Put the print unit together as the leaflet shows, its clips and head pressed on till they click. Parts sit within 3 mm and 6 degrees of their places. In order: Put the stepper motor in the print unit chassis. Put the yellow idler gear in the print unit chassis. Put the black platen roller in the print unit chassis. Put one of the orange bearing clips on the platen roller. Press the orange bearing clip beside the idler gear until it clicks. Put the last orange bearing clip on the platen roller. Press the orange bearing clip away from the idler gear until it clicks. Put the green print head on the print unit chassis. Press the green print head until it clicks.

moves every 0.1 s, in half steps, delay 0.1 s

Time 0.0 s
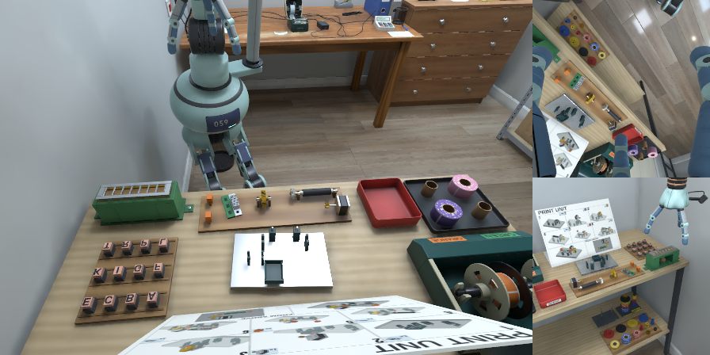C544 R467557421500600501588500548142t500418647i571541647m429541647e456490507

hold
B504499500
B516496500
B531492500
B543489500
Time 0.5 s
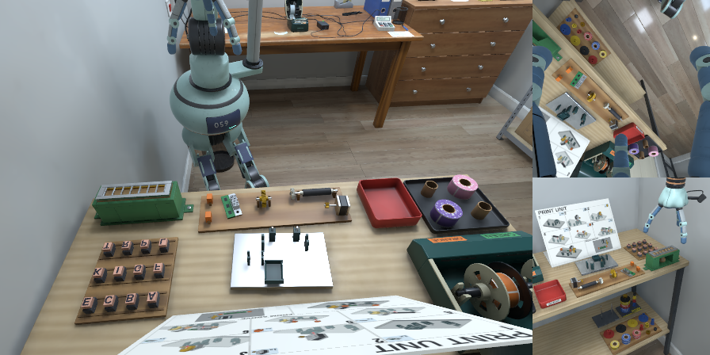C544 R468556417500600500588500548142t500418647i571541647m429541647e456490504

B551487500
B555486501
B552487501
B546489500
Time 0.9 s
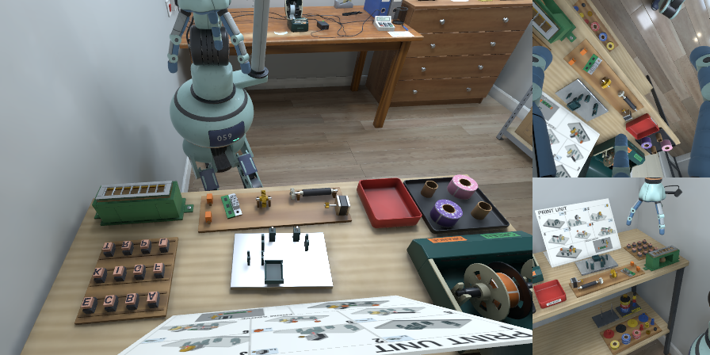C544 R474557394500600501587500548142t500418647i571541647m429541647e462490483

B534492500
B519495500
hold
hold
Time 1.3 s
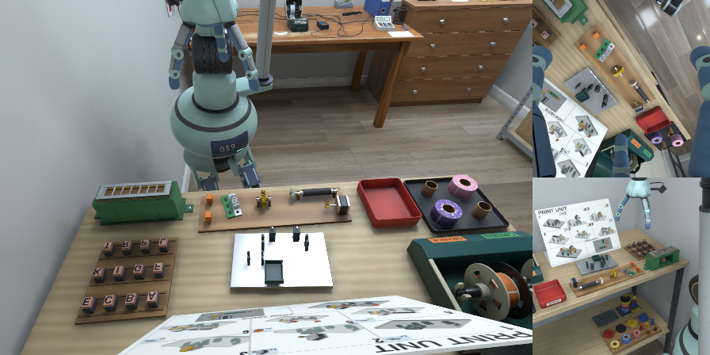C544 R478557380500600501587500548142t500418647i571541647m429541647e466490467

hold
hold
hold
hold
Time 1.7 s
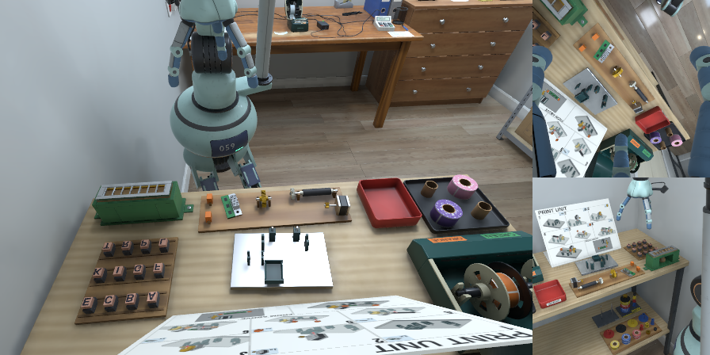C544 R478557381500600501587500548142t500418647i571541647m429541647e466490468

hold
R510506497t500509500i492495500m508495500
R523514493t500512500i490494500m510494500
R545526487t500511500i491495500m509495500
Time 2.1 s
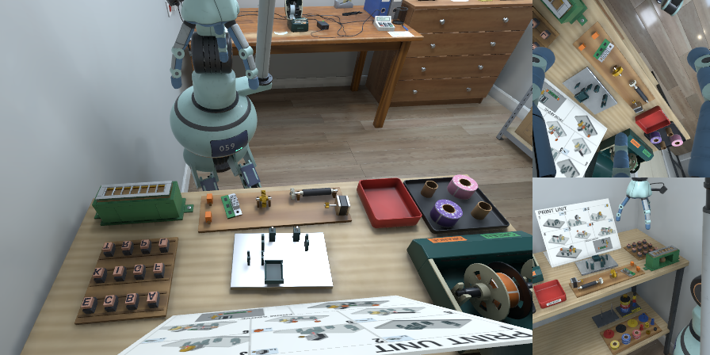C544 R479558381500600501587500548136t500423647i566538647m434538647e466490467

R564538480t500508499i491495499m509495499
R575544477t500506500i491495500m509495500
R583550473t500505500i491495500m509495500
R587552473t500506500i490494500m510494500
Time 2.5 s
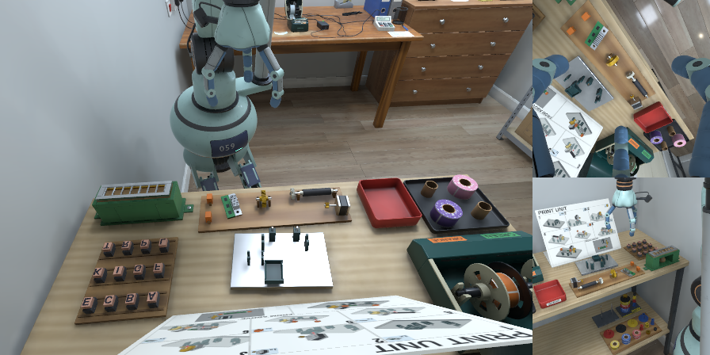C544 R494566377499600501587500549111t500435647i554531647m446531647e467491460

R587552473t500507500i490494500m510494500
R587552473498498498500t500508500i490494500m510494500
R587552473t500508500i490494500m510494500
R585550475t500508500i490494500m510494500
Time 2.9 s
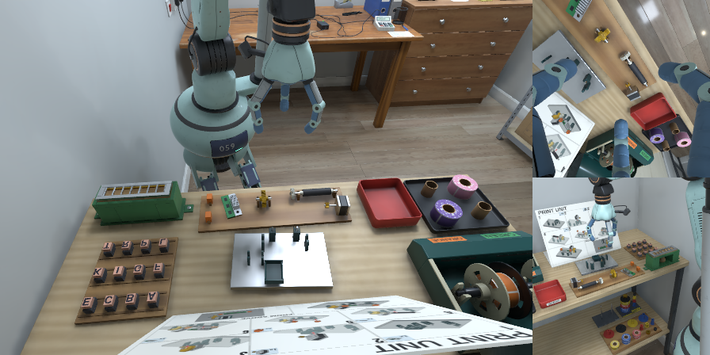C544 R513578371499600500587501549087t500443647i543525647m457524647e473494447

R589552473t500508500i489494500m511494500
R589552473t500508500i489494500m511494500
R585550473t500511500i495497500m505497500
R579548476t500512500i495497500m505497500
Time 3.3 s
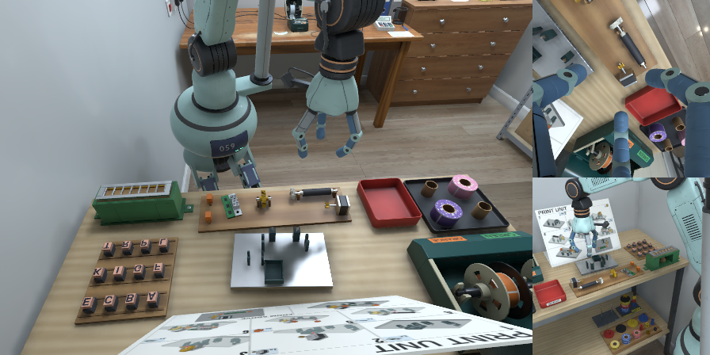C544 R532590365499600500587501549062t500453647i530518647m470517647e484501435

R571548477t500512500i497498500m503498500
R554550482t500503499i495497498m506497498
R533552489t500514496i480488492m520488492
R516558496t500504499i495497499m505497499
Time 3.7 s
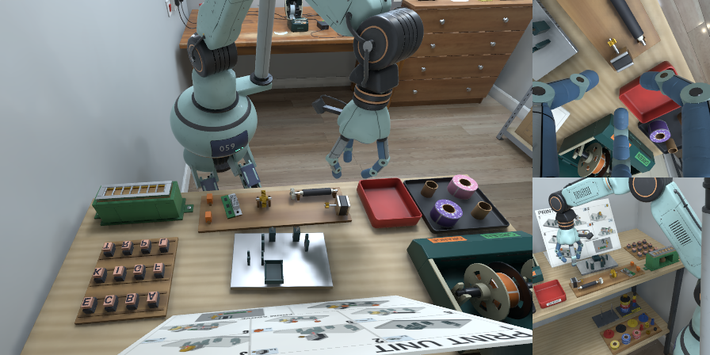C544 R546601361499600500587501549046t500465646i525514646m475514646e494511426

R504556499500500498500t500515496i485492494m515492494
R500544500t500498502i510506504m490506504
R498528498
R498512500m488507504
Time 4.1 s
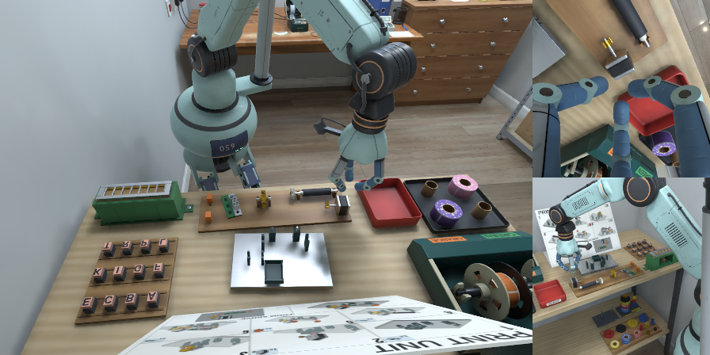C544 R548611360500600500587500549028t500474645i518510644m482510644e497514423

hold
R500500500
hold
R500502500
R500510500
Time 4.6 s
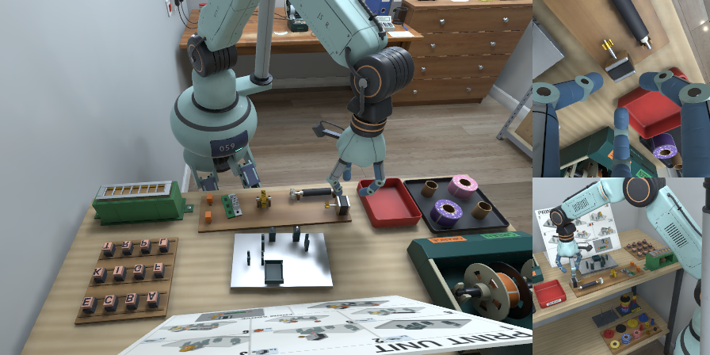C544 R547613360500600500587500549044t500470647i526515647m474515647e497515423

R498522500500498500500
R496536501
R494544501
R496546501
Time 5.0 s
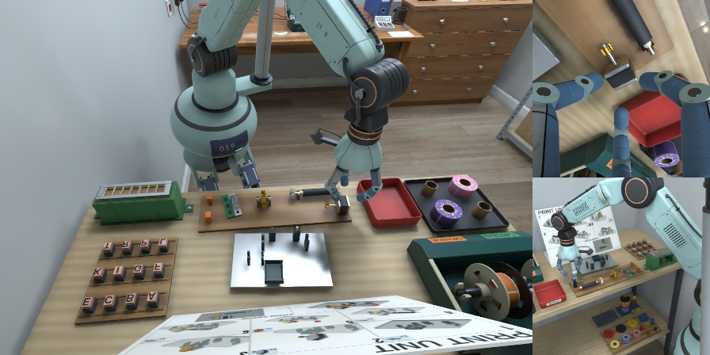C544 R547619361500600500587500550044t500470647i526515647m474515647e498516422

R500542500
R500534500
R500524500
R500512500
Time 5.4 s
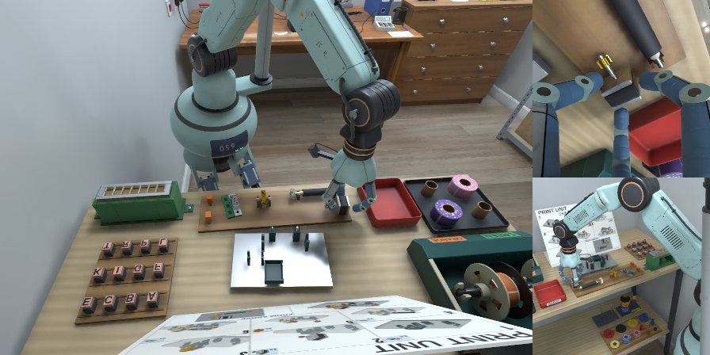C544 R546627361500600500587500550044t500470647i526515647m474515647e500519419

hold
hold
Rt500505500i495497500m504497500
hold
Rt500505500i495497500m504497500
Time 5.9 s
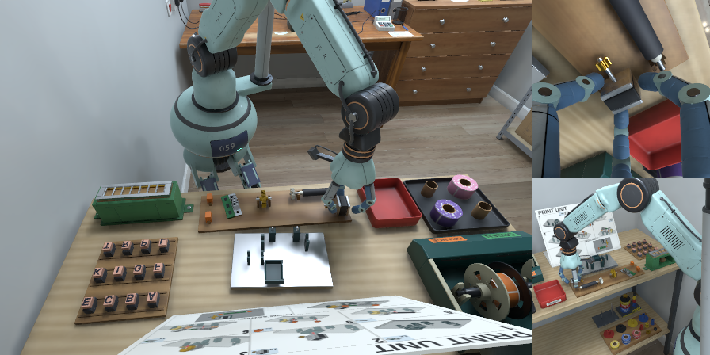C544 R546628361500600500587500550039t500472647i524514647m476514647e500520419

Rt500505500i495497500m504498500
Rt500505500i499500500m504498500
Rt500500499m502499500
Rt500505497i491495496m508495496
Rt500511495i483490492m515491493
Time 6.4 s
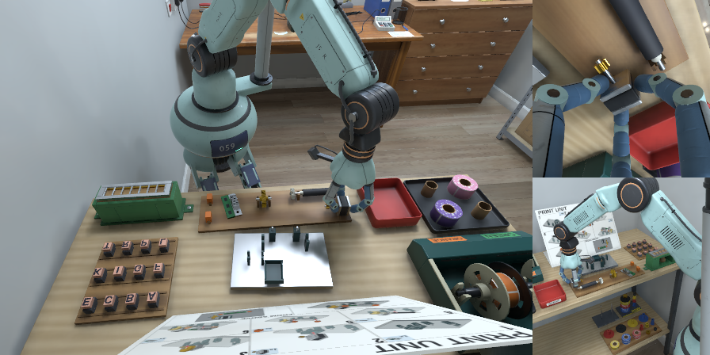C544 R546628361500600500587500550032t500477647i521513647m479512647e500520419

hold
Rt500511496i488492494m513492494
Rt500511496
Rm512492494
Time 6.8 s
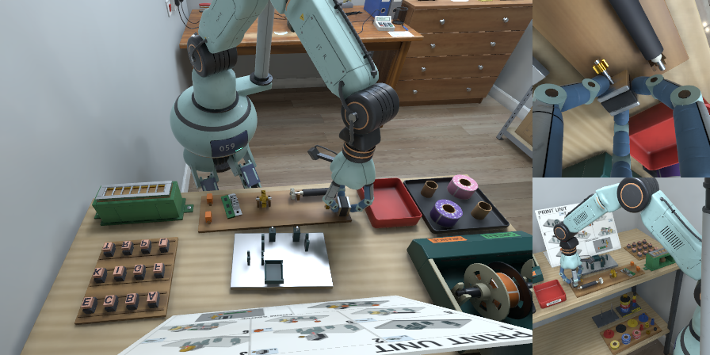C544 R546628361500600500587500550028t500477646i518511646m481511646e500520419

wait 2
R500488500
R500472500
R498448500
R495432497
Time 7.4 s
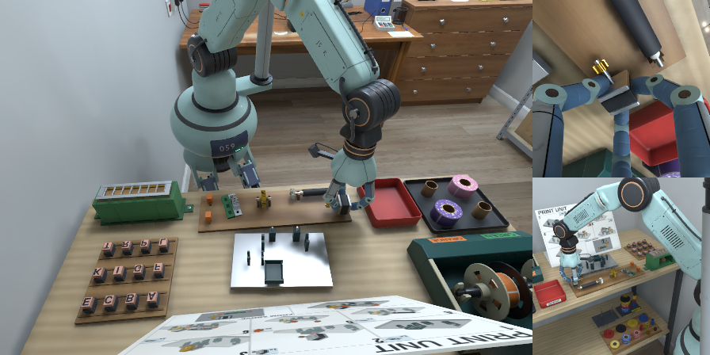C544 R547625360500600500587500550028t500477646i518510646m481511646e499519420

R484436484t500513495i487491493m513489493
R469452468t500514494i485490492m515488491
R450476451t500516493i483489490m517487490
R436492435
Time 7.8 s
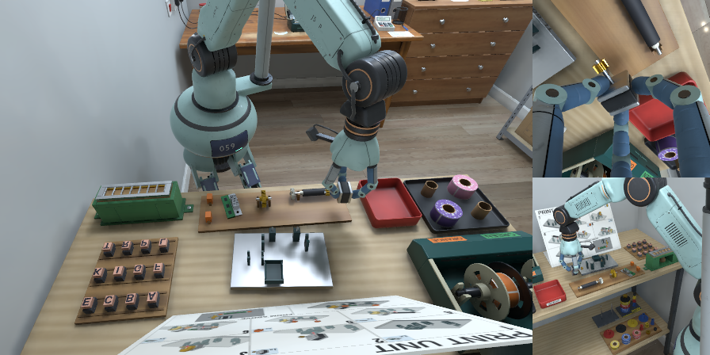C544 R543612357500600500587500550027t500477646i517510646m481511646e496515422

R427500428500498500500
R424500424i484489491
R424498424498500500500
R424500424
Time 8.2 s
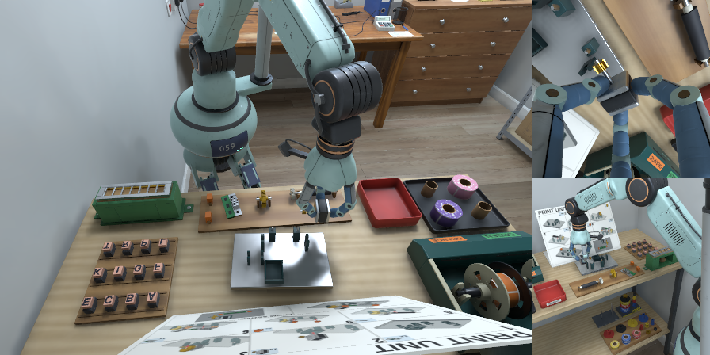C544 R528611342500600501586499551027t500477646i517510646m481510646e490518414

R426500426498500500500
R431500427
R443504442
R457508458
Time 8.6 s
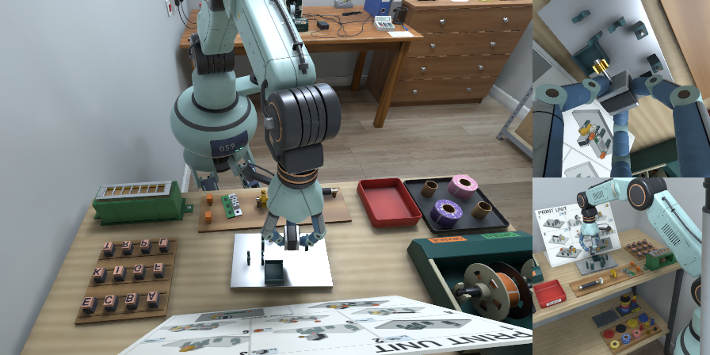C544 R511611325501600500586499551027t500477646i517510646m481510646e485525405

R476520475498498500500
R490532489i485488492m517487490
R500530498
R500524500
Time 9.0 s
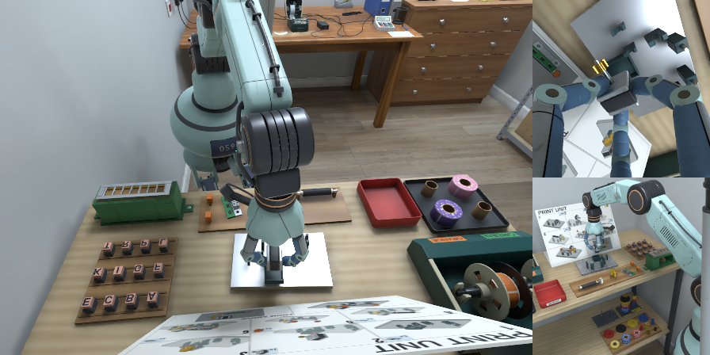C544 R505616319501600499586500552027t500477646i517510646m481510646e483530401

R500512502
hold
hold
R500500500
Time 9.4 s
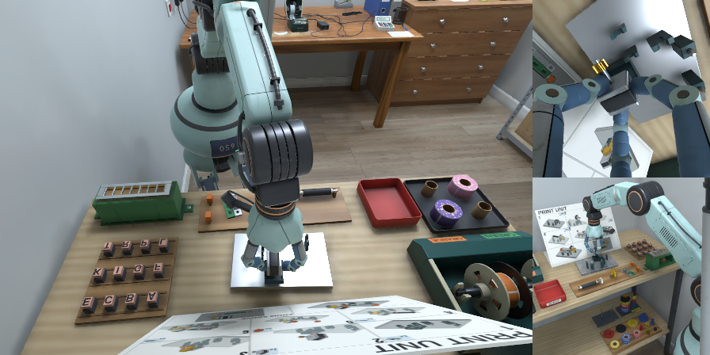C544 R505619319501600499586500552027t500477646i517510646m481510646e483531400

Rt500520491i481486488m520484487
R500500502498500500500t500528484i472481478m530479477
R501502504498500502500t500529483i471481477m531479476
R501504504
R500508502i472481479m531479476
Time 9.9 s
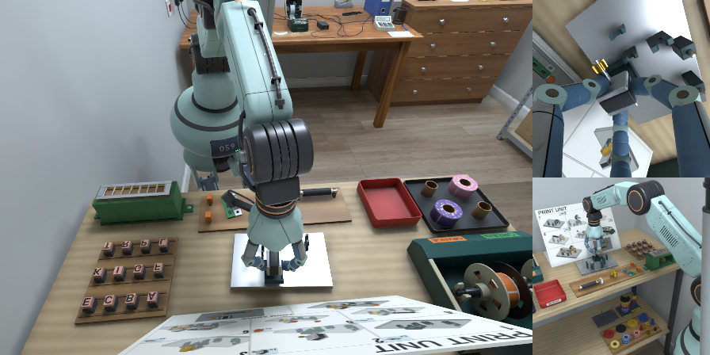C544 R505619319500600498586501552025t500478646i516509645m481510646e483531401

R500512500
R500518500
R500520500
R500518500
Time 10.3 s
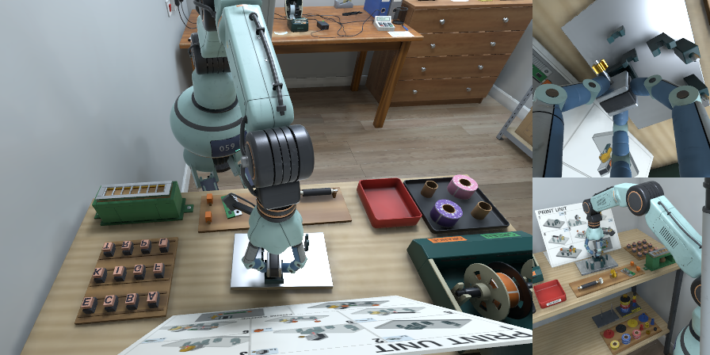C544 R505622319500600498586501552025t500478646i516509645m481510646e483531400

R500518500
R500522500
R500524500
R500522500
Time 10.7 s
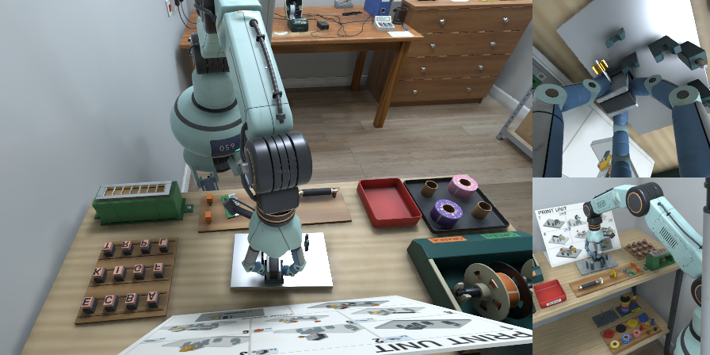C544 R505625319500600498586501552025t500478646i516509645m481510645e483532400

Rt500527485i469482476m532482476
hold
hold
R500510500
R500502500t500521490i476485484m525485484
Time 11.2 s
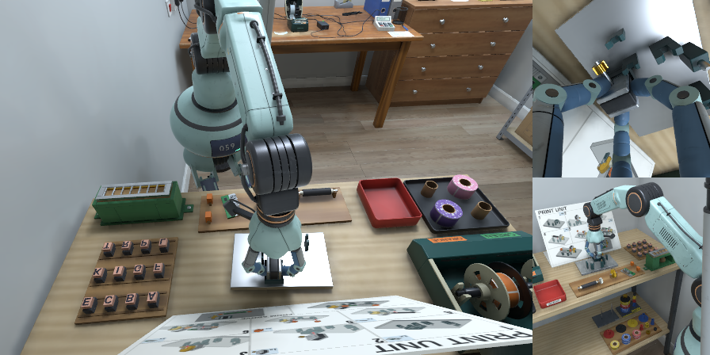C544 R505625319500600498586502552025t500479645i516510645m482511645e483532399

R500500500t500507497i491495496m509494496
R500500500500500500500t500499500i501500500m499500500
Rt500497500i502501500m497501500
Rt500496500i503502500m497501500
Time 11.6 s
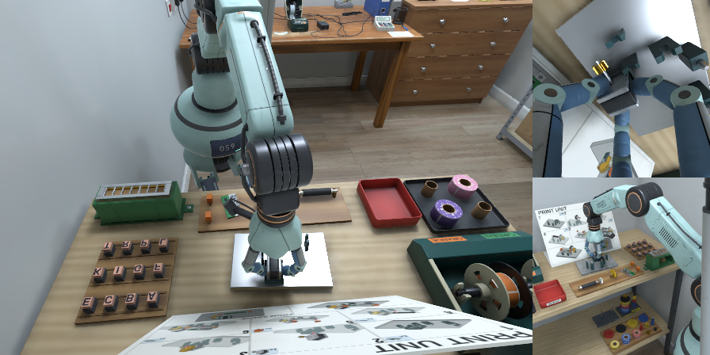C544 R505625319499600498586502552029t500476646i517511646m481512646e483532400

R500502500t500498500
hold
Ri504502500m498501500
hold
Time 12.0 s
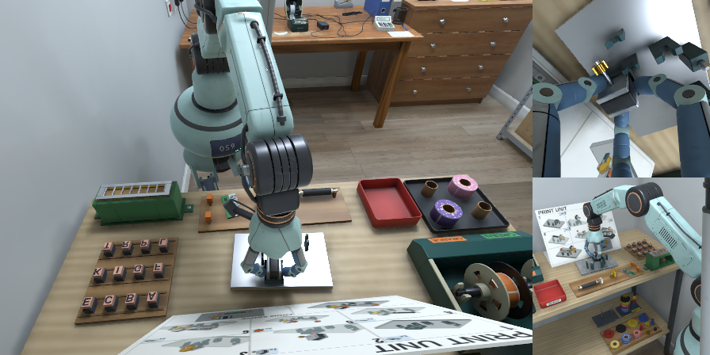C544 R505625319499600498586502552034t500474645i520512646m478513646e483532400

hold
Ri501500500
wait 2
R500486500
R500470500t500503501i498498501m502498501
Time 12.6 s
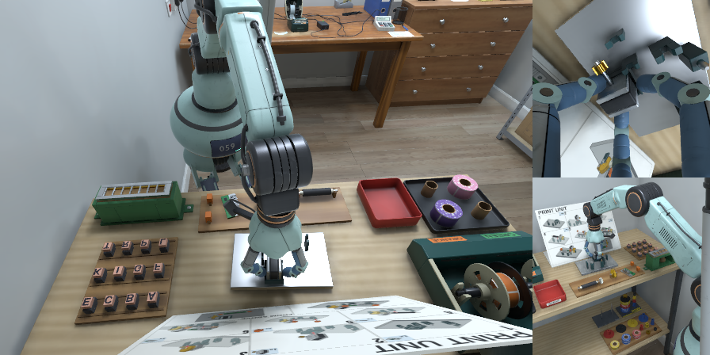C544 R505625319499600498586502552037t500474646i523514646m477514646e483532400

R500450502500502500500
R499442506500504500500t500503501i497498501m503498501
R499452518500512500500t500504500i496498500m504498500
R497472531502520500500t500504499i496498498m505497498
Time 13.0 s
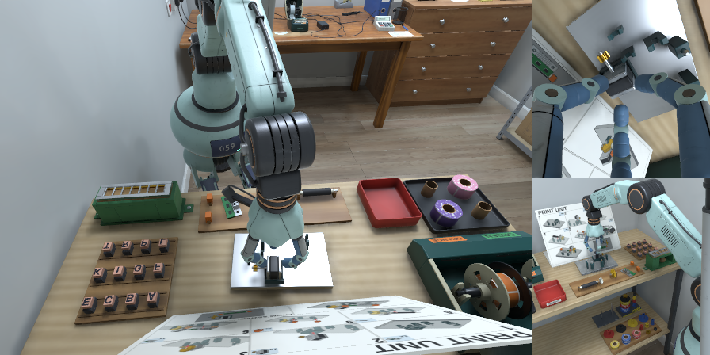C544 R505616320499600498586502550032t500477647i521512647m479512647e483528402

R494488543502528500500t500513494i485491492m516491492
R494498552502534498500t500505499i494496498m506496498
R492500558502536498500t500509496i488493494m512493494
R492500556502536500500t500493503i507504504m493504504
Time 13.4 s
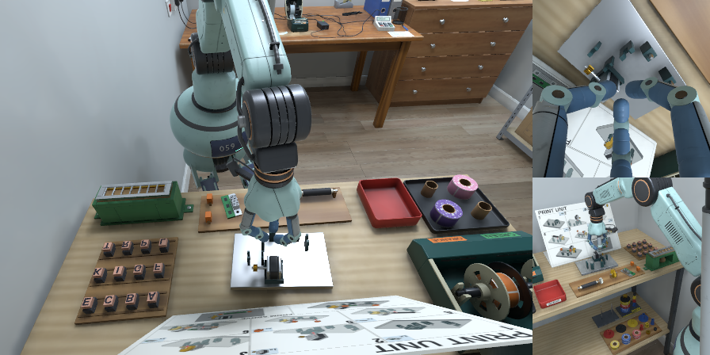C544 R504612329500600499595501531009t500486643i511506642m490506642e481520409

R492500556502536500500t500493503m492505504
R492500556502536500500
R492500558502536500500i504503502
R494500555502536500500
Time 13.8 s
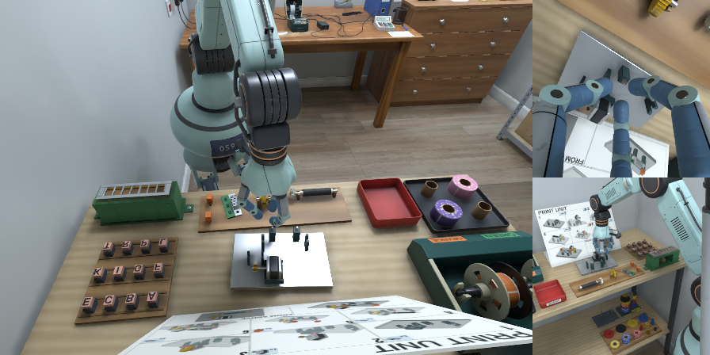C544 R502612342500600499600500504022t500480646i516509645m484509646e480511418

R494500555502536500500
R494500555502536500500
R494500552502534500500
R493502546502530500500
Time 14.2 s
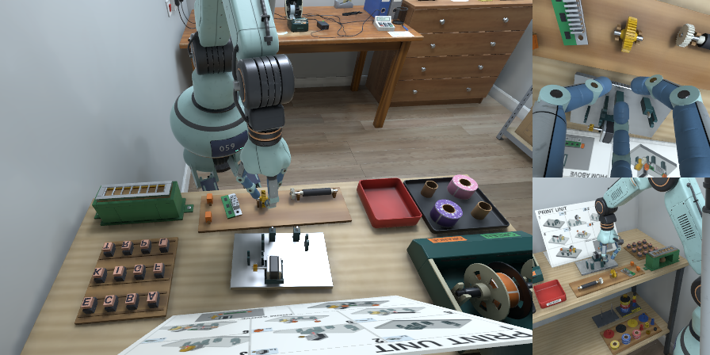C544 R501612354500600500597500476024t500480647i517510646m483510646e478505426

R495510533502522500500
R497518521502512500500
R499526508500506500500
R500526502
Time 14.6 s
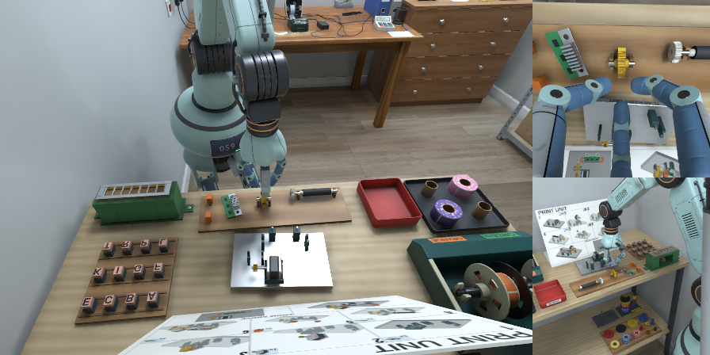C544 R499614362500600501591500460024t500480647i517510646m482510646e477502431

R500516500
R500506500
hold
hold
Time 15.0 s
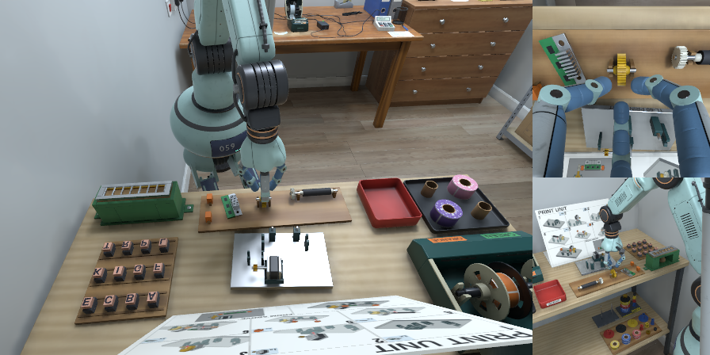C544 R499618362500600500591500459024t500480647i517510646m482510646e478503429

R500504500
R500508500
R502516502
R502524502500500502500
R500524500
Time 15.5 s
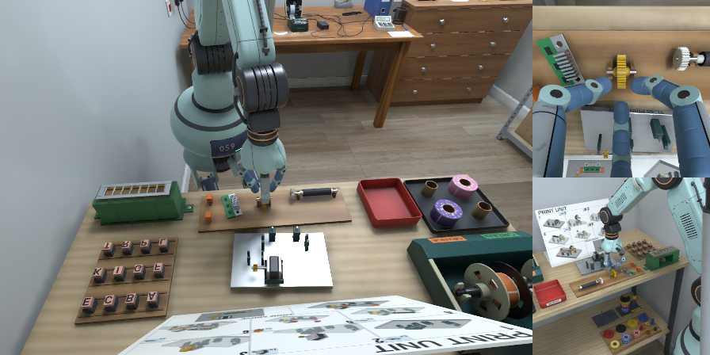C544 R500620362500600500591500459024t500480647i517510646m482510646e478504428

R500518500
R500510500
hold
hold
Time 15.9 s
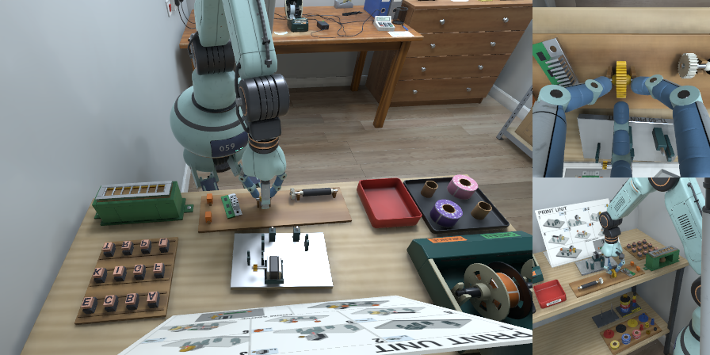C544 R500624363499600500591501459024t500480647i517510646m482510646e479505426

Rt500505500i497498500m503498500
hold
Rt500505500i496498500m504498500
Rt500505500i496498500m504498500
Rt500505500i496498500m504498500
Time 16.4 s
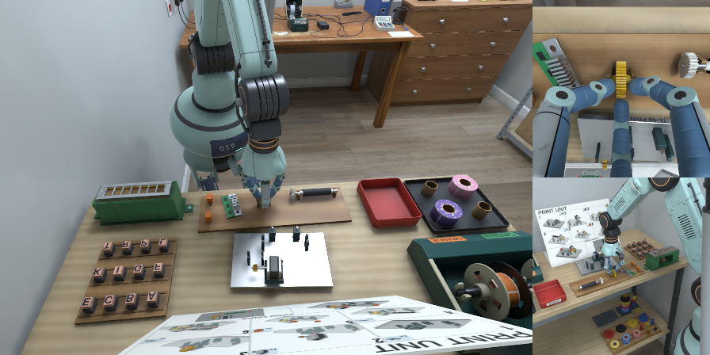C544 R500624362499600500591501459017t500485647i515509646m485509646e479505426

Rt500504500i496497500m504498500
Rt500500499i500499500m504498500
Rt500503498i496497498m503498498
Rt500505497i494496496m504497497
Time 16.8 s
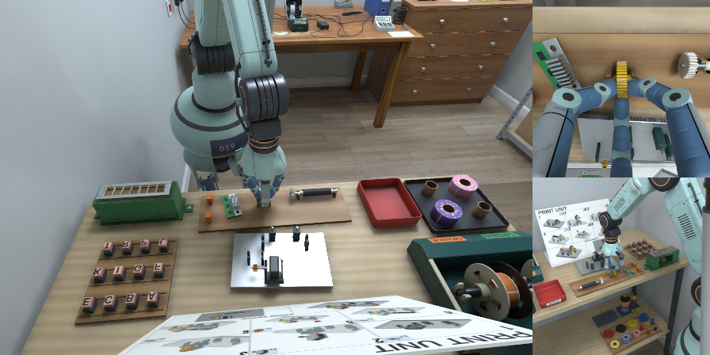C544 R500623362500600500591501459011t500487647i512508647m489507647e479505426

Rt500504498i496497497m502499498
hold
hold
R500486500t500503499
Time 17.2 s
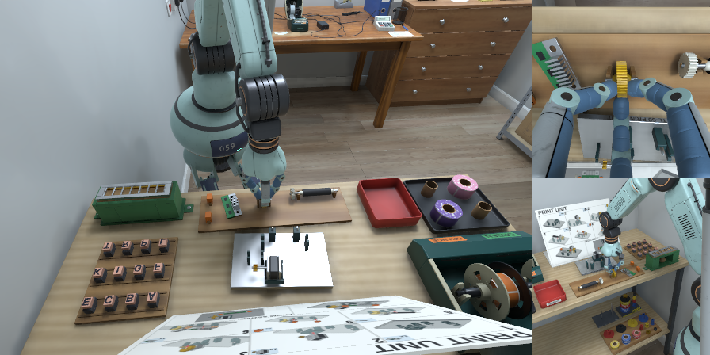C544 R500624362500600500591501459009t500488646i512507646m489506646e479505426

R500470500
R499452496
R498440486
R496452462502502500500
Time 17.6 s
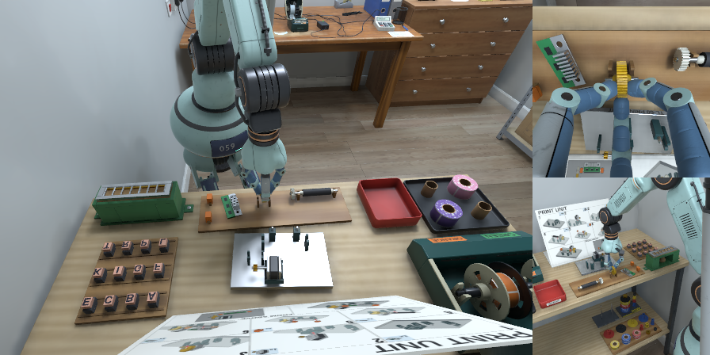C544 R500617362500600500591501459009t500488646i512508646m489506646e478503429

R493476436502504500500
R491492412500506500500
R491498398500506498500
R488500393500506498500
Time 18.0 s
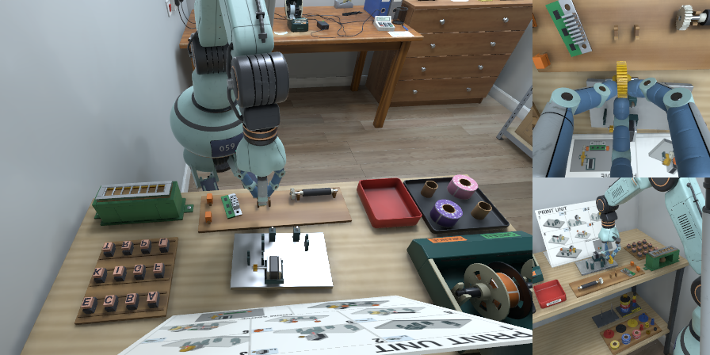C544 R498610349500600501590501456009t500488646i512508646m489506646e478507423

R489502399498508500500t500504499i496496498
R492504416498506500500m503498499
R495510440498504498500t500504498i495496497
R497524466i496496498m502499499
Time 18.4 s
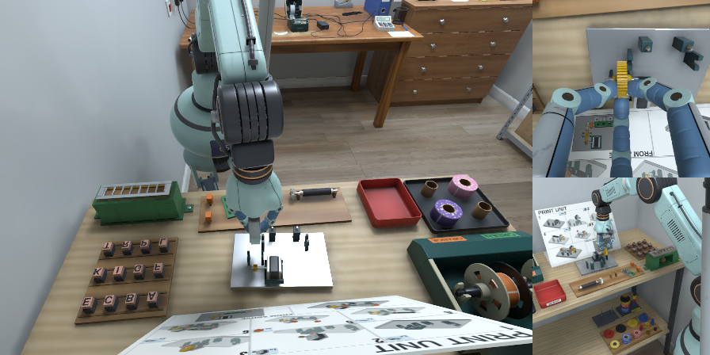C544 R496611327500600502588500452009t500488647i512507646m489506646e478520408

R498534486t500503498m501499499
R499532496i497497498
R500522500
R500512500
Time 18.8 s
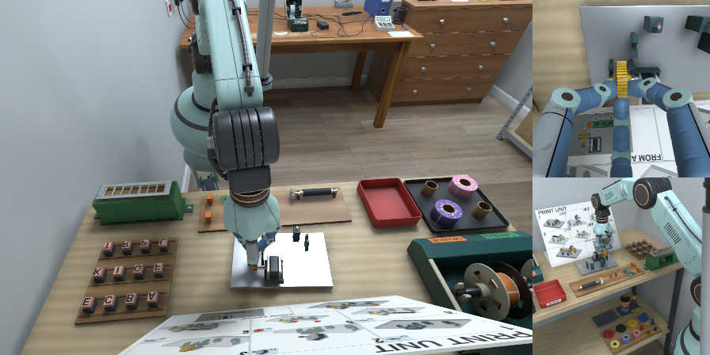C544 R496617323501600501587499451009t500488646i512507646m489506646e478525403

hold
hold
hold
R500502500
R500506500
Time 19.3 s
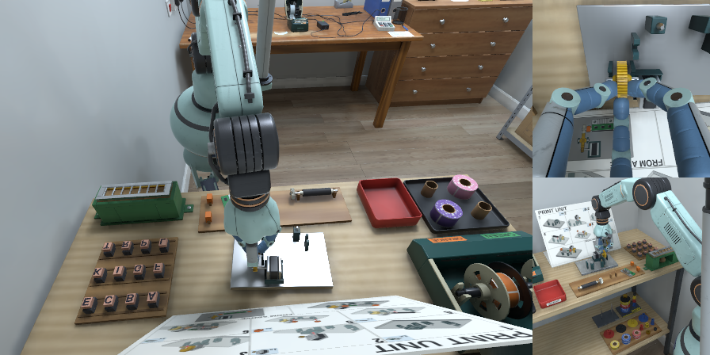C544 R496618323501600501587499451009t500488646i512507646m489506646e478526403

R500510500500502502500
R500514500
R502514500
R500510500t500502499i497497499
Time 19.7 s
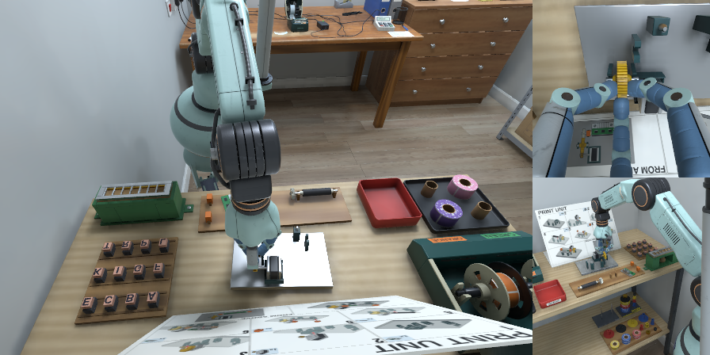C544 R496621323500600501587500450009t500488646i512507646m489506646e479527402

R500506500t500501500i499499500m501500500
Rt500499500i501501500m499501500
Rt500497500i503502500m497502500
Rt500496500m496502500
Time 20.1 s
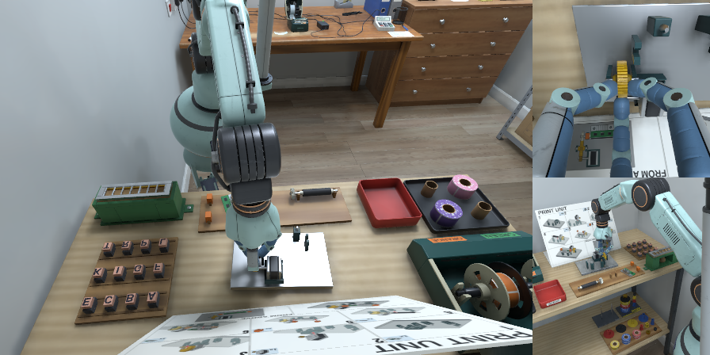C544 R496622323500600501587500450011t500488646i513508646m489507646e479527402

Rm498501500
hold
Ri502500500
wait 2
R500486500
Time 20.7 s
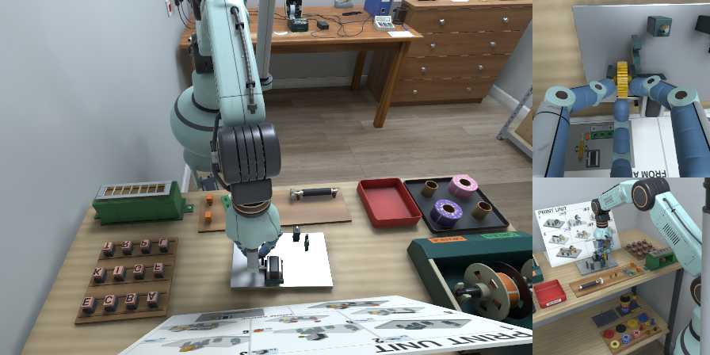C544 R496622323500600501587500450017t500484646i516509646m486508646e479527402

R500470502t500493500i505503500m495503500
R503456506500502500500t500489500i507504500m491505500
R508452513500506500500m491505501
R520468527500516500500m494503501
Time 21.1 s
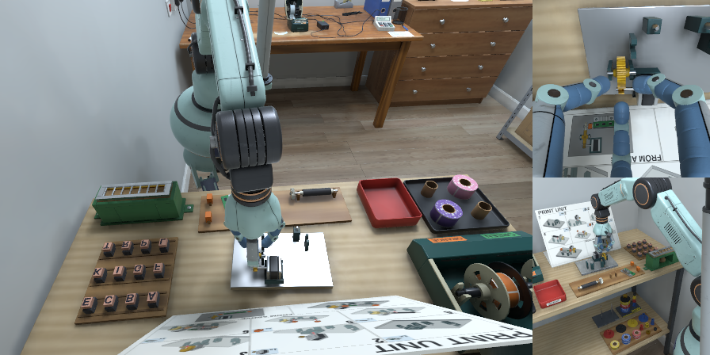C544 R496615324500600501586500449030t500476647i520512646m481511646e479525404

R533486544500526500500
R543496556500532500500
R548500564500536500500
R550500565502538500500
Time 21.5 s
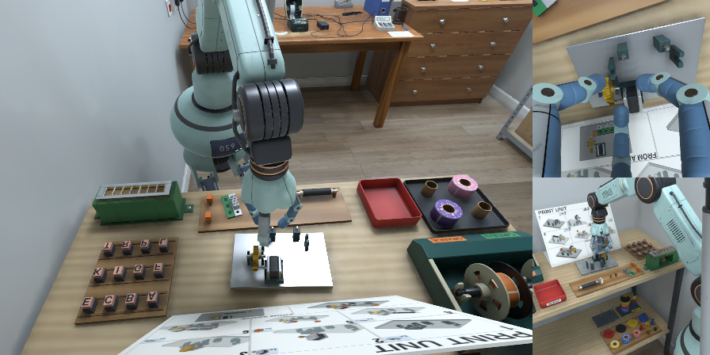C544 R504612334500600500574500433037t500473646i523513646m477513647e481518411

R550500565502538500500
R550500563502536500500
R548500564502536500500
R550500565500538500500
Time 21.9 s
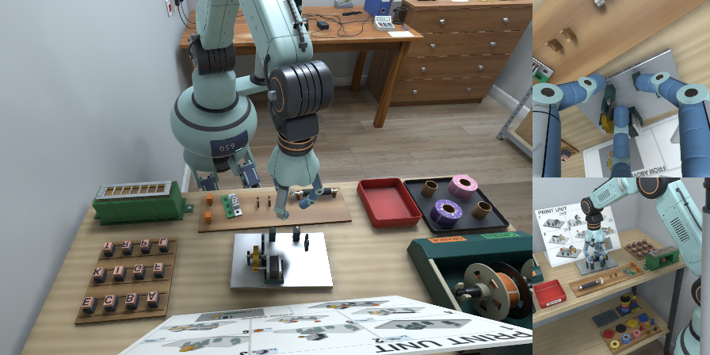C544 R515612348500600500552500415037t500473646i523513646m477513647e484511419

R548500566500538500500
R548500566502538498500
R548500562502538498500
R540504553502532500500
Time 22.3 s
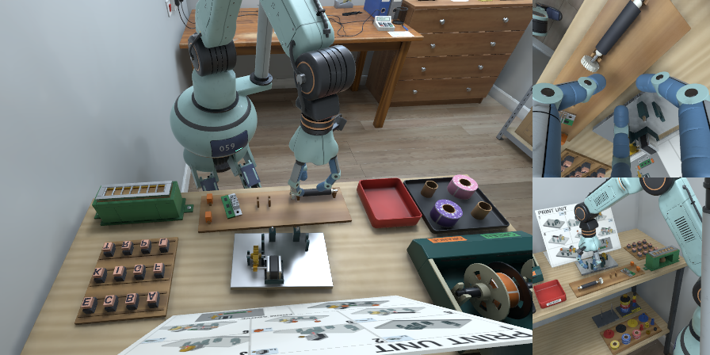C544 R526612363500600500525500403037t500473646i523513646m477513647e486507427

R530510540502522500500
R518526524500514500500
R507538509500506500500
R502538502
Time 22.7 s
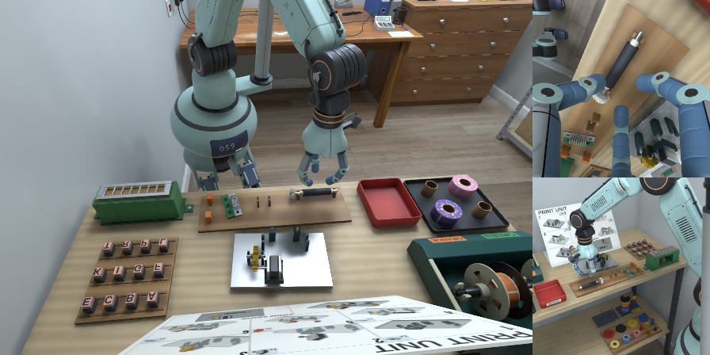C544 R531616370500600500510500401037t500473646i523513646m477513647e488506430

R502528500
R500514500
hold
hold
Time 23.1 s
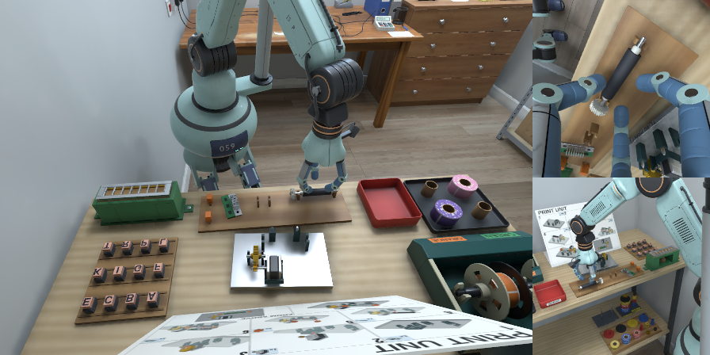C544 R532621370500600501510501401037t500473646i523513646m477513647e490508428

hold
R500506500
R500512500500502500500
R500522500
R500530500
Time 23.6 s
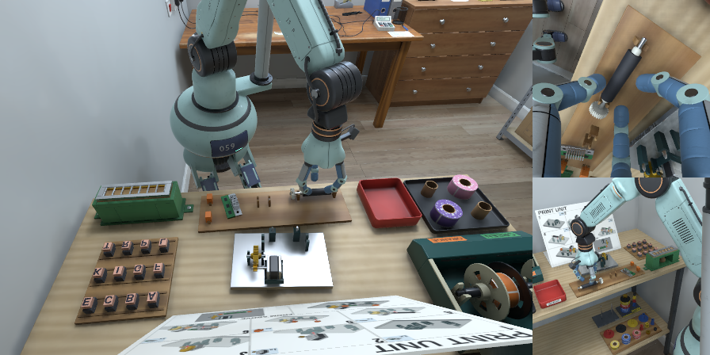C544 R532623370500600501509501400037t500473646i523513646m477513647e490508428

R500530498
R498524500
R500514500
hold
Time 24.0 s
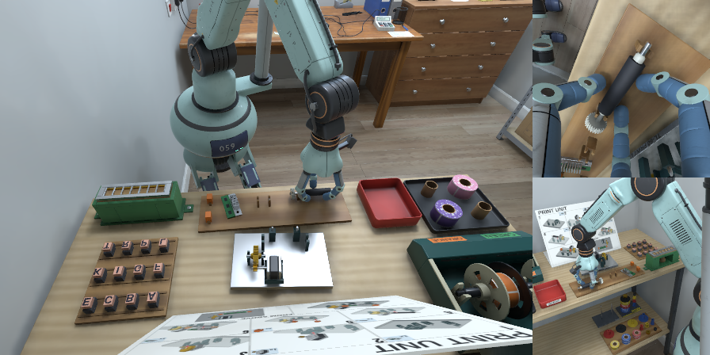C544 R531629370500600501509501400037t500473646i523513646m477513647e492510425

hold
Rt500506500i496497500m504498500
Rt500510500i492495500
Rt500505500i496498500m504497500
Rt500505500i496498500m504497500
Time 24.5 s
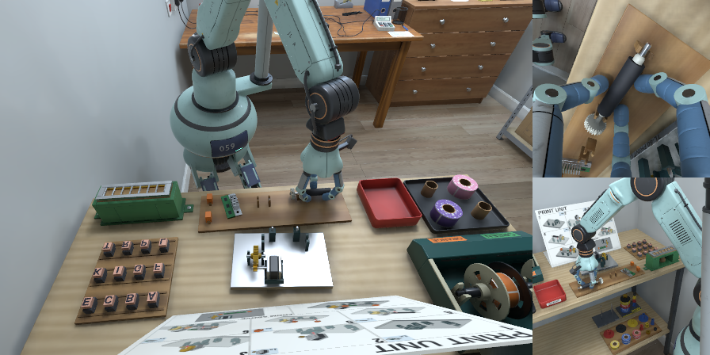C544 R532629370500600501509501400029t500478647i520511646m479512647e492511425

Rt500499500i501500500m504497500
Rt500502499i498499499m502499499
Rt500505497i494496497m505497497
Rt500509496i490494495m509495495
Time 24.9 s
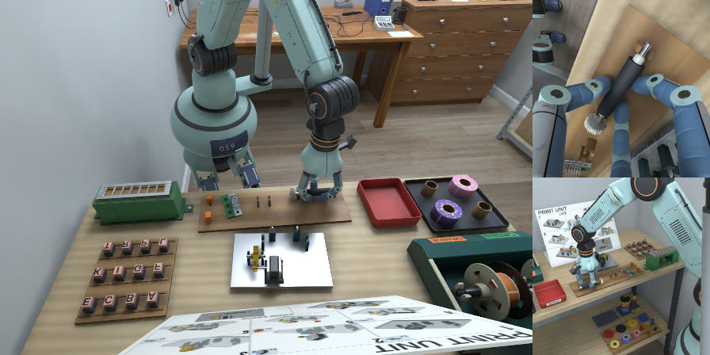C544 R532629370500600501509501400026t500479647i518511647m482511647e492511425

Rm508494496
Rt500508497i494494497
Ri495495497m505495497
hold
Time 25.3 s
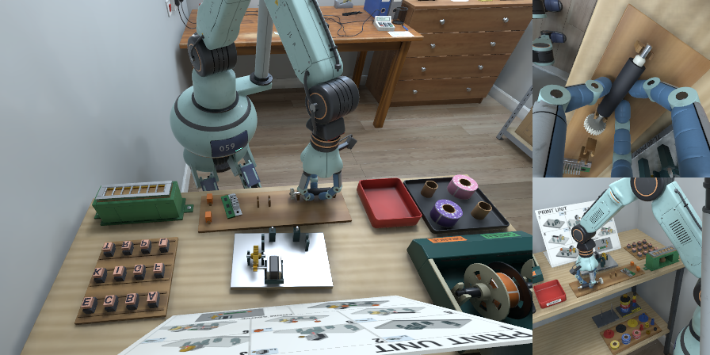C544 R532629370500600501509501400019t500480646i513510645m486510645e492511425

hold
R500486500
R498468500
R497448496
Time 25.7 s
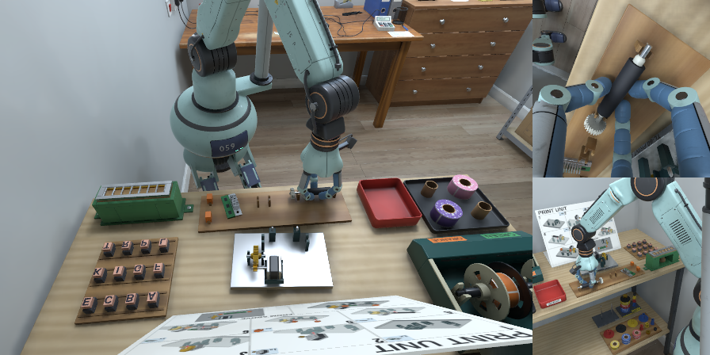C544 R532628370500600501509501400019t500480646i513510644m487510645e492510425

R492436489
R481448470500502500500
R470470448
R461488425500504502500
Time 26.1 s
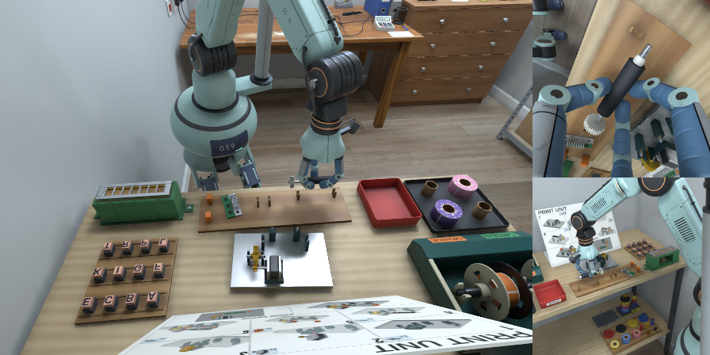C544 R529616367500600500509500400019t500480646i513510644m487510645e488507428

R452496410
R448500407500504500500
R446500407498506500500
R451502418
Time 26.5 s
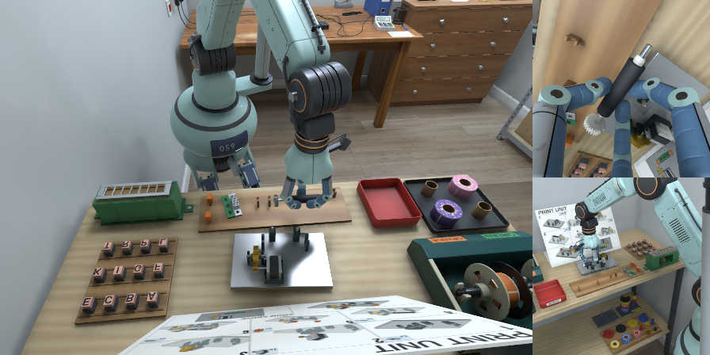C544 R519614349500600501506501400019t500480646i513510644m487510645e487513419

R459504431498504500500
R475514455
R488524475
R497528490
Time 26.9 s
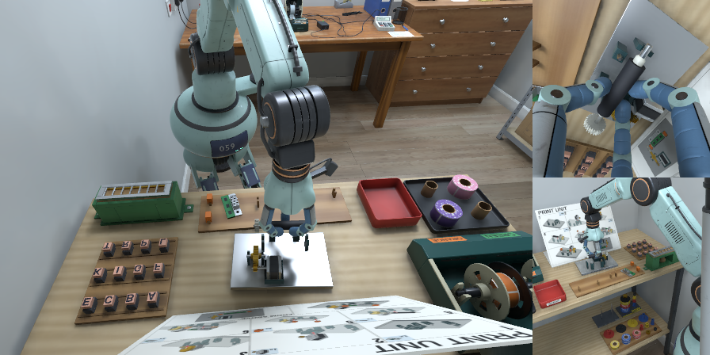C544 R511616334500600501503501400019t500480646i513510644m487510645e484520410

R500524498
R500514502
hold
R500500500
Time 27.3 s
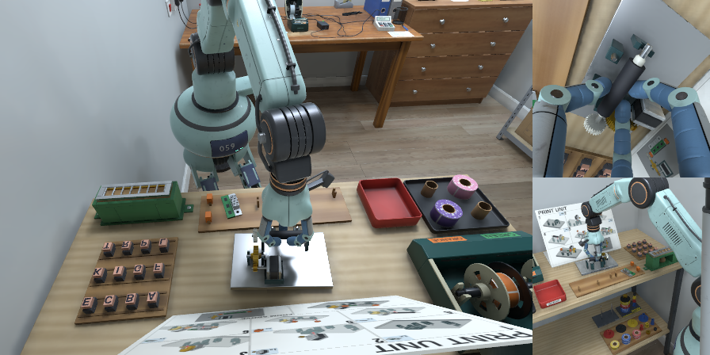C544 R510621332500600500503500400019t500480646i513510644m487510645e485522408

hold
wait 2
R502504498500500502500
R502510498
R500514500
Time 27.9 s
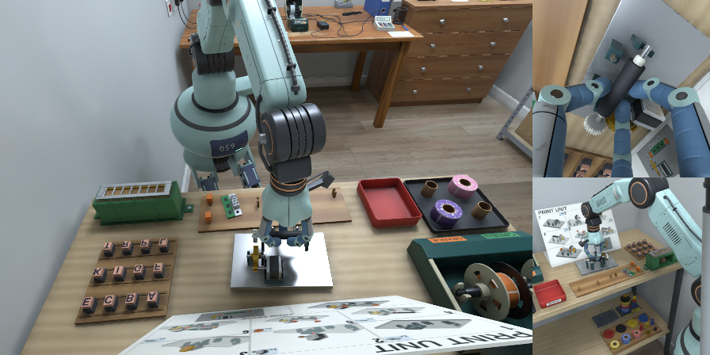C544 R510621332499600500503500400019t500480646i513510644m487510645e485523408

R500516500
R500518500
R500516500
R500512500t500506498i497496499m503497499
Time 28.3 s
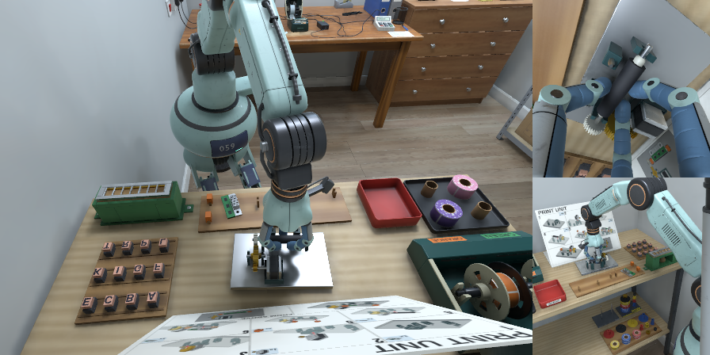C544 R510625332499600500503500400019t500480646i513510644m487510644e486524407

Rt500502499i499499499m501499499
Rt500499500i501501500m499501500
Rt500497500i503501500m497501500
Rt500496500i504502500m496502500
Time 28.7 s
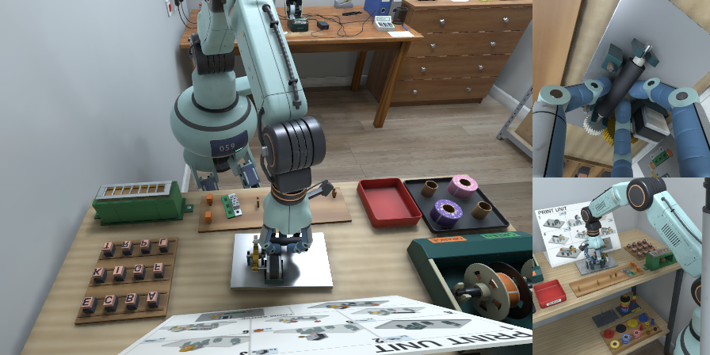C544 R510626332499600500503500400020t500479647i513511644m487510645e486525406

hold
Ri503501501m497501501
Rt500499500i504501501m497501501
Ri504500502m496500502
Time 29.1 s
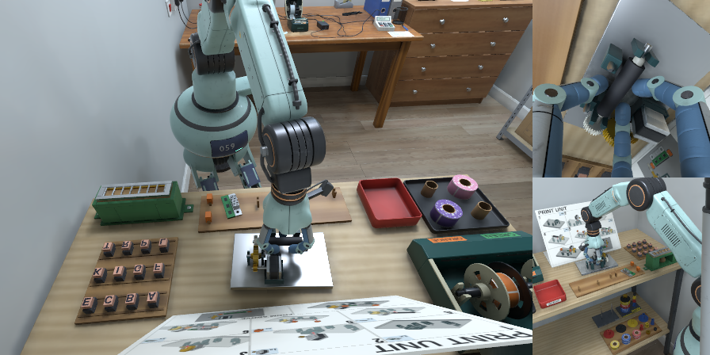C544 R510626332499600500503500400028t500476647i517512645m483512645e486525406

hold
Ri502500501m497500501
hold
Ri501500500
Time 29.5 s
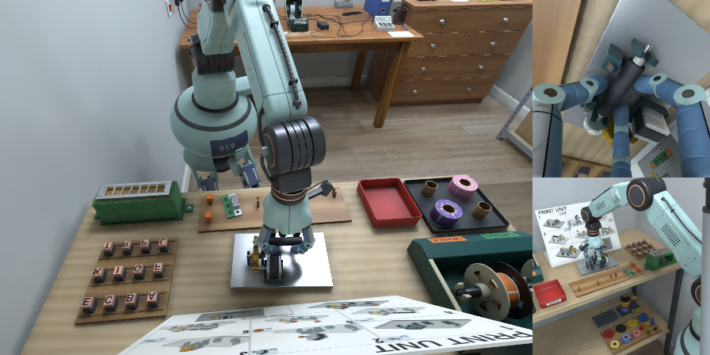C544 R510626332499600500503500400033t500475647i521512646m479512646e486525406

hold
hold
hold
R500488500
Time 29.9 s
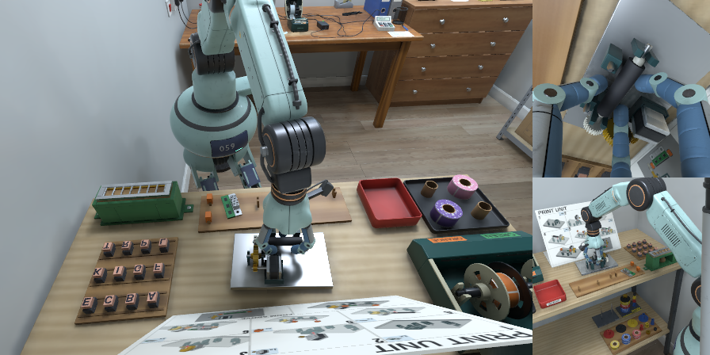C544 R510626332499600500503500400034t500475647i522512647m478512647e486525406

R500472500t500504500i497498500m504498500
R498450500t500504499i496498499m504498499
R494438503500498500500t500503500i497498500m503498500
R485448508500490500500t500503499i496498499m504498499
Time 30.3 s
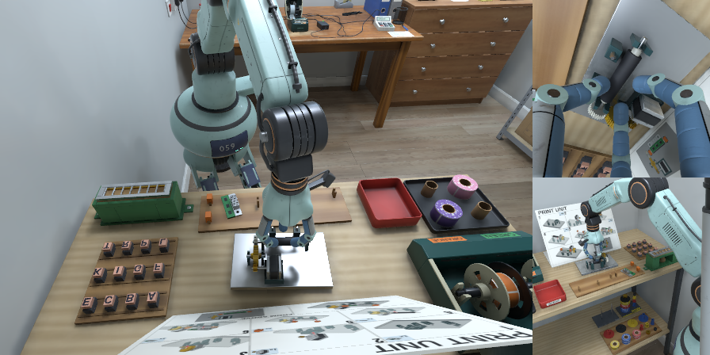C544 R510618332499600500503500400027t500478646i519511646m481511646e485522408

R475466512502482500500t500499500i501500500m500501500
R464484515502474500500t500500501i500500501m500500501
R456496519500466500500t500499501
R455500523500464500500
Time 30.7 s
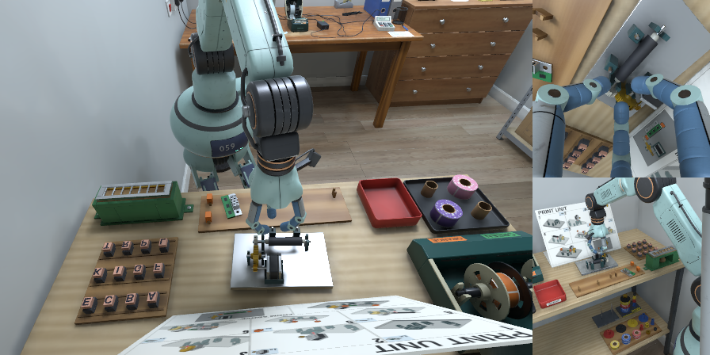C544 R504612335499600500519500402026t500479647i518510647m482511647e482517412

R453500523500464502500
R451500522500464502500
R453502521500464500500
R453500521500464500500
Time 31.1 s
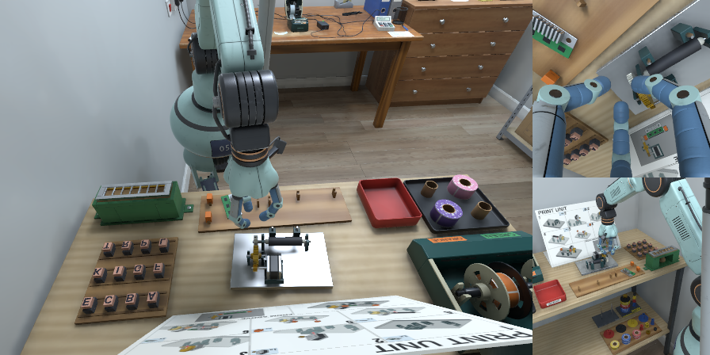C544 R493612340499600500546500411026t500479647i518510647m482510647e477512416

R453500521502464502500
R453500521502464502500
R451500522500464500500
R451500523500464500500
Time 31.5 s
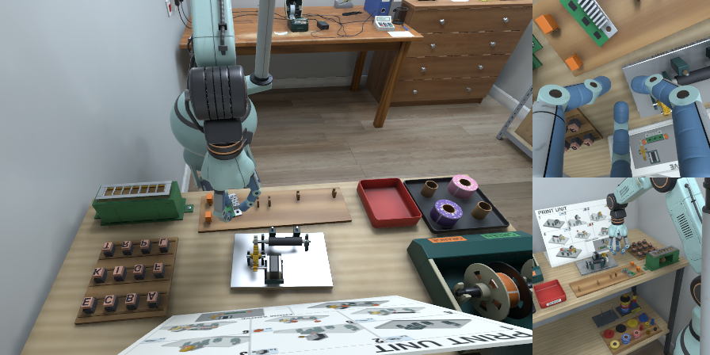C544 R482612345499600500569501427026t500479647i518510647m482510647e473508420

R453500523500464502500
R455500521500464502500
R458502518502468500500
R466508515500474500500
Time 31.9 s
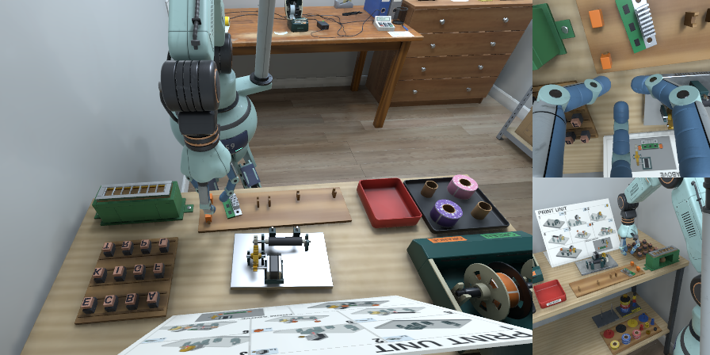C544 R472612350499600500586501448026t500479647i518510647m482510647e470504424

R475518510500482502500
R489532506
R496542501500496500500
R500536500
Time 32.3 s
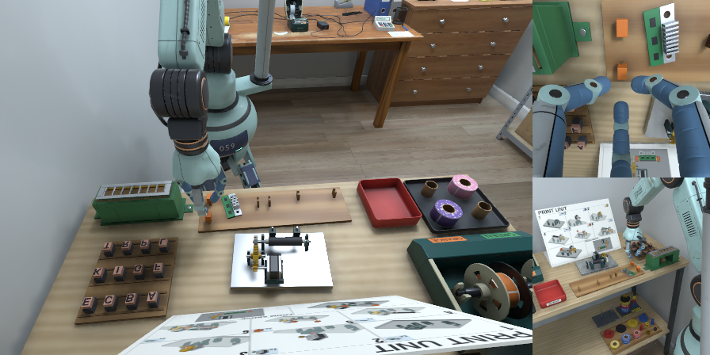C544 R468617352499600500591501458026t500479647i518510647m482510647e468505424

R500526500
R500512500
R500504500
hold
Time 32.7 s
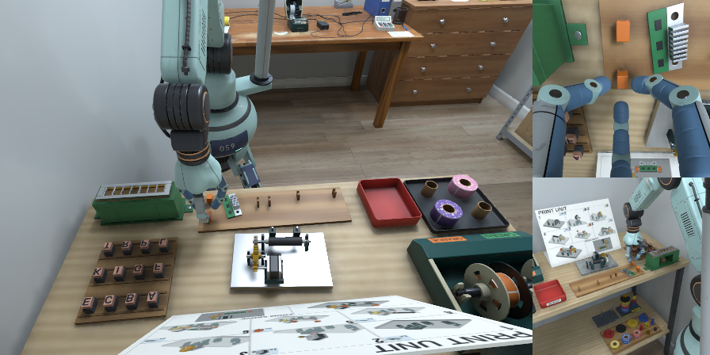C544 R468622352499600500591501459026t500479647i518510647m482510647e468506421

hold
R502504502
R502510502502502500500
R500518502
R500524500
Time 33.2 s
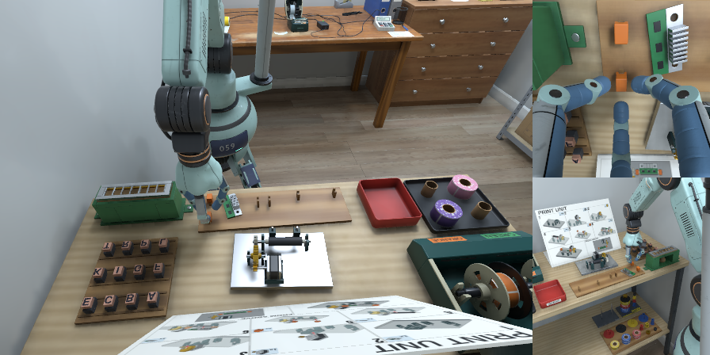C544 R468623352499600501591501458026t500479647i518510647m482510647e468507421

R500522500
R500518500
hold
hold
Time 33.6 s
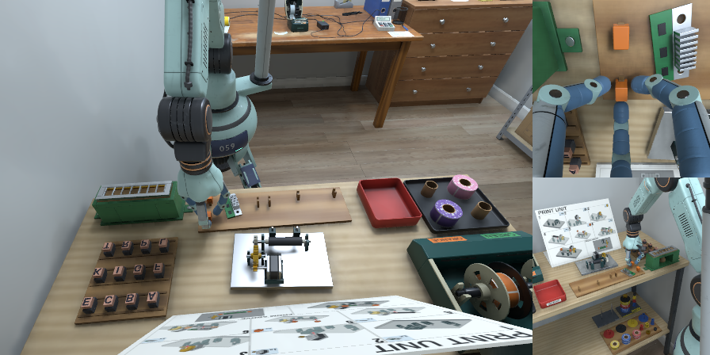C544 R468628352499600501591501458026t500479647i518510647m482510647e468509418

R500500500t500506500i495497500m506497500
hold
Rt500506499i494497499m506497499
Rt500506499i494497499m506496499
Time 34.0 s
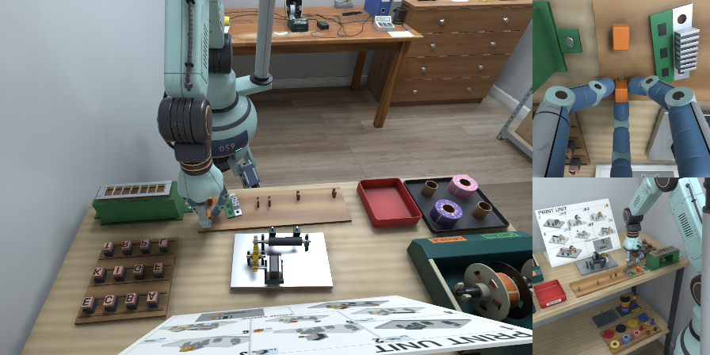C544 R468628352499600501591501458016t500484647i514508647m486508647e468509418

Rt500501500i498499499m502499499
Rt500503498i495497497m506497497
Rt500504498i494496497
hold
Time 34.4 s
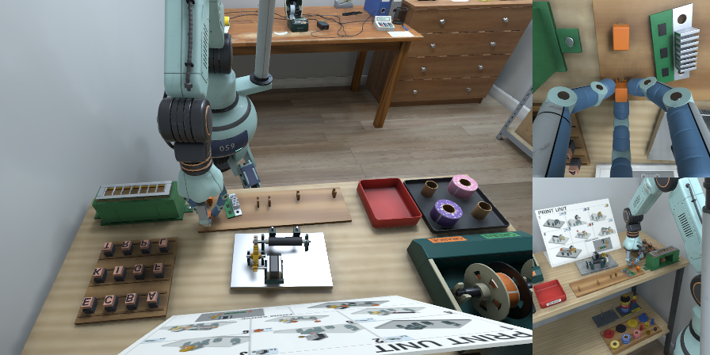C544 R468628352499600501591501458013t500485647i513507647m488507647e468509418

hold
R500490500m505497497
R500474500
R502452500t500504498i494497497
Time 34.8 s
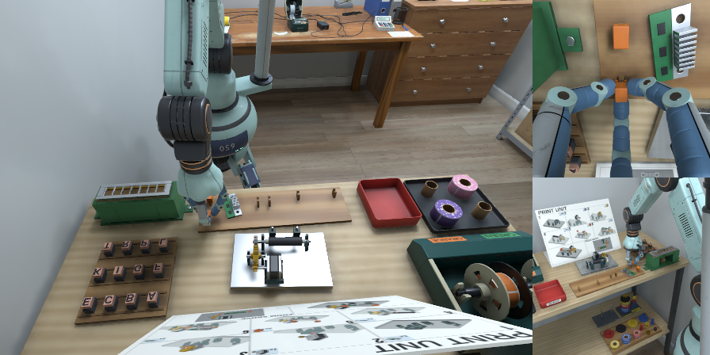C544 R468626352499600501591501458013t500485647i513507647m488507647e468508419

R504436497
R517438491
R534452481500502500500
R554472466500504500500
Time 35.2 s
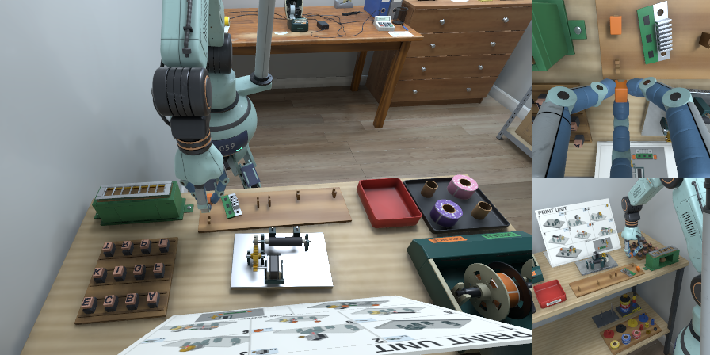C544 R470614351499600501591501458012t500485646i513507647m488507646e469505424

R572490455500506500500
R584500451500506500500
R585500449500506498500
R578500454500504498500
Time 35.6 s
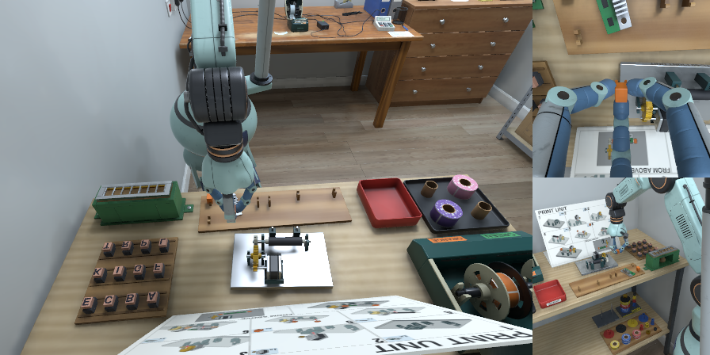C544 R487611341499600501589501454012t500485646i512507647m488507646e473509419

R563502462500504500500
R545512473
R524522484
R509524495
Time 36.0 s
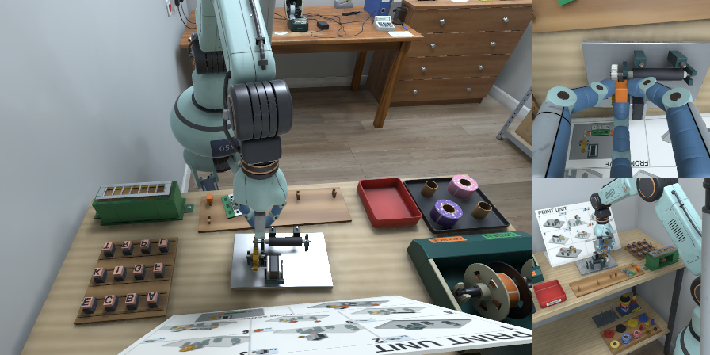C544 R499613333499600501588502452012t500485646i512507647m488507646e479517411

R502522498498500498500
R500512500i495496497m505497498
hold
R500500500
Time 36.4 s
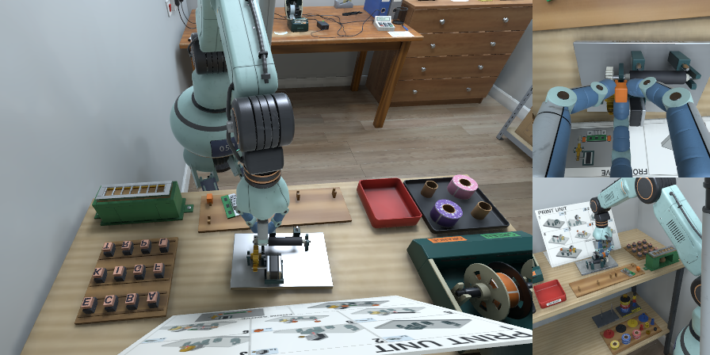C544 R500617333499600500588501452012t500485646i513507647m488507647e480518410

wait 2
R500502500
R500504500
R500510500502500500500
R500514500
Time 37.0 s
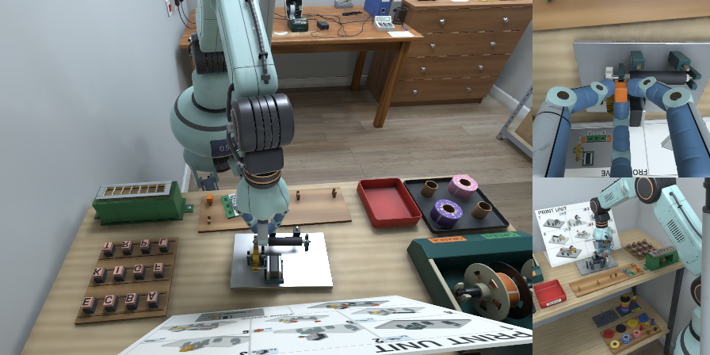C544 R500617333500600500588501452012t500485646i513507647m488507647e480518410

R500514500
R500510500t500503499i496497498m504498498
R500506500t500501499i499499499m501499499
Rt500499500i501501500m499501500
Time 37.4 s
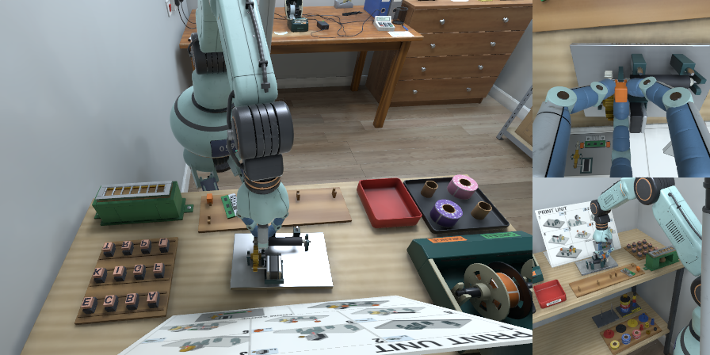C544 R500620333500600501588501452013t500485646i513507647m488507647e480520409

Rt500497500i503502500m497502500
Rt500497500
hold
Rm498501500
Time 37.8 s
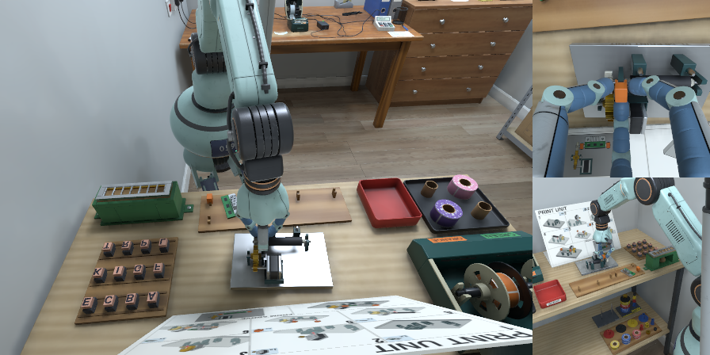C544 R500620333500600501588501452019t500482646i516509647m485508647e480520409

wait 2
R500490500
R500480500
R498478502
R498480502
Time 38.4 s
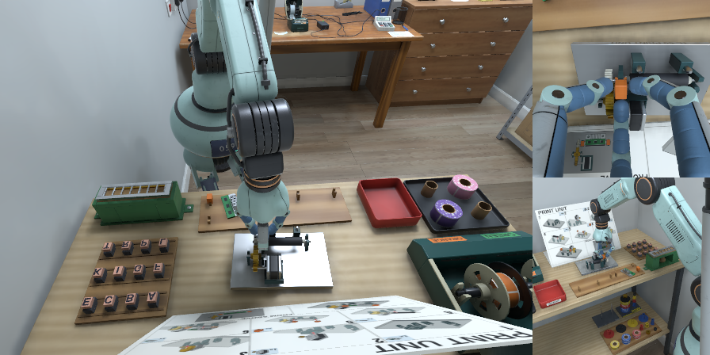C544 R500618333500600501588501452021t500481646i516509647m484509647e480519409

R500486500498500500500
R500494502
hold
hold
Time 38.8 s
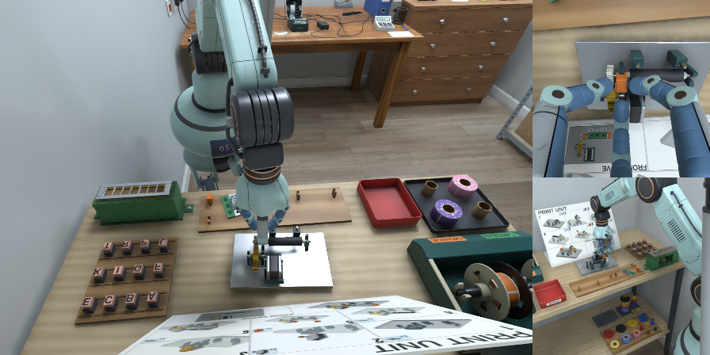C544 R499615333500600500588501452021t500481646i516509647m484509647e480517411

Rt500505500i495497500m504497500
hold
Rt500505500i495497500m505497500
Rt500505500i495497500m505498500
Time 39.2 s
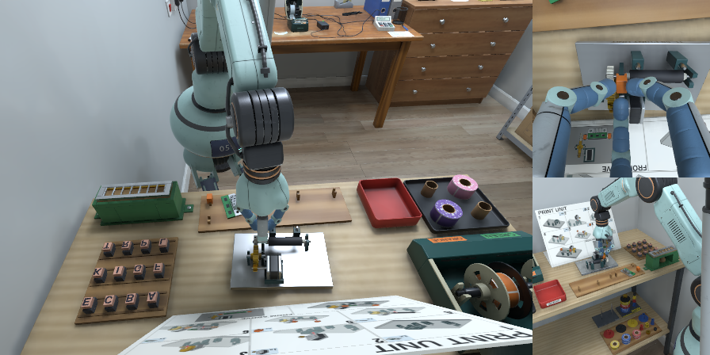C544 R499615334500600500588501452013t500486646i512507647m487507647e480517411

Rt500505500i495497500m505498500
Rt500505500i495497500m505497500
Rt500505500i494497499m505497499
Rt500505500m505497499
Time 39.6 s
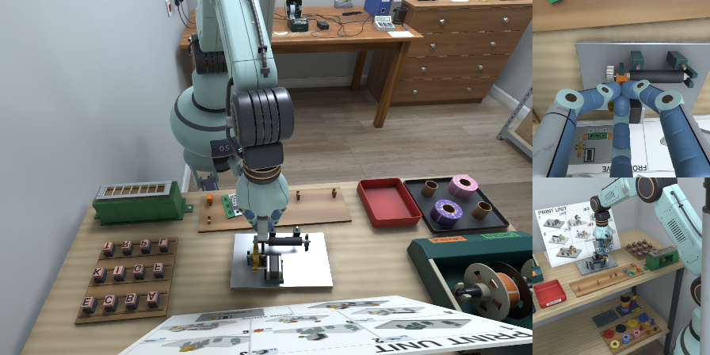C544 R499615333500600500588501452001t500491647i507504647m492505647e480517411

Rt500504498i494497497m506497497
R500504500t500504497i493496496m507496496
R500510500t500504497
R500516500m506496497
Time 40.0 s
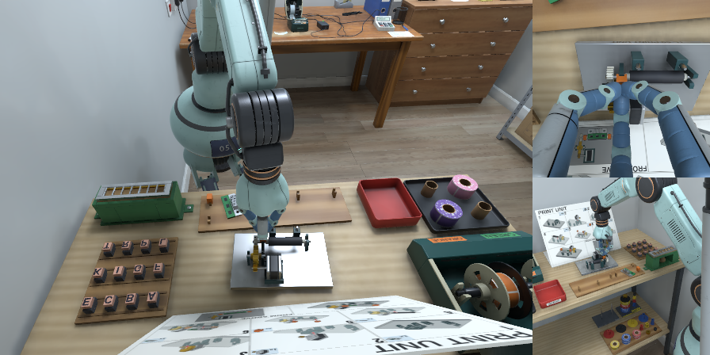C544 R499616334500600500588501452000t500492647i506504647m494504647e480517411

R500522500t500505498i493496497
R498530500
R498538500t500515492i480489487m519490487
R498544498t500526483i468483473m531483473
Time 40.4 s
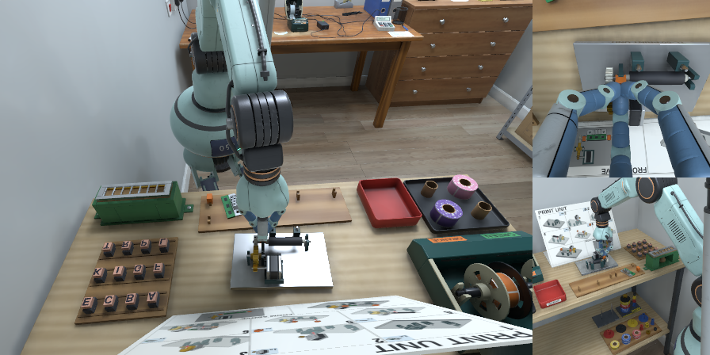C544 R500617334500600499588500452000t500492647i506503647m493503647e480518410

R498546498t500531477i463479463m536480464
R500546498t500530478i464479464
Rt500529479
R500538498i464480465m535480466
R500528498
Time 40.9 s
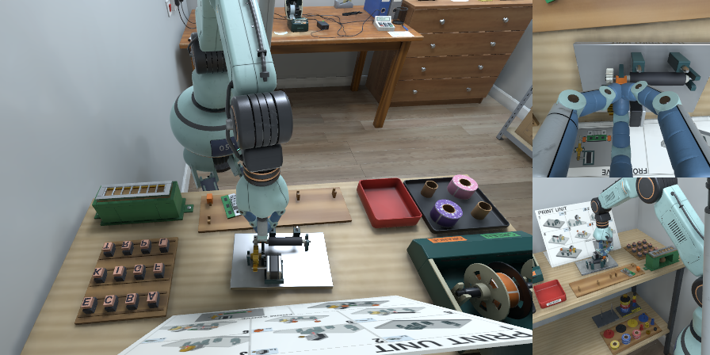C544 R499617334500600499588500452000t500494645i505503645m495503645e480518410

R500512498
R500496498
R500486500
R500482500m535480465
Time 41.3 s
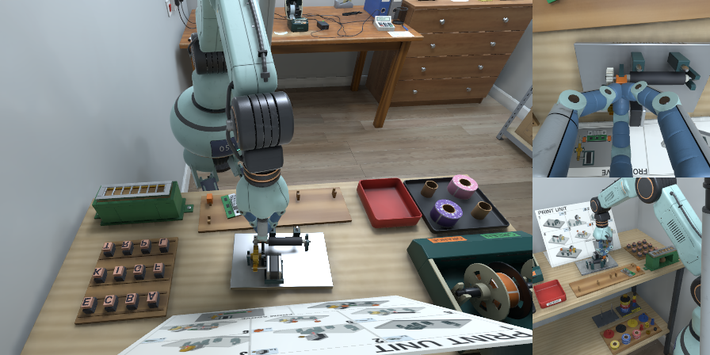C544 R499616333500600500588501452000t500494645i505503646m495503646e480518410

R498488500
hold
R500500500
hold
hold
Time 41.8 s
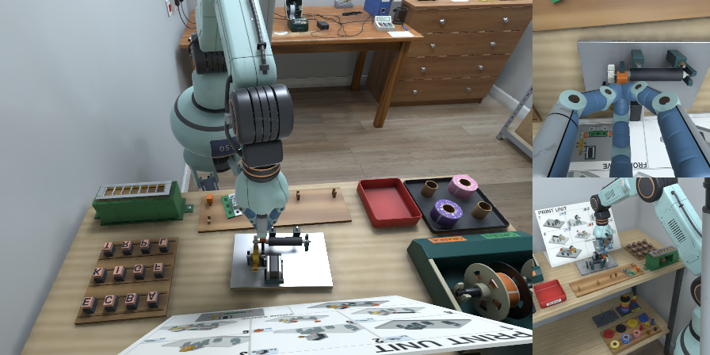C544 R499614333500600500588501452000t500494645i505503646m495503646e480517411

Rt500524484i469482472m530483473
R500496500t500520486i473485476m526484477
R498488502t500506493i488494489m511493489
R488486512t500489500i508506499m492504499
R474492526500498500500t500484501i515510501m485508501
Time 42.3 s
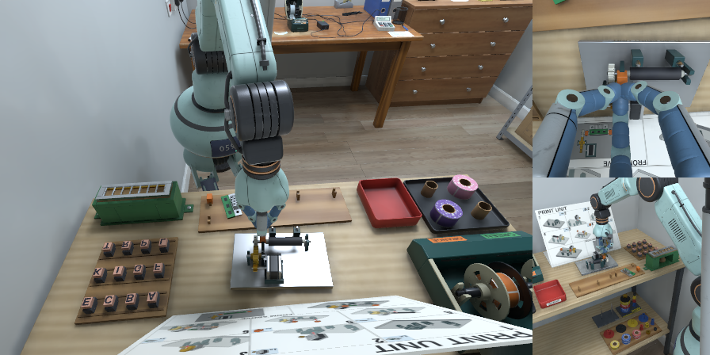C544 R499612334499600500588501452000t500492645i505503645m494502645e480516412

R458498543500496500500
R440500559500496500500
R428500571500496500500i504502501m497502501
R424500576500496500500i501500500
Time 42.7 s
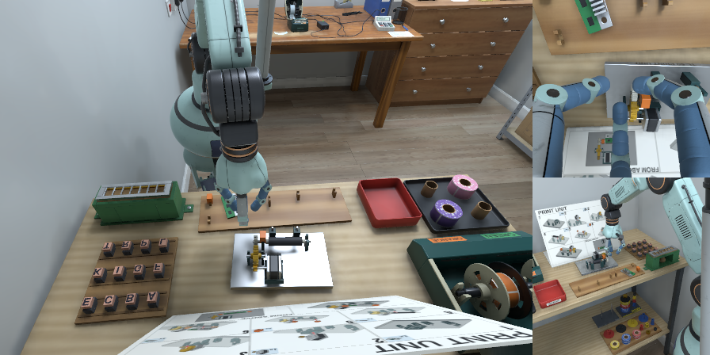C544 R488612345500600500589500454029t500477646i519512647m480510647e475509419

R428500571502496500500t500501500i500499500
R427500569502496502500m501500500
R438504562502496502500i499499500
R454512547502496500500
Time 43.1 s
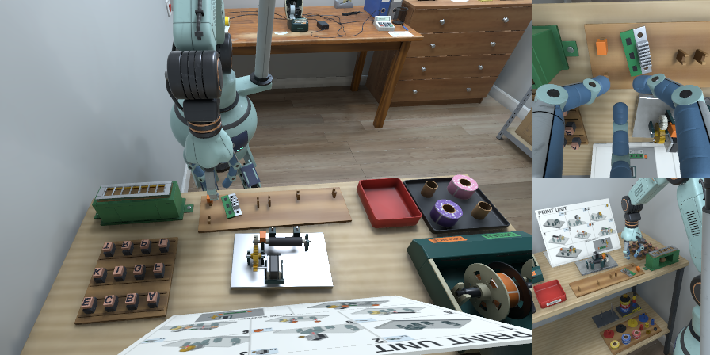C544 R472612361500600500590500457028t500478646i519511647m480510647e469500431

R472526528
R487540510t500501500m501500500
R496542503500500502500
R500532500
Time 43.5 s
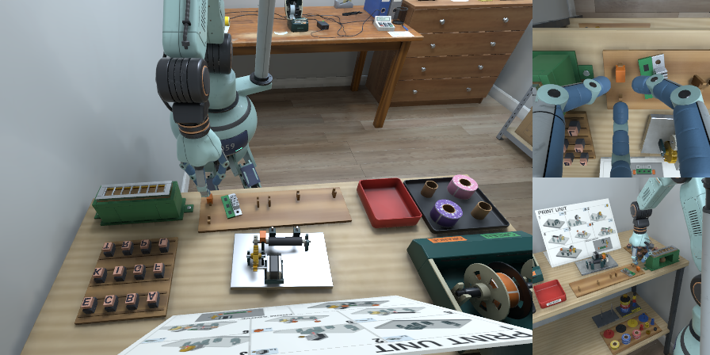C544 R467619366500600501591500458027t500479646i519511647m481510647e468499433

R500518500
R500508500
hold
hold
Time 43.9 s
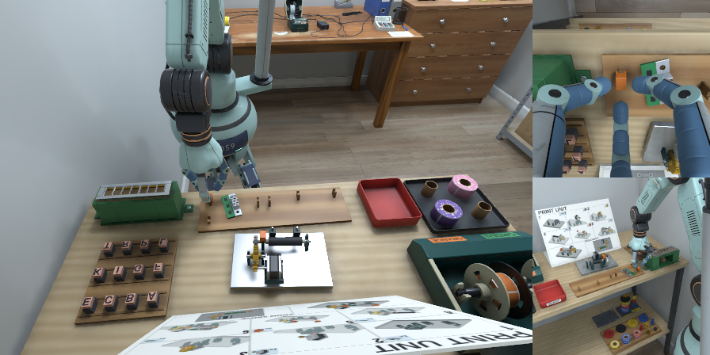C544 R467622366500600500591500459026t500479646i519511647m482510647e468501431

R500504500
R500508500
R500516500
R500524500
R500524498
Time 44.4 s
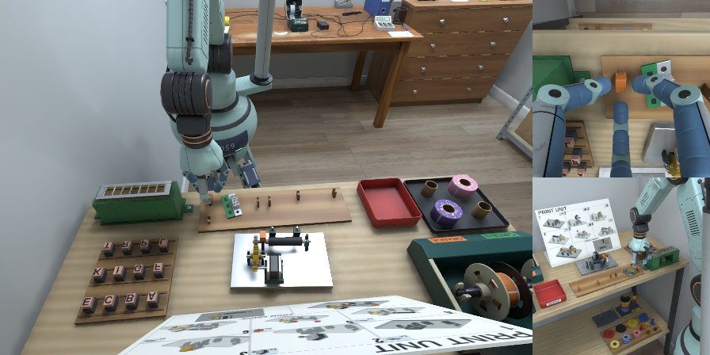C544 R467624366500600500591500459026t500479646i519511647m482510647e468501429

R500518498
hold
hold
R500500500t500504500i496497500m505498500
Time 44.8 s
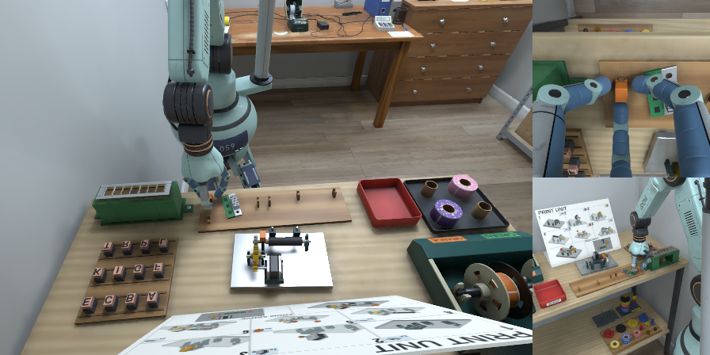C544 R467628366500600501591500459026t500479646i519511647m482510647e468503427

hold
Rt500504500i495497500m505497500
Rt500504501i495497500m505497500
Rt500504501i495497500m505497500
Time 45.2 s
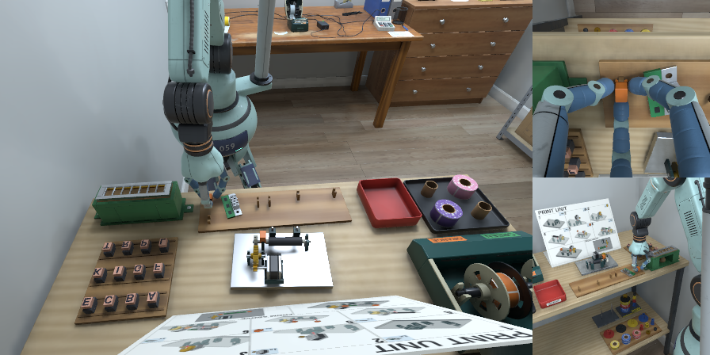C544 R467628366500600500591500459018t500483646i515508647m486508647e468503427

Rt500503500i499500500m503498500
Rt500503498i495497497m505497497
Rt500504497i494497496m506497496
hold
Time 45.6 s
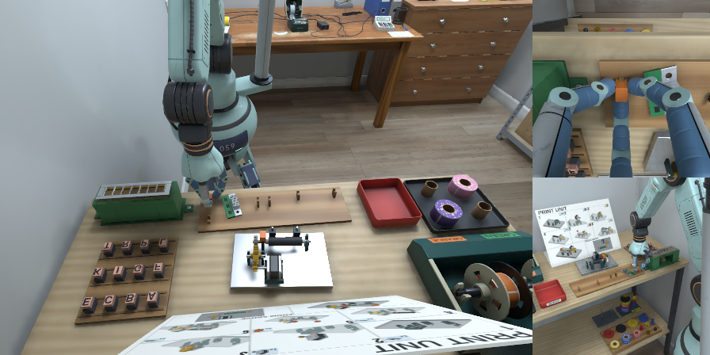C544 R467628366500600500591500459013t500485647i513508647m488507648e468503427

Rm504498497
hold
hold
R500488500
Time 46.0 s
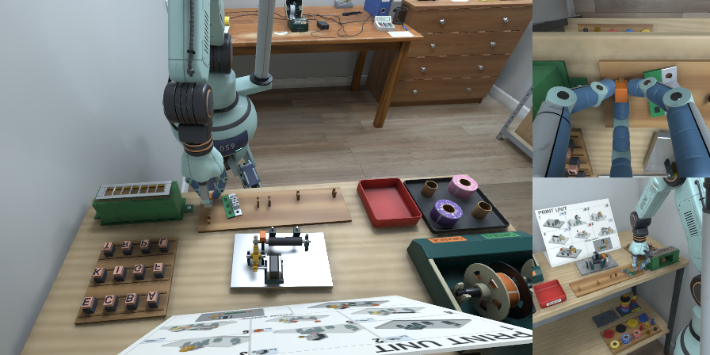C544 R467628366500600500591500459012t500485646i512507646m488507646e468503427

R500472500i495496498m505497498
R502450500
R506432497
R521438489i495496497
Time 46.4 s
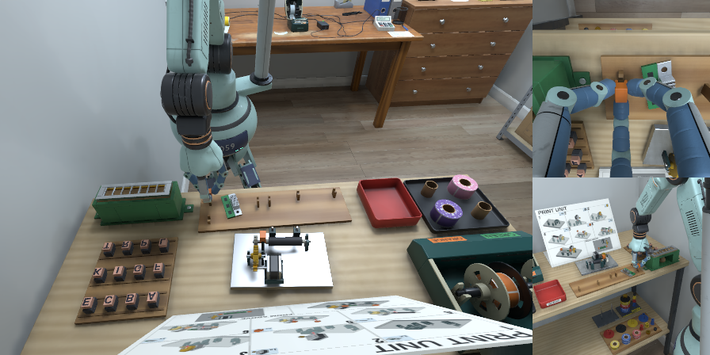C544 R467622366500600500591500459012t500485646i513507647m488507646e468501431

R539456478500502500500
R563478464
R580492454500504500500
R589500448
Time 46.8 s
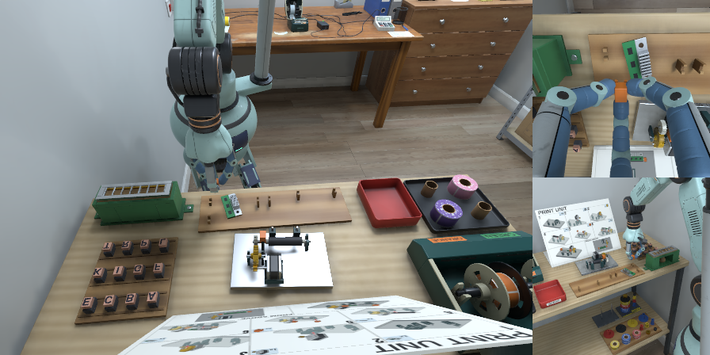C544 R475611361500600500591500458012t500485646i513507647m488506646e470500433

R593500446500504498500
R595500445
R595500445500502498500
R593500446500504500500
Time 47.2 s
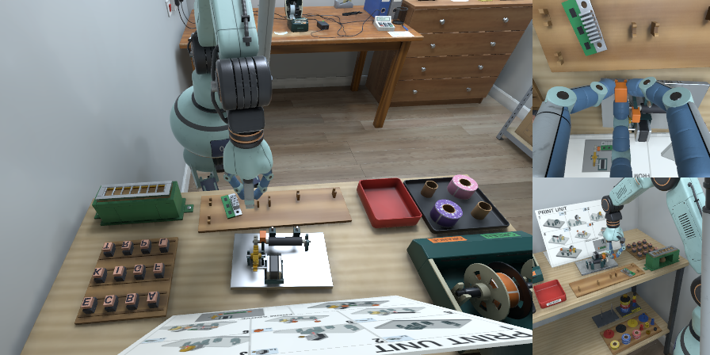C544 R495611349500600500589501455012t500485646i513507647m488506646e477506423

R593500446498504500500
R586500451498502498500
R571502459498502498500
R548512471
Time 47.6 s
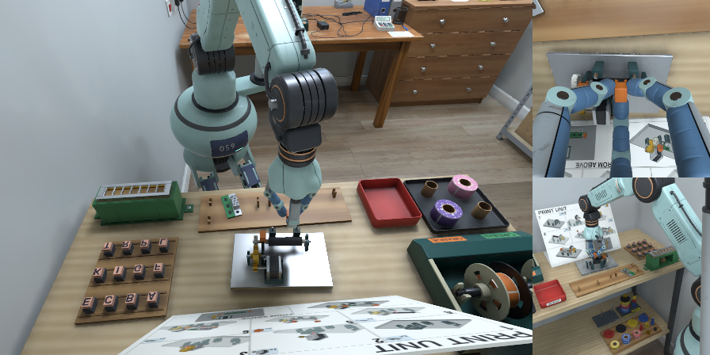C544 R515611338499600500588501453012t500485646i513507647m488506646e486517413

R528522482500502498500
R511524492
R502522498
R500514500
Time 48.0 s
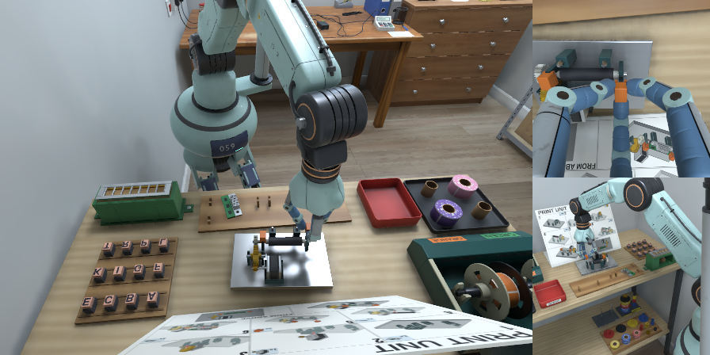C544 R523615333500600500588500452012t500485646i513507647m488506646e490524409

hold
hold
hold
R498502500
R498504500
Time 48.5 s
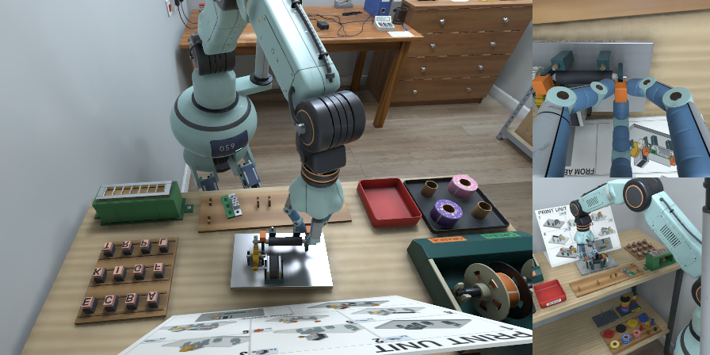C544 R523617333500600500588500452012t500485646i513507647m488506646e490524408

R500508500500500502500
R500514500
R500514500
R500512500i496497498m503498498
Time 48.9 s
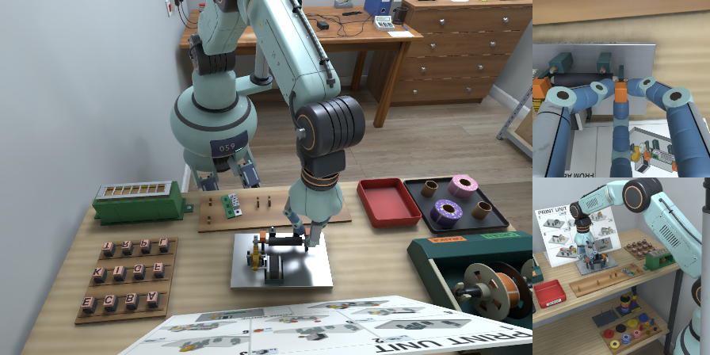C544 R522619333499600500588501452012t500485646i513507647m488506646e490525408

Rt500501499i499499499m501499499
Rt500499500i501500500m499500500
Rt500497500i503502500m497502500
Rt500497500
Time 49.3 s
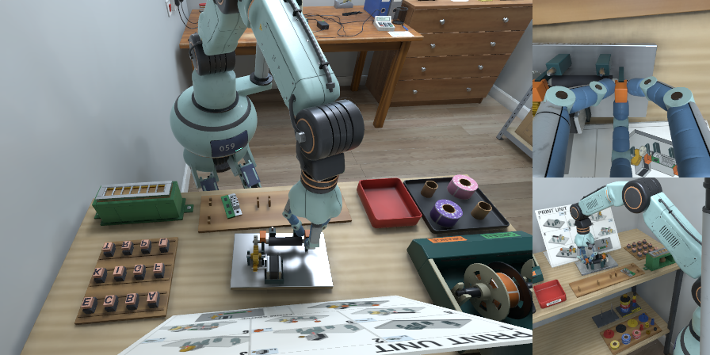C544 R522620333499600500588501452015t500484646i514508647m487507646e490525408

Ri502501500
Rm498501500
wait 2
R500490500
R500480500
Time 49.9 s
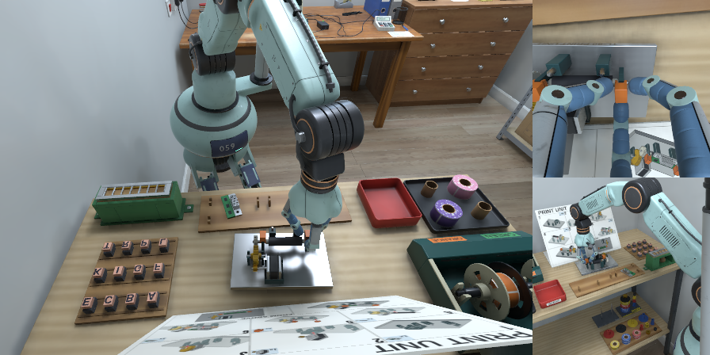C544 R522620333499600500588501452020t500481646i516509647m484509646e490525408

R500476500
R500478500
R500488500502500498500
R498498502
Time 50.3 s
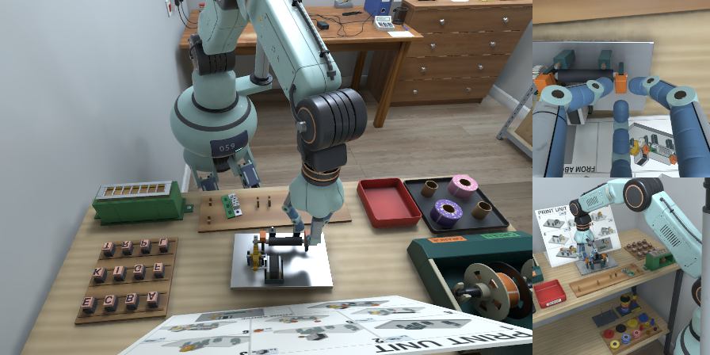C544 R522616333499600500588501452020t500481646i516509647m484509646e490524409

hold
R500500500
Rt500504500i495498500m504498500
hold
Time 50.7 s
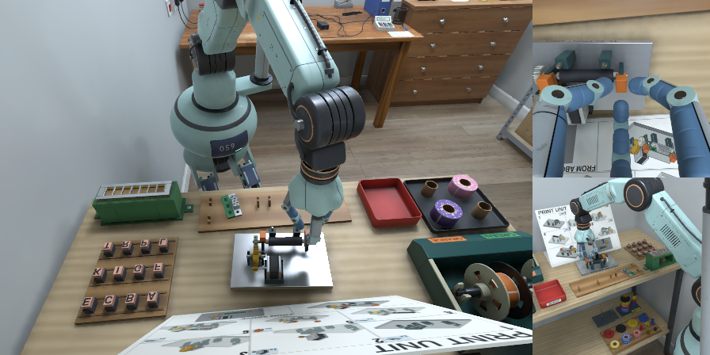C544 R522615334500600501588500452020t500481646i516509647m484509646e490524409

Rt500504500i495497500m504498500
Rt500504500i495497500m504498500
Rt500504500i495497500m504498500
Rt500504500i495497500m504498500
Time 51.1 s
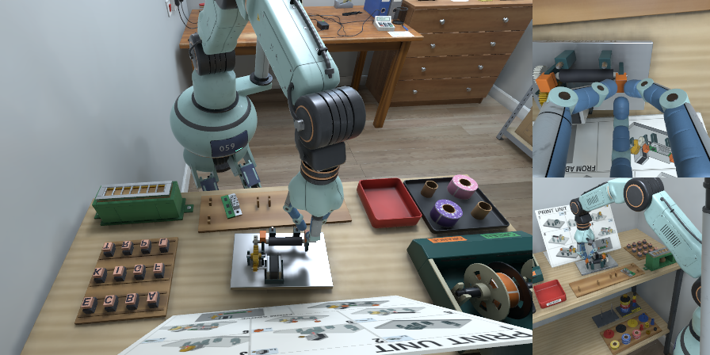C544 R522615334500600501588500452008t500487646i510506647m489506647e490524409

Rt500504500i495497499m504498500
Rt500504500m504498500
Rt500504500m504497500
R500504500t500505500m505497500
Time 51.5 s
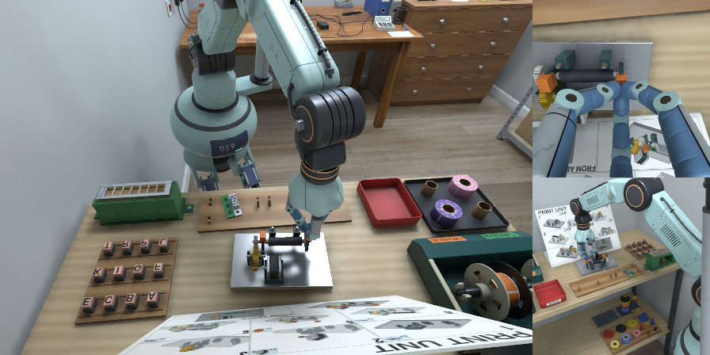C544 R522615334500600501588500452001t500491647i506504647m492505647e490524409

R500510500t500503498i495497497m505497497
R500516500t500505498i493496497m506496496
R500522502m506497496
R500532500t500515492i480489487m519489487
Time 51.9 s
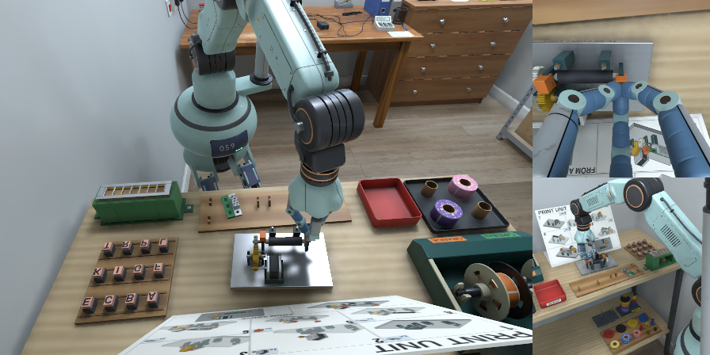C544 R522616333500600500588500452000t500492647i506503647m494503647e490524408

R500540500t500525483i469482473m531482473
R500544500t500531477i463478463m537479464
R500546500i464479464
R500546500t500529478
hold
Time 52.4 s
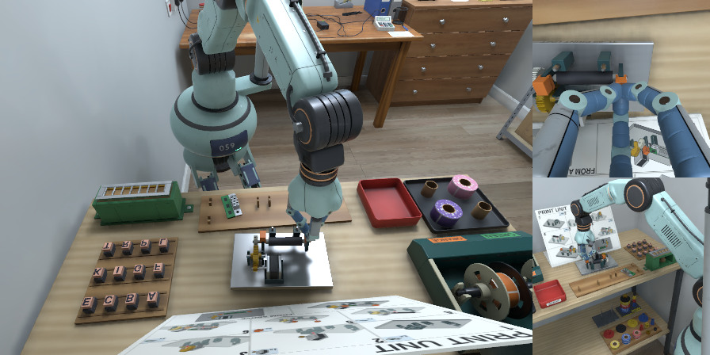C544 R522617334501600499588499452000t500494646i504503646m494503646e490524408

R500538500
R500530500
R500514500
R500496500
R500488500
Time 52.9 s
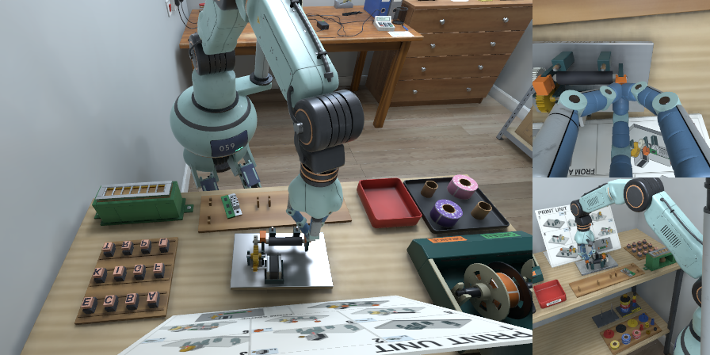C544 R522617334500600500588500452000t500494646i504503646m495503646e490524408

R500482500
R498488500
hold
hold
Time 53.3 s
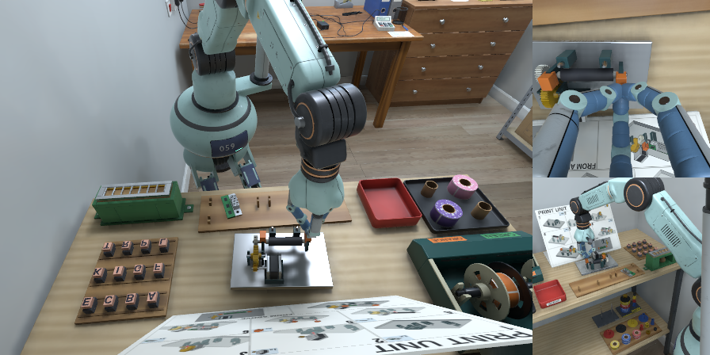C544 R522614334500600501588500452000t500494646i504503646m495503646e489523409

hold
R500492502t500525482i468481469m532482470
R497484505500502500500t500508492i486491486m515492486
R482488513500504500500t500487499i509505498m491505498
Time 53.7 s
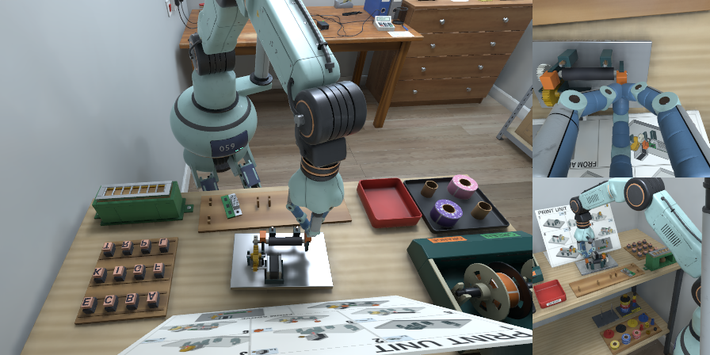C544 R522613334500600501588500452000t500494646i504503646m494503646e489523409

R465496525500504500500t500480501i518511501m482510501
R445498540500506500500
R431500551500510500500
R420500558500512500500i505502501m496503501
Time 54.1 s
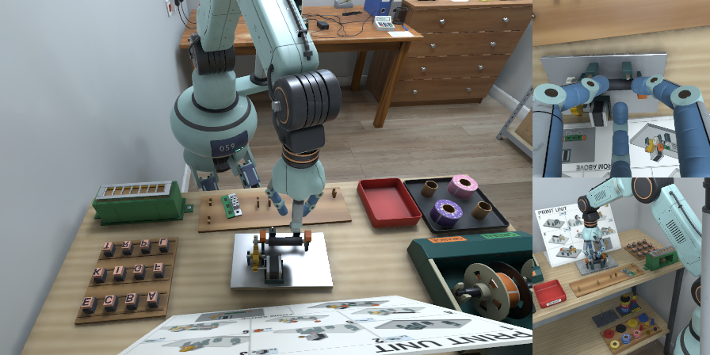C544 R513612340500600500585500448031t500475646i520512646m479511646e485516414

R418500561500512500500m499501500
R418500561502512502500t500501500
R416500559502510502500t500501500
R423502554500510502500
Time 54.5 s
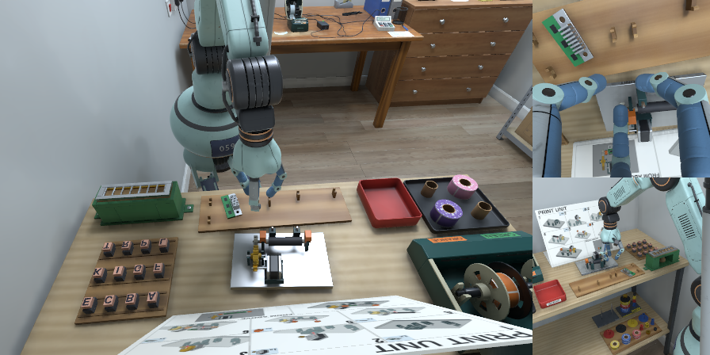C544 R495612354501600500580500440035t500474647i522513647m477512647e477505425

R434504548500510502500i499500500m501500500
R451514536502506502500
R471526521502504500500
R485538510
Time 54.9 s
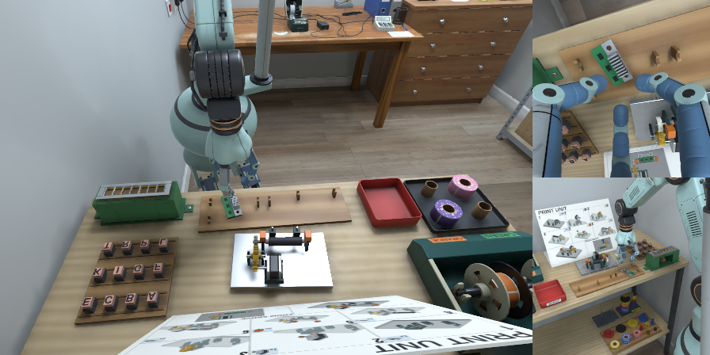C544 R482614363500600500577500436034t500475647i522513647m478512647e472500433

R496544503
R500536500
R500524500
R500510500
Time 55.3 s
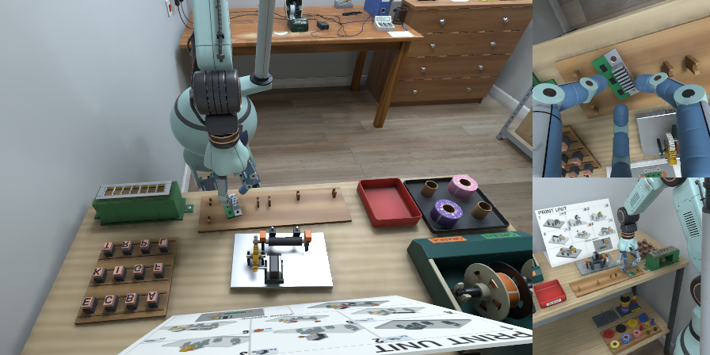C544 R481622364501600501576500435034t500475647i521513647m478512647e472502429

hold
hold
R500504500500500502500
R502510500
R502520500
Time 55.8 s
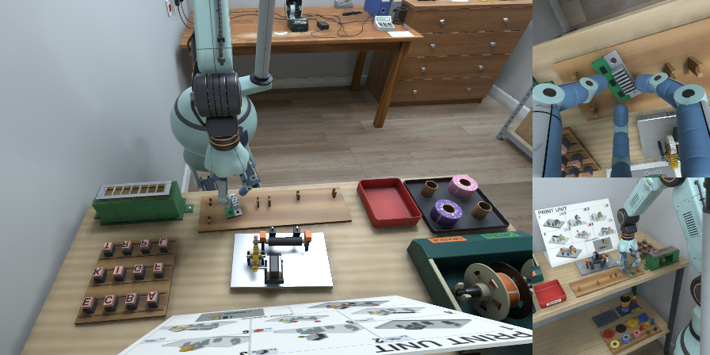C544 R481623364500600501576501435034t500475647i521513647m478512647e472502428

R500526500
R500524500
R500518500
R500510500
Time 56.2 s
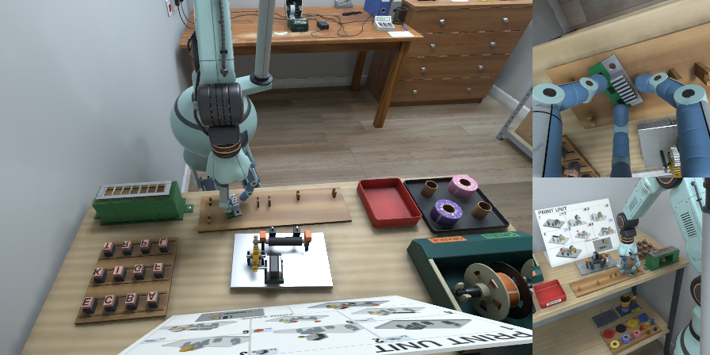C544 R481628364500600501576501435034t500475647i521513647m478512647e473504426

hold
hold
Rt500506500i495497500m505498500
Rt500510500
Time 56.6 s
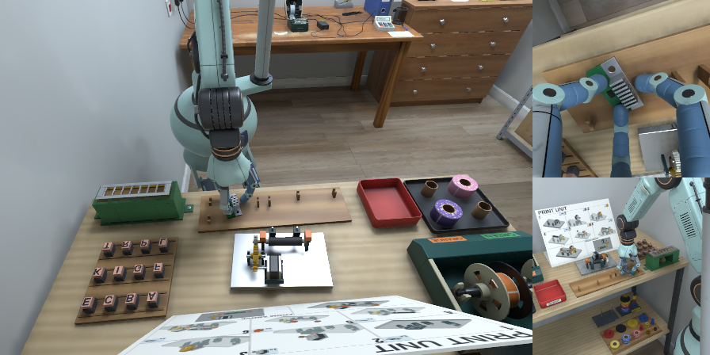C544 R481629364500600501576501435034t500475647i521513647m478512647e473505425

Rt500505500i495497500m505498500
Rt500505500i495497500m505497500
Ri499499500m505497500
Rt500503499i496497498m503498498
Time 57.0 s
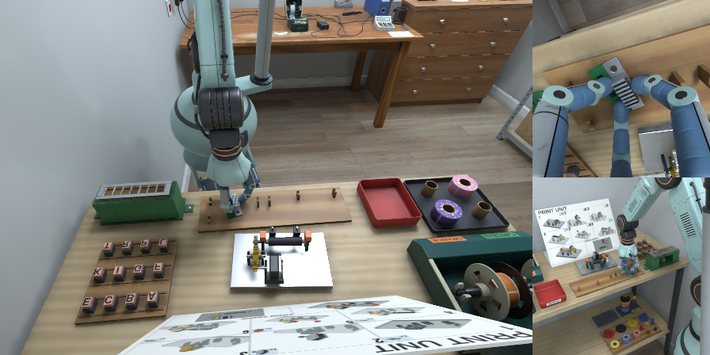C544 R481629364500600501576501435021t500482647i517510648m483509647e473505425

Rt500505497i492495495m506497496
Ri491495495
Rt500506498i491494496m506498498
Rm505500499
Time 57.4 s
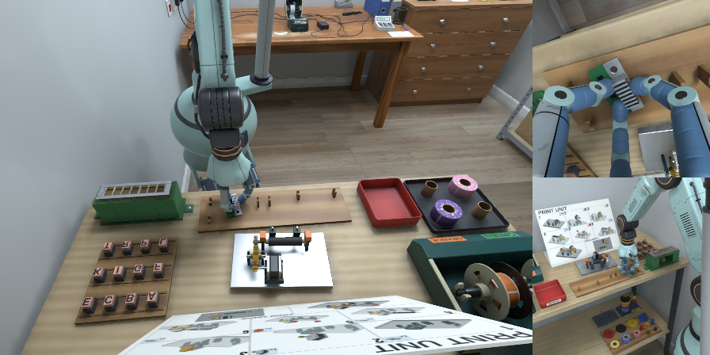C544 R481629364500600501576501435017t500484646i516510646m485507645e473505425

Ri492494497
Rm506500498
hold
R500498500
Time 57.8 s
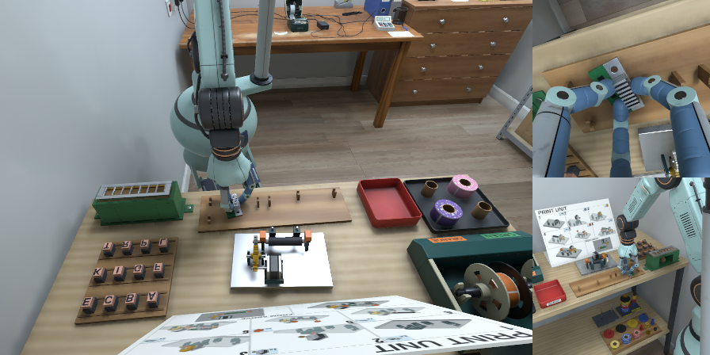C544 R481629364500600501576501435017t500485646i516510647m486507646e473505425

R500490500
R500476500
R500452500i492493495m505501498
R500436500
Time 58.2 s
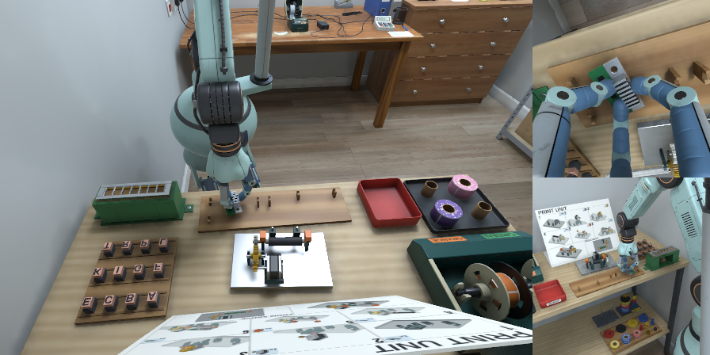C544 R481625364500600501576501435017t500485646i516510647m486508646e473504426

R503436495500494500500
R509444491500488500500i491495496m505497498
R516464485500480500500
R521484481500474502500
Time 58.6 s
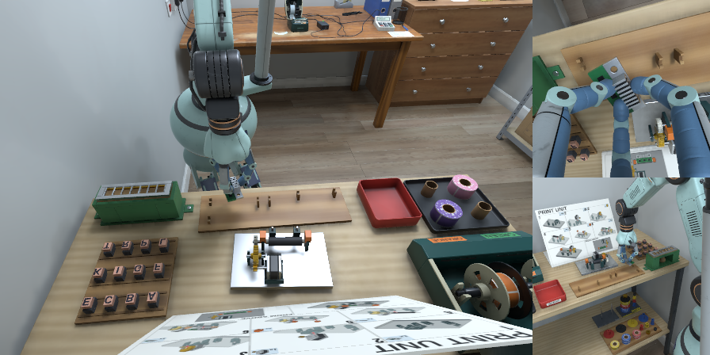C544 R482612363500600500580500440017t500485646i517510647m487507645e472500433

R527494476500468502500
R529498476500466500500
R529500476500466500500i492493496m505500498
R529502476500464500500
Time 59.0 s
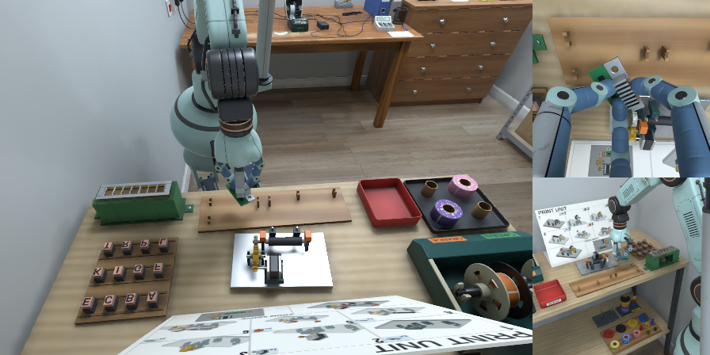C544 R488611358499600501592501462016t500486646i516510647m487506645e474501430

R528500474500464500500
R530500473500464500500
R529500476500466500500
R529500476500466500500m505501498
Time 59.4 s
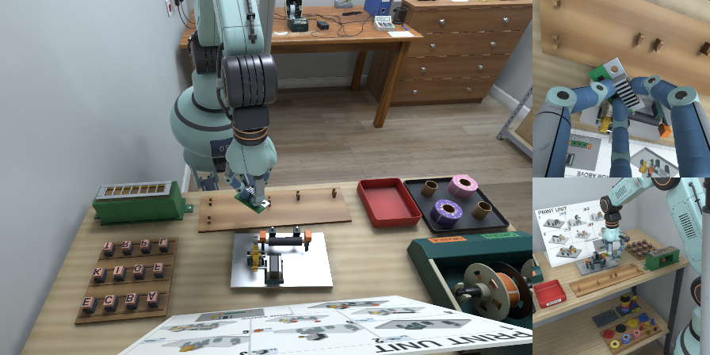C544 R495611352498600501599502488016t500485646i516510647m487506645e476505426

R528500474500464500500
R528500474500464500500
R528500474500466500500
R529500476500466500500
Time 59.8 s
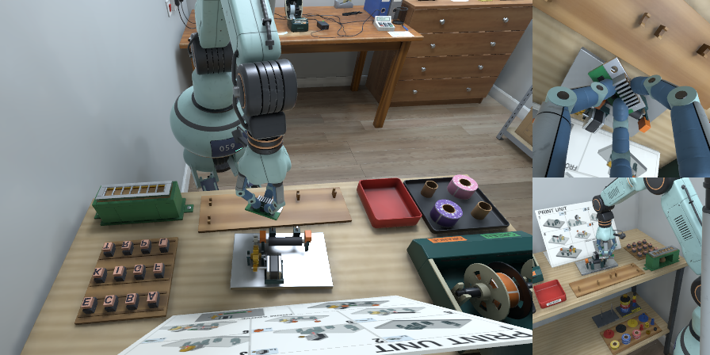C544 R501611346498600501599502516016t500486646i517510647m488506645e479509421

R529500476500464500500
R528500474500464500500
R527500476498468500500
R523500480498472500500i492492496m505502499
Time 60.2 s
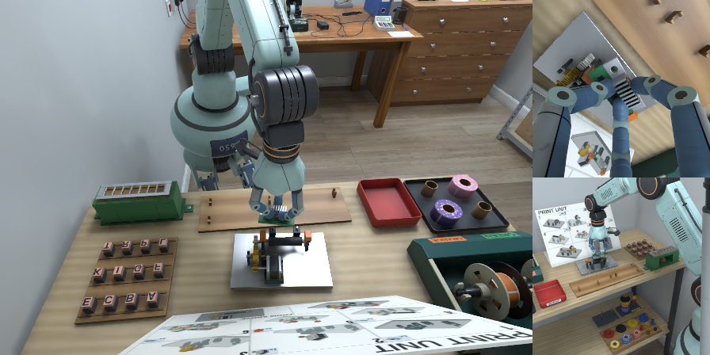C544 R507611340498600500591502541016t500486646i517510647m488506645e482513416

R518506485500478500500
R511514490500486500500i491495496m504498498
R505520495
R502520498
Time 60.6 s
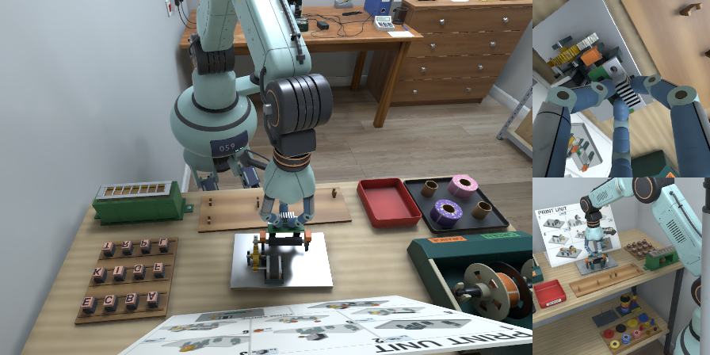C544 R511613338497600500584502554016t500486646i517510647m488506645e484516413

R500514500
hold
hold
hold
R500502500500500502500i492493496m504501499
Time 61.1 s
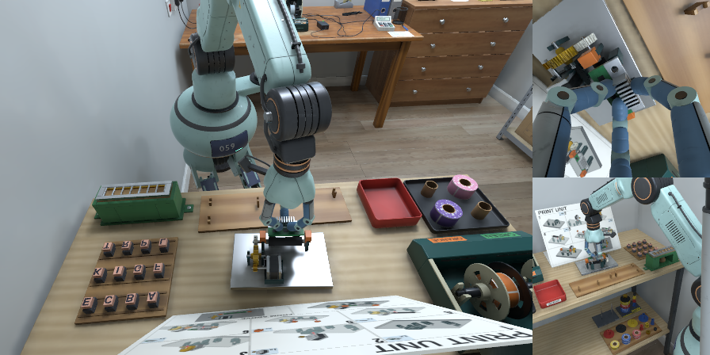C544 R511616337498600500584502554015t500486646i516510647m487505645e485517413

R500506500503498504500
R500512502
R500516502500500502500
R500514500
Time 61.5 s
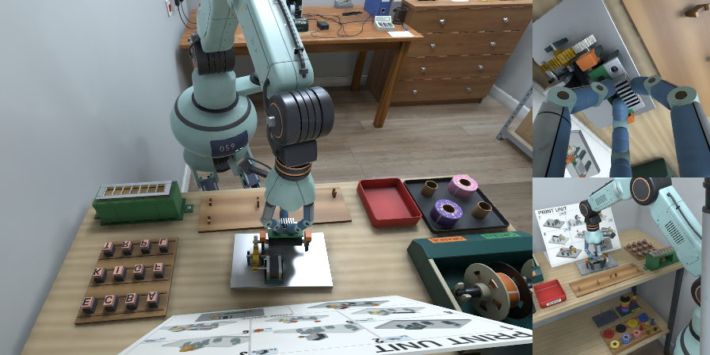C544 R511617338496600501584503555016t500486646i517510647m487506645e485518412

R500512500t500503499i494495497m503500499
R500508500t500501499i498498499m501500499
Rt500499500i501501500m499501500
Rt500497500i503502500m497502500
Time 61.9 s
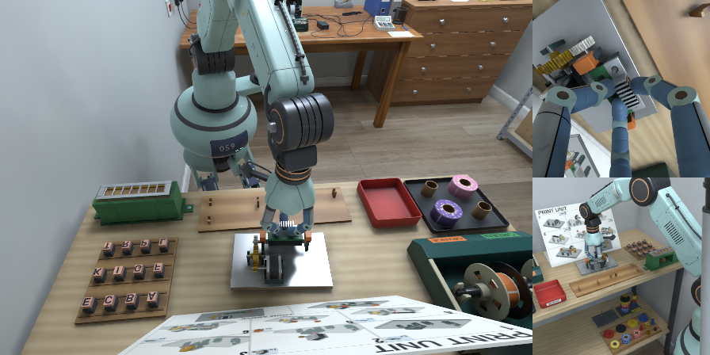C544 R511619338495600501584503554016t500485646i517510647m487505645e486519411

Rt500495500i505503500m496503500
Ri504502500
Ri501501500
hold
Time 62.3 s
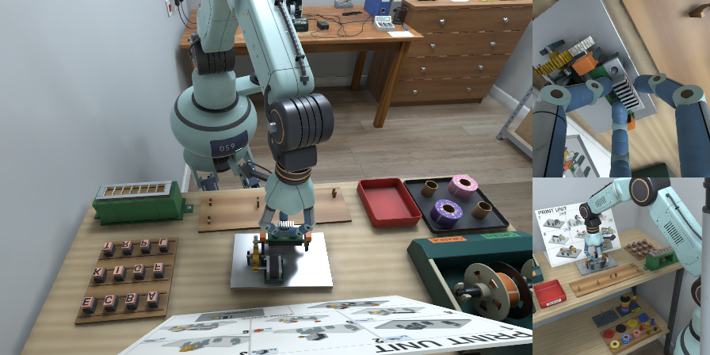C544 R511620338495600501584503554026t500480646i521513647m483508645e486519411

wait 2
R500490500
R500480500
R500476500t500499500i500499500m500501501
R500480502500500498500t500498500m499502501
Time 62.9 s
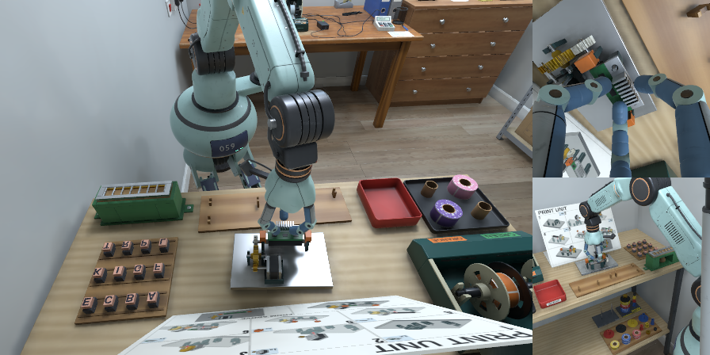C544 R511617338495600501584503554026t500480646i520513647m483508645e486519412

R501488506499500494500m498502501
R499496506499500492500i499499500
R499500504501500494500m499501501
Rm499501501
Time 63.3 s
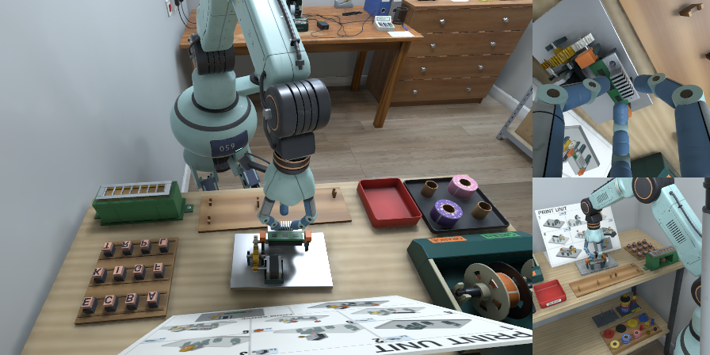C544 R511615339499600500584501554028t500478646i520512647m481510646e484516414

R502500500500500500500
Rt500504500i495497499m504498500
Ri495497500m505498500
Rt500504501i495497500m505498500
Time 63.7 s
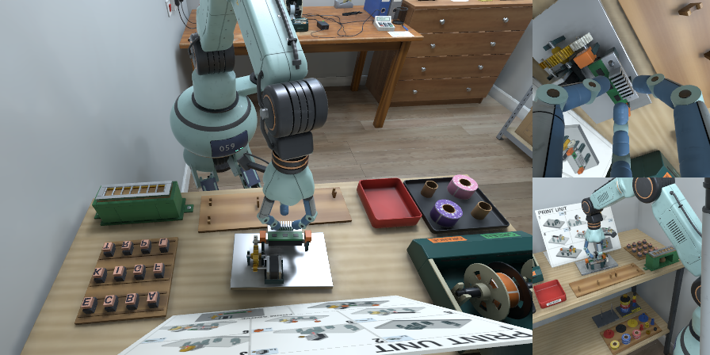C544 R511615339500600500584500555027t500479646i519511647m481510647e484516414

Rt500504500i496497500m505497500
Rt500505500i495497500m505497500
Rt500505500i495497500m505497500
Rt500505500i495497500m505497500
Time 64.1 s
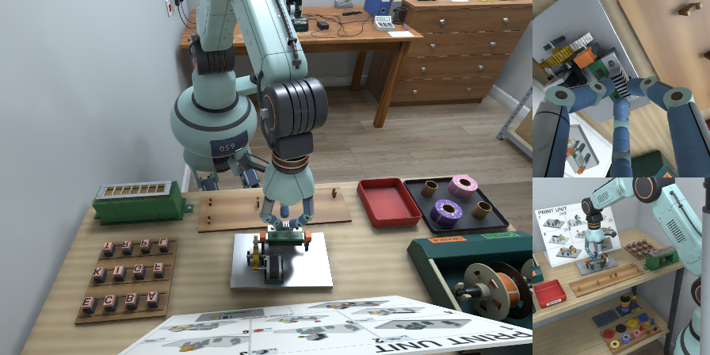C544 R511615339500600500584500555014t500484647i513507647m487507647e484516414

Rt500505500i495497500m505497500
Rt500505500i495497500m505497500
Rt500505500i495497499m505497499
Rt500505500i496498499m504498499
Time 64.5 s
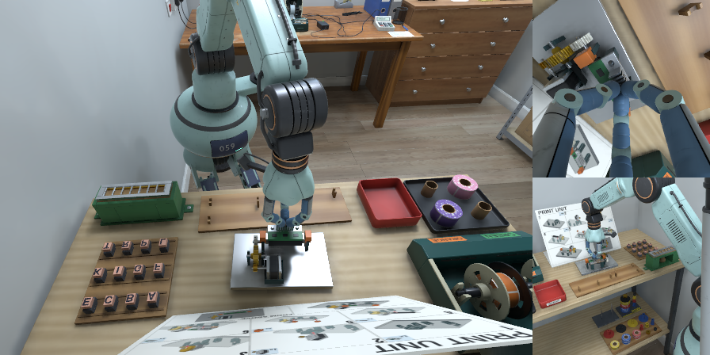C544 R511615339500600500584500555001t500491647i507504647m493504647e484516414

R500504500t500503498i495497497m505497497
R500510500t500505497i492496496m507496496
R500516500
R498522500m507496497
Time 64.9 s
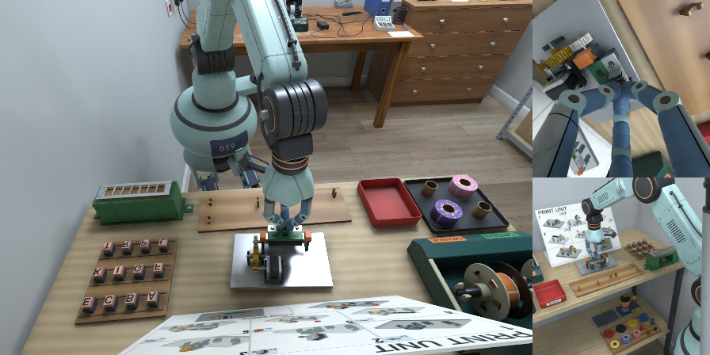C544 R511615339500600500584500555000t500492647i506503647m494503647e484516413

R498532500
R498540500t500509496i487493493m513493493
R498544498t500521488i473486480m527486480
R498548498t500530478i463480464m537480464
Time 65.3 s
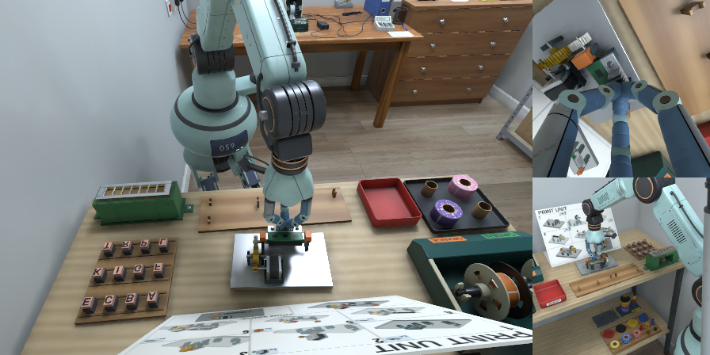C544 R511616339501600499584500555000t500492647i506503647m494503647e484517413

R500548500t500530477i463479463m537479463
R500546500t500529478i464479464m536479464
R500540500
R498530500
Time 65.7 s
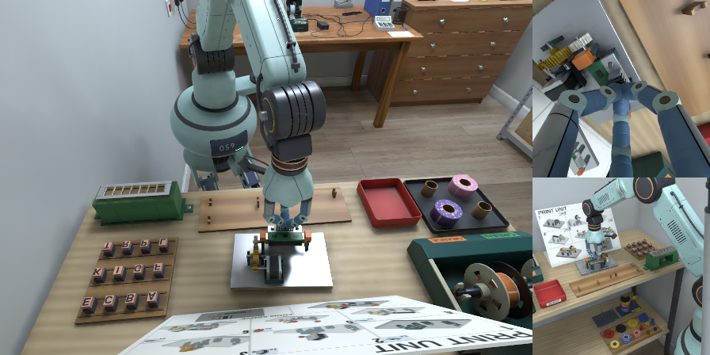C544 R511616339500600499584500555000t500494646i505502646m495503646e484517413

R498514500
R498498500
R498488500
R500482502
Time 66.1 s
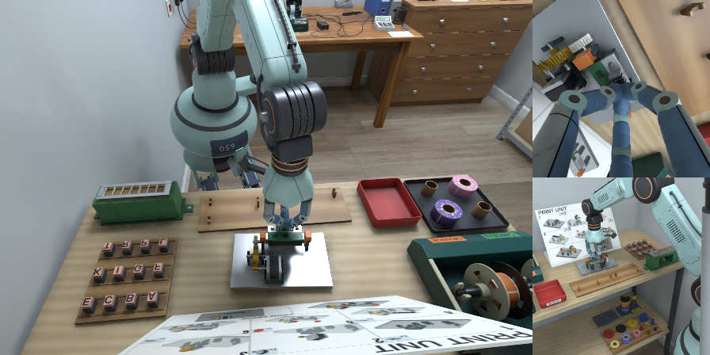C544 R511616339500600500584500555000t500494646i505503646m495503646e484517413

R500488502
hold
R500500498
hold
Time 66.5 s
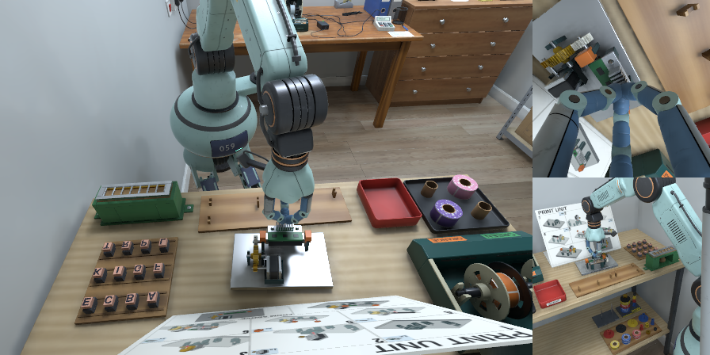C544 R511613339500600500584500555000t500494646i505503646m495503646e484516414

R500498500t500528479i464480465m535480465
R500488500t500514489i478488480m522487480
R500474502t500485499i508505497m492504497
R501456504t500468501i531518501m469517501
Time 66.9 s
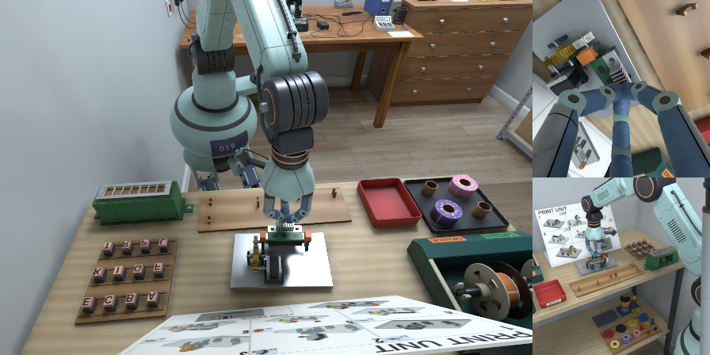C544 R511612339500600500584500555000t500493645i505502646m495502646e484516414

R499442510t500470502i533520502m466519502
R500444526t500475501m473515502
R498452543t500488500i512507500m488507500
R499454559
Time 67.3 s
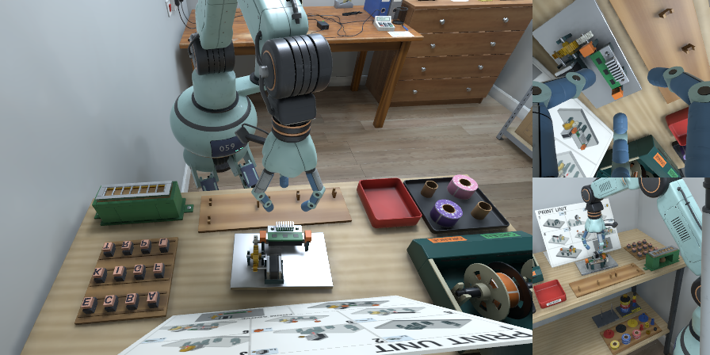C544 R511600343500600500584500555066t500459646i536521647m463520647e482511419

R498452571t500499500i501501500m500501500
R500450579
R499450577
R499454573i499500500m501500500
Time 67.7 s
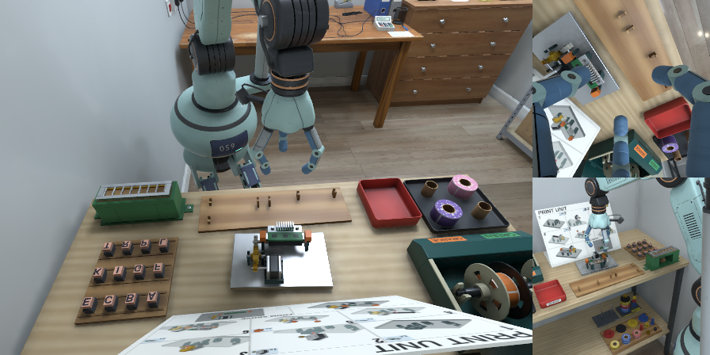C544 R510589359500600500584500555071t500456646i538522647m462521647e478501433

R497460563
R498472543
R500484526
R500494512
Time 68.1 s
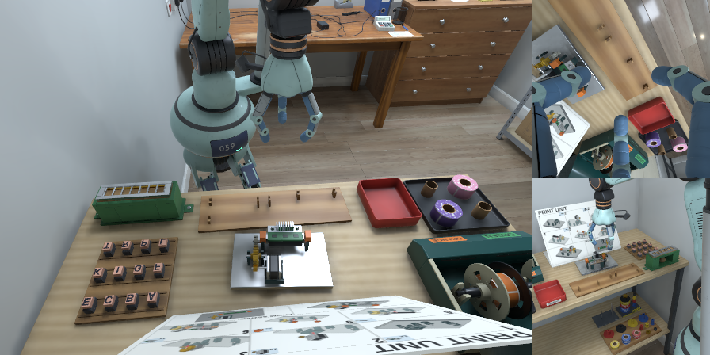C544 R510582370500600500584500555071t500456646i538522647m463521647e474495446

R500498502
hold
hold
hold
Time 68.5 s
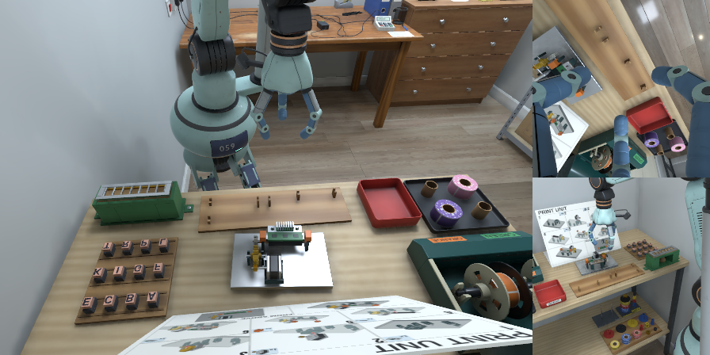C544 R510581371500600500584500555071t500456646i537522647m463521647e474495447

hold
hold
hold
hold
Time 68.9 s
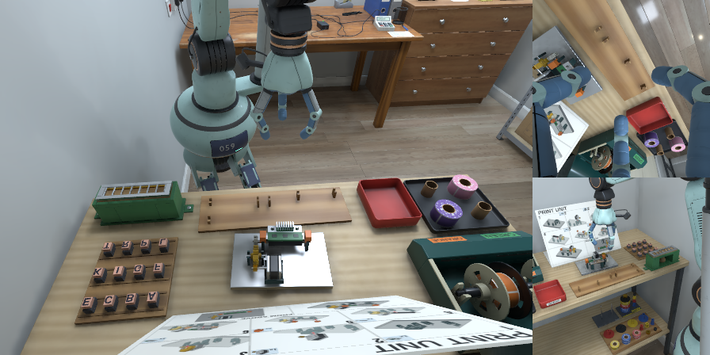C544 R510581371500600500584500555071t500456646i537522647m463521647e474495447

hold
hold
hold
hold
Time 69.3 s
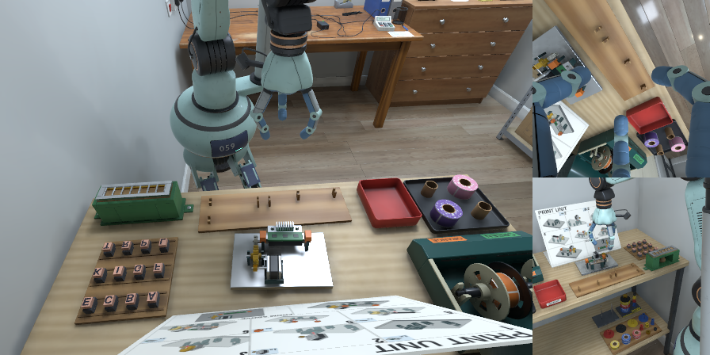C544 R510581371500600500584500555071t500456646i537522647m463521647e474495447

done
